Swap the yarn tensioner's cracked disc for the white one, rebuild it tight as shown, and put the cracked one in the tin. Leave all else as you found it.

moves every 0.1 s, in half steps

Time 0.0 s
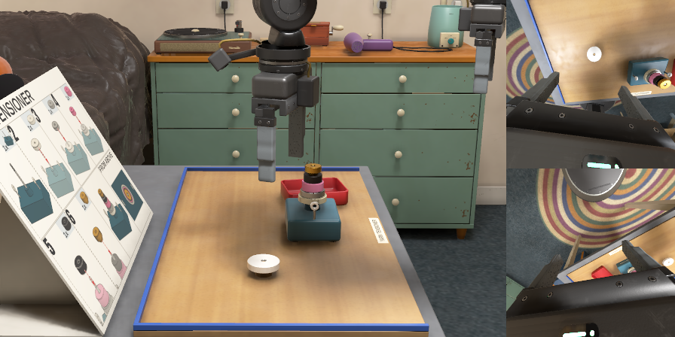C517 R595557549500600500464500407110e610473606 L511574489500600500536500593110e541487438

R500500500500500500460 L500500500500500500460
R495502504500510500460e503494500 L502500506500516500460
R486504512500524500460e510486499 L505500515500540500460
R467510526500552500500e518476500 L509500526500574500460
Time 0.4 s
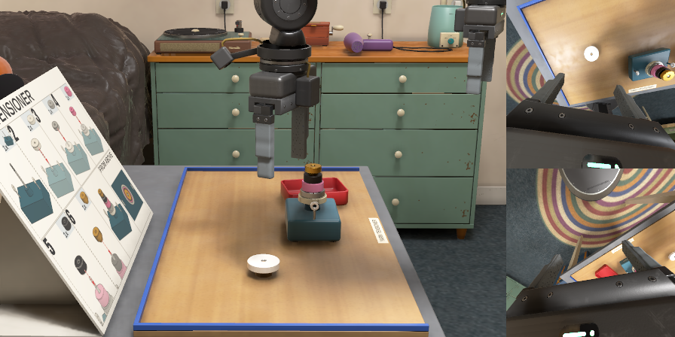C517 R593558550500600500454500411105e611471606 L512574491500600500552500585085e541486439

R448516541500580500500e515488508 L511500535500602500460
R436520552500602500460e504512517 L512498542500620500462
R430522557498612501500e497530521 L514498544500624500500
R426524558501618502500e493530516 L515500545500628500500e511488541
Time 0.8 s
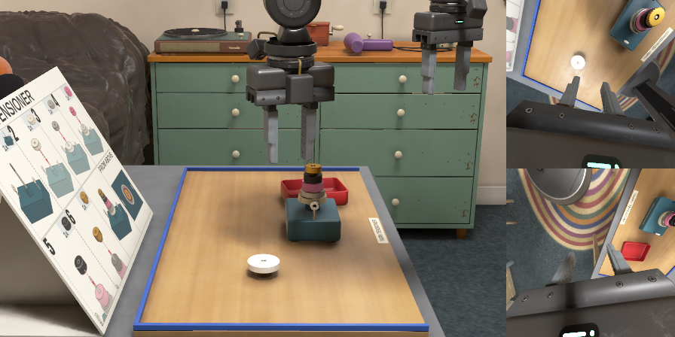C517 R580562561500600499407500464058e613472609 L514574499500600500598500519040e544482447

R424524559501618502500e494516505 L514500544500628500500e510492539
R427524557501614502500e490516501 L512500542500626500500e507500536
R426522555501616502500e486526502 L512498542501626502500
R427524557501616502500e480538501 L515500542500626500500e510500536
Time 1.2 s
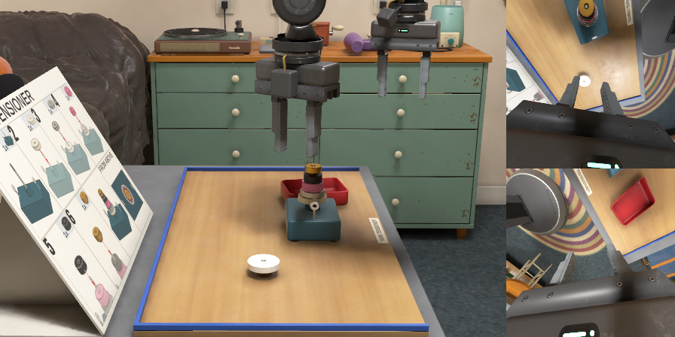C517 R565567572501600500410501543058e610477609 L517573508500600500577500436040e546481455

R426524558501618502500e476538497 L515500545500628500500e512498539
R426524558501618502500e476526487 L515502545500628500500e510504539
R427524557501616502500e473526481 L512500542500626500500e512500539
R426524555501616502500 L514500541500626500500e512502539
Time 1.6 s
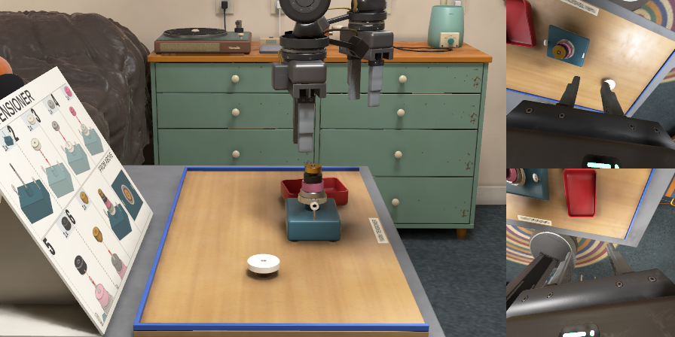C517 R550572584500600500471500596058e605483607 L520574517500600500497500400040e548481463

R426522555501616502500 L512498542500626500500e514502538
R429524555500614500500e460542463 L514500544500626500500e514506538
R432524553500610500500e460542453 L514502544500626500500e516504537
R443518544501592502500 L514502541500628500500e516506537
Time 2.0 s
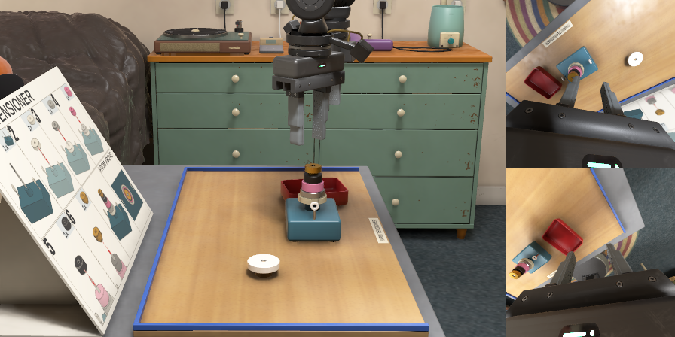C517 R536576596501600499547500588058e597492600 L523574526500600500421500439040e551482472

R460512527501564502500 L513504536500626500500e514506532
R478506514501534502500 L512508532500626500500e511512528
R491502505501514502500 L510512531500628500500e509514526
R498500501 L509518526500628500500e505520525
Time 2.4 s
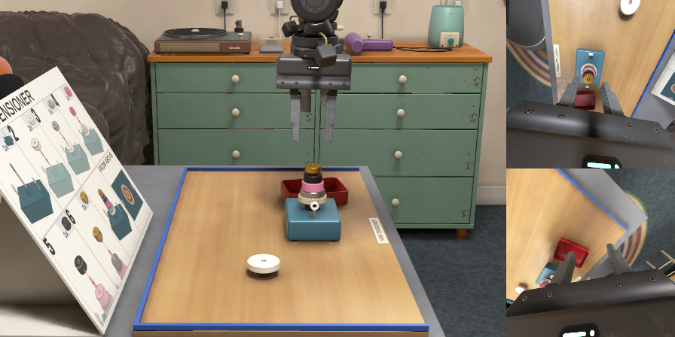C517 R532577598500600500566500575058e593497595 L525575531500600500401500512040e554484478

L507524520500626500500e501522517
L505526515500612500500e500520513
L501524507502590499500
L500516503500558500500
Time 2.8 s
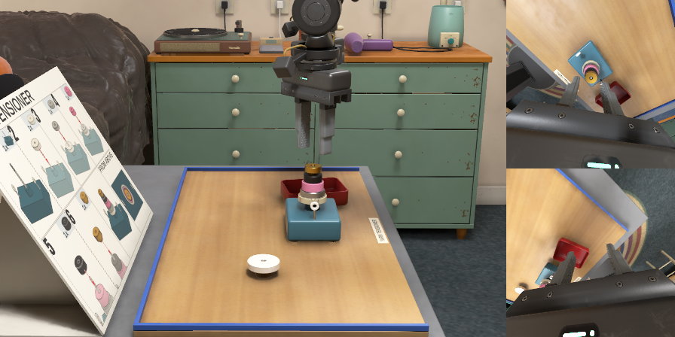C517 R532578598500600500566500575058e593497595 L525581535500600500442500582040e554488481

hold
L503500500500506500500
hold
hold
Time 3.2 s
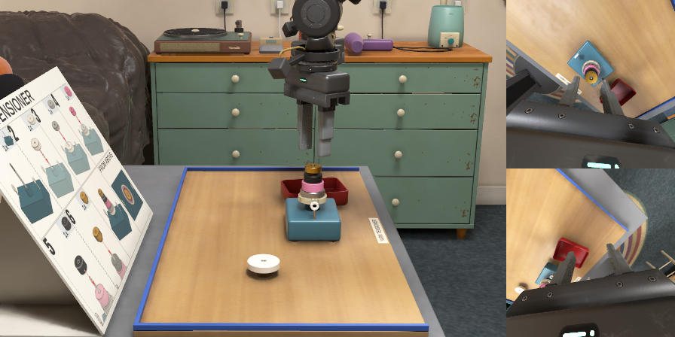C517 R532578598500600500566500575058e593497595 L526581535500600500447500585040e554488482

L498508501500518500497
L498516501500538500500
L500526503500562500500
L500530500500574500500
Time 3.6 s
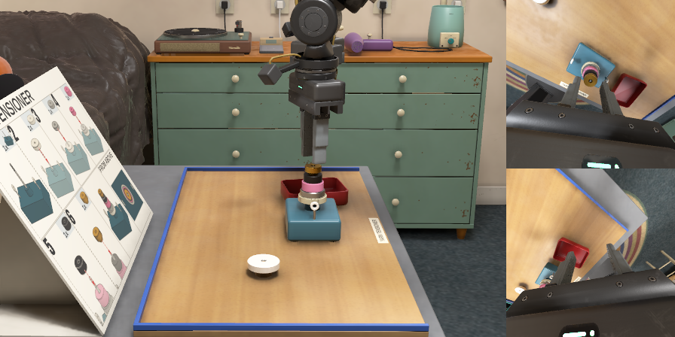C517 R532578598500600500566500575058e593497595 L525585535500600500476500597037e555488483

L500528500500556500500
L500522500500528500500
L500514500
L500506500500500500463
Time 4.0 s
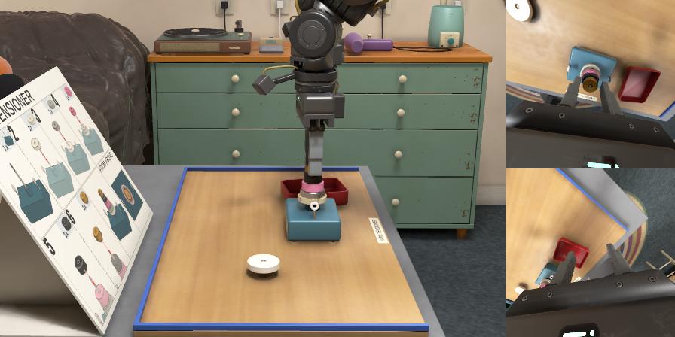C517 R532578598500600500566500575058e593497595 L525589535500600500495500600037e555490485

hold
hold
hold
hold
hold
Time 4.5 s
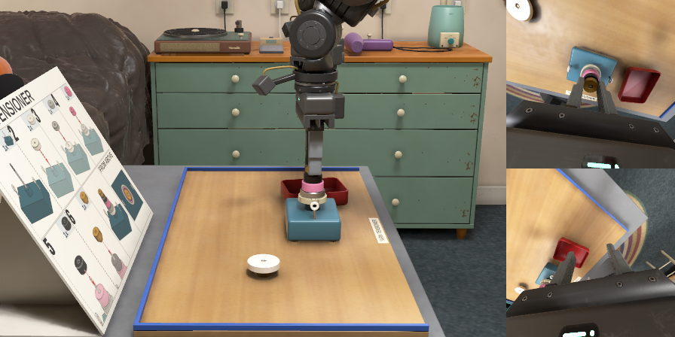C517 R532578598500600500566500575058e593497595 L525589535500600500495500600025e555490485

L500500500501492502500
L500500500501452502500
L501500502500406500500
L501500502502378499500e478540487
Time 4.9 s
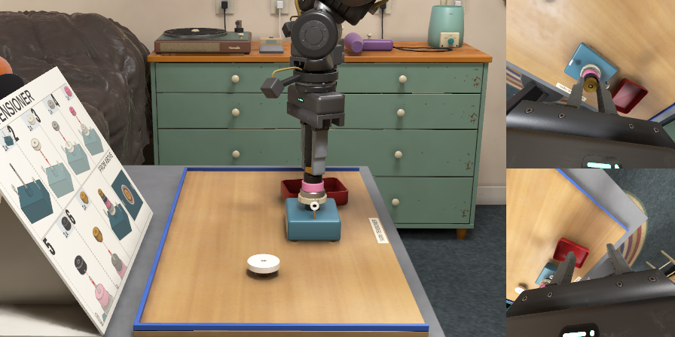C517 R532578598500600500566500575058e593497595 L525589535500600499453500588025e554492484

L501500502502376499500
L501498502502376499500
L501498502500376500500
L501498502500376500500
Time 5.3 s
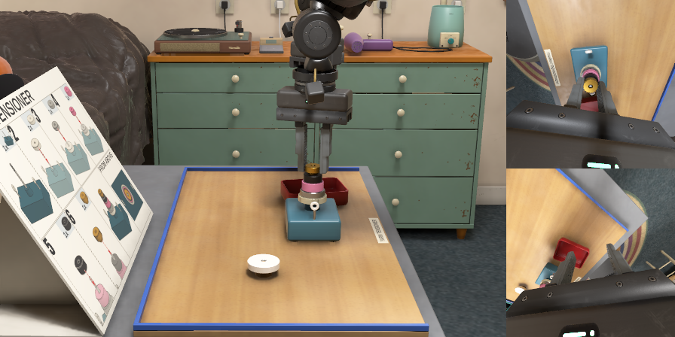C517 R532578598500600500566500575058e593497595 L525589535500600499402500521025e551499482

L501498502501374502500
L500498500501374502500e494512492
L500498500500376500500e500500500
L500498500500374500500e501498502
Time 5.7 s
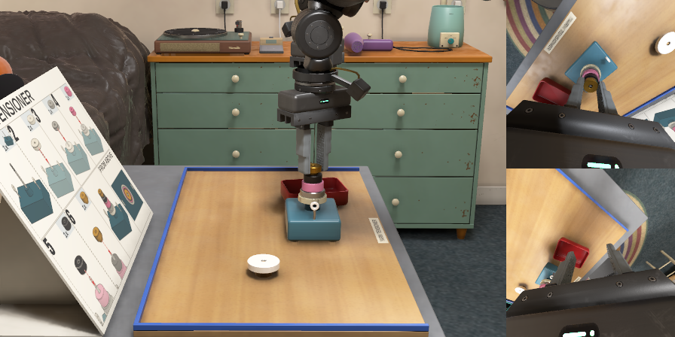C517 R532578598500600500566500575058e593497595 L525589535500600500422500437025e550502481

L501498502500374500500e500500500
L501498502500376500500e501498502
L501498502500376500500e501498502
L500498500500374500500e500500500
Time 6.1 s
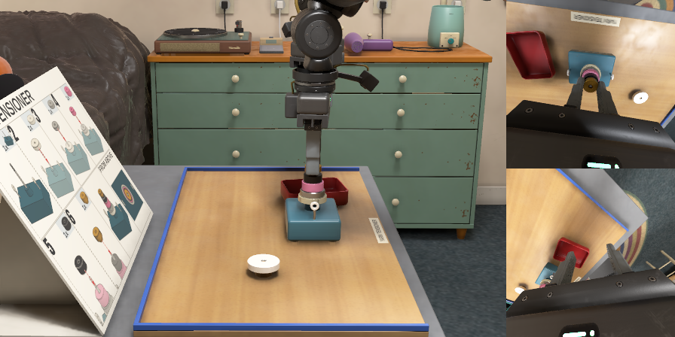C517 R532578598500600500566500575058e593497595 L525589535500600500498500400025e550502481

L500498500500374500500e500500500
L500498500500376500500e500500500
L500498500500376500500e500498500
L500498500500374500500e501496502
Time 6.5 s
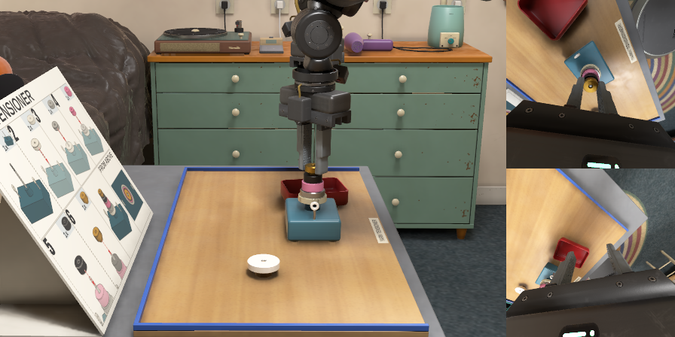C517 R532578598500600500566500575058e593497595 L525589535500600500568500427025e550502481

L500498500500374500500e500500500
L500498500500374500500e500500500
L500498500500376500500e500498500
L500498500500376500500e501496502
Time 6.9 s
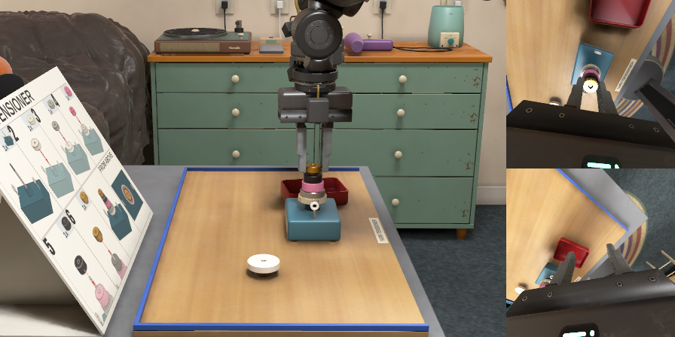C517 R532578598500600500566500575058e593497595 L525589535500600500599500517025e550502481

L500498500500374500500e500500500
L500498500500374500500e500500500
L500498500500384500500
L500498500500422500500
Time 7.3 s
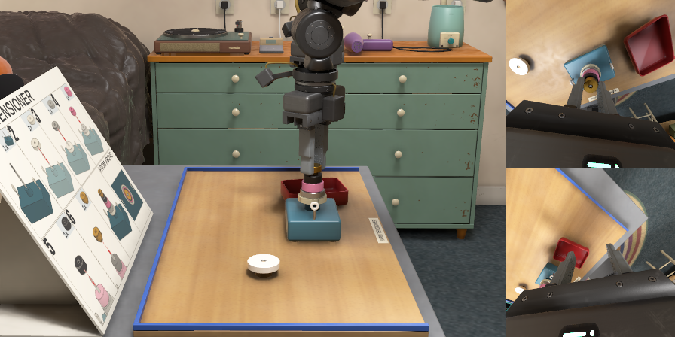C517 R532578598500600500566500575058e593497595 L525589535500600500554500584025e549503481

L500498500500468500500
hold
hold
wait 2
L501498502500550500510
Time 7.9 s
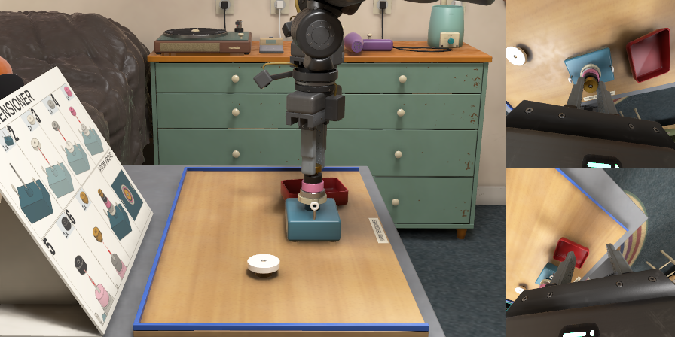C517 R532578598500600500566500575058e593497595 L525589535500600500549500587025e549504481

L501498502500600500508
L501498502500626500500e510468505
L502500499500628500500
L502500499500626500500
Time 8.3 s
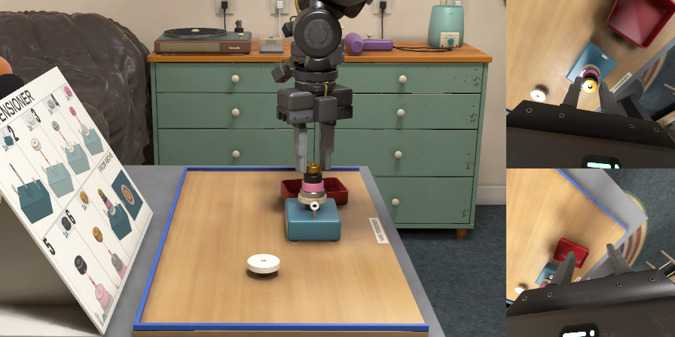C517 R532578598500600500566500575058e593497595 L526589535500600500596500529033e551499482

L499500498500628500500
L499500498500628500500e507484505
L500498500500628500500e503492500
L503500500500628500500e500500500
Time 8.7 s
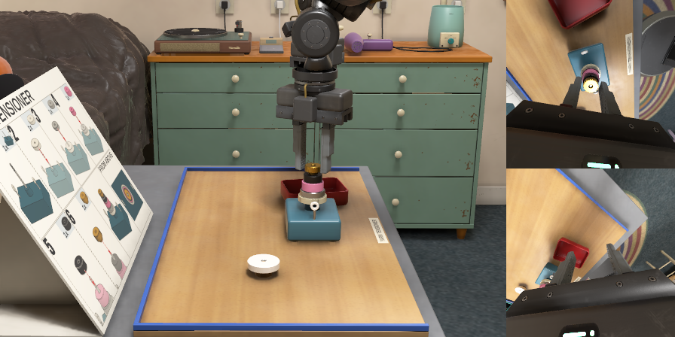C517 R532578598500600500566500575058e593497595 L525589535500600500582500443033e552495482

R500500500 L500500500500628500500e500500500
L500500500500626500500e500502500
L500500500500628500500e500502500
L500500500500628500500e500502500
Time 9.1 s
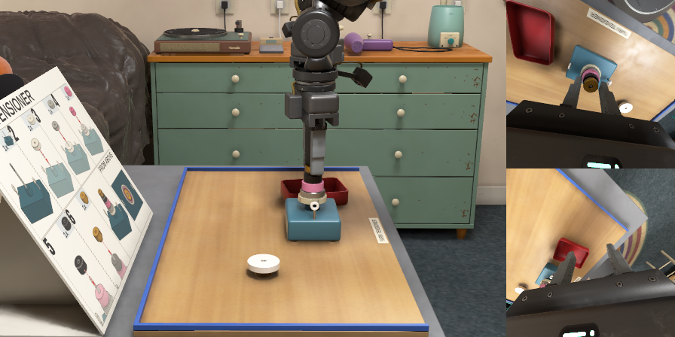C517 R532578598500600500566500575058e593497595 L526589535500600500507500400033e552496482

L500500500500630500500e500500500
L500500500500628500500e500500500
L500500500500626500500e499500496
L500500500500626500500e500498497
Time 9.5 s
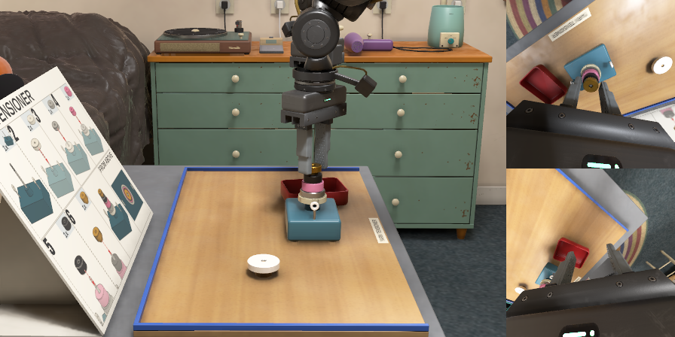C517 R532578598500600500566500575058e593497595 L525589535500600500426500433033e552496483

L500500500500628500500e500498497
L500498500500628500500e500496497
L500498500500628500500e500498500
L502500499500628500500e500498500
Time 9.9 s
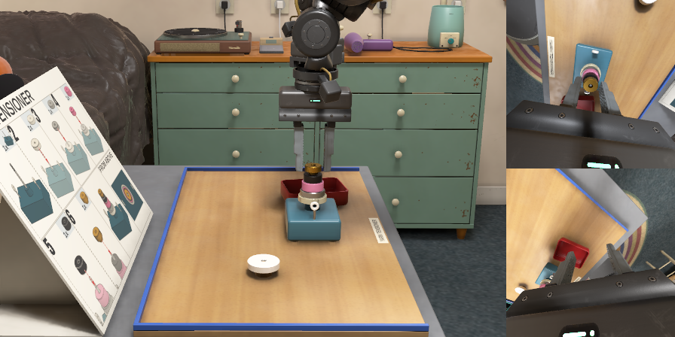C517 R532578598500600500566500575058e593497595 L525589535500600500401500516033e552495482

L500500500500628500500e500500500
L500500500500628500500
L500500500500612500467
L502500499500528500500
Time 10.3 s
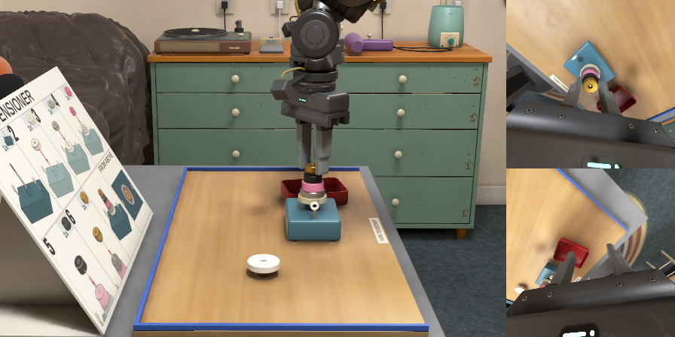C517 R532578598500600500566500575058e593497595 L525589535500600500448500585033e553493483

L502498499500436500500
L500500500502384499500
L500500500502372499500
L500500500500372500500
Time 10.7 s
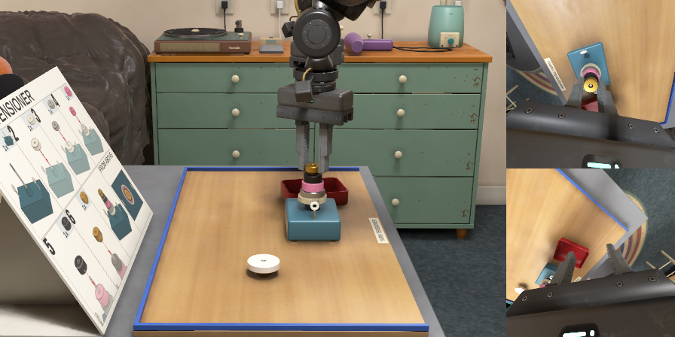C517 R532578598500600500566500575058e593497595 L526589535500600500408500540024e551497482

L500500500500372500500
L500500500500372500500
L502500499500370500500e495518497
L502500499500372500500e499502498
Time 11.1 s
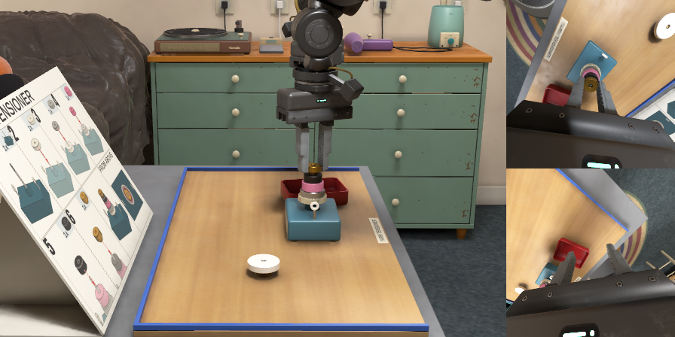C517 R532578598500600500566500575058e593497595 L525589535500600500412500452024e550502481

L502500499500374500500e501496502
L502500499500372500500e501496502
L503500500500372500500e501498502
L503500500500370500500e500502500
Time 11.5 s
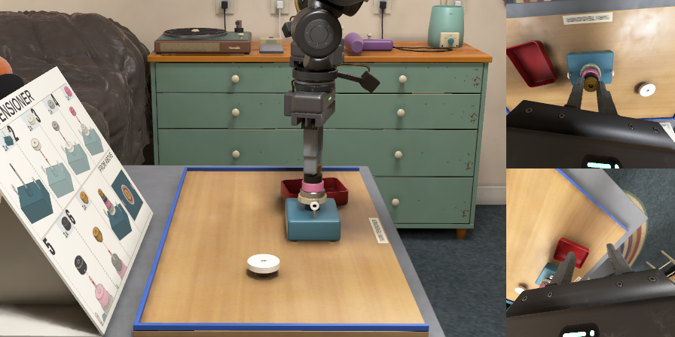C517 R532578598500600500566500575058e593497595 L525589535500600500482500402024e550502481

L503500500500372500500e499504498
L503498500500374500500e500500500
L501498502500372500500e501498502
L501498502500372500500e501498502
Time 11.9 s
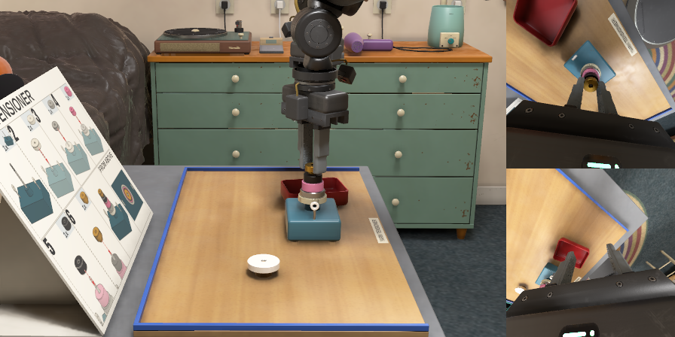C517 R532578598500600500566500575058e593497595 L525589535500600500565500424024e550502481

L501498502500372500500e501498502
L501498502500372500500e501498502
L501498502500370500500e500500500
L501498502500372500500e500500500
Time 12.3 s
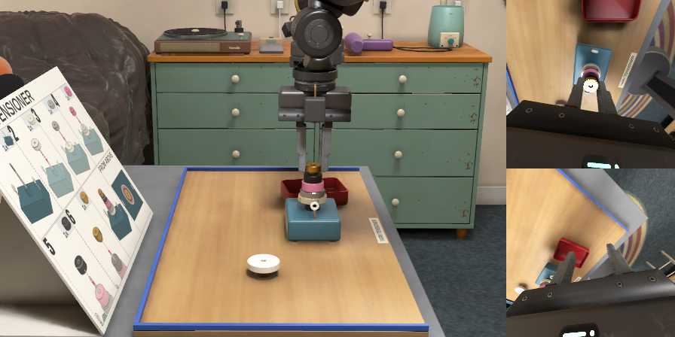C517 R532578598500600500566500576058e593497595 L525589535500600500600500504024e550502481

L501498502500372500500e500498500
L500498503500372500500e500502500
L500498503500380500500e500502500
L500498503500420500500
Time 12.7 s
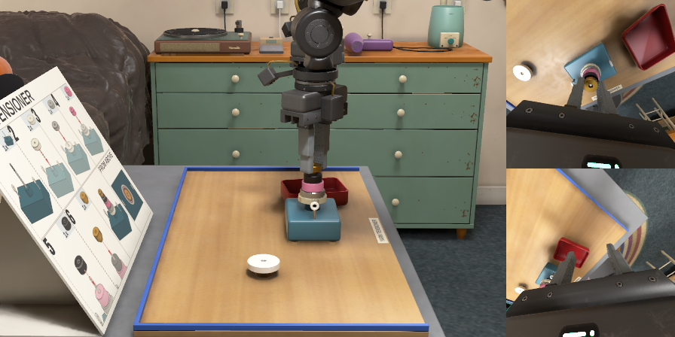C517 R532578598500600500566500575058e593497595 L526589535500600500561500579024e550502481

hold
hold
hold
L500500500500500500500
hold
hold
hold
L500500500500500500500
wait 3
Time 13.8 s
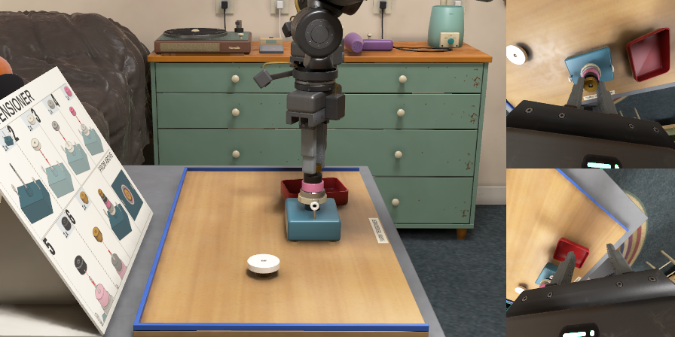C517 R532578598500600500566500575058e593497595 L526589535500600500548500588024e550503481

L500500500501550502510
L498500501501600502509
L498498501500626500500
L500498503500628500500e513466510
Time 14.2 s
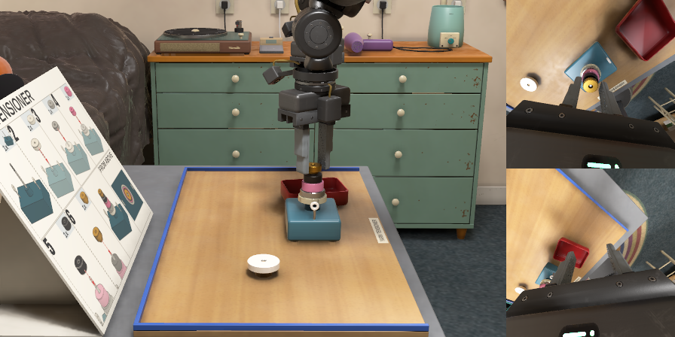C517 R532578598500600500566500575058e593497595 L525589535500600500587500550033e550500481

L501498502500630500500
L500498497500626500500e508478503
L500498497500628500500e503492500
L500502500501628502500e499500498
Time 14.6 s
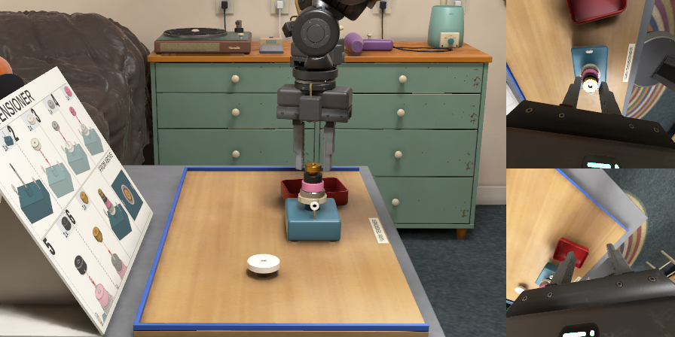C517 R532578598500600500566500575058e593497595 L526588535500600500593500462033e552495482

L500500500501628502500e497500497
L500500500500628500500e500500500
L500500500500626500500e501498502
L500500500500628500500e500502500
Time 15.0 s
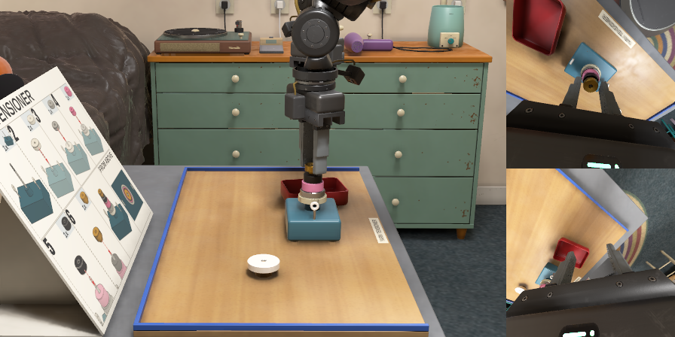C517 R532578598500600500566500575058e593497595 L525588535500600500529500404033e552495482

L500500500500630500500e499502498
L500500500500628500500e500502500
L500500500501628502500e500498500
L502500499501626502500e500498500
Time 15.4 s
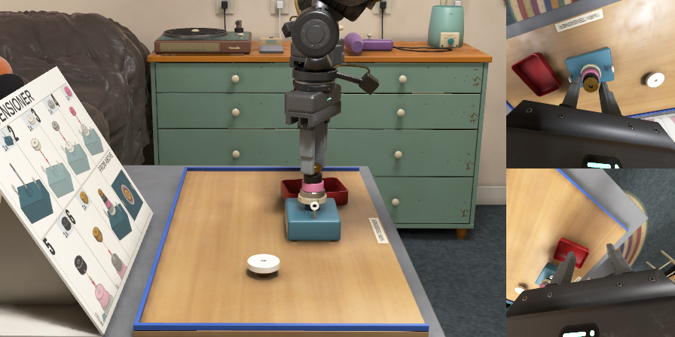C517 R532578598500600500566500575058e593497595 L526589535500600500443500418033e552495482

L500498500500628500500e501498502
L500498500500628500500e500500500
L500500500500630500500e500500500
L502500499500628500500e499502498
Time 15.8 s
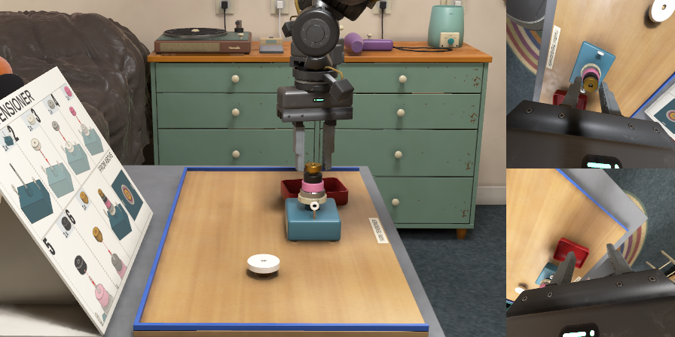C517 R532578598500600500566500575058e593497595 L525588535500600500400500494033e552495482

L500500500500628500500e500500500
L500500500500628500500e500498497
L500500500500628500500e503494500
L500500500500612500467
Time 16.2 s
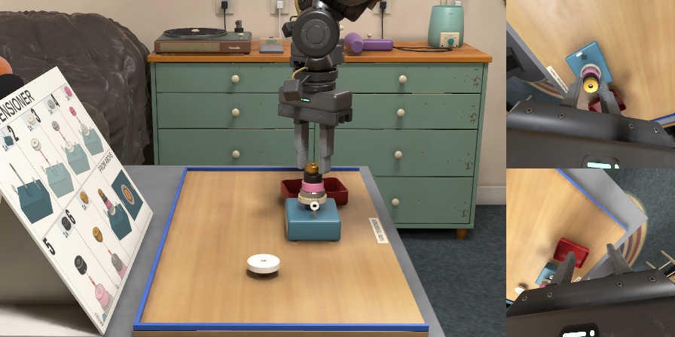C517 R532578598500600500566500575058e593497595 L526589535500600500432500574033e552495482

L500498500500530500500
L500498500500436500500
L501498502500384500500
L501498502501372502500
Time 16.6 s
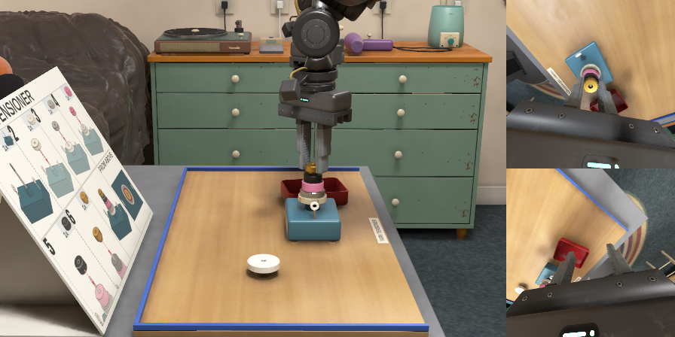C517 R532578598500600500566500575058e593497595 L525589535500600500420500560025e552496482

L501498502500370500500
L501498502500370500500
L500498500500372500500e495518497
L500498500501372502500e496506495
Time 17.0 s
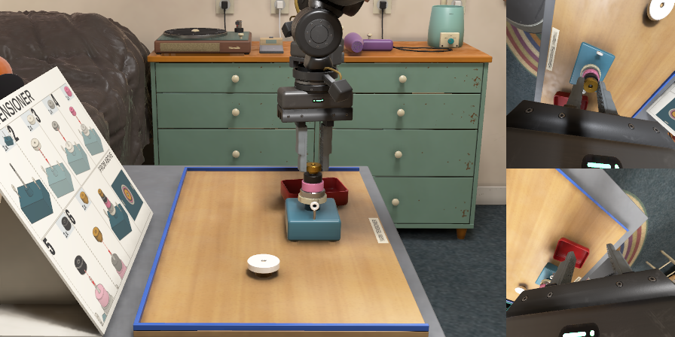C517 R532578598500600500566500575058e593497595 L525589535500600499403500475025e550501481

L500498500501370502500e499500498
L500498500501372502500e500498500
L500498500500372500500e500500500
L500498500500370500500e500500500
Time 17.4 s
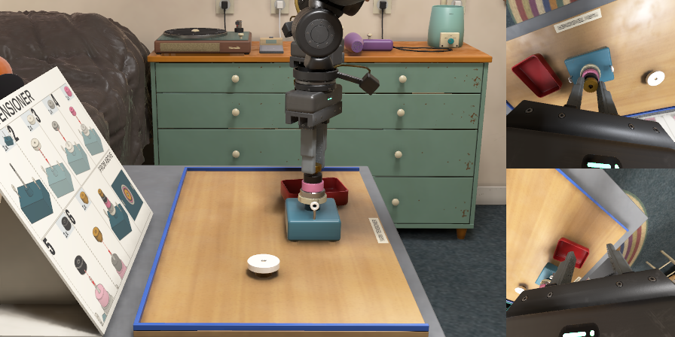C517 R532578598500600500566500575058e593497595 L525589535500600500461500408025e550502481

L500498500500374500500e499498496
L500498500500374500500e500496497
L500498500500370500500e499498496
L500498500500374500500e500500500
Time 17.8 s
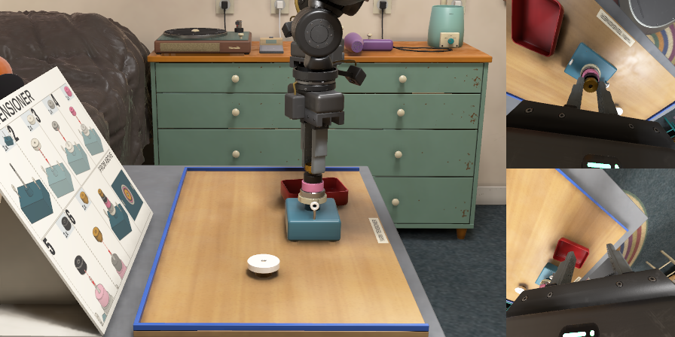C517 R532578598500600500566500575058e593497595 L525588535500600500546500411025e550502481

L500498500500370500500e500500500
L500498500500372500500e499498496
L500498500500372500500e499498496
L500498500500374500500e500500500
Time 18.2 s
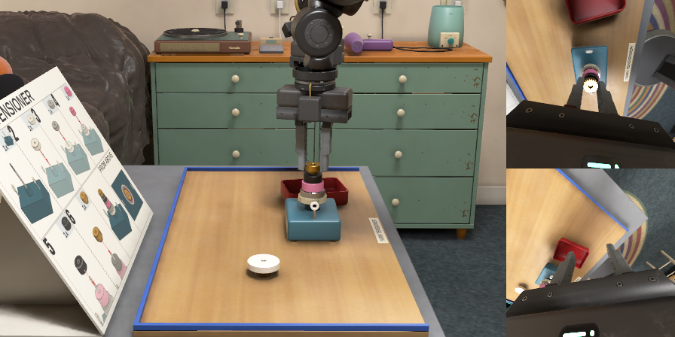C517 R532578598500600500566500575058e593497595 L525588535500600500598500482025e550502481

L500498500500372500500e500500500
L500498500500372500500e500500500
L500498500500372500500e500500500
L500498500500380500500
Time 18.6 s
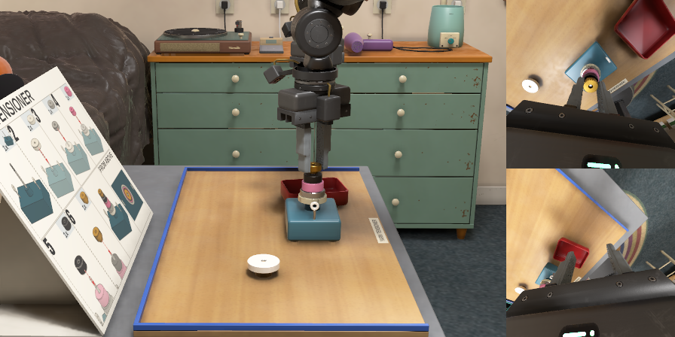C517 R532578598500600500566500575058e593497595 L525588535500600500576500565025e550502481

L500498500500420500500
L500498500500468500500
hold
hold
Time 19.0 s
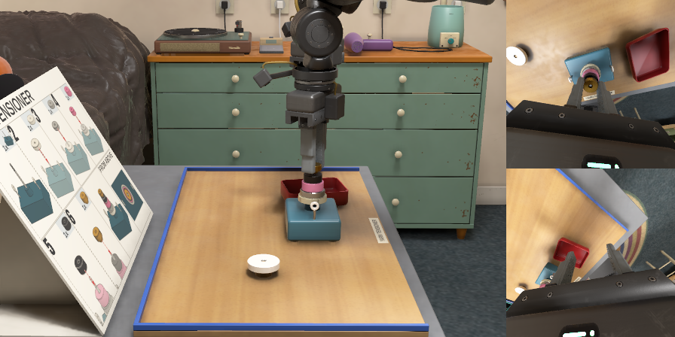C517 R532578598500600500566500575058e593497595 L525588535500600500549500587025e549504481

hold
hold
L500496500
hold
L501496502
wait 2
L501496502500550500510e504484502
L501496502500600500508
L501496502501626502500
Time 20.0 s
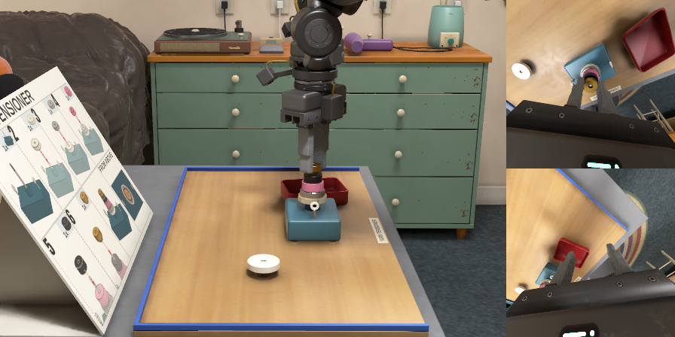C517 R532578598500600500566500575058e593497595 L525588535500600500574500567028e550501481

L500496500501628502500e510466505
L500500497498628501500
L500500497498628501500
L502500499500626500500e503490500
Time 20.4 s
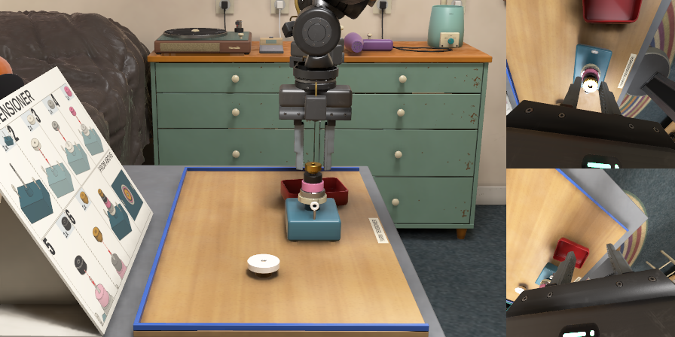C517 R532578598500600500566500575058e593497595 L525588535500600500599500483033e552495482

L502500499500626500500e499500498
L500500500500628500500e500500500
L500500500500628500500e501498502
L500500500500628500500e501498502
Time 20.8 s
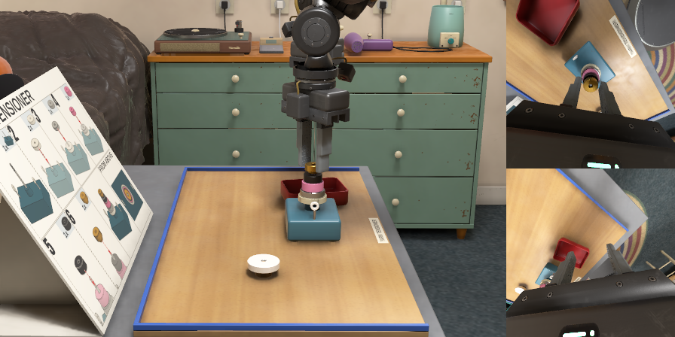C517 R532578598500600500566500575058e593497595 L526588535500600500549500413033e552495482

L500500500498628501500e501500502
L500498500498626501500e501500502
L500500500500628500500e500500500
L500500500500628500500e499502498
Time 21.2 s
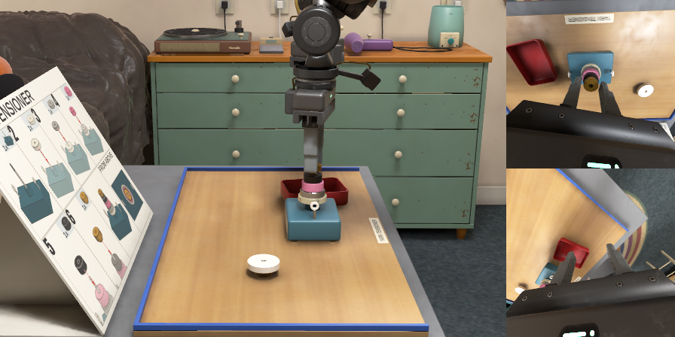C517 R532578598500600500566500575058e593497595 L525588535500600500463500407033e552494482

L500500500500628500500e500500500
L500498500500628500500e500498500
L502500499500630500500e499500498
L502500499500628500500e499502498
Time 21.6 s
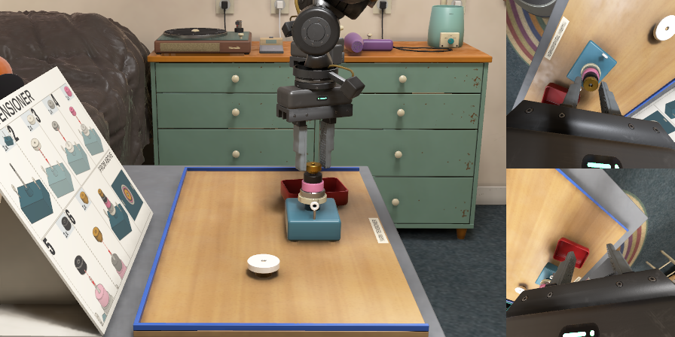C517 R532578598500600500566500575058e593497595 L525588535500600500404500472033e552494482

L500500500500628500500e500502500
L500498500500628500500e500498500
L500498500500630500500e500498500
L500500500500628500500e500500500
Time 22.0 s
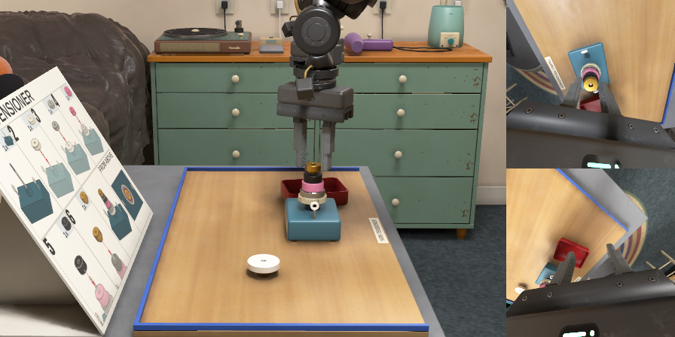C517 R532578598500600500566500575058e593497595 L526588535500600500418500558033e552494482

L500500500500610500467
L500500500500530500500
L500498500500436500500
L500500500500382500500
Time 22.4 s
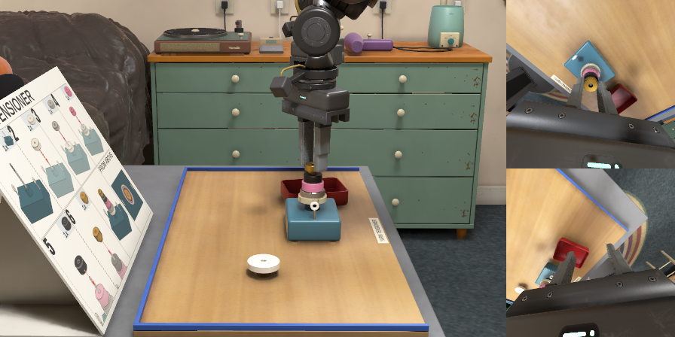C517 R532578598500600500566500575058e593497595 L526588535500600500435500576025e552495482

L500500500500370500500
L500500500500372500500
L500500500500372500500
L500500500500372500500e496510495
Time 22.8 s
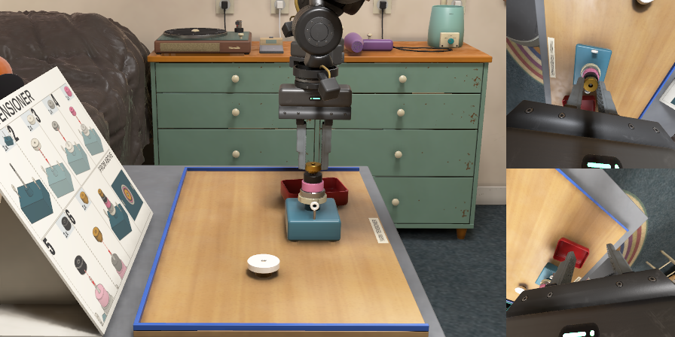C517 R532578598500600500566500575058e593497595 L525588535500600500400500496024e550501481

L500500500501374502500e499500498
L500500500501372502500e499500498
L500500500500370500500e500502500
L501500502500372500500e501500502
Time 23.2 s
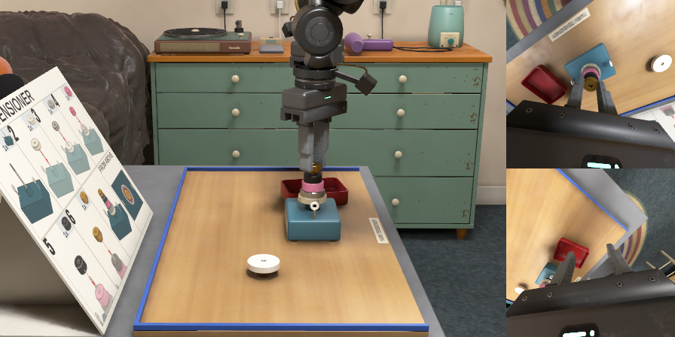C517 R532578598500600500566500575058e593497595 L525588535500600500442500419024e550501481

L501500502500374500500e502494499
L501500502500372500500
L501500502500372500500e500502500
L501500502502372499500e499500498
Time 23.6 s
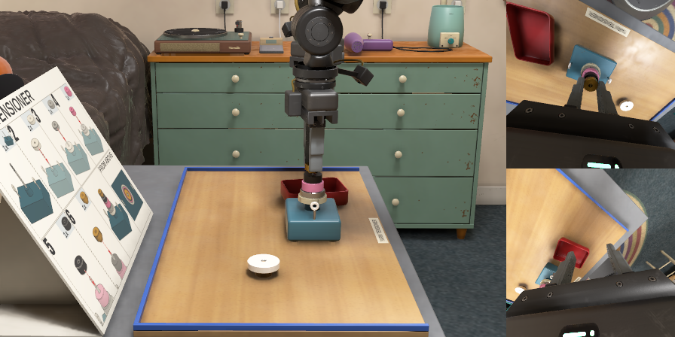C517 R532578598500600500566500575058e593497595 L525588535500600500526500404024e550502481

L501500502500372500500e500494497
L501500502501374502500e499500498
L501500502501374502500e499500498
L501500502502372499500e499502498
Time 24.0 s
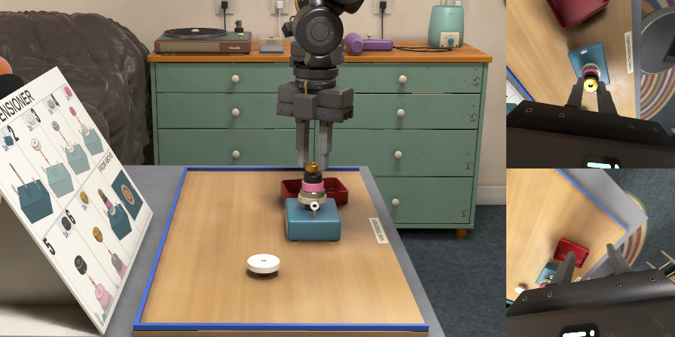C517 R532578598500600500566500576058e593497595 L525588535499600500592500460024e550501481

L501500502502370499500e499502498
L501500502501374502500e499502498
L501500502500372500500e500498497
L501500502502370499500e499502498
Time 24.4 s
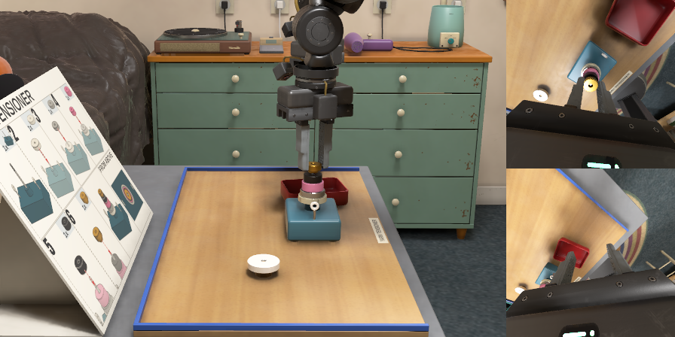C517 R532578598500600500566500575058e593497595 L525588535500600500588500547024e550501481

L501498502500380500500e500502500
L501500502500422500500
L501500502501466502500
hold
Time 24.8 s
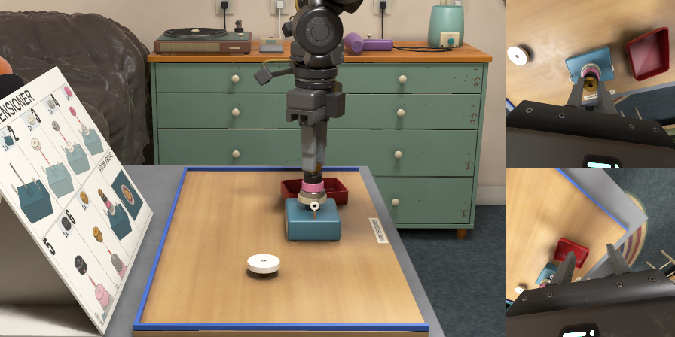C517 R532578598500600500566500575058e593497595 L526588535500600500548501588024e550502481

hold
hold
L501500502502550499510e503484500
L501500502502600499509
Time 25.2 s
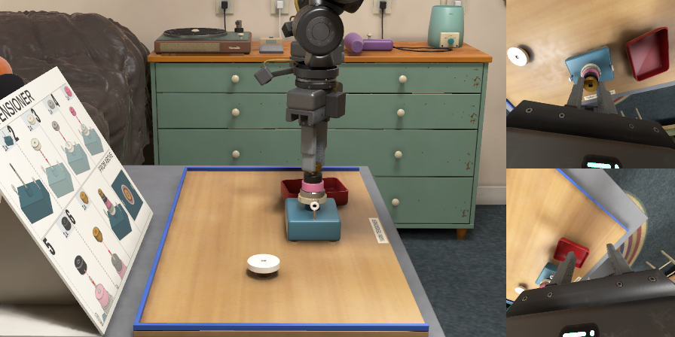C517 R532578598500600500566500575058e593497595 L526588535500600500557500582024e550501481

L501500502500626500500
L500500500500626500500
L499498498500626500500
L499500498500624500500
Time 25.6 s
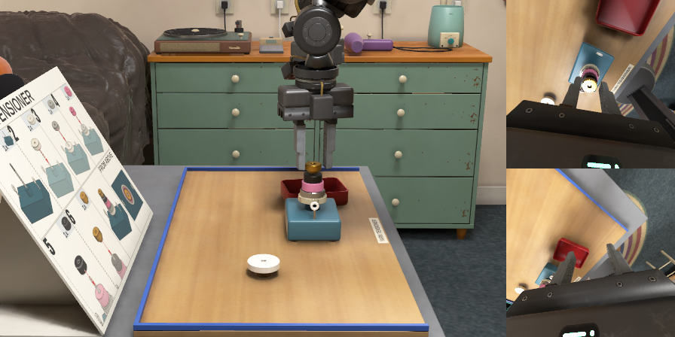C517 R532578598500600500566500575058e593497595 L526588535500600500600500508033e552496482

L499498498500624500500e505490503
L500500500500624500500e500502500
L500500500501624502500e498502501
L500500500501624502500e499500498
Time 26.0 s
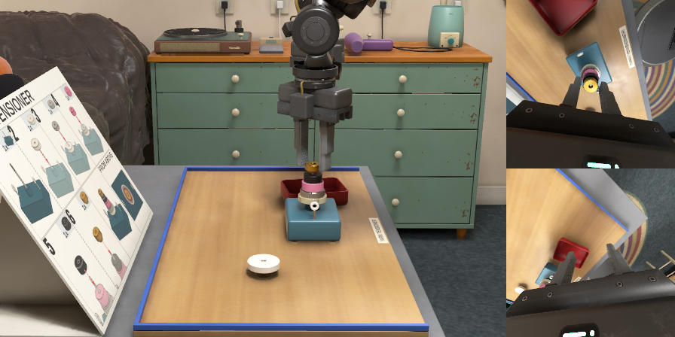C517 R532578598500600500566500575058e593497595 L526588535500600500570500429033e552494482

L500500497500626500500e500500500
L500500500500626500500e500502500
L500500500500624500500e500500500
L500500500501624502500e500500503
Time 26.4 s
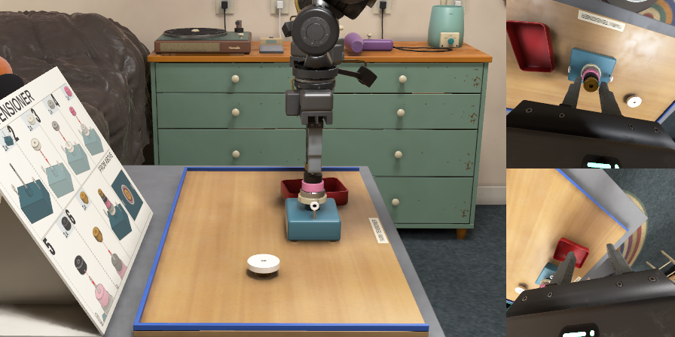C517 R532578598500600500566500575058e593497595 L526588535501600500489500401033e552494482

L500500500501624502500e499500498
L500500500500626500500e499502496
L500500500500626500500e500502500
L500500500500624500500e500500500
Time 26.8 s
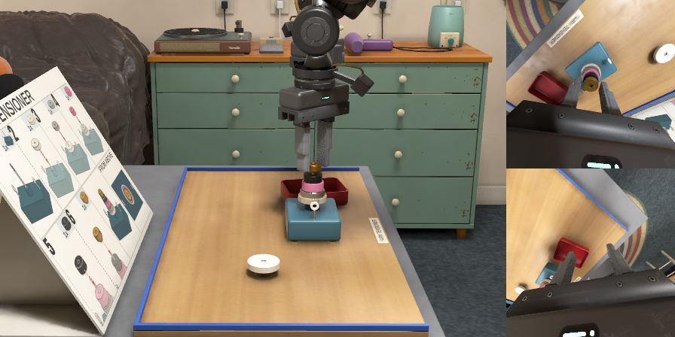C517 R532578598500600500566500575058e593497595 L525588535500600500417500445033e552495482

L502500499500626500500e500500500
L502500499500626500500e499502498
L500500500500624500500e500502500
L500500500500626500500e500500500
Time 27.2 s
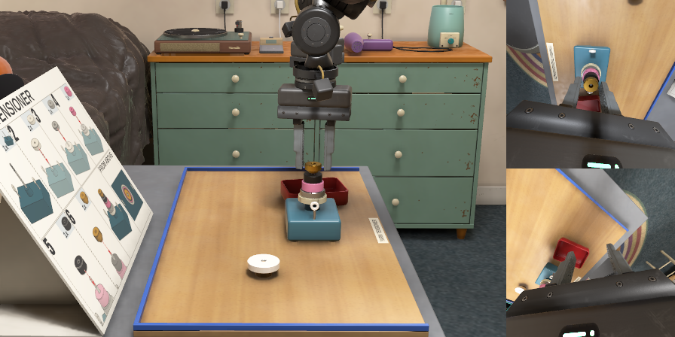C517 R532578598500600500566500575058e593497595 L526588535500600500404500529033e552495482

L500500500500626500500
L500500500500626500500
L500498500500626500500
L500498500500618500467e511482507
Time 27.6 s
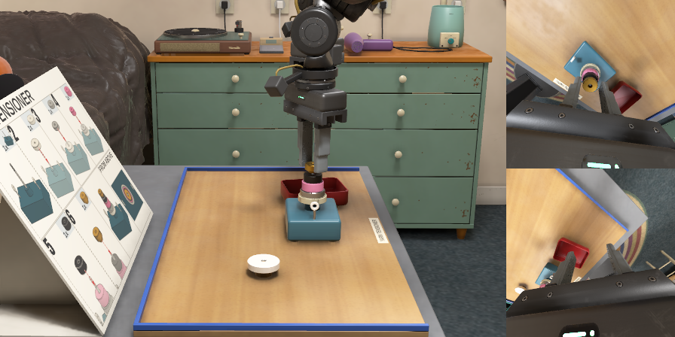C517 R532578598500600500566500575058e593497595 L525588535500600500462500593033e554491484

L500498500500576500500
L502500499500532500500
hold
hold
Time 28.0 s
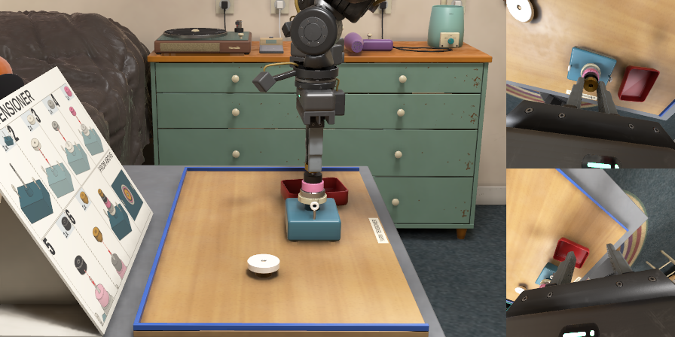C517 R532578598500600500566500575058e593497595 L526588535500600500495500600025e555490484

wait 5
L500502500
hold
hold
L500502500502452499500
L501502502502402499500
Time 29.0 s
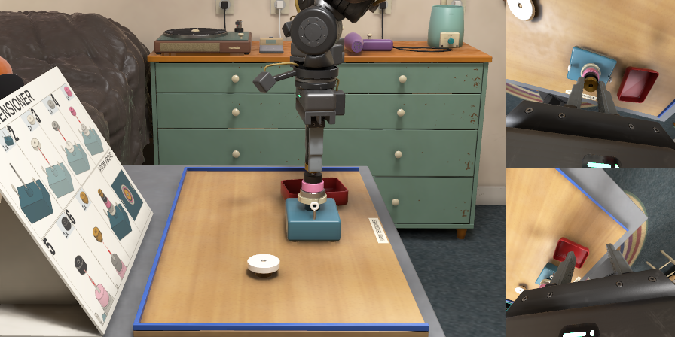C517 R532578598500600500566500575058e593497595 L526588535500600500485500599025e554491484

L501502502502374499500
L500502500500374500500
L500502500500374500500
L500502500500372500500
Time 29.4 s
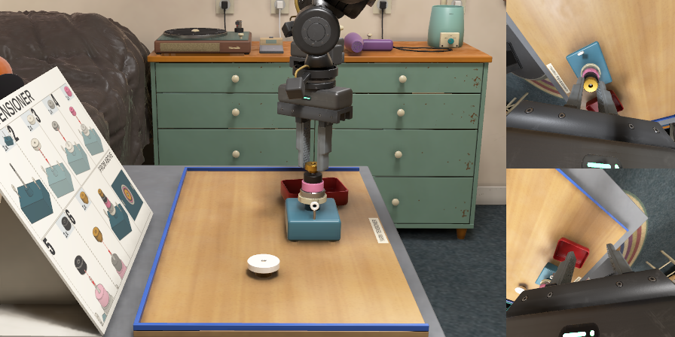C517 R532578598500600500566500575058e593497595 L525588535500600500415500552025e552496482

L500502500500372500500
L500502500500374500500
L502502499500374500500e493518495
L502502499500374500500e497504497
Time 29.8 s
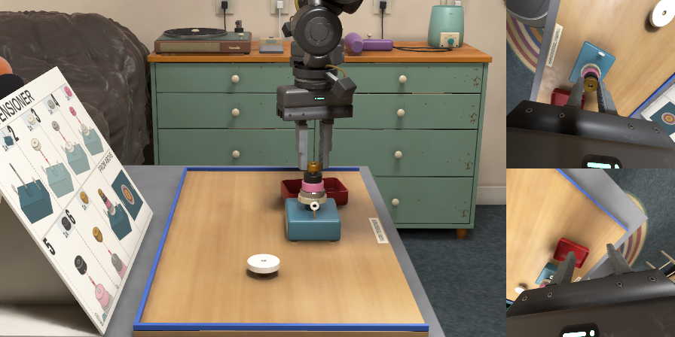C517 R532578598500600500566500575058e593497595 L525588535500600500406500467025e550501481

L503504500500374500500e500500500
L503504500500372500500e500502500
L503504500500374500500e499504498
L503504500500374500500e499502498
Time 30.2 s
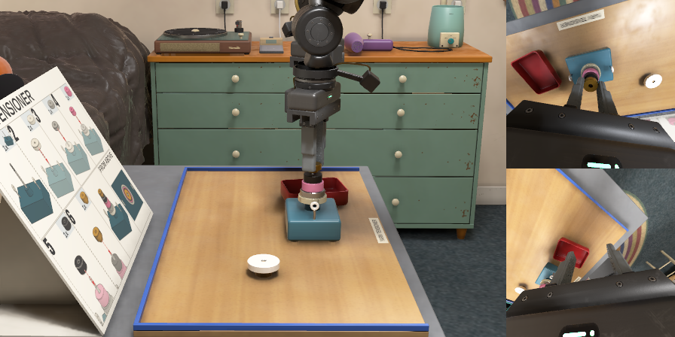C517 R532578598500600500566500575058e593497595 L525588535500600500466500406025e550501481

L503504500500374500500e499502498
L503504500500376497500e501498502
L503504500500374497500
L503504500500374500500e499504498
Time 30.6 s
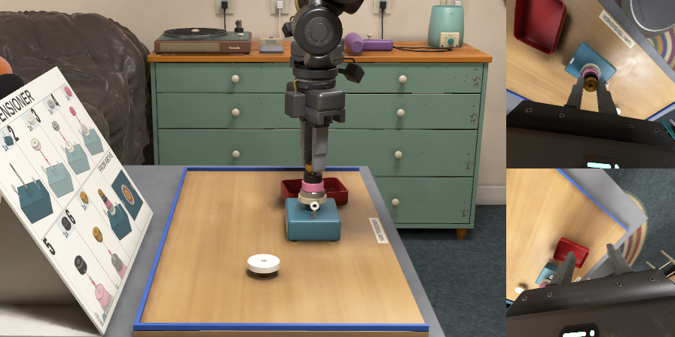C517 R532578598500600500566500575058e593497595 L525588535500600500550500413025e550501481

L501504502500374500500e500500500
L501504502500374500500e501500502
L501504502502374499500e500500500
L501504502502374499500
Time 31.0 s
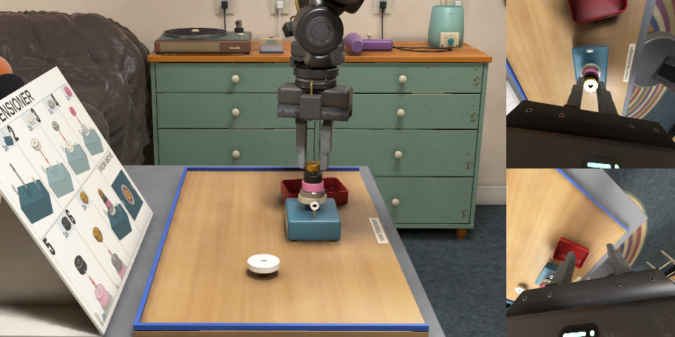C517 R532578598500600500566500575058e593497595 L525588535500600500599500484025e550501481

L501502502502374499500e497504497
L500500500502374499500e500496500
L500500500500374497500e501496502
L502498499499384498500e500502500
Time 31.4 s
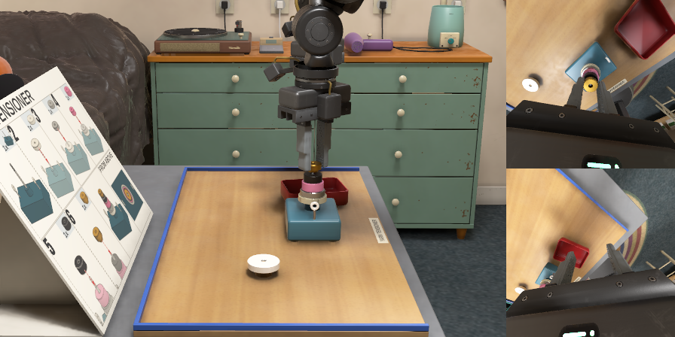C517 R532578598500600500566500575058e593497595 L525588535500600500575500566025e550501481

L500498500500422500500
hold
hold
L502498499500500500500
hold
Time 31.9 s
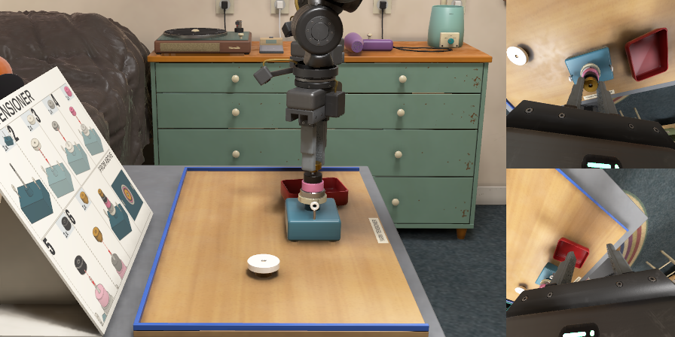C517 R532578598500600500566500575058e593497595 L526587535500600500549500587025e550502481

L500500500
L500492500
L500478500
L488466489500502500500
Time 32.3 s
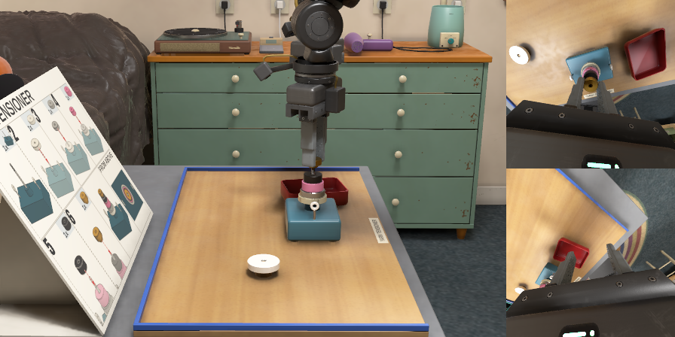C517 R532578598500600500566500575058e593497595 L525585535500600500549500587025e550501480

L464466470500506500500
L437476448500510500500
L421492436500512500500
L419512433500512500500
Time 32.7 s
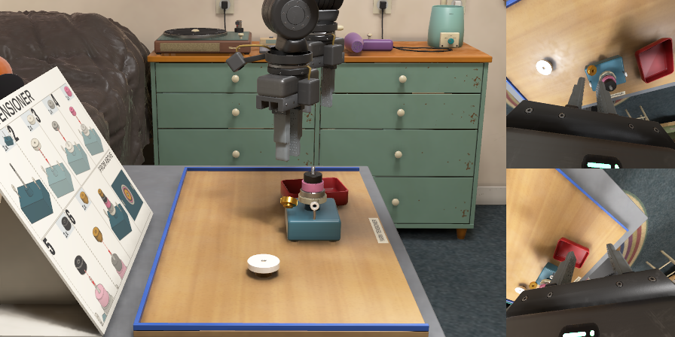C517 R532578598500600500566500575058e593497595 L513581524500600500555500584015e548498476

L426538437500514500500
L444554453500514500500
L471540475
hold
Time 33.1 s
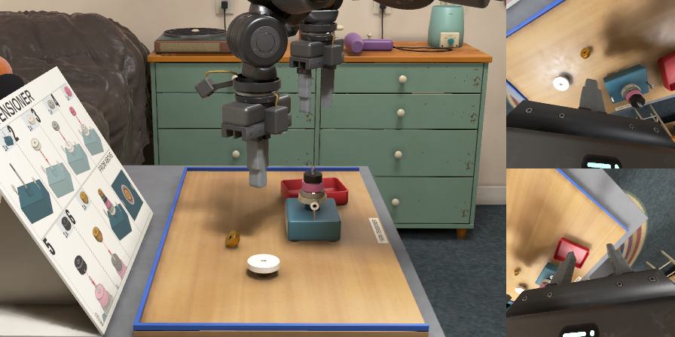C517 R532578598500600500566500575058e593497595 L503589517501600500561499579000e545504473

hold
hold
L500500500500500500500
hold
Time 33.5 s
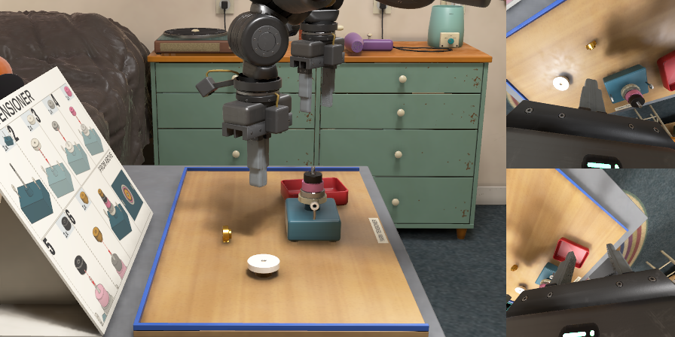C517 R532578598500600500566500575058e593497595 L503589517501600500561499579000e545504473

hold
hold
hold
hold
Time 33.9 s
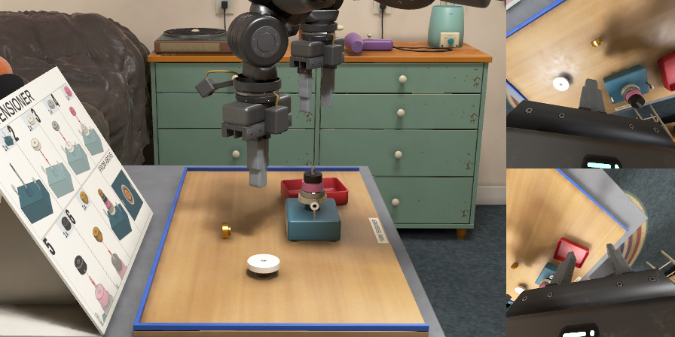C517 R532578598500600500566500575058e593497595 L503589517501600500561499579000e545504473

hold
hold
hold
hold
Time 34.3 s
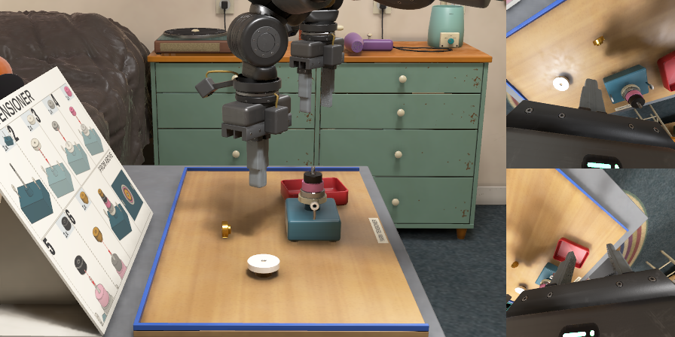C517 R532578598500600500566500575058e593497595 L503589517501600500561499579000e545504473

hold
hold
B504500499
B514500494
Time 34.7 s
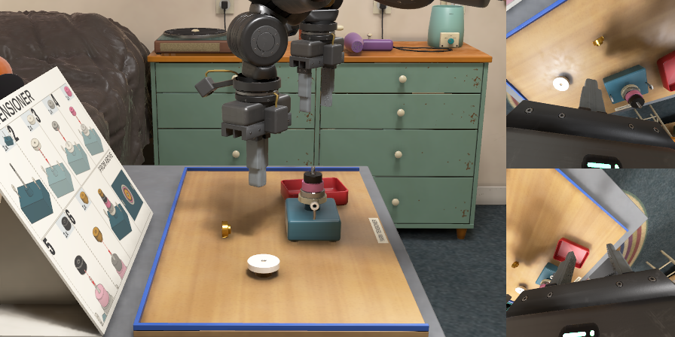C517 R531577599499600500566500575058e593497595 L503589517500600500561499579000e545504473

B528500488
B542499482
B552499479
B555499478
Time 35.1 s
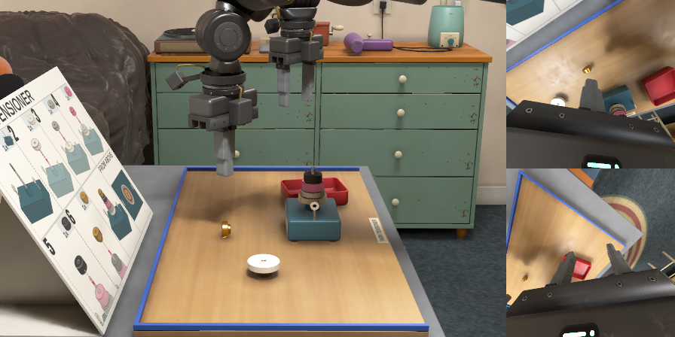C517 R520578613500600500569500572058e584497604 L488589533501600500565499576000e530504485

R501500502 B555499479
B549499479
B538499484
R502498499 B523500491
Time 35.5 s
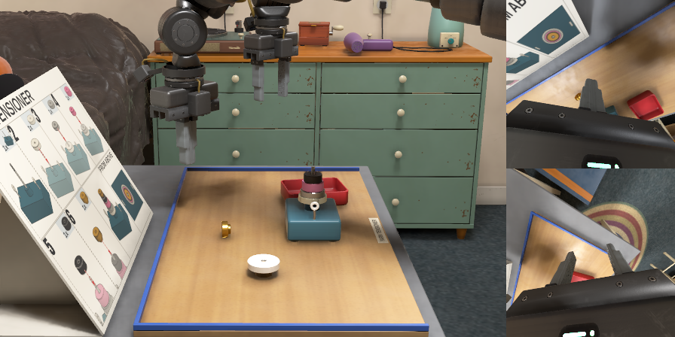C517 R510578628500600499573500568058e572497617 L473590550501600500569499573000e512504500

hold
hold
hold
hold
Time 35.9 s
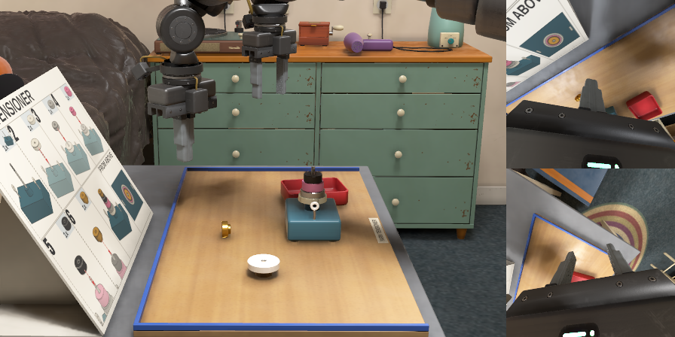C517 R510577628500600500573500568058e570497618 L473589549501600500569499573000e510504502

hold
hold
hold
hold
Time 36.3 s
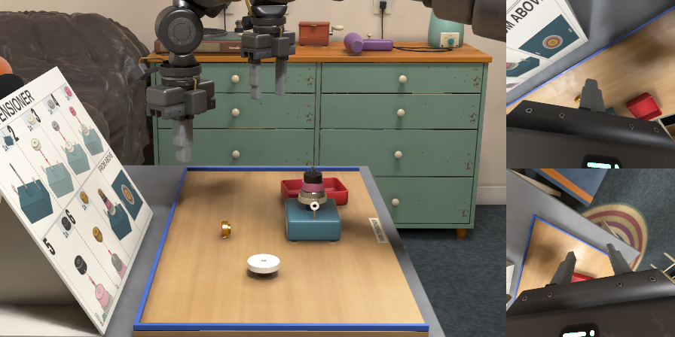C517 R510578628500600500573500568058e570497618 L473589550501600500569499572000e510504502

hold
R500500500
L500502500500502500538
L505500493500516500500
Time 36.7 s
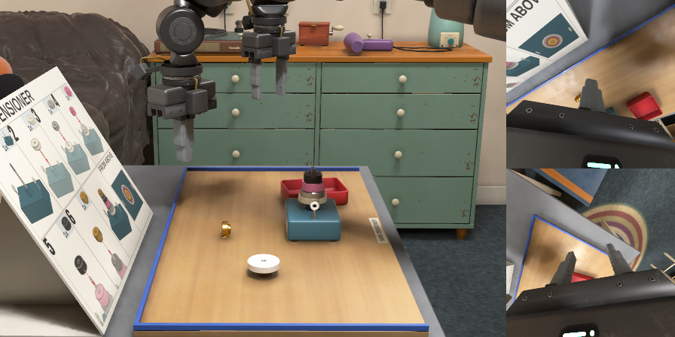C517 R510578628500600500573500568058e570497618 L473589550501600500569499572000e510504502

L510498484498538501500
L516498476500558503500
L519500470500570500500
L521502469502578499500
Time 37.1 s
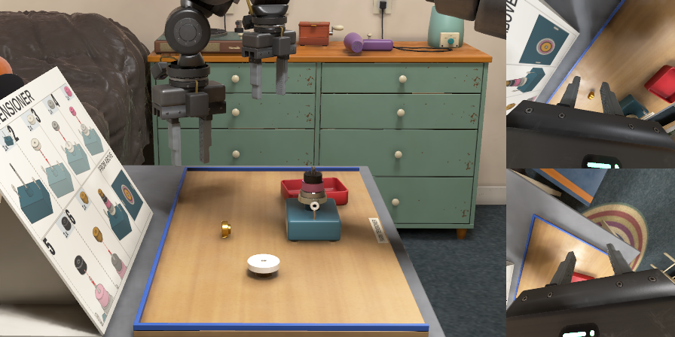C517 R510577628500600500573500568058e570497618 L476589545500600500593500537038e507500495

L524508466502586499500e488468458
L525514465506592500500e483476446
L527518464510596499500e477492433
L527522464519598494500
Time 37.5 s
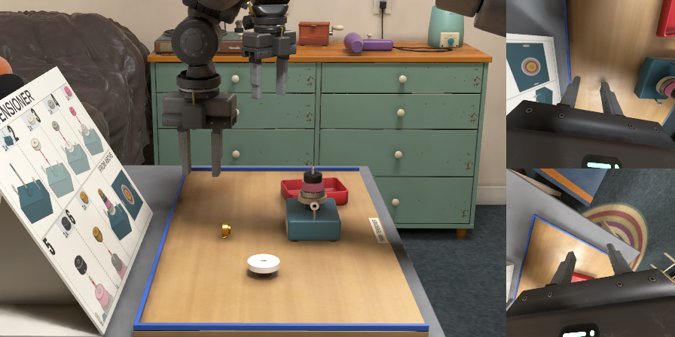C517 R510577628500600500573500568058e570497618 L481592538501600505596500473038e503496484

L527526464524598488500e472520418
L525530468527596482500
L525530471526594478500
L525530474522588473500e492538491
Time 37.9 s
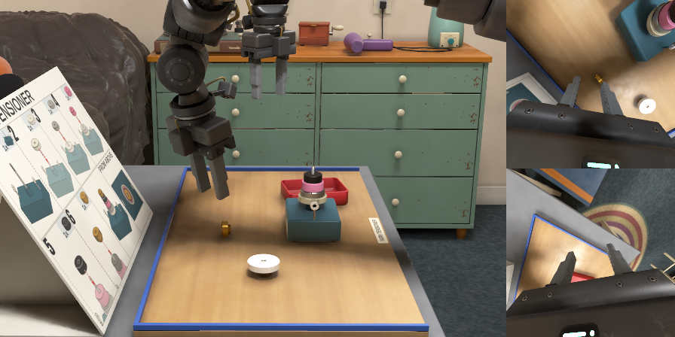C517 R510577628500600500573500568058e570497618 L486597532518597515564500424038e499500471

L522528476517582470500e496544520
L518526482512574471500e506550553
L512522490508564472500e516544584
L509518495505544478500e521534580
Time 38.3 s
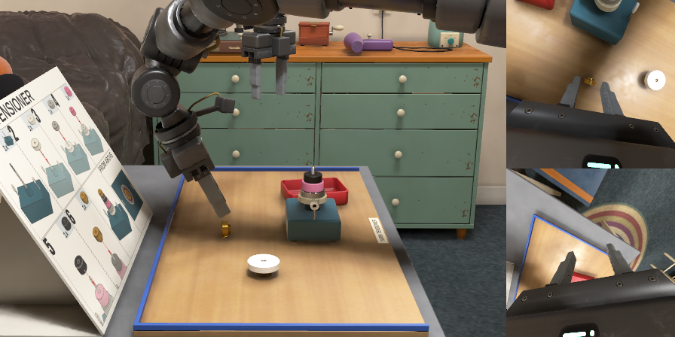C517 R510578628500600500573500568058e570497618 L490603528546588506513500401038e500509480

L503510500502522487500e517522551
L502504499502508493500
L502502499
hold
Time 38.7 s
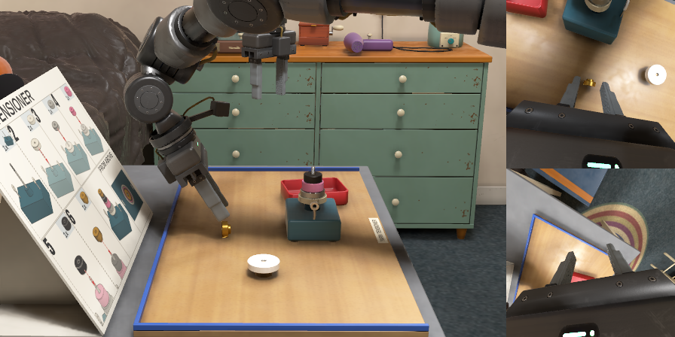C517 R510577628500600500573500568058e570497618 L490604528551586504507500400038e502513487

hold
hold
L502512499498498501500
L502524499498496501500
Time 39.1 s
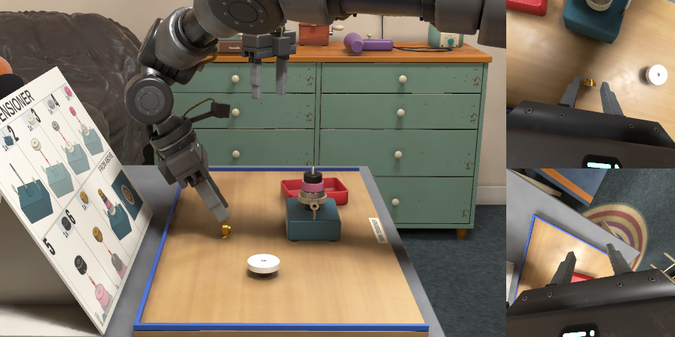C517 R510578628500600500573500568058e570497618 L490606528550586504508500400038e502513487

L500534497
L499532498
L500528500
L501520502
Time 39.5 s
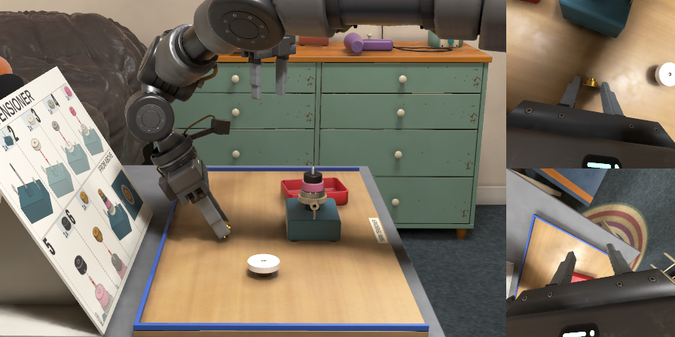C517 R510578628500600500573500568058e570497618 L490612528550586504509500400038e502518488

L500510500
L500504500
hold
L500500500500500500462
hold
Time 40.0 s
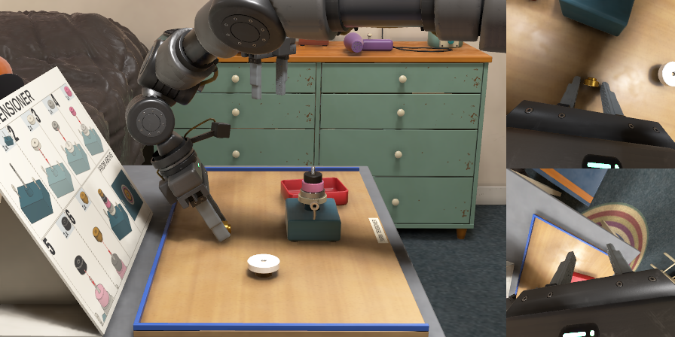C517 R510578628500600500573500568058e570497618 L490613528550586504509500400038e502519488

hold
hold
hold
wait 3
L502494499
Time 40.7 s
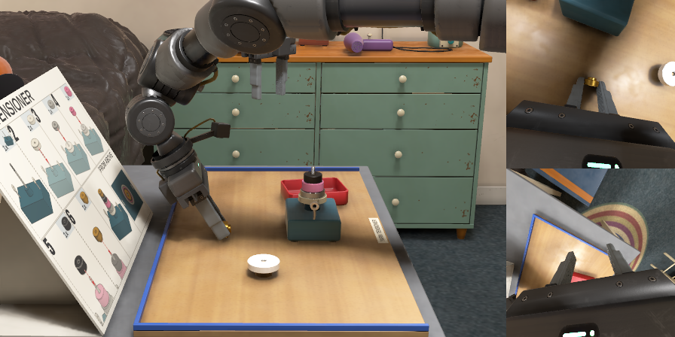C517 R510578628500600500573500568058e570497618 L490613528550586504509500400025e502519488

L502488499501502502500
L500484500499510508500
L501486502499518517500e500476500
L501488502501526526500e498478491
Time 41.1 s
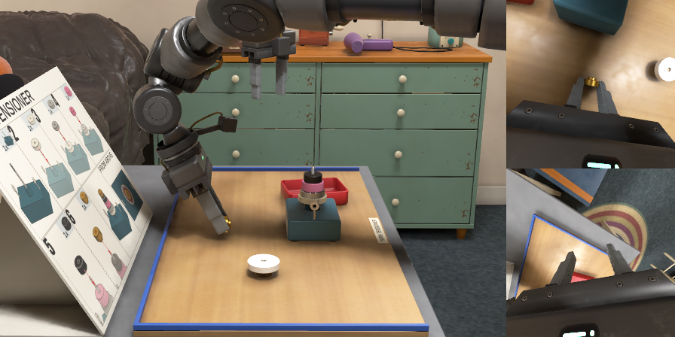C517 R510578628500600500573500568058e570497618 L490610528543590500501500400025e502515488

L500490500502532530500e493472482
L499490498503536531500e493462480
L502496499504538536500
L500490503510540536500e494468471
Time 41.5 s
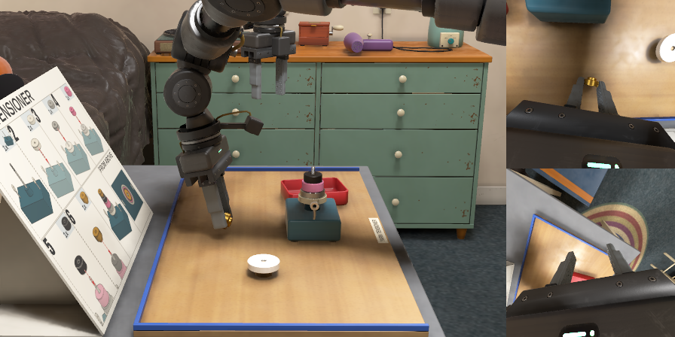C517 R510577628500600500573500568058e570497618 L490609528520598495475500403025e501509484

L503494503511542538500e490480461
L501494502517544538500
L501496502521546540500
L501498502525548539500e488492439
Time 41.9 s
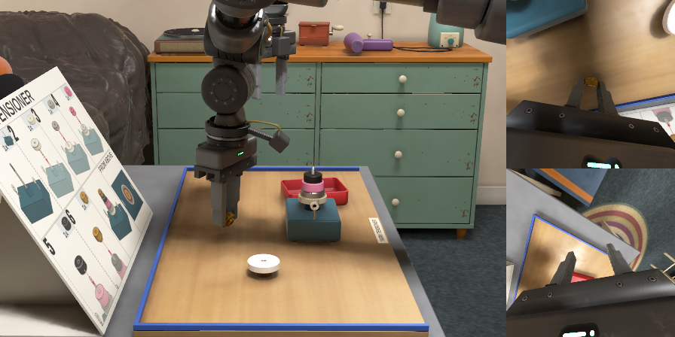C517 R510578628500600500573500568058e570497618 L490608528492600505445500416025e499505475

L503496503527548538500e486510428
L501498502531548534500
L501500502534548531500
L503502500536548527500
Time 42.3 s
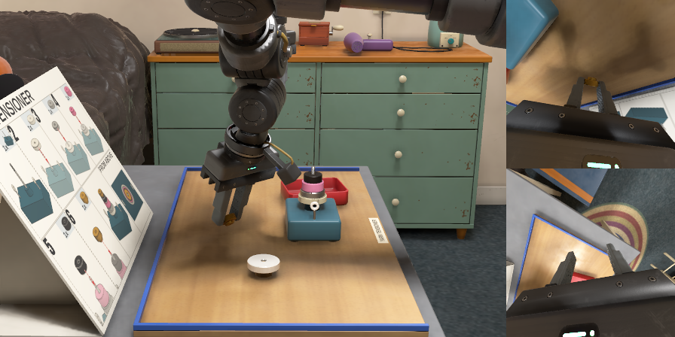C517 R510578628500600500573500568058e570497618 L491607529476592532420500440025e496508459

L504502502538548526500
L504502502538546520500
L503502500540544516500
L502504499540542513500
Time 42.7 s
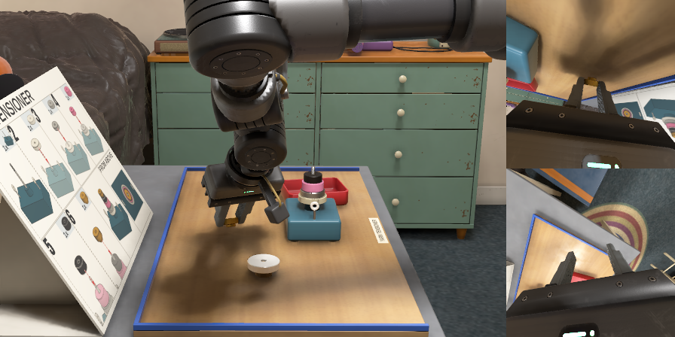C517 R510578628500600500573500568058e570497618 L492608529479576561405501467025e497519436

L500504500539540512500
L501506502536538509500e520546443
L501506502534536506500
L503508500531530502500
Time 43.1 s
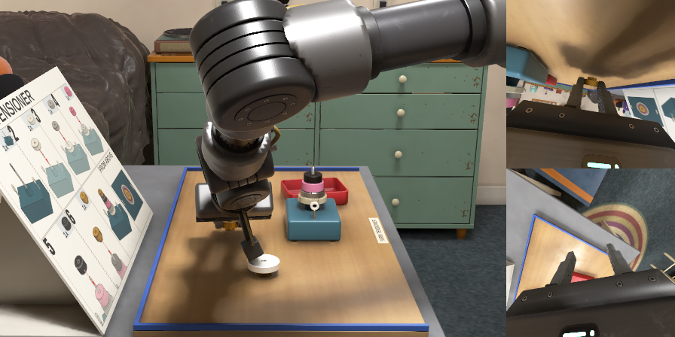C517 R510577628500600500573500568058e570497618 L492609529494559581400500492025e501529424

L502512499525526502500
L502508499516516500500
hold
hold
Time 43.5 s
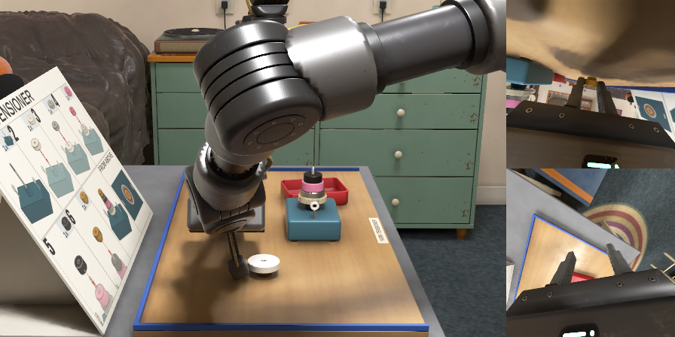C517 R510578628500600500573500568058e570497618 L492610529502551586400501502025e502534422

hold
hold
L499504498501500502500
L500506500
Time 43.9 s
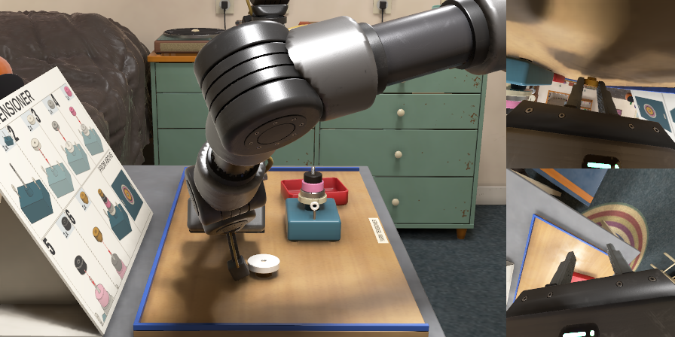C517 R510578628500600500573500568058e570497618 L492611529502550586400500502025e502534422

L500508500
hold
L500502500
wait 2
L500500500500500500513
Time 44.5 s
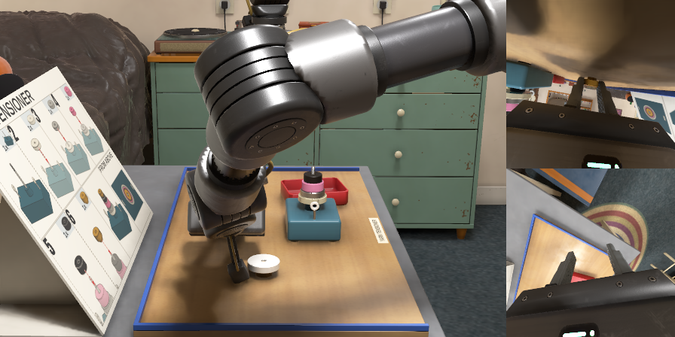C517 R510578628500600500573500568058e570497618 L492612529502550586400500502025e503535423

hold
hold
hold
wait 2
L502496499
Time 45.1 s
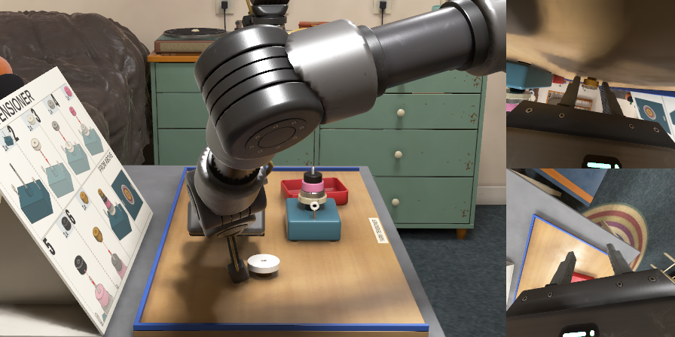C517 R510578628500600500573500568058e570497618 L492612529502550586400500502038e503535423

L502488499
L500482500494500500500
L498478501487500500500
L500474503479490500500e494468502
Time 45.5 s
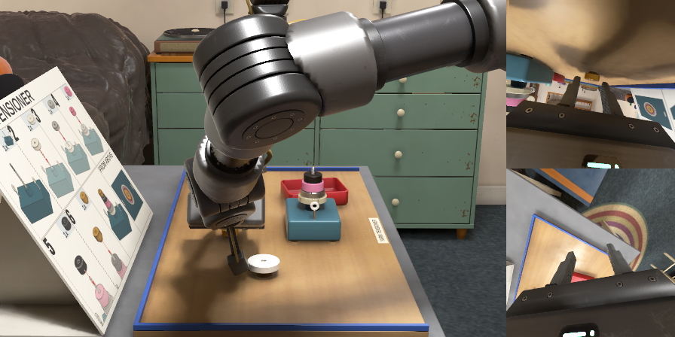C517 R510577628500600500573500568058e570497618 L492609529502553585400500502038e502531423

L498470501473474499500
L500468500469458498500
L500464500467442492500
L499464498467434489514e477438572
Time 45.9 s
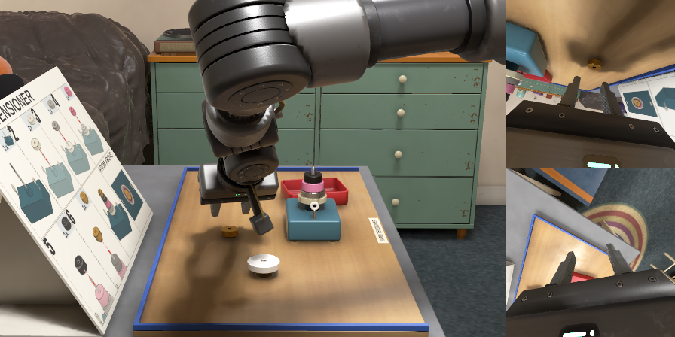C517 R510577628500600500573500568058e570497618 L492603529483570570403501475038e500523426

L497462500468430488500e475444597
L497464500471432485500e478438622
L497462500473430481500
L496458498476424478500
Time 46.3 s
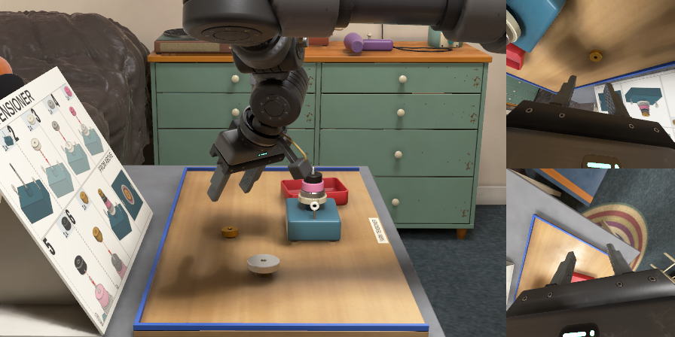C517 R510577628500600500573500568058e570497618 L492595529465584542425502433052e496510447

L500458497478416474500
L510458499480406467500e525422628
L524458500484396463500e535416612
L538460502492392462500e537424587
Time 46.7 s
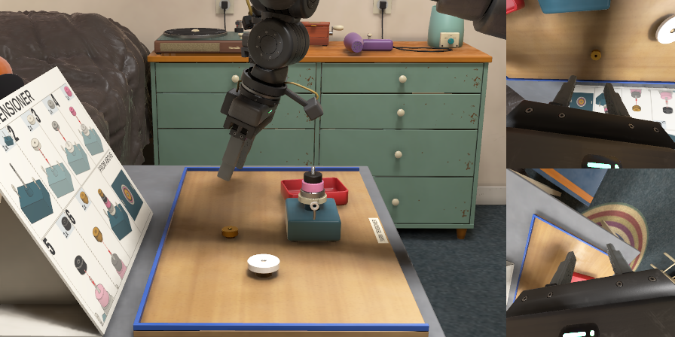C517 R510578628500600500573500568058e570497618 L492587529466593512471502404052e500494471

L551468507500390463500e528448555
L560478509507388465500e519466531
L567490511511390470500e506490510
L570498514513396476500e494512492
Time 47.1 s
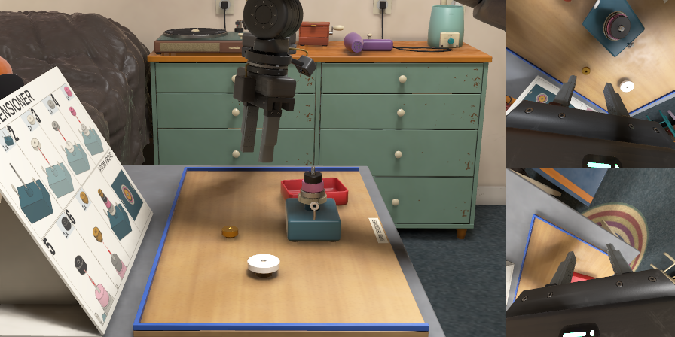C517 R510577628500600500573500568058e570497618 L504581530490599496554502416052e504486479

L571504516513400481500e488526489
L567506514508404491500e493522501
L564508514503408497500e499520517
L556510513502418499500e506508526
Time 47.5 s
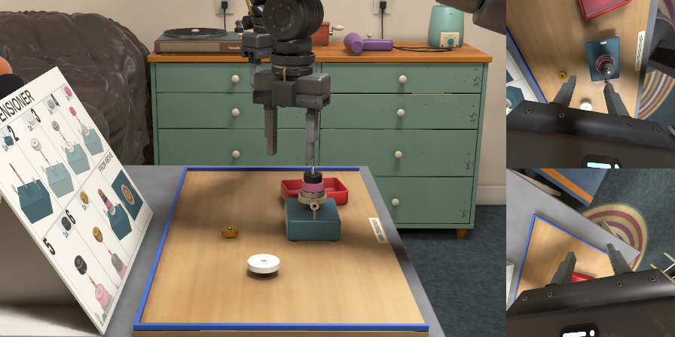C517 R510578628500600500573500568058e570497618 L518582533499600500595501469052e503490479

L547512512502424499500e511494528
L533512508500436500500e507494520
L521510503500448500500
L510506502
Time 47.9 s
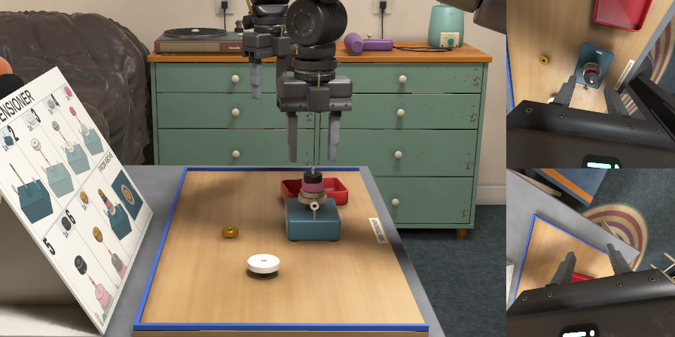C517 R510578628500600500573500568058e570497618 L525585535499600500599501514052e504490484

hold
L500500500499498498500
hold
L502500499500500500500
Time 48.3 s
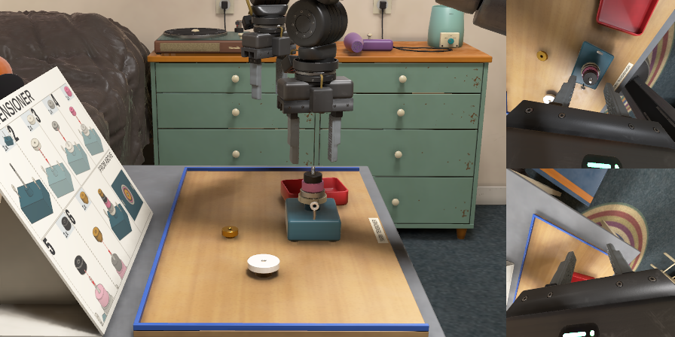C517 R510578628500600500573500568058e570497618 L526585535500600499598500519052e504491484

hold
hold
L500514500
L500530500
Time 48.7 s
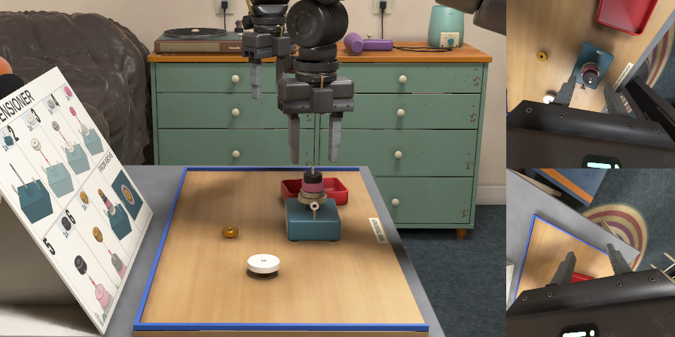C517 R510577628500600500573500568058e570497618 L526586535500600500598500518052e504492484

L500550500
L500558500
L499550498
L500534497
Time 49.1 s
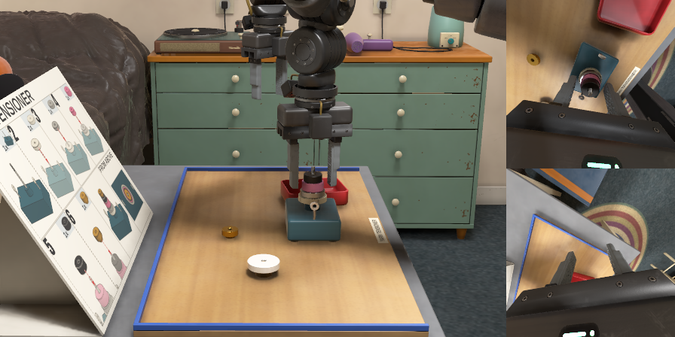C517 R510578628500600500573500568058e570497618 L525596535500600500598500518052e503500486

L500516500
hold
hold
L500500500500500500460
L500500500500500500460
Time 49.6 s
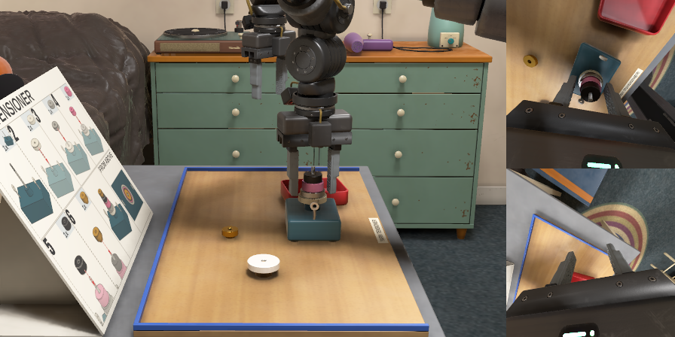C517 R510578628500600500573500568058e570497618 L525598535500600500598500518052e503501486

L502500499500500500460
L502500499500500500460
L500500500500500500490
L500500500500500500490
L500500500500500500490
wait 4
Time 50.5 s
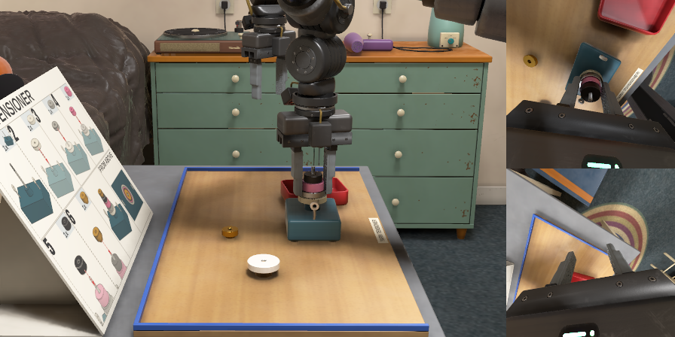C517 R510578628500600500573500568058e570497618 L525598535500600500598500518038e503501486

L500486500
L500474500e502472493
L500458500
L502450499
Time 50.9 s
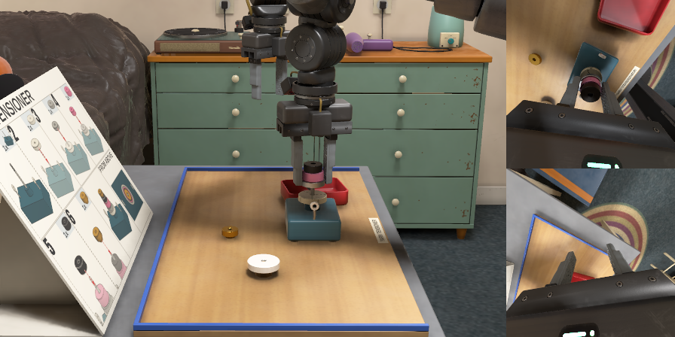C517 R510578628500600500573500568058e570497618 L525593535500600500598500518038e503497485

L503446500
L500450494
L502458472
L506468445
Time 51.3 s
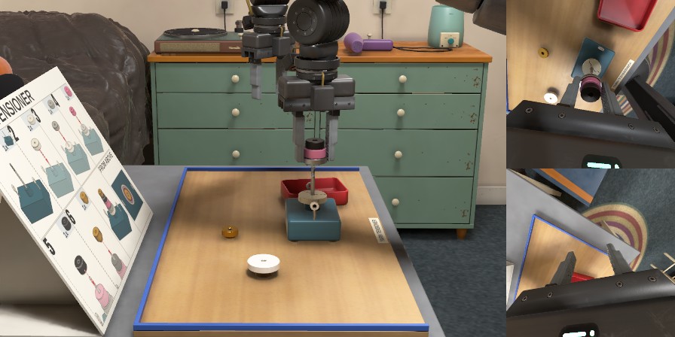C517 R510578628500600500573500568058e570497618 L526583532500600500598500518038e504490482

L509482424
L510494410
L512510409e485502426
L510524416e485510434
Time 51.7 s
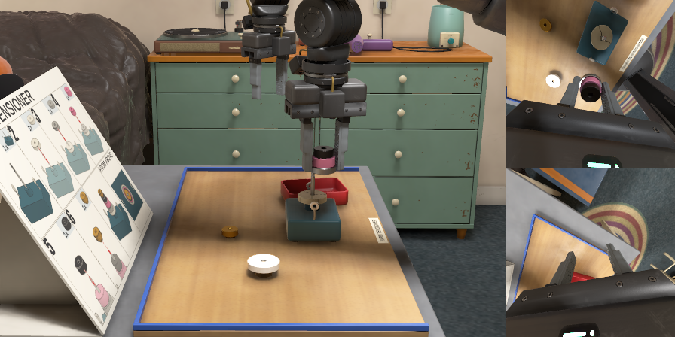C517 R510577628500600500573500568058e570497618 L528583514500600500598500518038e501489467

L508538438
L506548458
L504554473
L503556485
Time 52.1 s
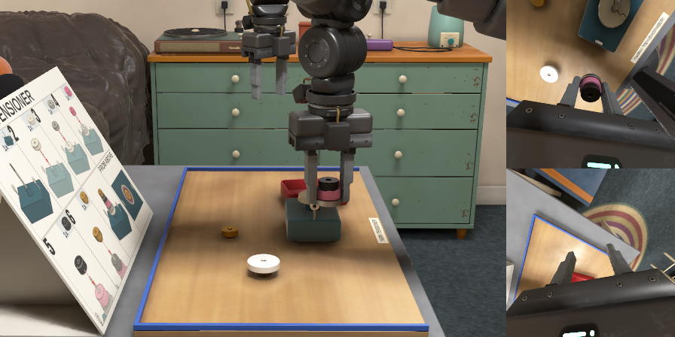C517 R510578628500600500573500568058e570497618 L529593506500600500598500518038e498496461

L501558492
L502558496
L502558499
L502558499
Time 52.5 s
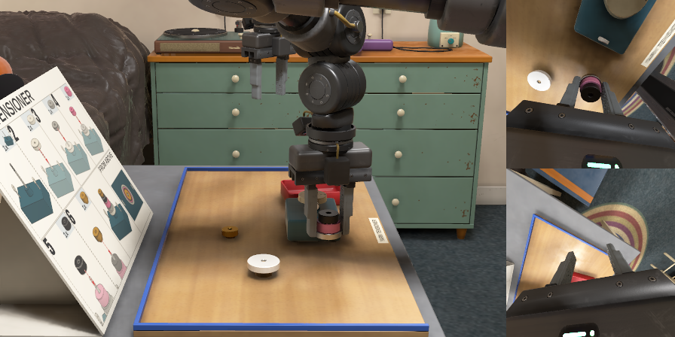C517 R510578628500600500573500568058e570497618 L529605505500600499598500518038e497507463

L500550500e497540505
L500540500e498532504
L500530500e498524501
L501520502e500516503
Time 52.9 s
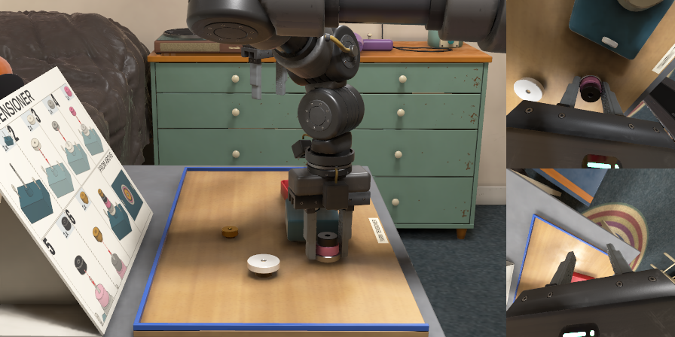C517 R510578628500600500573500568058e570497618 L529613505500600500598500518038e496514463

L501510502e500508503
Le500504500
hold
hold
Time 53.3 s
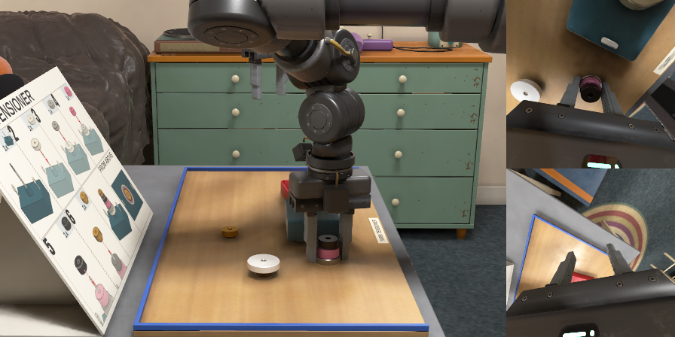C517 R510578628500600500573500568058e570497618 L529614505500600500598500518038e496515464

R500498500
hold
R502498499 L500500500502500499514
R502500487
R505500469
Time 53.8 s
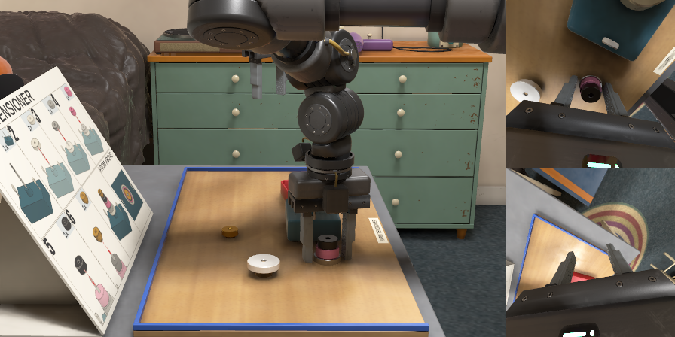C517 R510577627500600500573500568058e571497618 L529614505500600500598500518052e496516463

R511500438e505480503 L500490500
R515498413e507476502 L500476500
R520498394e503474495 L500452500
R520498388500500500500e498476486 L495438494500500500506
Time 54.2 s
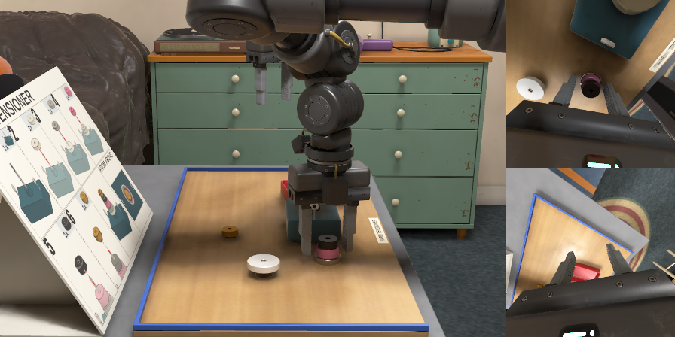C517 R513578611500600500573500568058e572493619 L529609505500600500598499518052e496512462

R519498387e492478475 L461444478
R520500385 L422462458
R519500384 L398486445
R518500385 L401504445e507496415
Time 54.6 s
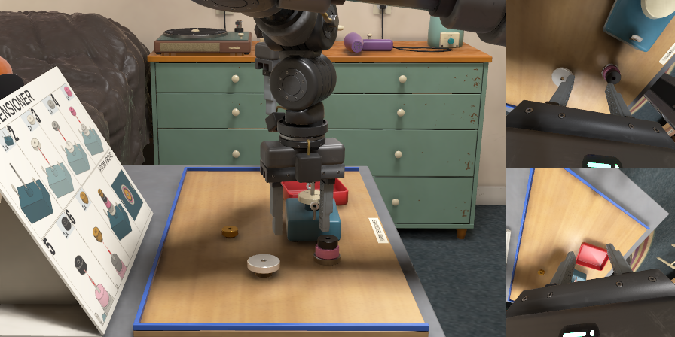C517 R517577588500600500573500568058e570490613 L516601499500600501598499518058e497505447

R519500387e479486447 L427520460
R522500390e479484442 L458524478
R523500388e478490437 L484518493
R522500387e477498436 L495506497
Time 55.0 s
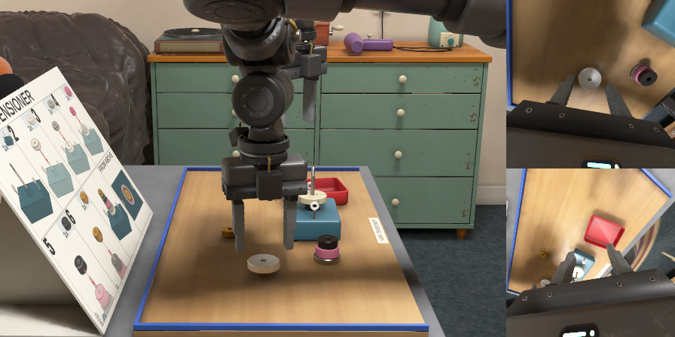C517 R520577565500600500573500568058e566487602 L505605493501600500598499518058e497506440

R520500385
R517502388
R517516396
R516530410
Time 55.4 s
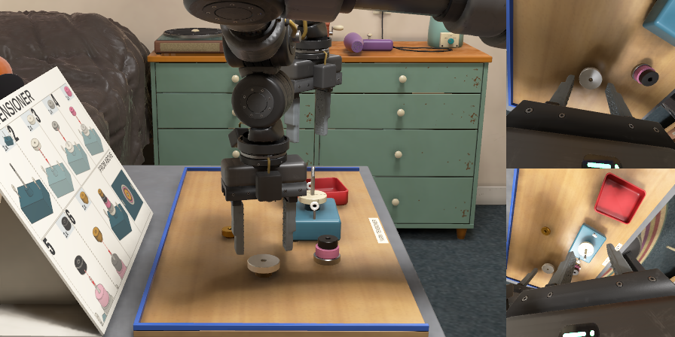C517 R524579543500600500573500568058e561489587 L505605493500600500598500518058e497506440

R510536444
R505534475
R502522496
hold
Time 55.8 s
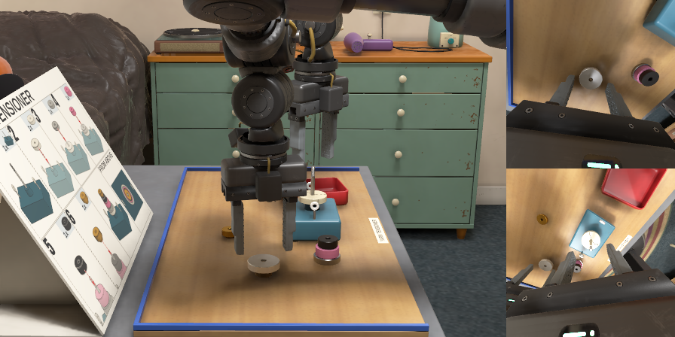C517 R525585535500600500573500568058e558494582 L505605493500600500598500518058e497506440

hold
R502500499
hold
R500510500 L500506500
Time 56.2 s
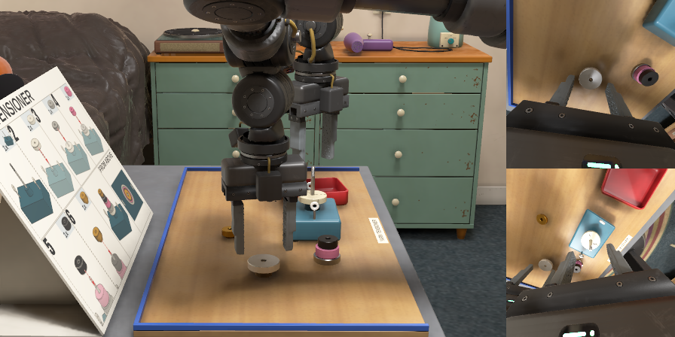C517 R525585535500600500573500568058e558494582 L505605493500600500598500518058e497506440

R500526500 L500520500
R500548500 L500528500
R500566500 L500528500
R500566500 L500520500
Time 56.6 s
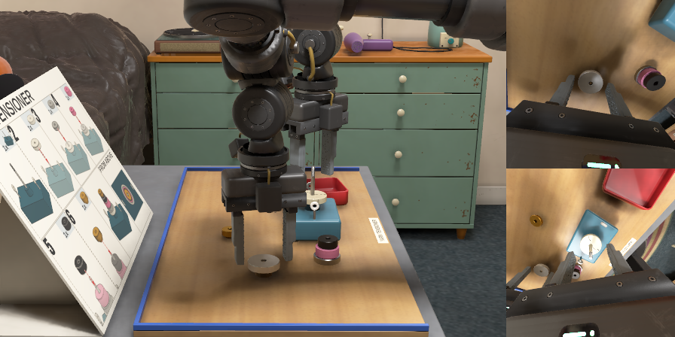C517 R525594535500600500573500568058e557500581 L505610493500600500598500518058e497510441

R501550502 L500510500
R500526500 L502504499
R500512500
hold
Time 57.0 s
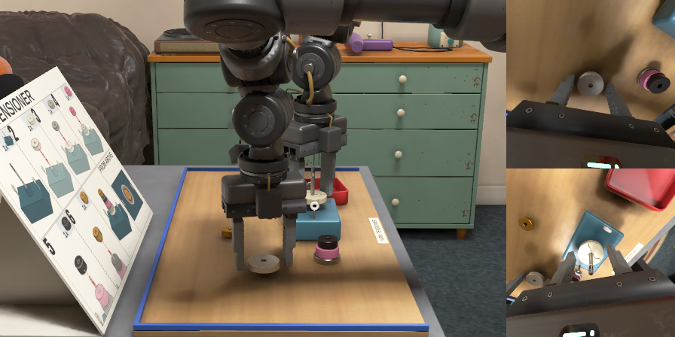C517 R525601535500600500573500568058e556505581 L505611492500600500598500518058e497511441

hold
R501500502500500500460 L500498500500500500460
R501500502500500500460 L500498500500500500460
R500500500500500500460 L501498502500500500460
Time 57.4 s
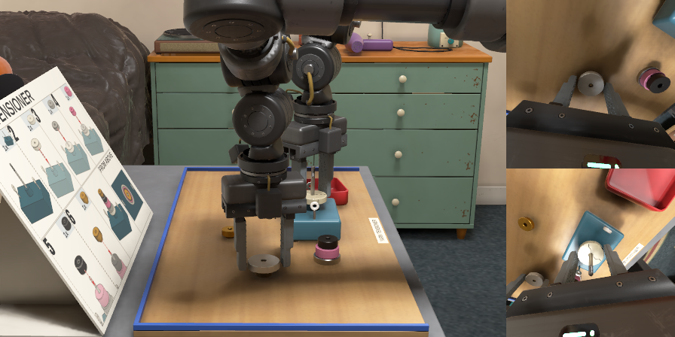C517 R525601535500600500573500568045e556505581 L505611492500600500598500518045e497511440

R500498500500500500460 L501500502500500500460
R500498500500500500490 L500500500500500500490
R500500500500500500490 L500500500500500500490
R500500500500500500490 L500500500498500501490
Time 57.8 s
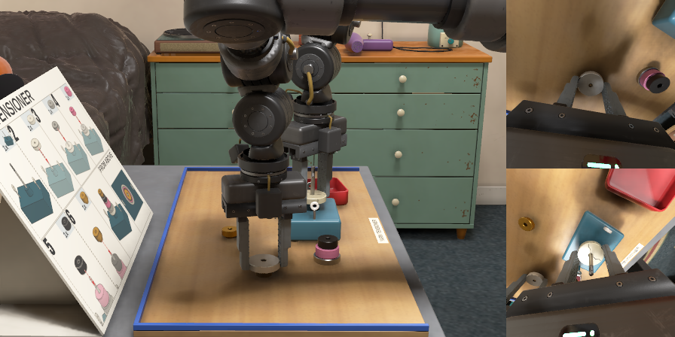C517 R525601535500600500573500568044e556505581 L505611492500600500598500518044e497511440

hold
L500500500500500500500
hold
hold
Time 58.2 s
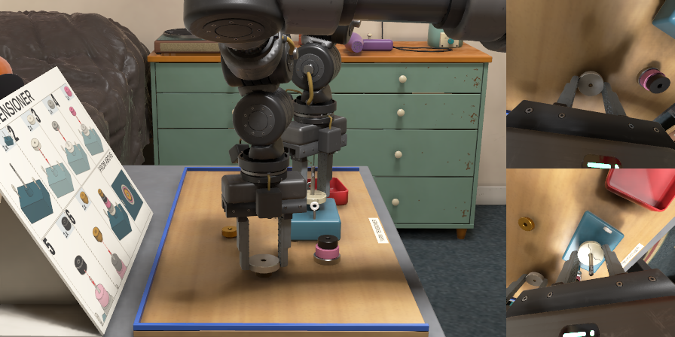C517 R525601535500600500573500568044e556505581 L505611492500600500598500518044e497511441

hold
R500486500
R500470500 L500498500
R500452500 L500486500
R500442500e508454503 L500470500
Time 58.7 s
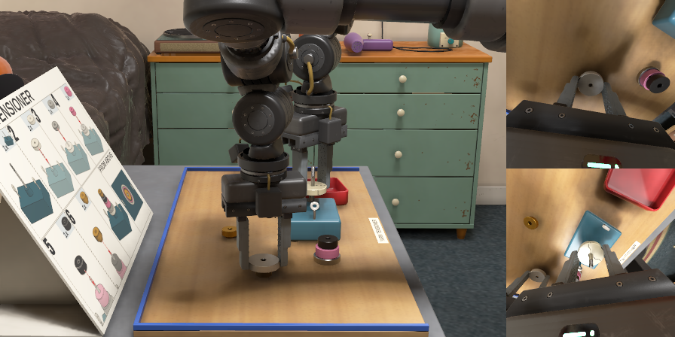C517 R525596535500600500573500568044e557502581 L505610492500600500598500518044e497510441

R500438500e510452502 L501444502
R501436504e512452508 L501420502
R504438523e515456524 L506404510
R506444547e519458544 L512402524
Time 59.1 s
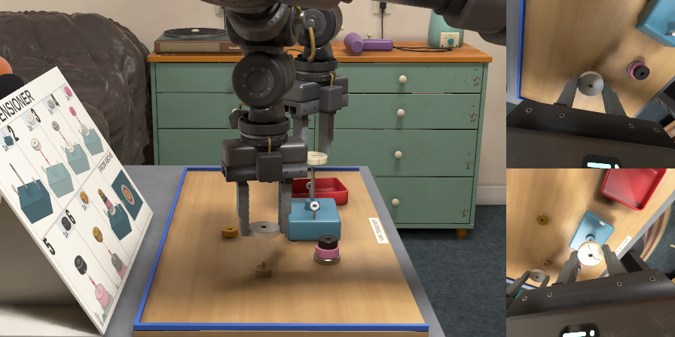C517 R525583536500600500573500568044e559492583 L505596493500600501598500518044e498501439

R507462579e523468567 L524414550
R509482600 L534436574
R511494612 L542464590
R511498612 L546484600e503480605
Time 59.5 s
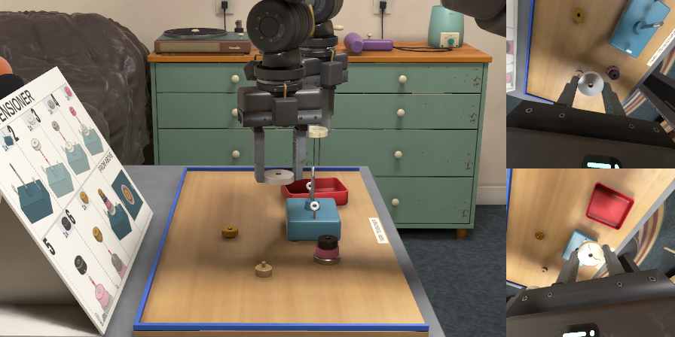C517 R527578555500600500573500568044e565488599 L512582506500600500598500518044e499490451

R511500609 L549498600e508490611
R511500609 L547500599e513494610
R511500609500502500500 L545504593e515504600
R511500609 L540508584e518506589
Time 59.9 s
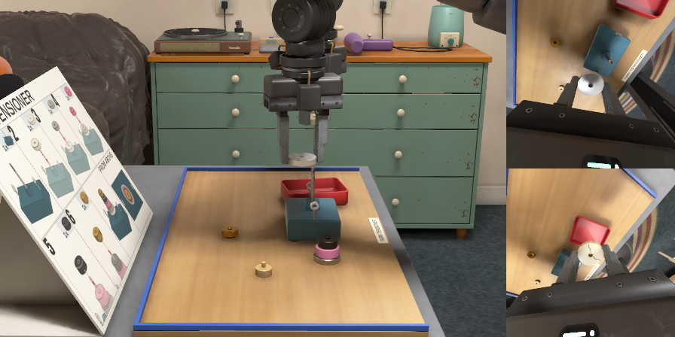C517 R529578577500600500573500568044e572487616 L521582526500600500598500518044e502489473

R509500606 L531514561
R508500593 L518514537
R507498570 L507510515
R505498543
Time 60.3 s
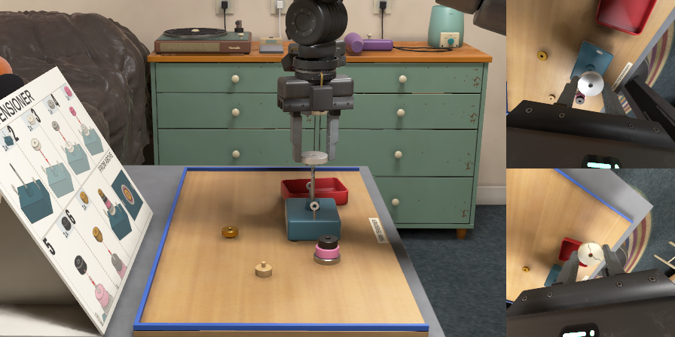C517 R531578596500600499574501568044e580487627 L526585535500600500598500518044e504491483

R501498520
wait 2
R500500500
hold
L500502500
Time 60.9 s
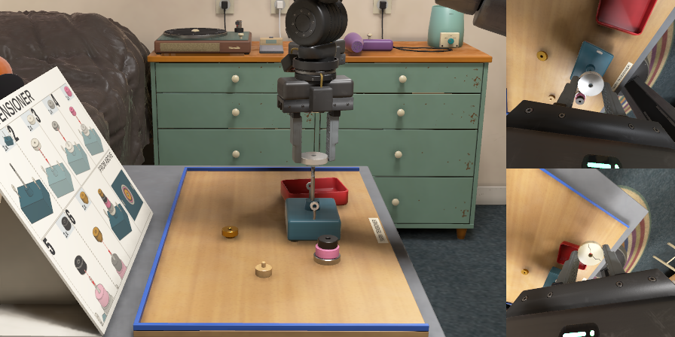C517 R531578599500600500574500567044e581487628 L526585535500600500598500518044e504491483

L500508497
L500514497
L500518500
L500526500
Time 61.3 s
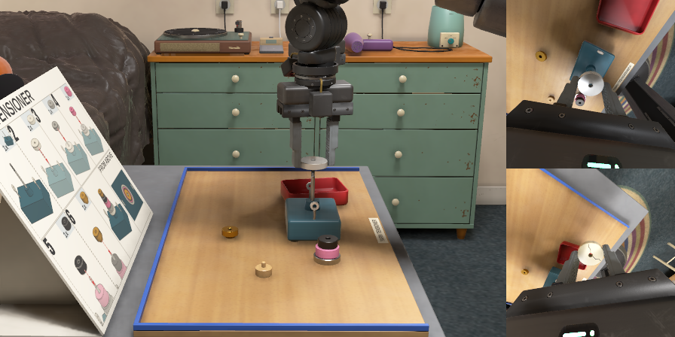C517 R531578599500600500574500567044e581487628 L525587535500600500598500518044e504493483

L500540500
L500548500
L500554500
L500546500501500502500
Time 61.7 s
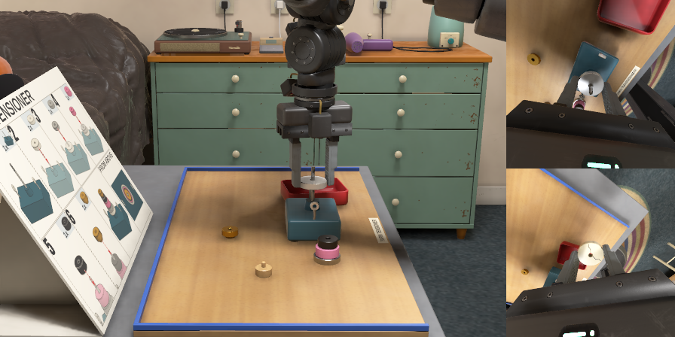C517 R531578599500600500574500567044e581487628 L525596535500600500598500518044e503500485

L500534500
L500518500
hold
hold
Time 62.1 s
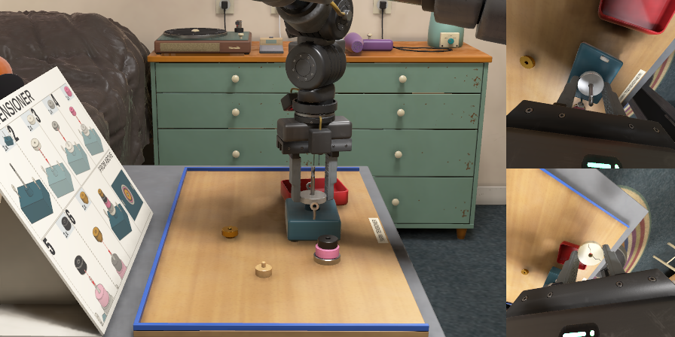C517 R532578599500600500574500567044e581487628 L525601535500600500598500518044e502504486

L502500499500500500514
L502498499
L500484500
L500462500
L500432500e508442491
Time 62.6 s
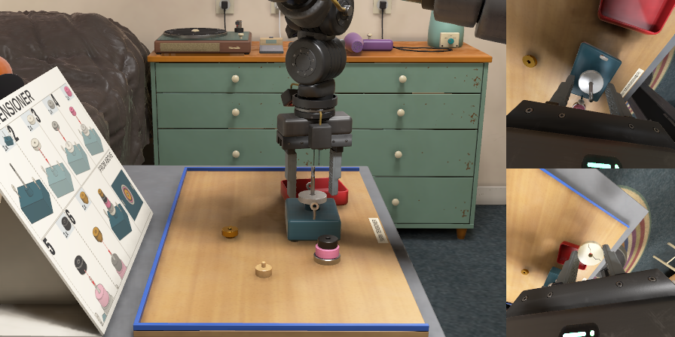C517 R531578599500600500574500567044e581487628 L525598535500600500598500518058e502502485

L502414493500500500494
L504426465
L510454428
L510482404
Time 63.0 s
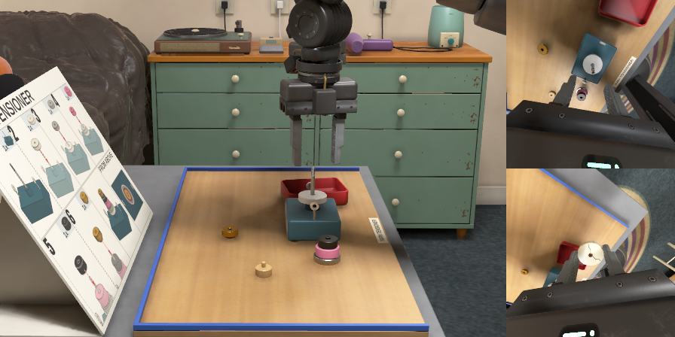C517 R532578599500600500574500567044e581487628 L527584528499600500598500518052e502491477

L511502399
L512528406
L511552420
L509570445e486552475
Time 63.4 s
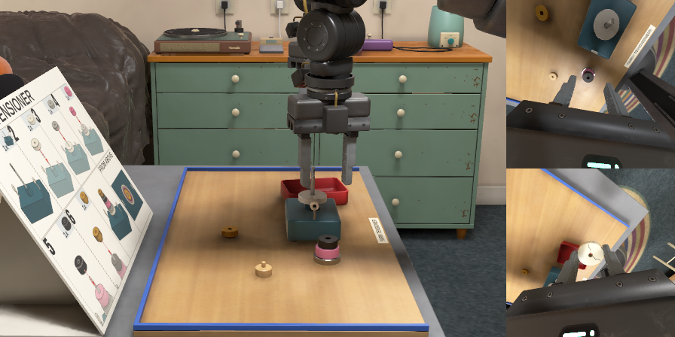C517 R532578599500600500574500567044e581487628 L528588509500600501598500518052e499495462

L504576468
L501562486
L500540494
L500518500
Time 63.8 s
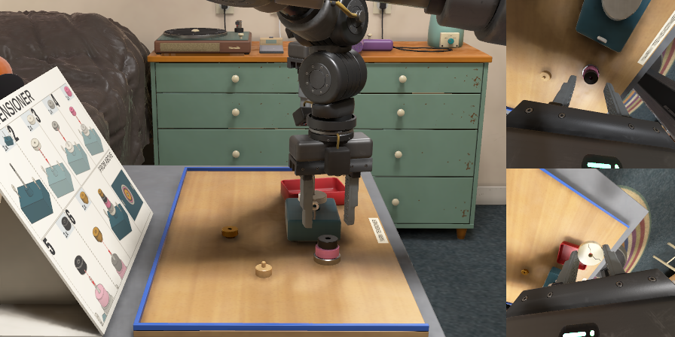C517 R531578599500600500574500567044e581487628 L529601505500600500598500518052e497504461

hold
hold
hold
L502514499
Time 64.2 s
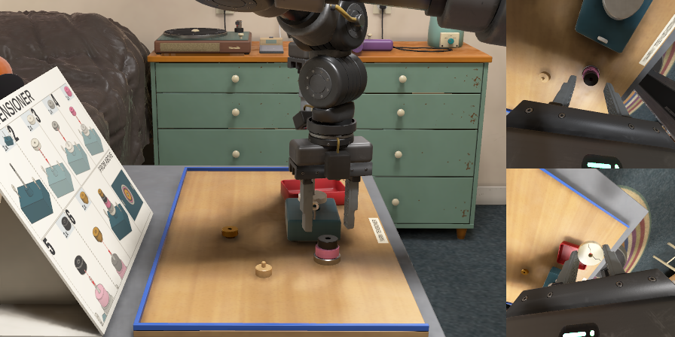C517 R531578599500600500574500567044e581487628 L529602505500600500598500518052e497505461

L503528500
L503546500
L500552500
L500544500
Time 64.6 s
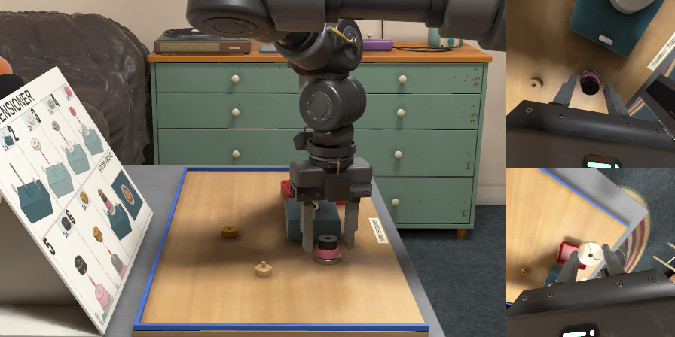C517 R531578599500600500574500567044e581487628 L529611505500600500598500518052e496513463

L500530500500500500500
L500516500
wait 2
L500500500500500500460
L500500500500500500460
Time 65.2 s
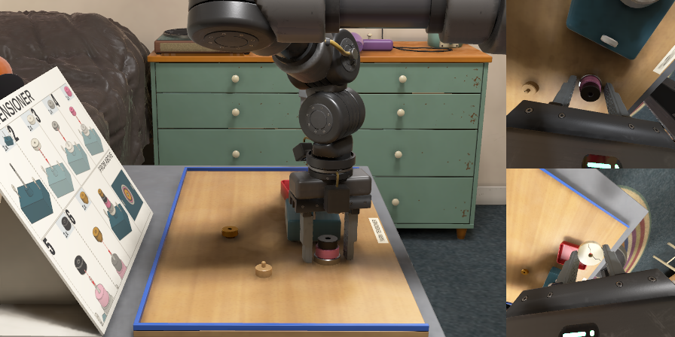C517 R531578599500600500574500567044e581487628 L529614505500600500598500518052e496516463

L502500499500500500460
hold
L500498500500500500461
hold
hold
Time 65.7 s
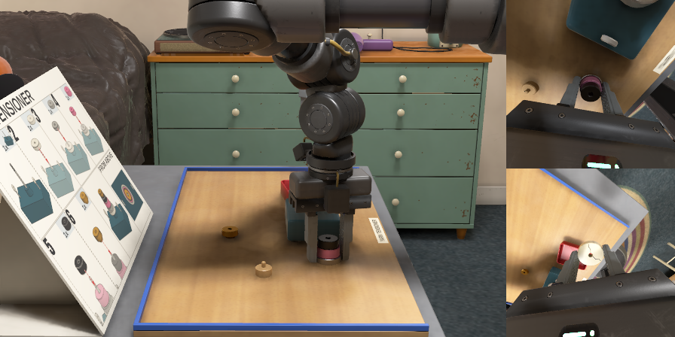C517 R531578599500600500574500567044e581487628 L529614505500600500598500518038e496516463

hold
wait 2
L502488499
L502474499
L500448500e504450502
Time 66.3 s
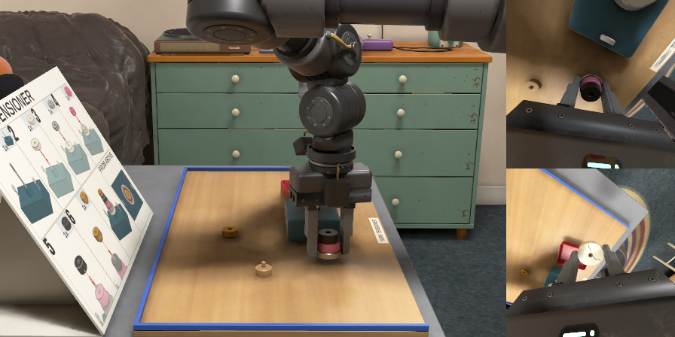C517 R531578599500600500574500567044e581487628 L529611505500600500598500518038e496514462

L501426502
L500404506
L500394513
L496400535
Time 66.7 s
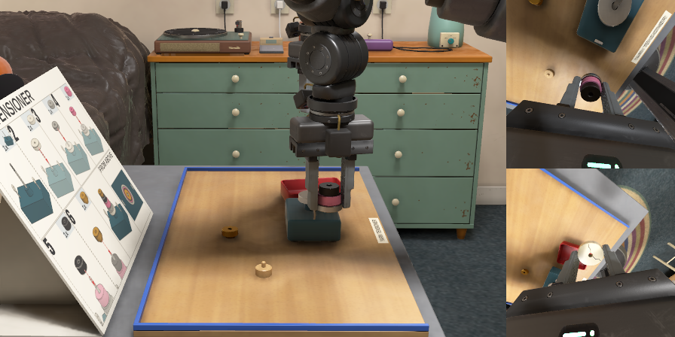C517 R531578599500600500574500567044e581487628 L529591507500600500598500518038e498499461

L494416561
L489446588e523456567
L487474605e520478582
L488498600e519500584
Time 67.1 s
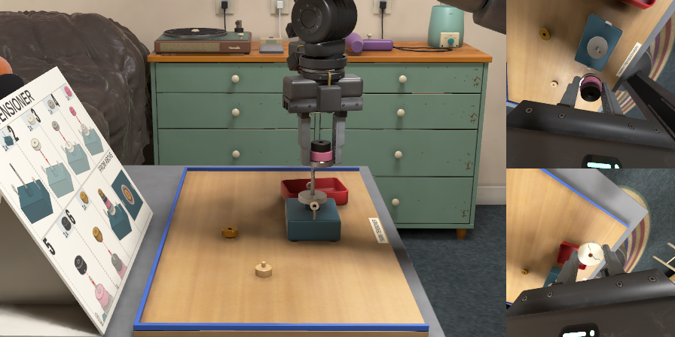C517 R531578599500600500574500567044e581487628 L527582525500600500598500518038e502489472

L490508584e516508571
L493514556
L496514529
L499510511
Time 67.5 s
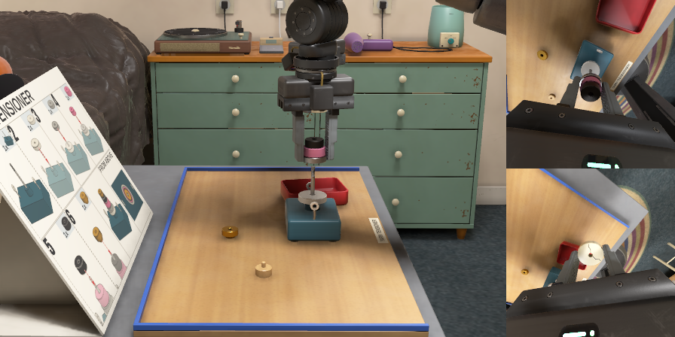C517 R531578599500600500574500567044e581487628 L526584535500600500598500518038e504491483

hold
L500500500
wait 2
L500504497
L500512497
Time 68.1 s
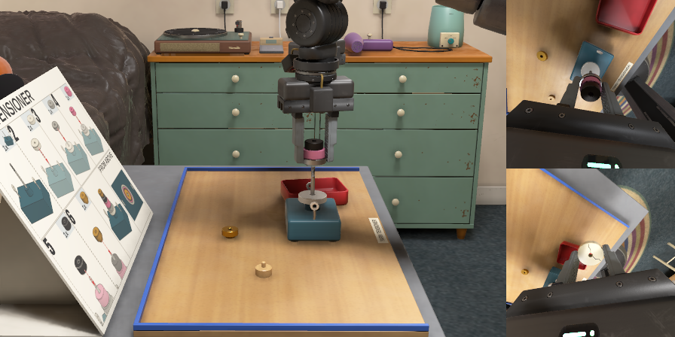C517 R531578599500600500574500567044e581487628 L526585535500600500598500518038e504491483

L500518500
L500520500
L500526500
L500534500
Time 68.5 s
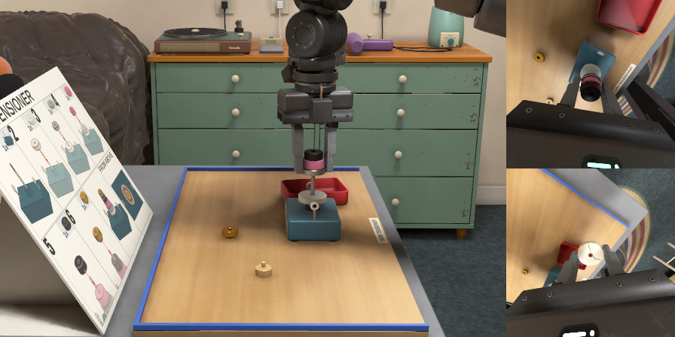C517 R531578599500600500574500567044e581487628 L526590535500600500598500518038e503495484

L502540499
L500538500
L500532500
L500524500
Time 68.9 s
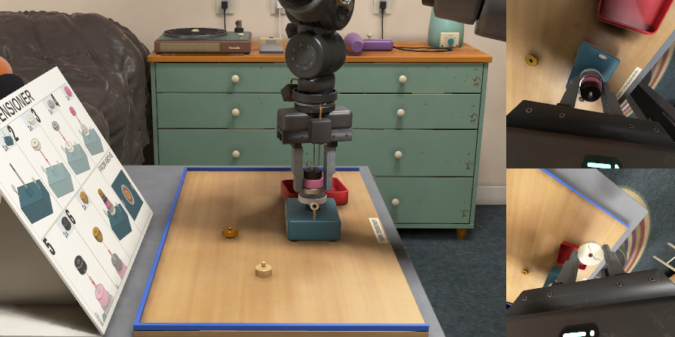C517 R531578599500600500574500567044e581487628 L526598535500600500598500518038e502501485

L502512499
hold
hold
L500500500500500500514
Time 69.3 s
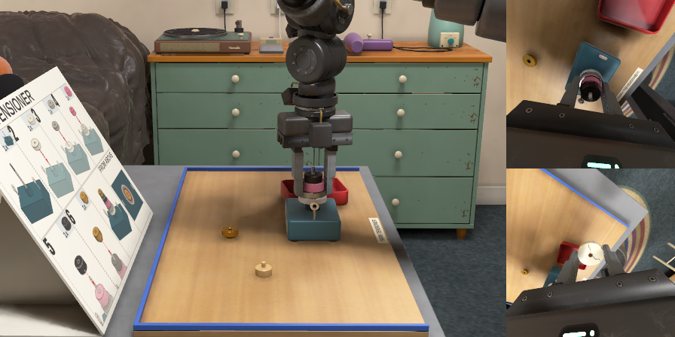C517 R531578599500600500574500567044e581487628 L526598535500600500598500518038e502502486

hold
hold
hold
L500498500
L500486500
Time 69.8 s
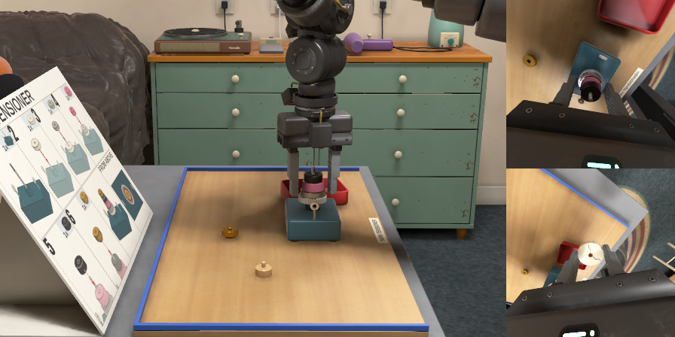C517 R531578599500600500574500567044e581487628 L526598535500600500598500518052e502502486

L500470500
L500444500
L495428497500500500486e510438484
L458436491e504446468
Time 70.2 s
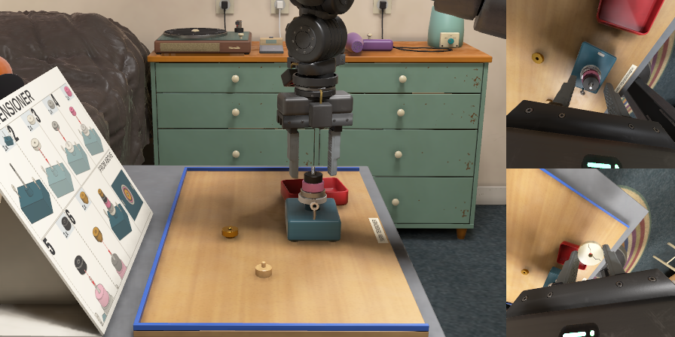C517 R531578599500600500574500567044e581487628 L525589535500600500598500518052e503495483

L419458482
L390482476
L381504475
L390536476
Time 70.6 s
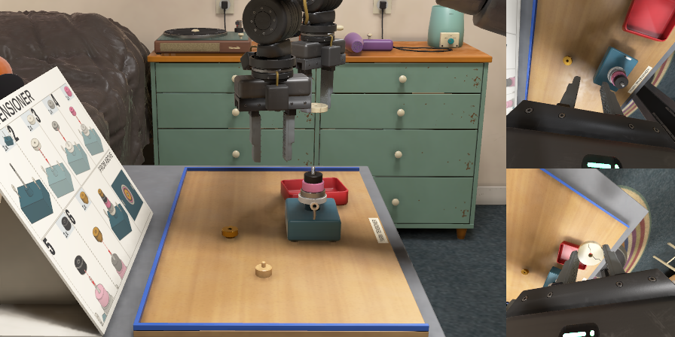C517 R531578599500600500574500567044e581487628 L506584531500600500598500518038e501491474

L409562480
L441588487498500501500e488556505
L471598493e492560515
L490584498
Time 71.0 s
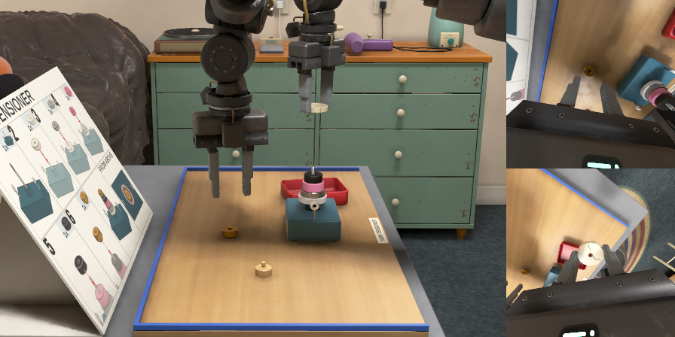C517 R531578599500600500574500567044e581487628 L492599528501600500598499518038e499502474

L497558500
L501526502
hold
hold
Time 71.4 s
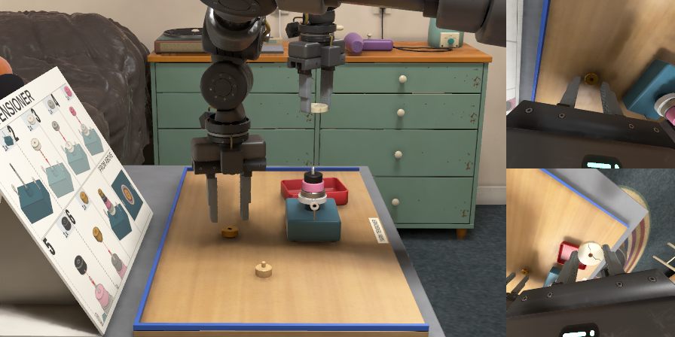C517 R531578599500600500574500567044e581487628 L492607528500600500598500518038e499507475

hold
L500500500
L500508500
L502522499
L503530500
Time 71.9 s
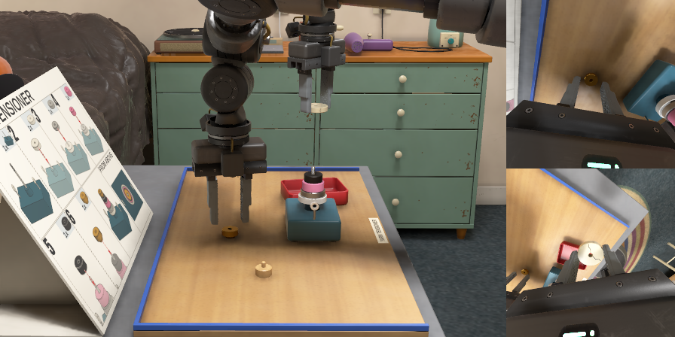C517 R531578599500600500574500567044e581487628 L492609528500600500598500518038e498509475

L502530499
L500522500
hold
L502504499
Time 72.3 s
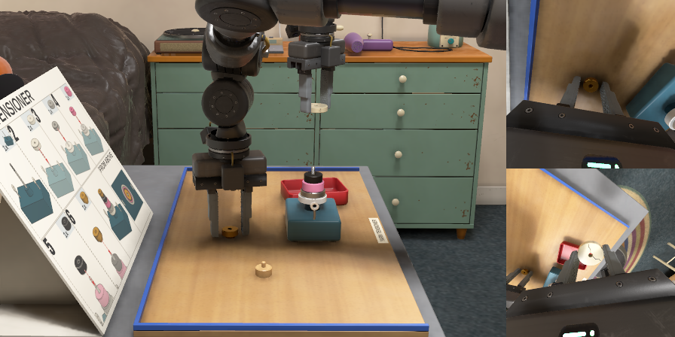C517 R531578599500600500574500567044e581487628 L492613528500600500598500518038e498512476

hold
L500500500500500500462
hold
hold
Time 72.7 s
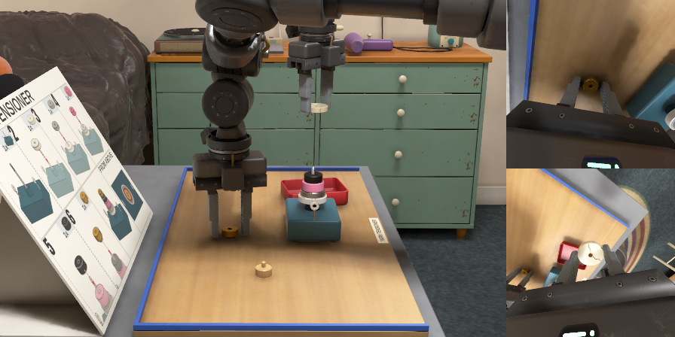C517 R531578599500600500574500567044e581487628 L492613528500600500598500518031e498512476

hold
hold
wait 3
L500488500
L502472499500498500500
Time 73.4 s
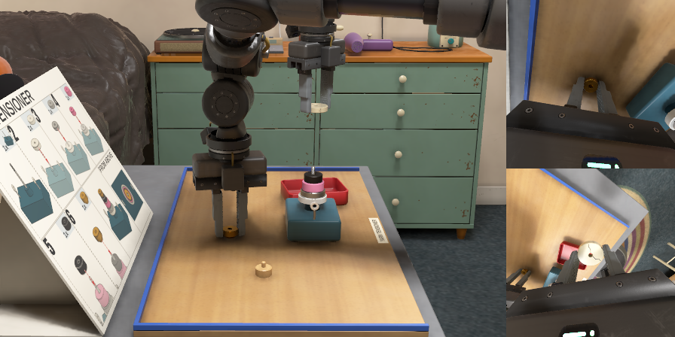C517 R531578599500600500574500567044e581487628 L492613528500600500598500518024e498512476

L500444500500494500500
L503420500500488500500e503444485
L507400502500484500500e507430486
L518394503500480500500e510430487
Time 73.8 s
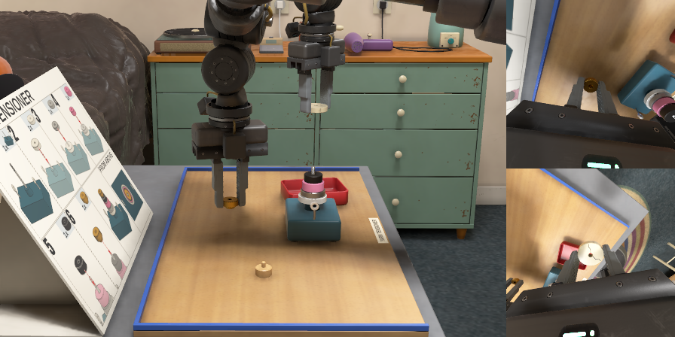C517 R531578599500600500574500567044e581487628 L493598528500600500597500525024e499502473

L542404509500478500500e511440491
L565422515499476498500e511452501
L591450520499478498500e513464518
L602478524499480498500e517464533
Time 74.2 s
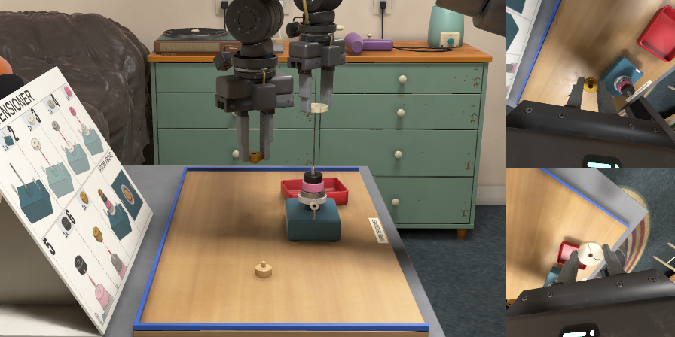C517 R531578599500600500574500567044e581487628 L505582530500600500591500540024e501491473

L604496524500482500500e518476543
L598506522499482498500e515492545
L571514516500486497500e507506533
L542518509502490499500e504512523
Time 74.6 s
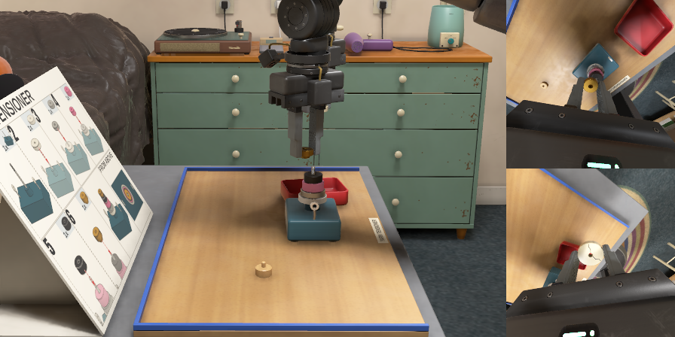C517 R532578599500600500574500567044e581487628 L523583534500600500586500551024e504489482

L518512503
hold
hold
hold
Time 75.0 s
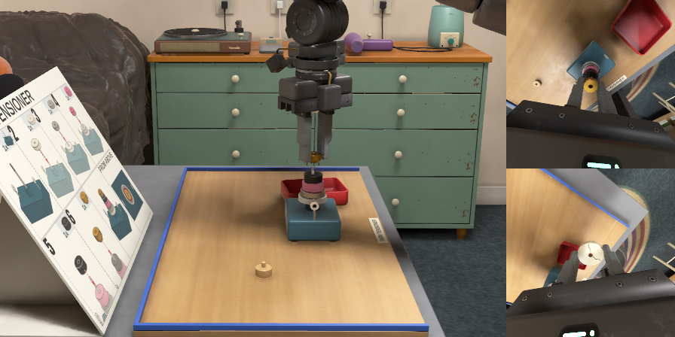C517 R531578599500600500574500567044e581487628 L526584535500600500585500553024e505490483

L500504500
L498510501
L500516500
L500516500
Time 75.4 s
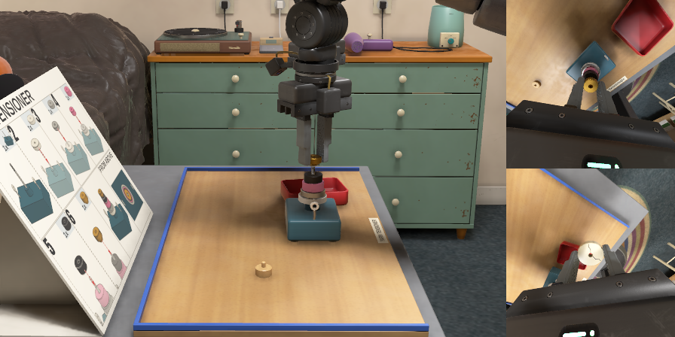C517 R531578599500600500574500567044e581487628 L526586535500600500585500553024e504491484

L500514500
L500512500
hold
L500504500500508500500
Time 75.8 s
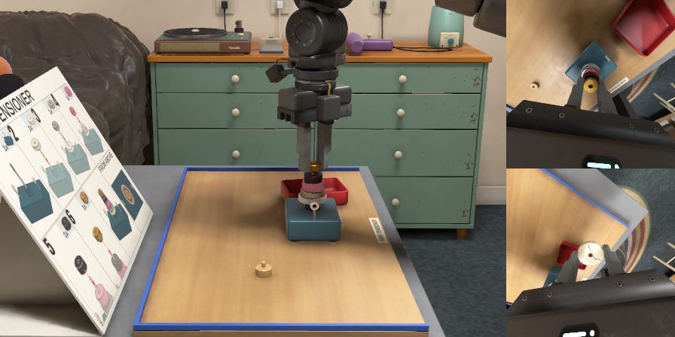C517 R531578599500600500574500567044e581487628 L526588535500600500585500553024e504493484

L500502500500548500500
L500502500500594500500
L500502500500622500500e507484505
L500502500500626500500
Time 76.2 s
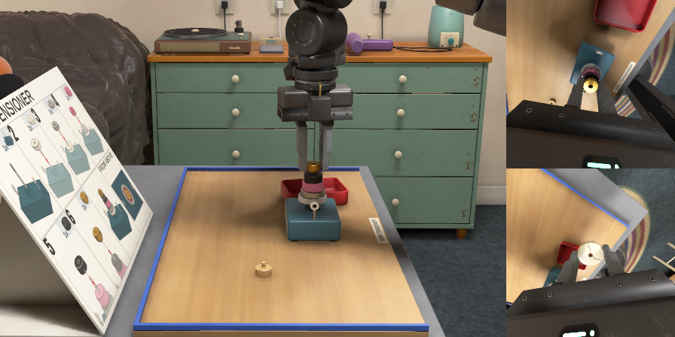C517 R531578599500600500574500567044e581487628 L525588535500600500600500503024e504492484

L500502500500628500500
L500502500500626500500e509486511
L500502500500624500500
L501502502500626500500
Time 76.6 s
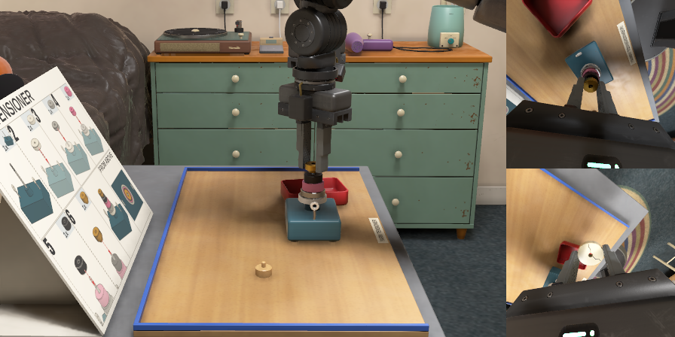C517 R532578599500600500574500567044e581487628 L525588535500600500565500424024e506488485

L500502500500624500500e511482509
L502502499500624500500
L502502499500626500500
L502502499500626500500e509486508
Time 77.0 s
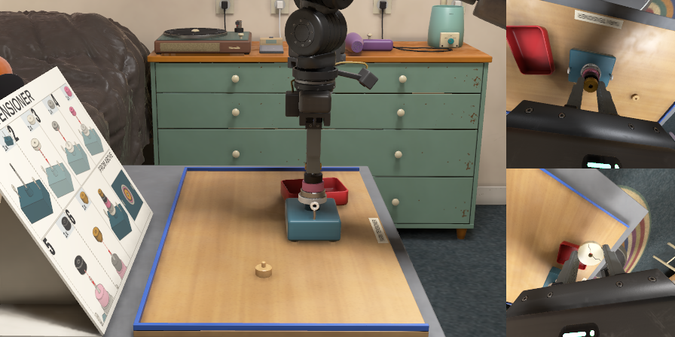C517 R532578599500600500574500567044e581487628 L525588535500600500483500401024e507485487

L502502499500624500500
L502502499500626500500
L502502499500626500500e511484509
L502502499500626500500
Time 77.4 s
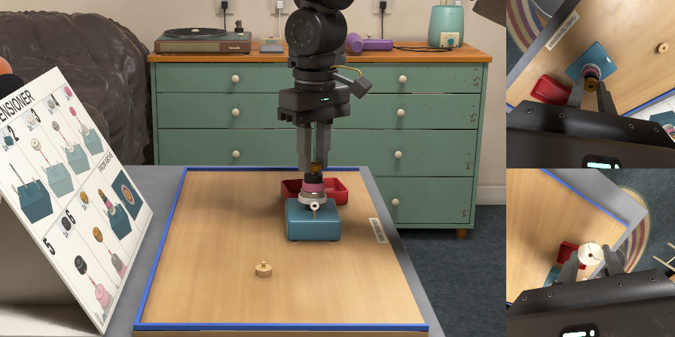C517 R531578599500600500574500567044e581487628 L525588535500600500413500451024e510481488

L502502499500624500500
L502502499500624500500e513484510
L502502499500626500500e508490506
L502502499500626500500e500502500
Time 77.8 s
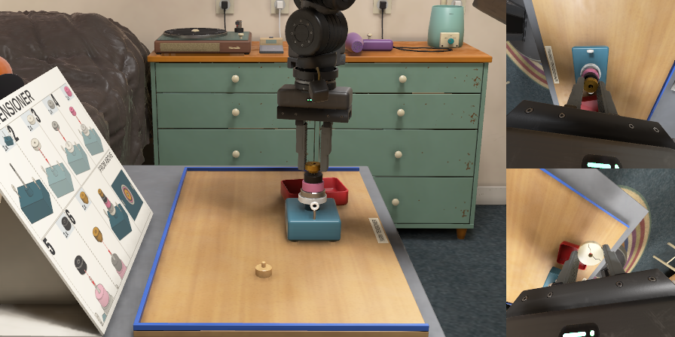C517 R532578599500600500574500567044e581487628 L526588535500600500407500536024e512478490

L500502500500624500500
L500502500500624500500
L500502500500626500500e497504500
L500502500500626500500
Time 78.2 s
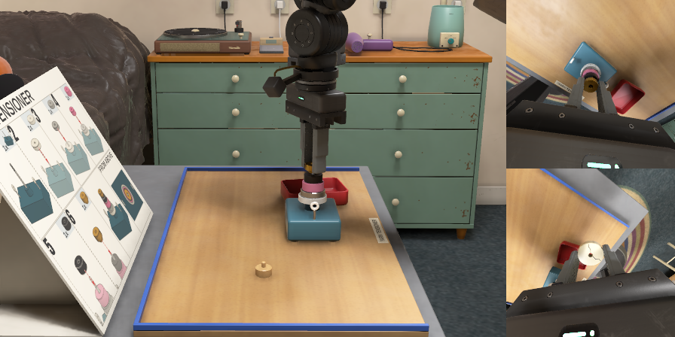C517 R532578599500600500574500567044e581487628 L526588535500600500468500595024e512478490

L500502500500624500500
L500502500500618500500
L500502500500576500500
L500502500500532500500
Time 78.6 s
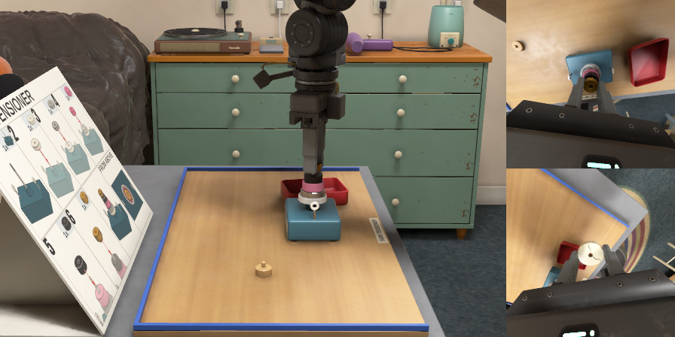C517 R532578599500600500574500567044e581487628 L526588535500600500541500591024e513477490

hold
hold
L500500500500500500500
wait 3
L500502500500450500510
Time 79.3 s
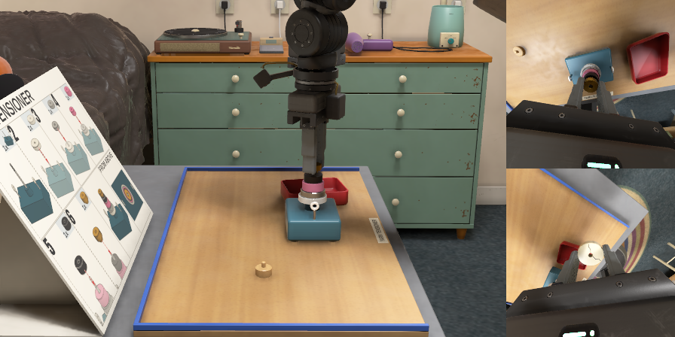C517 R531578599500600500574500567044e581487628 L526588535500600500544500590024e513477490

L500502500500400500509
L500502500500374500500
L500500500500372500500e489516493
L500500500500372500500
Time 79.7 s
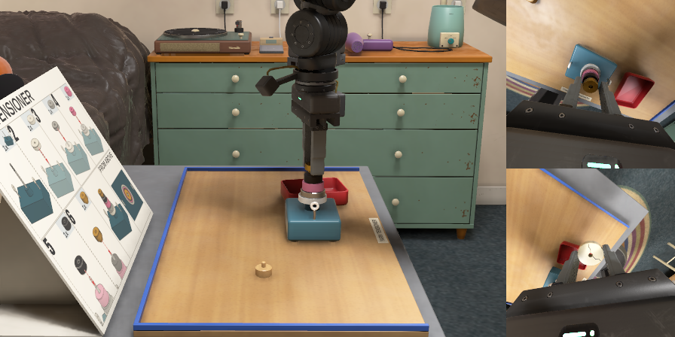C517 R531578599500600500574500567044e581487628 L525589535500600500468500595033e510481489

L500500500500372500500
L500500500500374500500e491514492
L500500500500372500500
L502500499500372500500
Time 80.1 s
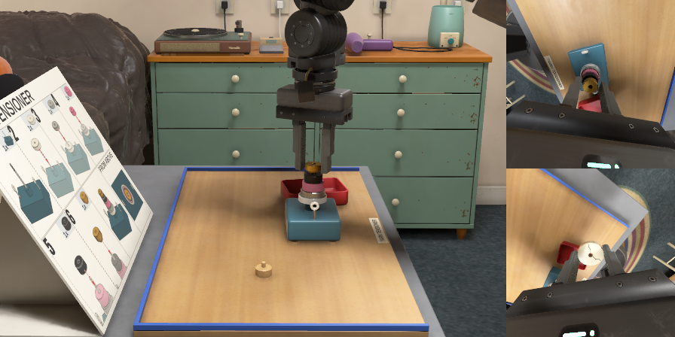C517 R531578599500600500574500567044e581487628 L525589535500600500406500535033e508484487

L502500499500370500500
L500500500500372500500e493514495
L500500500500372500500
L500498500500374500500
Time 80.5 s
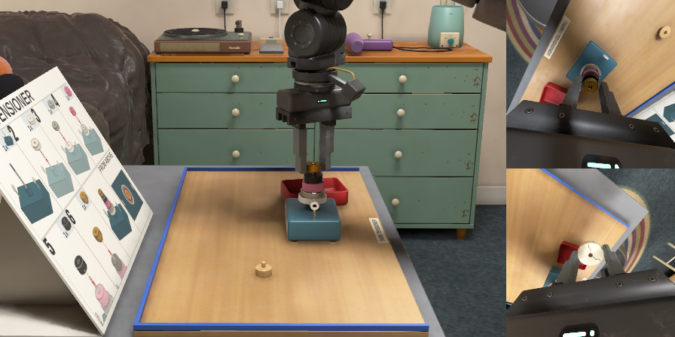C517 R531578599500600500574500567044e581487628 L525589535500600500415500448033e506487486

L502500499498372501500
L500500500498372501500e494516500
L501500502500370500500
L500500500500374500500e496514498
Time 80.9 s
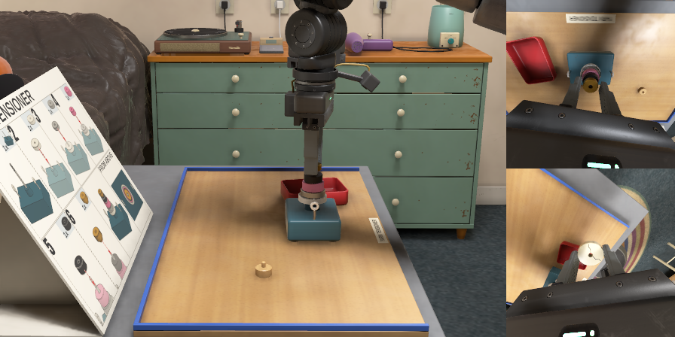C517 R531578599500600500574500567044e581487628 L525589535500600500488500401033e505491485

L500500500500374500500
L500498500500374500500
L500500500500372500500e495514497
L500500500500372500500
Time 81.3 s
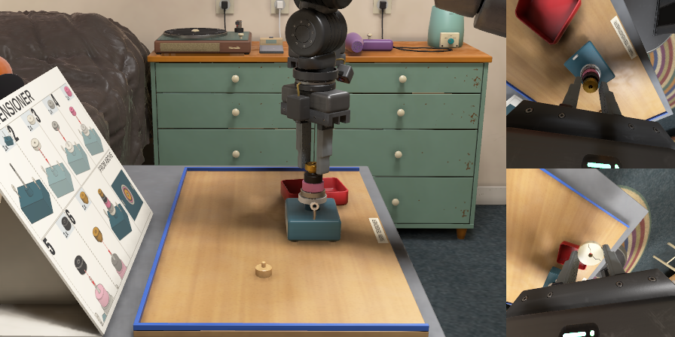C517 R531578599500600500574500567044e581487628 L525589535500600500570500428033e503494484

L500500500500372500500
L502500499500370500500e502492499
L502500499500388500467
L500498500500472500500e507484505
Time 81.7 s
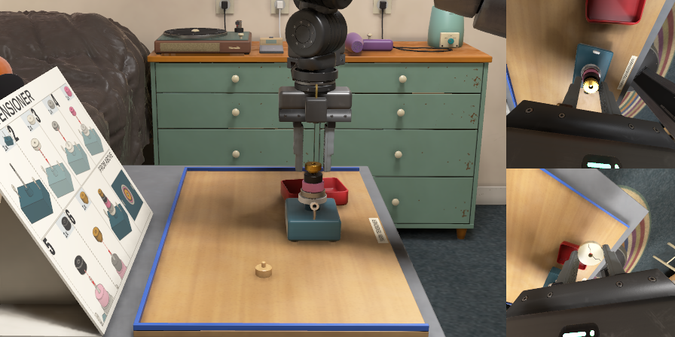C517 R531578599500600500574500567044e581487628 L525589535500600500600500506033e504494484

L500500500499564498500
L500500500500618500500
L500500500500628500500e507482505
L500500500500628500500
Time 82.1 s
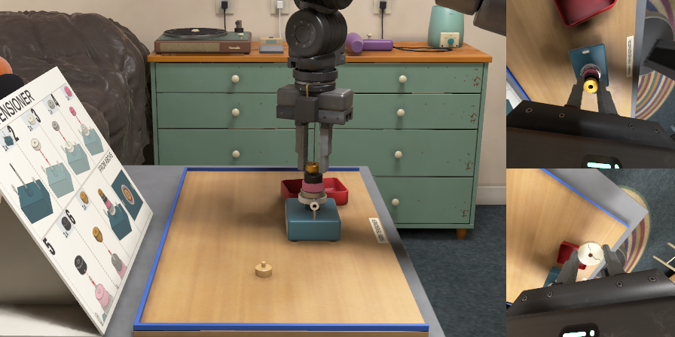C517 R531578599500600500574500567044e581487628 L525589535500600500586500448024e504492485

L500500500500630500500
L500500500500628500500e507482505
L500500500500628500500
L500500500500628500500
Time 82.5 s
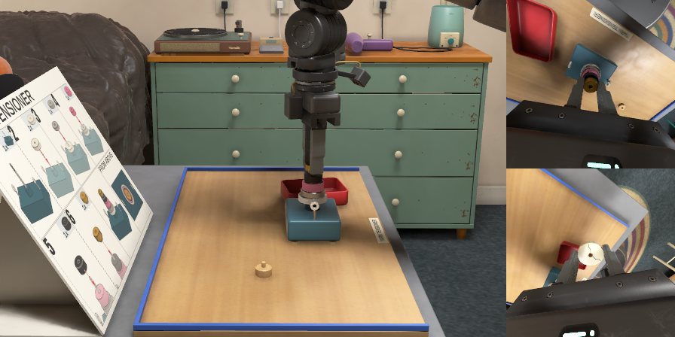C517 R531578599500600500574500567044e581487628 L525589535500600500513500401024e506488486

L500500500500628500500e510482505
L502500499500628500500
L502500499500630500500
L502500499500628500500e508482506
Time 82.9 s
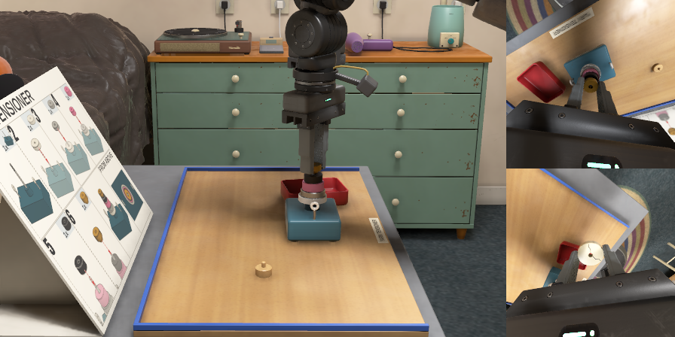C517 R531578599500600500574500567044e581487628 L525589535500600500430500429024e508485487

L502500499500628500500
L502500499500626500500
L500500500500626500500e511482507
L500500500500628500500
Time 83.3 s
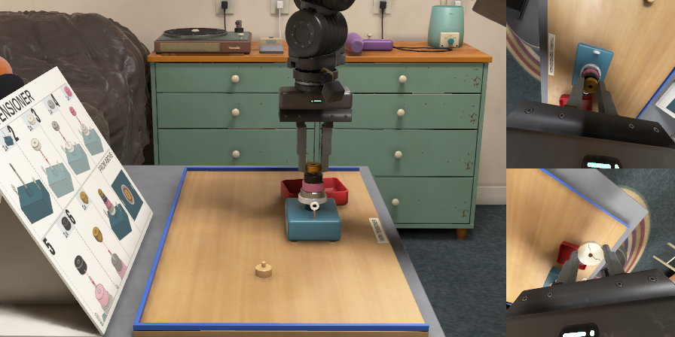C517 R531578599500600500574500567044e581487628 L525589535500600500401500511024e510481488

L500500500500626500500
L500500500500628500500e512482508
L500500500500626500500e505492503
L500500500500628500500e499502498
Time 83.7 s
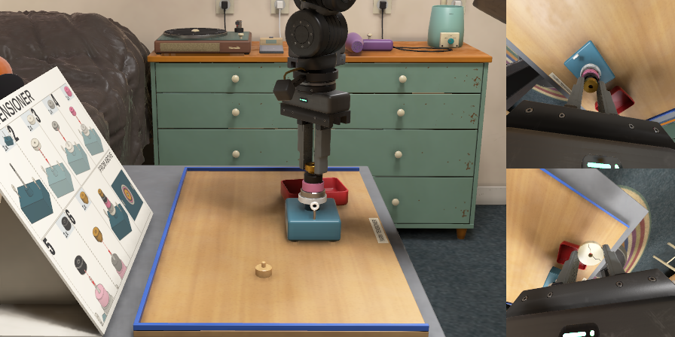C517 R532578599500600500574500567044e581487628 L526589535500600500446500584024e512478490

L500500500500628500500
L500500500500630500500
L500500500500618500500
L500500500500576500500
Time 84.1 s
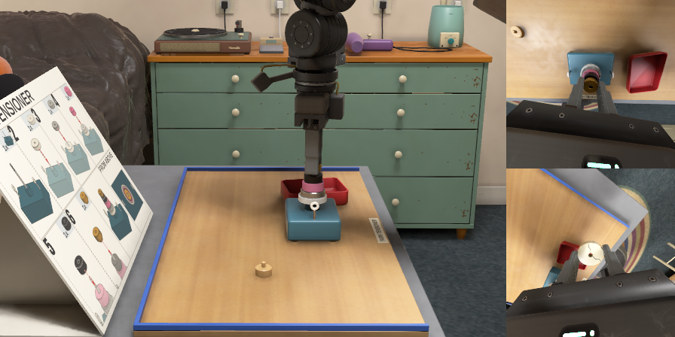C517 R531578599500600500574500567044e581487628 L526589535500600500521500598024e512478490

L500500500500532500500
hold
hold
L500500500500450500510
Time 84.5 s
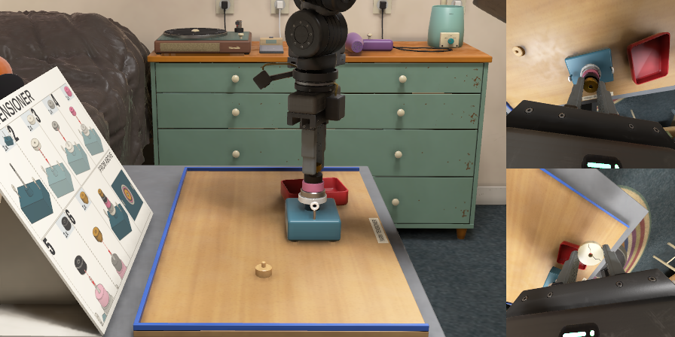C517 R531578599500600500574500567044e581487628 L526589535500600500544500590024e513477490

L500500500500400500509e493510495
L500500500500372500500
L500500500500372500500
L500500500500370500500
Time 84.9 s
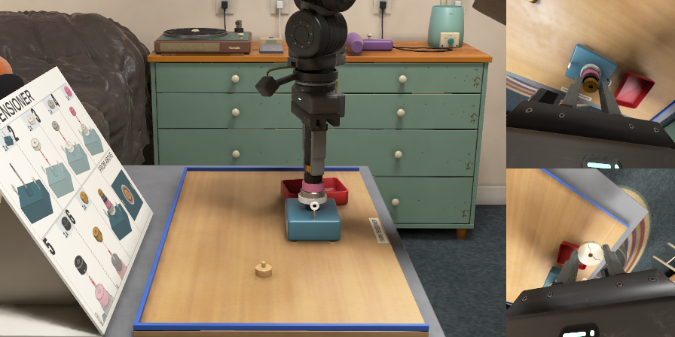C517 R531578599500600500574500567044e581487628 L526589535500600500468500595033e511480489

L500500500500372500500e490514495
L502500499500372500500
L502500499500374500500
L502500499500374500500
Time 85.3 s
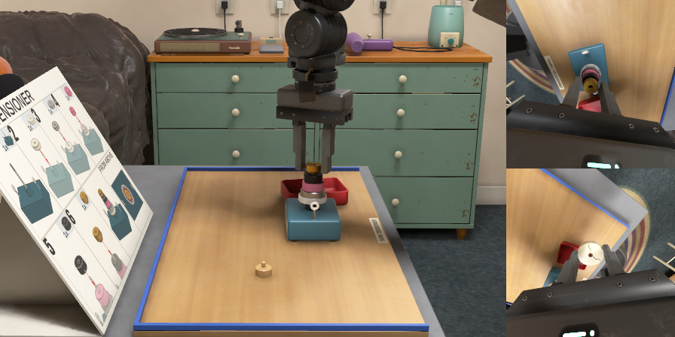C517 R531578599500600500574500567044e581487628 L526589535500600500406500535033e508483487

L500500500500370500500e493514495
L500500500500372500500
L501500502500372500500
L500500500500374500500
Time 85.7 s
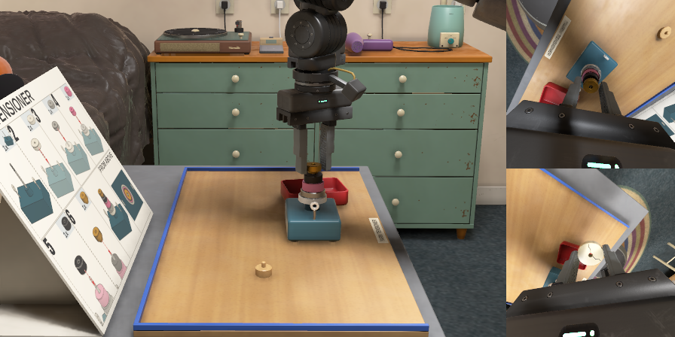C517 R531578599500600500574500567044e581487628 L526589535500600500415500448033e506487486

L500500500500372500500e495514497
L499500498500372500500
L500498500498374501500
L502500499500374500500
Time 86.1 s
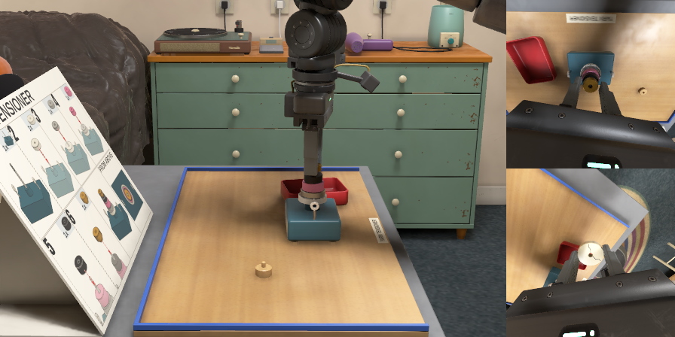C517 R531578599500600500574500567044e581487628 L525589535500600500477500403033e505490485

L503500500500374500500e495512497
L500500500500374500500
L500500500500372500500
L500500500500372500500
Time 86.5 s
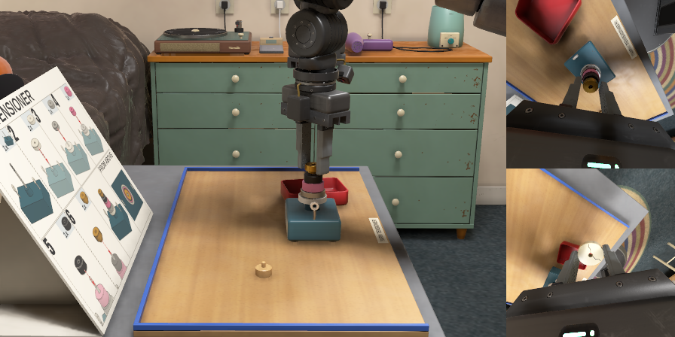C517 R531578599500600500574500567044e581487628 L526589535500600500561500421033e504494484

L500500500499372498500e496514498
L500500500499372498500e500500500
L502500499500388500467e504486502
L500500500500472500500
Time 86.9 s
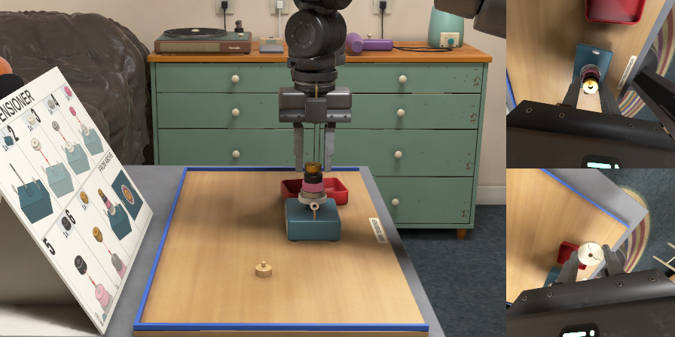C517 R531578599500600500574500567044e581487628 L526589535500600500600500507033e504494484

L500500500500564500500
L500500500500616500500e507482505
L500500500500626500500
L500500500500628500500
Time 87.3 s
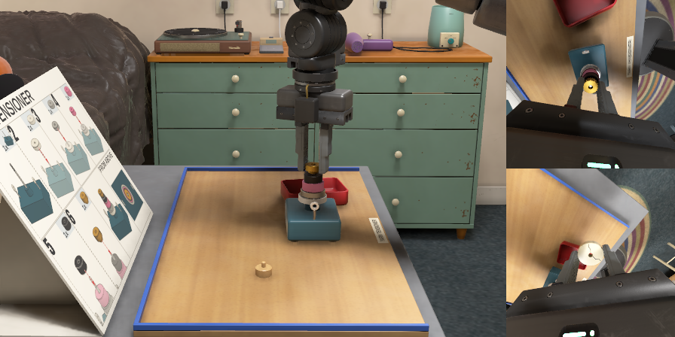C517 R531578599500600500574500567044e581487628 L526589535500600500585500448024e505491485

L500500500500628500500e507482505
L500500500500628500500
L500500500500628500500
L500500500500630500500e510480505
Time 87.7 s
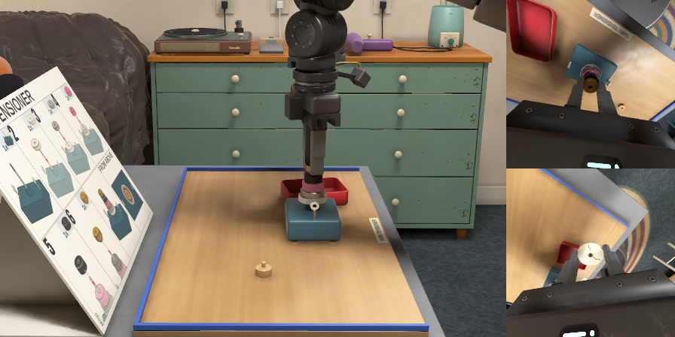C517 R532578599500600500574500567044e581487628 L526589535500600500513500401024e506488486

L500500500500628500500
L500500500500628500500
L500500500500630500500e508482506
L500500500500628500500
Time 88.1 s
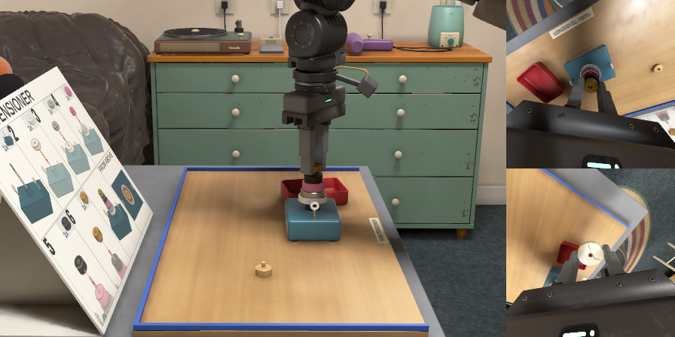C517 R531578599500600500574500567044e581487628 L526589535500600500430500429024e508484487

L500500500500628500500
L500500500500626500500e511482507
L500500500500626500500
L500500500500628500500
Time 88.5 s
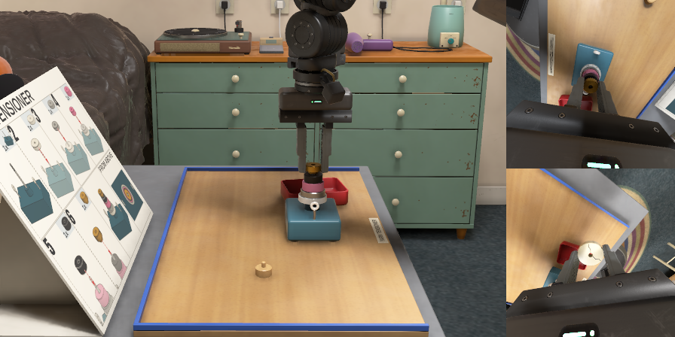C517 R531578599500600500574500567044e581487628 L525589535500600500400500499024e510481489

L500500500500628500500e512482508
L500500500500630500500
L500500500500628500500e500500500
L500500500500628500500
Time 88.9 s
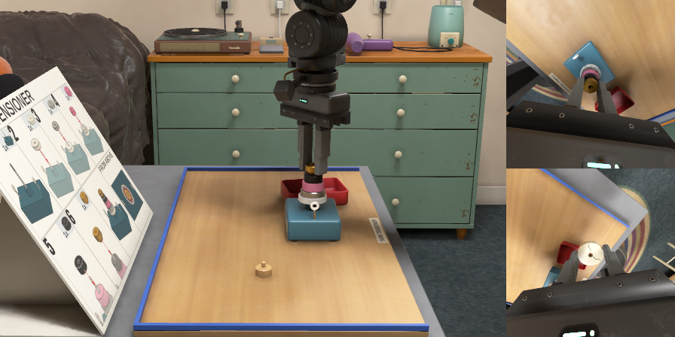C517 R532578599500600500574500567044e581487628 L525589535500600500446500584024e512479490

L500500500500628500500
L500500500500626500500
L500500500500620500500
L500500500500578500500
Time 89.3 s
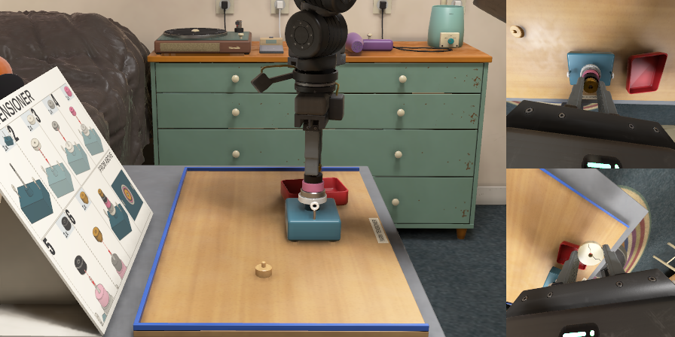C517 R532578599500600500574500567044e581487628 L525589535500600500531500595024e513477491

hold
hold
hold
L500500500500450500510e500502500
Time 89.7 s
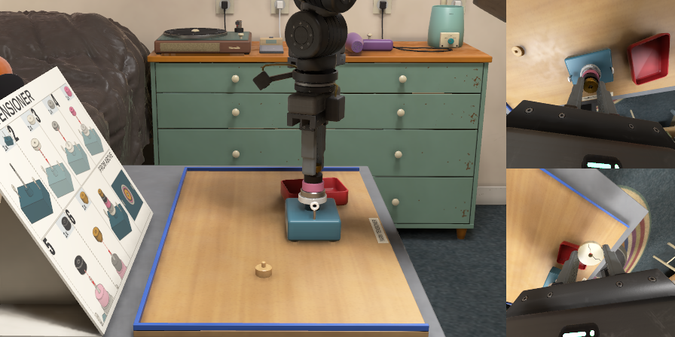C517 R531578599500600500574500567044e581487628 L525589535500600500543500590024e513477491

L500500500500400500509
L502500499500372500500
L500500500500372500500
L500500500500372500500e490514495
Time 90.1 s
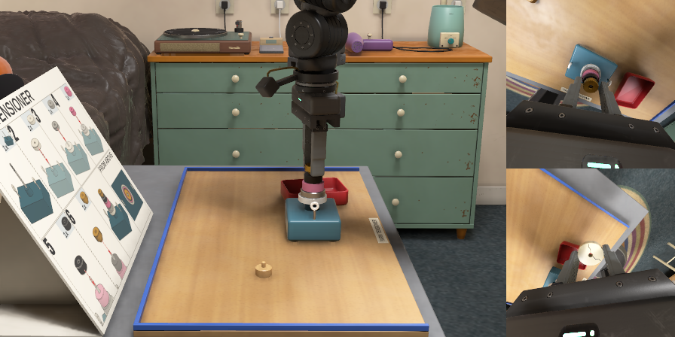C517 R531578599500600500574500567044e581487628 L526589535500600500468500595033e511480489

L500498500500372500500
L502500499500372500500
L502500499500372500500
L500500500500372500500e490518495
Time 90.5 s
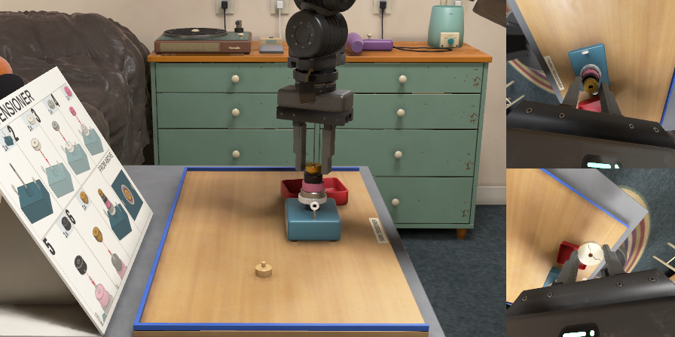C517 R532578599500600500574500567044e581487628 L526589535500600500406500534033e509483488

L500500500500372500500
L500500500500374500500e493514495
L500500500500372500500
L500500500500372500500
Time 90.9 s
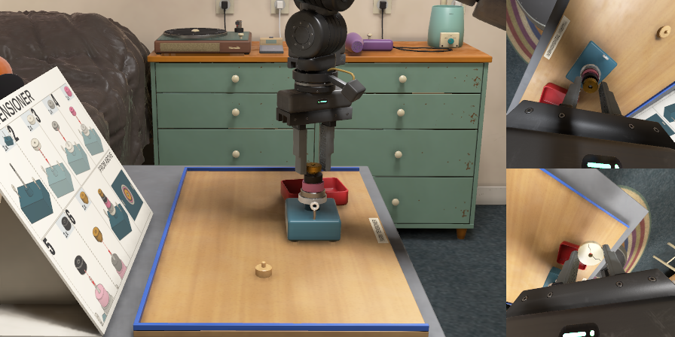C517 R532578599500600500574500567044e581487628 L525589535500600500414500448033e507486486

L500498500500370500500e493514495
L502500499500372500500
L502500499500374500500
L502500499500372500500
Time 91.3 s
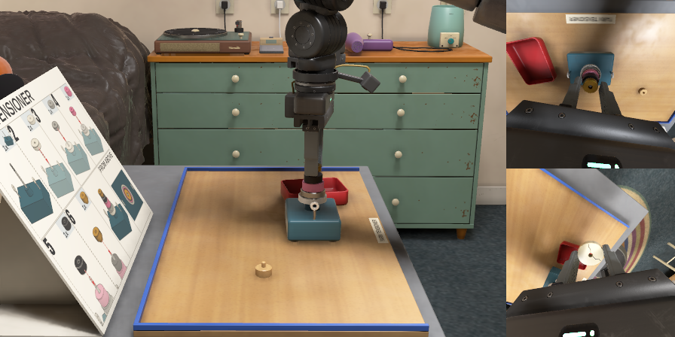C517 R531578599500600500574500567044e581487628 L526589535500600500488500401033e505490485

L500498500500372500500e496512498
L500500500500372500500
L500500500500374500500
L500500500499372498500
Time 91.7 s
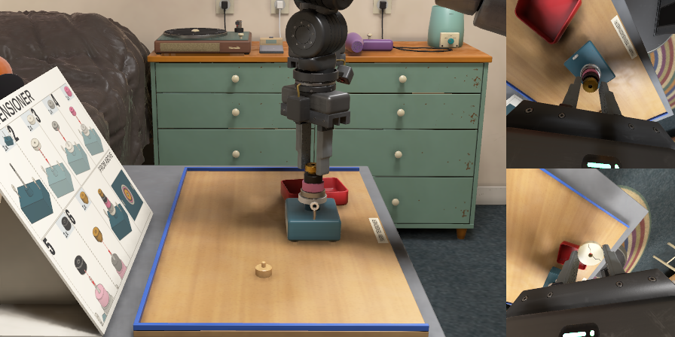C517 R531578599500600500574500567044e581487628 L526589535500600500570500428033e504493484

L500500500499372498500e497514500
L500500500500372500500
L500500500498388501467e501502504
L502500499500470500500
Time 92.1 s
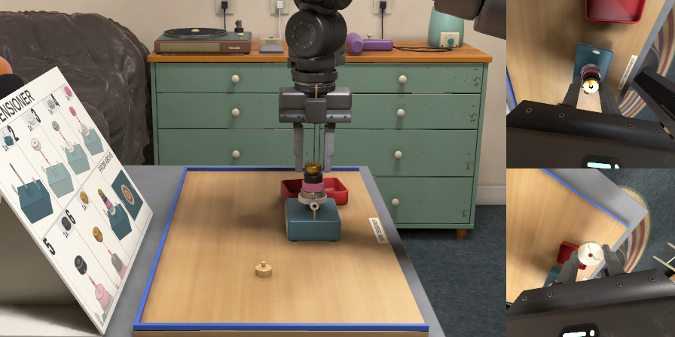C517 R531578599500600500574500567044e581487628 L525589535500600500600500506033e503496484

L501498502500562500500e507480505
L500500500500616500500
L500500500500630500500
L500500500500628500500e507482505
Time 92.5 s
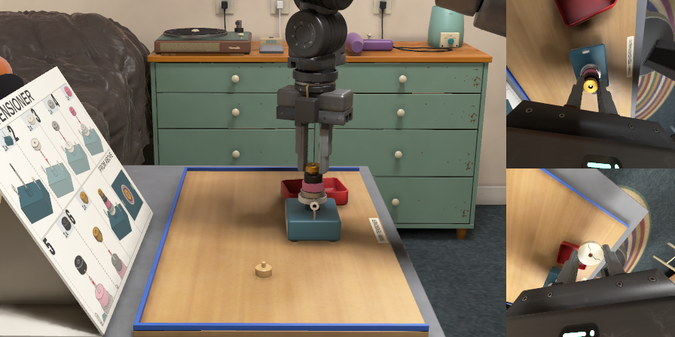C517 R532578599500600500574500567044e581487628 L525589535500600500586500448025e504493485

L500500500500630500500
L500500500500628500500
L500500500500626500500e508482506
L500500500500628500500
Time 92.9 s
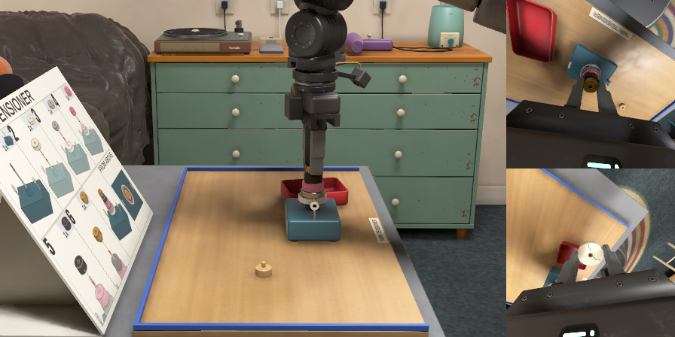C517 R531578599500600500574500567044e581487628 L525589535500600500512500401025e506489486

L500500500500626500500
L500500500500626500500e511484509
L500500500500626500500
L502500499500628500500
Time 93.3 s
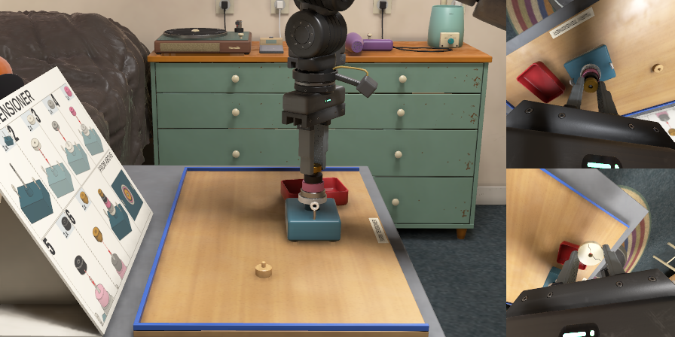C517 R532578599500600500574500567044e581487628 L525589535500600500430500428025e507486487

L500500500500628500500e511480507
L500500500500628500500
L500500500500628500500
L500500500500628500500
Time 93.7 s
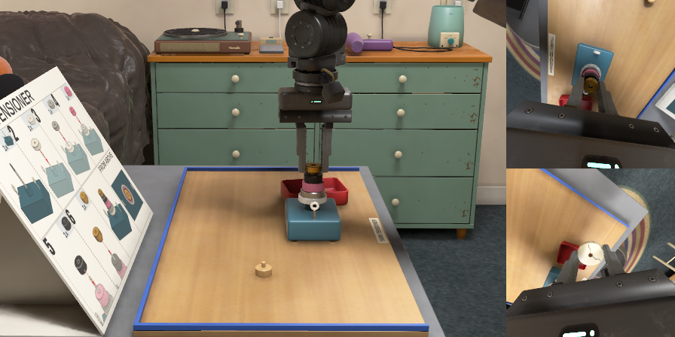C517 R532578599500600500574500567044e581487628 L525589535500600500401500510025e509482488

L500500500500628500500e512478508
L500500500500628500500
L500500500500630500500
L500500500500628500500e500500500
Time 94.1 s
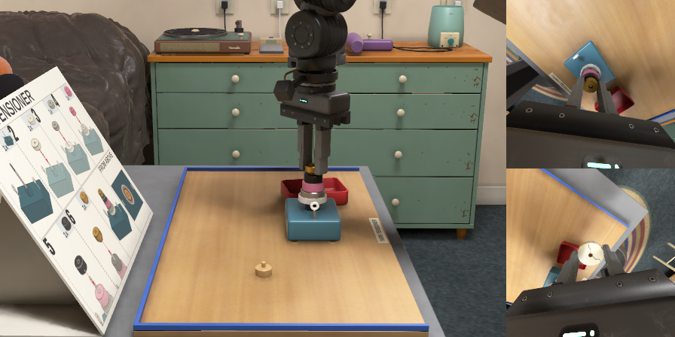C517 R532578599500600500574500567044e581487628 L526589535500600500446500584025e512479490

L500500500500628500500
L500500500500628500500
L500500500500620500500
L500500500500580500500
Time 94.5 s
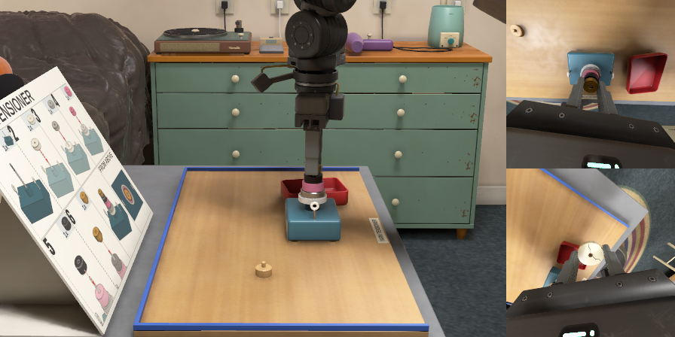C517 R532578599500600500574500567044e581487628 L526589535500600500530500596025e512478490

L500500500500534500500
hold
hold
L500500500500450500510
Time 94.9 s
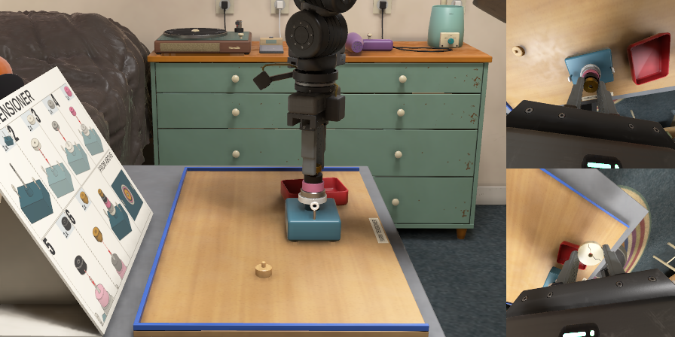C517 R531578599500600500574500567044e581487628 L526589535500600500544500590025e513477491

L500500500500402500508
L500500500500376500500
L500500500500374500500e490516495
L502500499500376500500
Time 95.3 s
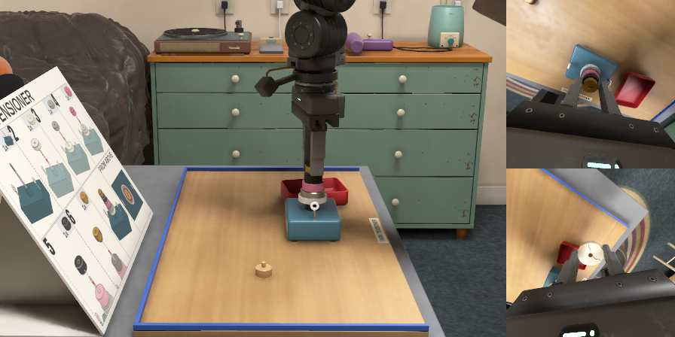C517 R531578599500600500574500567044e581487628 L525589535500600500470500595033e510481489

L502500499500374500500
L500500500500376500500e491514492
L500500500500372500500
L500500500500374500500
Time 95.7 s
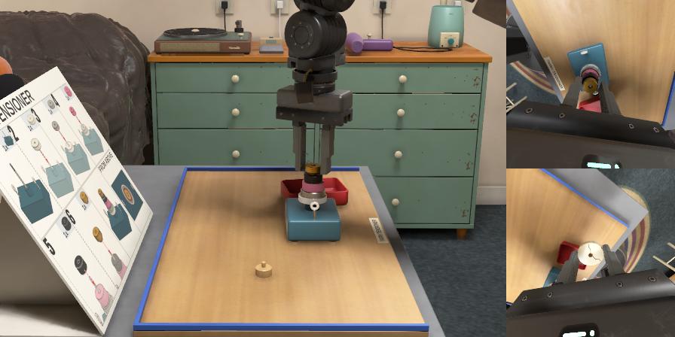C517 R531578599500600500574500567044e581487628 L525589535500600500407500537033e508484488

L502500499500376500500
L500500500500376500500e493514495
L500500500500376500500
L500500500498376501500
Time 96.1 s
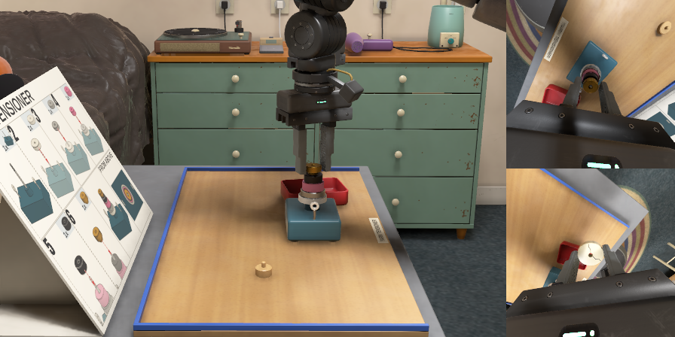C517 R531578599500600500574500567044e581487628 L525589535500600500412500453033e506487486

L500500500498374501500
L500500500500374500500e495514497
L500498500500372500500
L502500499500374500500
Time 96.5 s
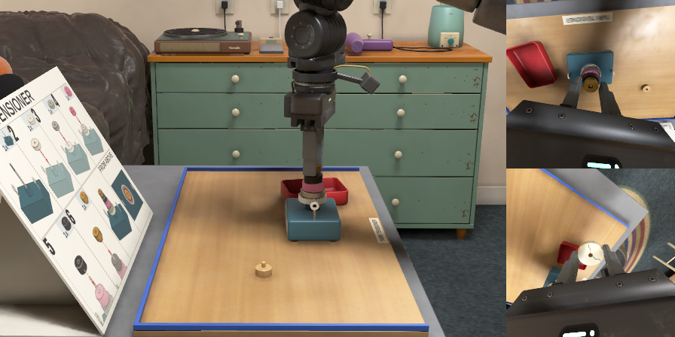C517 R531578599500600500574500567044e581487628 L525589535500600500481500402033e505491485

L502500499500376500500
L500500500500374500500e496512498
L500500500500374500500
L500500500500374500500
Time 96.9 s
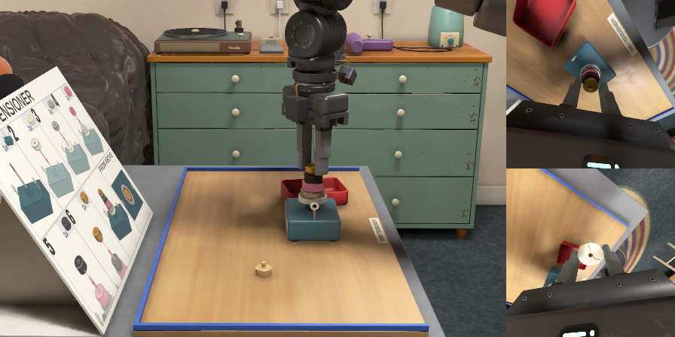C517 R531578599500600500574500567044e581487628 L525589535500600500564500423033e504494484

L500500500500376500500
L500500500500374500500e500502500
L500500500500374500500e506490508
L501498502500376500500
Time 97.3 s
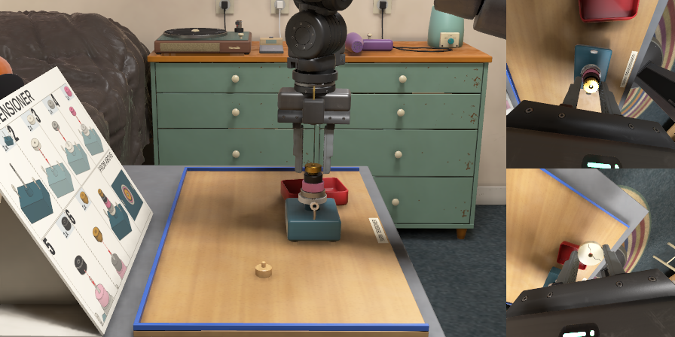C517 R531578599500600500574500567044e581487628 L525589535500600500600500499033e503495484

L503500500499382498467e498506501
L500500497499424498500
L499500498500468500500
hold
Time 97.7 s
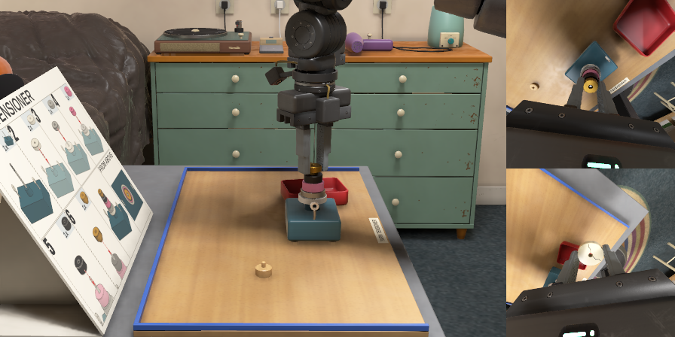C517 R531578599500600500574500567044e581487628 L525589535500600500585500553025e503496484

hold
L500500500500500500500
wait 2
L500500500500550500500
L500500500500598500500
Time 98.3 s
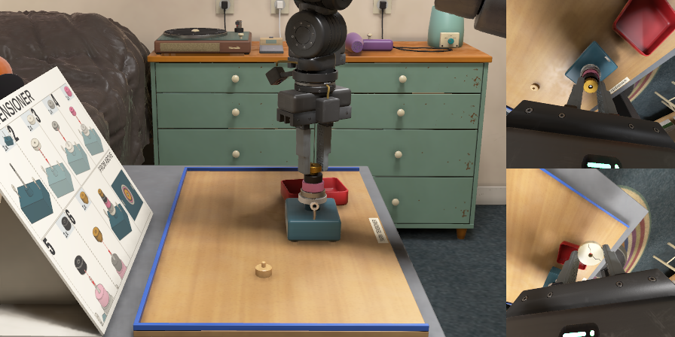C517 R531578599500600500574500567044e581487628 L525589535500600500590500543024e503496484

L500500500500624500500e505482503
L500500500500618500500
L500500500500592500500
L500500500500562500500
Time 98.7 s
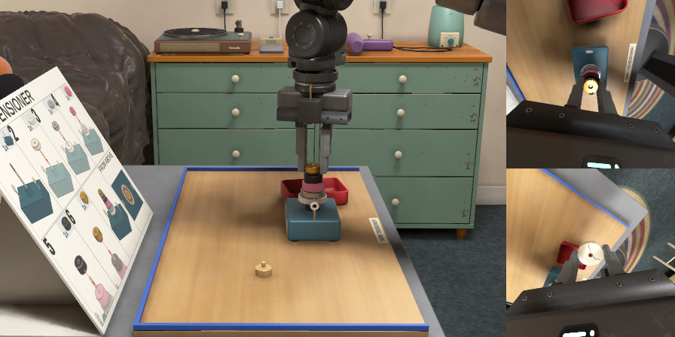C517 R532578599500600500574500567044e581487628 L525589535500600500594500467024e504493485

L500500500500546500500
L500500500500542500500
L500500500500542500500e504490502
L500500500500546500500
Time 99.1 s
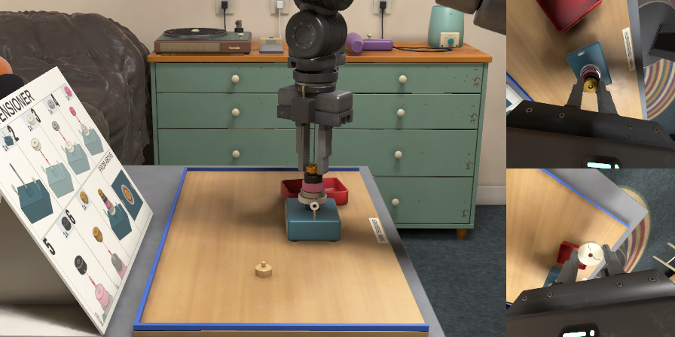C517 R531578599500600500574500567044e581487628 L526589535500600500580500439024e505492485

L500500500500574500500
L500500500500604500500e505484503
L500500500500620500500
L500500500500624500500
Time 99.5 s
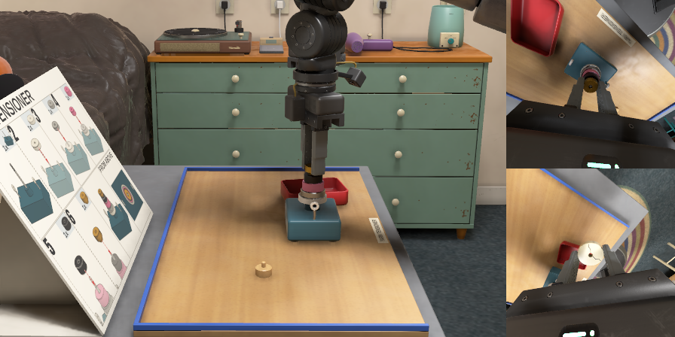C517 R532578599500600500574500567044e581487628 L526589535500600500527500404024e506489486

L500500500500626500500e508484506
L500500500500624500500
L500500500500624500500
L500500500500626500500e511480507
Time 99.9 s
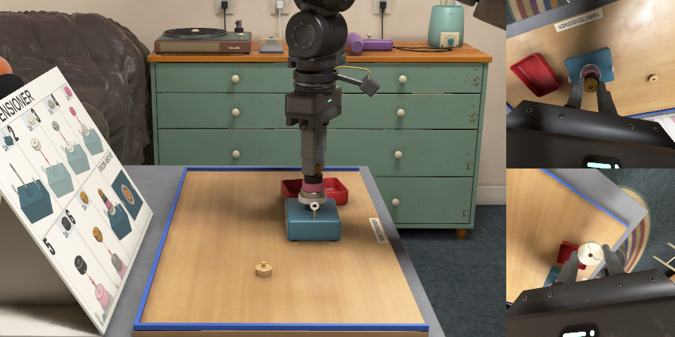C517 R532578599500600500574500567044e581487628 L526589535500600500443500418024e507486487

L500500500500626500500
L500498500500626500500
L500498500500624500500e511480507
L500498500500626500500
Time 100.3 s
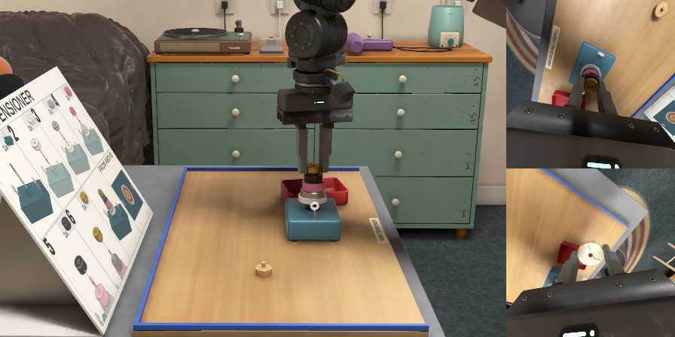C517 R531578599500600500574500567044e581487628 L525589535500600500400500492024e509482488

L500498500500624500500
L500498500500626500500
L500498500500626500500e515480511
L500498500500626500500e505496506
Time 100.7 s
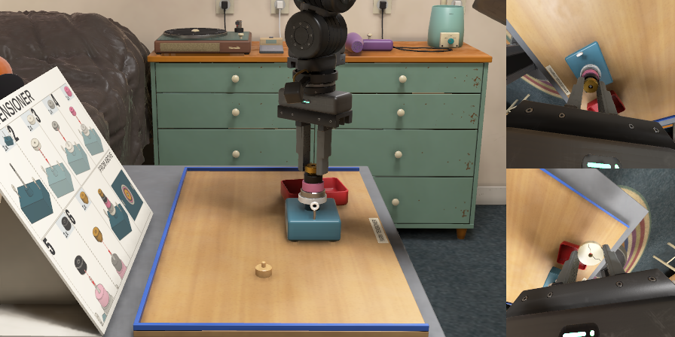C517 R531578599500600500574500567044e581487628 L525589535500600500431500572024e511479490

L500498500500624500500
L500498500500626500500
L500498500500626500500
L500500500500464500500e497504497
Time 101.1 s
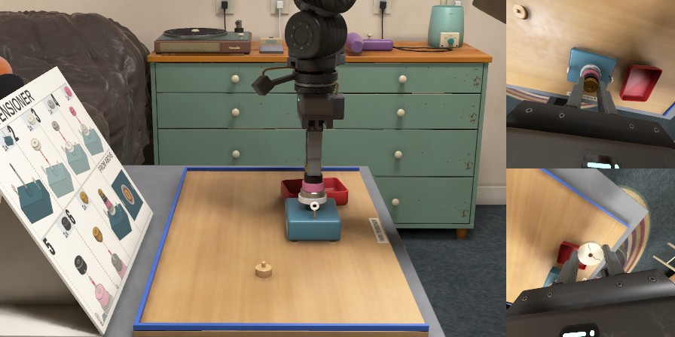C517 R531578599500600500574500567044e581487628 L525589535500600500510500600024e512478490

hold
hold
hold
hold
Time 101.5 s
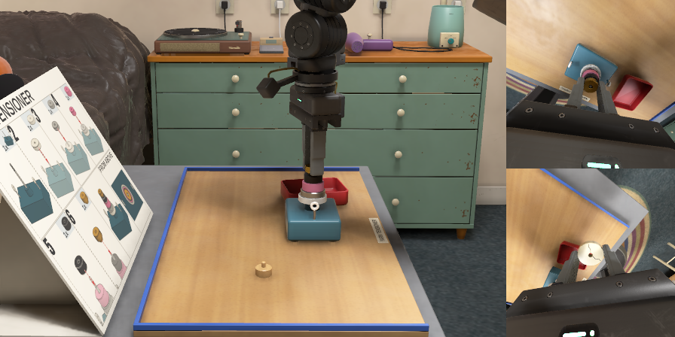C517 R531578599500600500574500567044e581487628 L525589535500600500473500596024e512479490

L500500500500516500500
L500500500501532502500
L500500500501540502500
L500500500500540500500
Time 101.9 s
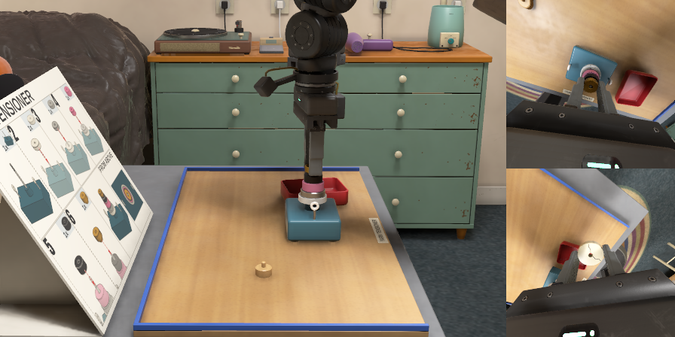C517 R531578599500600500574500567044e581487628 L525589535500600500490500599024e512478490

L500500500500542500500
L500500500500542500500
L500500500500542500500
L502500499500540500500
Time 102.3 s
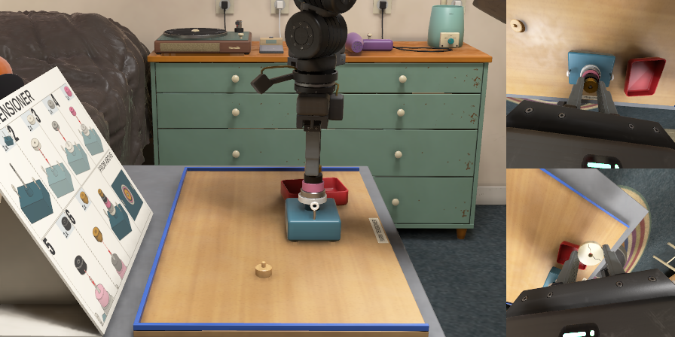C517 R531578599500600500574500567044e581487628 L525589535500600500518500598025e512478490

L502500499500526500500
hold
hold
L500500500500500500515
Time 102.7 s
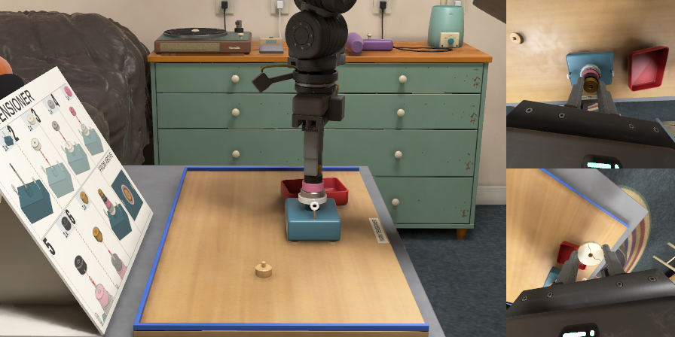C517 R531578599500600500574500567044e581487628 L525589535500600500529500596025e513477491

hold
hold
hold
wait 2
R500500497 L500496500
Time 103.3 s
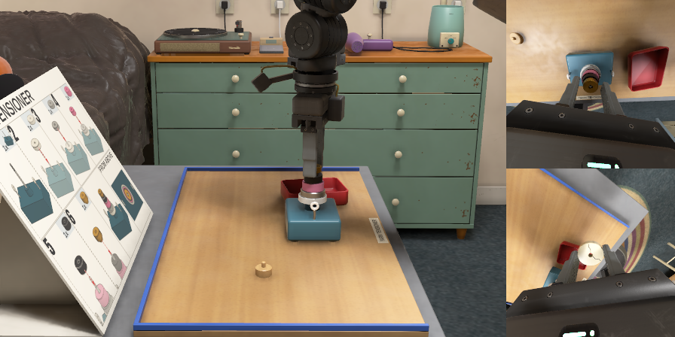C517 R531578599500600500574500567044e581487628 L525589535500600500529500596040e513477491

R500500484 L502484499
R499500464 L500466497
R497504432 L504440489500494500500e516450476
R493512406 L512422474500486500500e520436459
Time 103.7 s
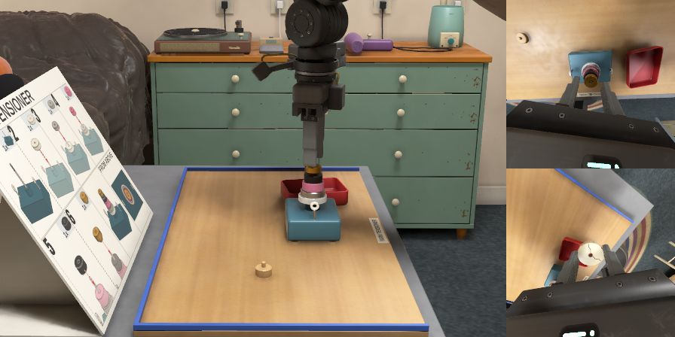C517 R531579592500600500574500567044e578488625 L526583534500600500527500596040e514472488

R492538399 L523428444500480500500e515438440
R495566407 L532448417500478500500e507452425
R496588437 L534472408499482498500e500466426
R497598466 L534484410499484498500
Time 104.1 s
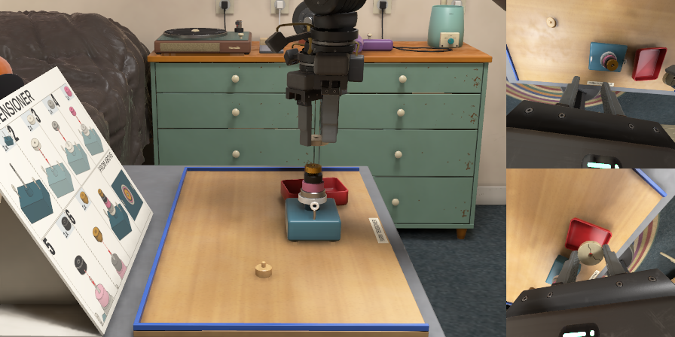C517 R530590574500600500574500568044e569496614 L531571520500600501514499599040e516462474

R499580490 L527494433499488498500
R502556499 L518496456500492500500
R501526502 L510498478
hold
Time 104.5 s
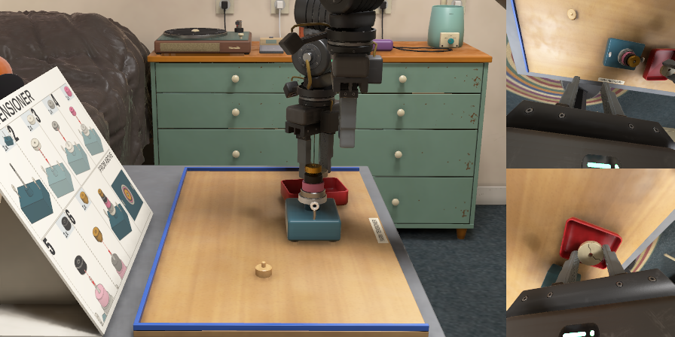C517 R530603573500600500574500567044e566505613 L535570510500600501508499600040e516460466

hold
hold
hold
hold
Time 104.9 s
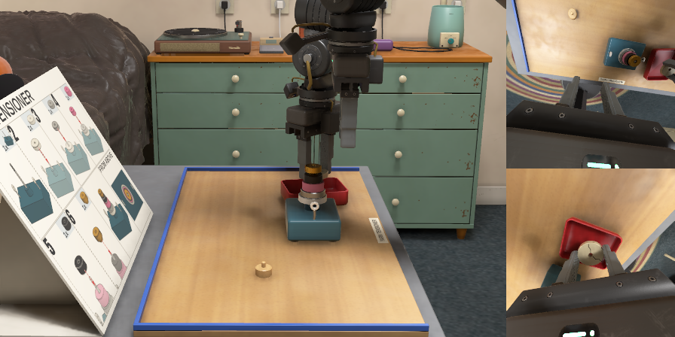C517 R530603573500600500574500567044e566505613 L535570510500600501508499600040e516460467

R497512497
R496528495
R497542497
R499544498
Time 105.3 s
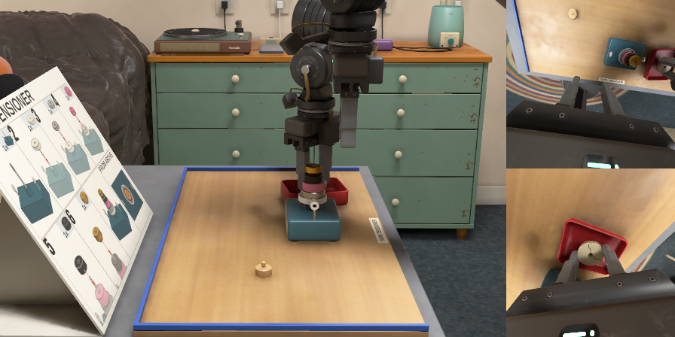C517 R529609572500600500574500567044e565509612 L535570510500600501508499600040e516460467

R500536500 L500500500
R500522500
R500510500
hold
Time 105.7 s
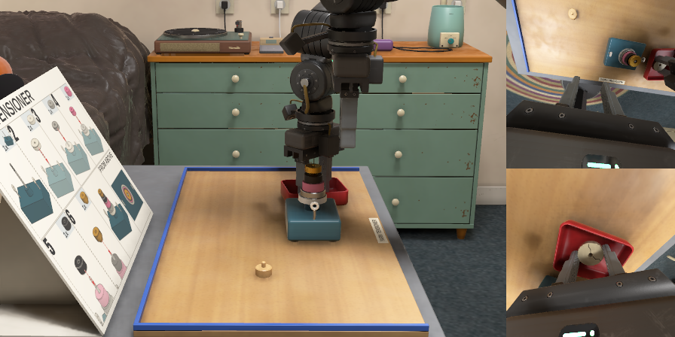C517 R529613572500600500574500567044e565513611 L535570510500600501508499600040e516460467

hold
R500500500500500500510
hold
hold
hold
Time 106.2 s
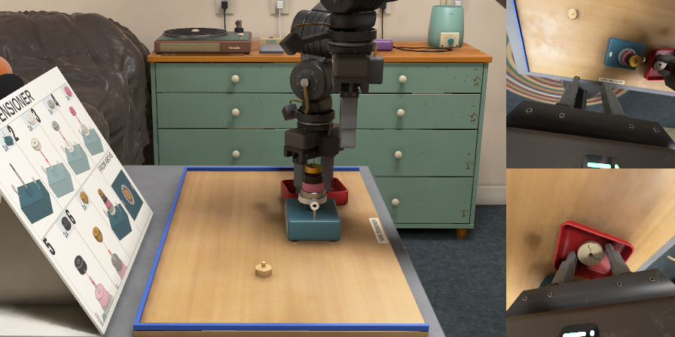C517 R529613572500600500574500567054e565513611 L535570510500600501508499600040e516460467

R500496500
R500488500
R500474500
R502456499
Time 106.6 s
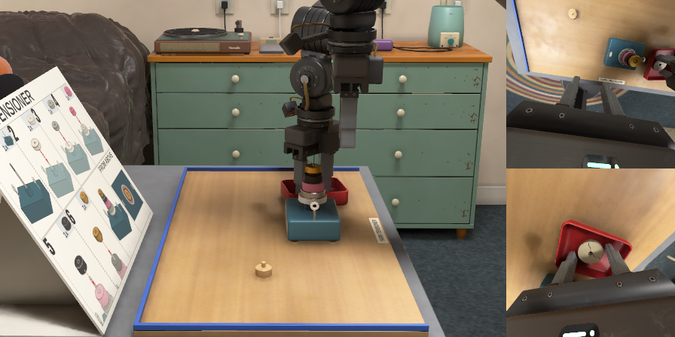C517 R529611572500600500574500567054e565511612 L535570510500600501508499600040e516460467

R502432499e507444502
R500404500
R500386500
R500382500
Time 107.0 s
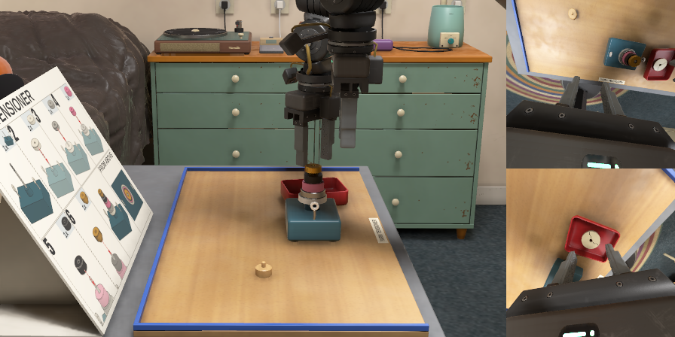C517 R529593572499600500574500567054e567498613 L535570510500600501508499600040e516460467

R503400500
R501428502
R500458500
R500484500
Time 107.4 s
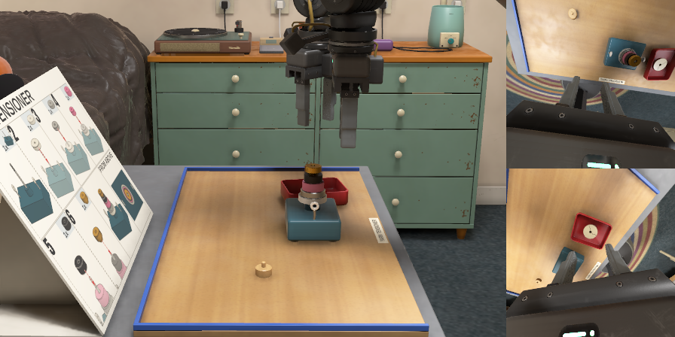C517 R529577572500600500574500567054e571488613 L535570510500600501508499600040e516460467

hold
hold
hold
hold
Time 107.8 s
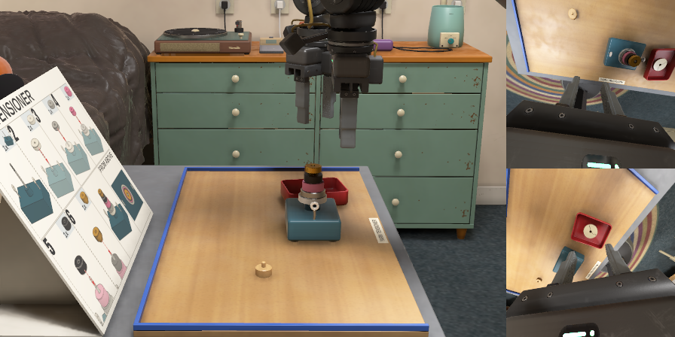C517 R529577572500600500574500567054e571487613 L535570510500600501508499600040e516460467

hold
hold
hold
hold
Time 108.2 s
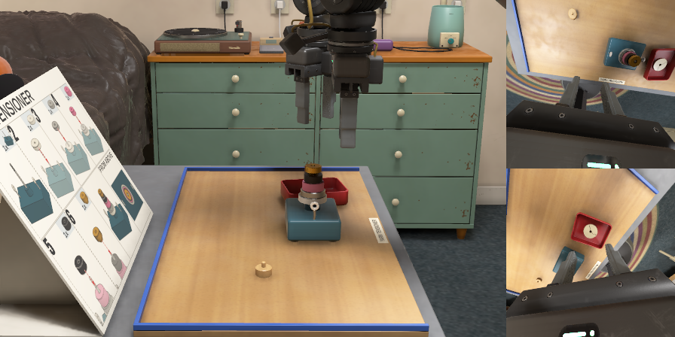C517 R529577572500600500574500567054e571487613 L535570510500600501508499600040e516460467

done
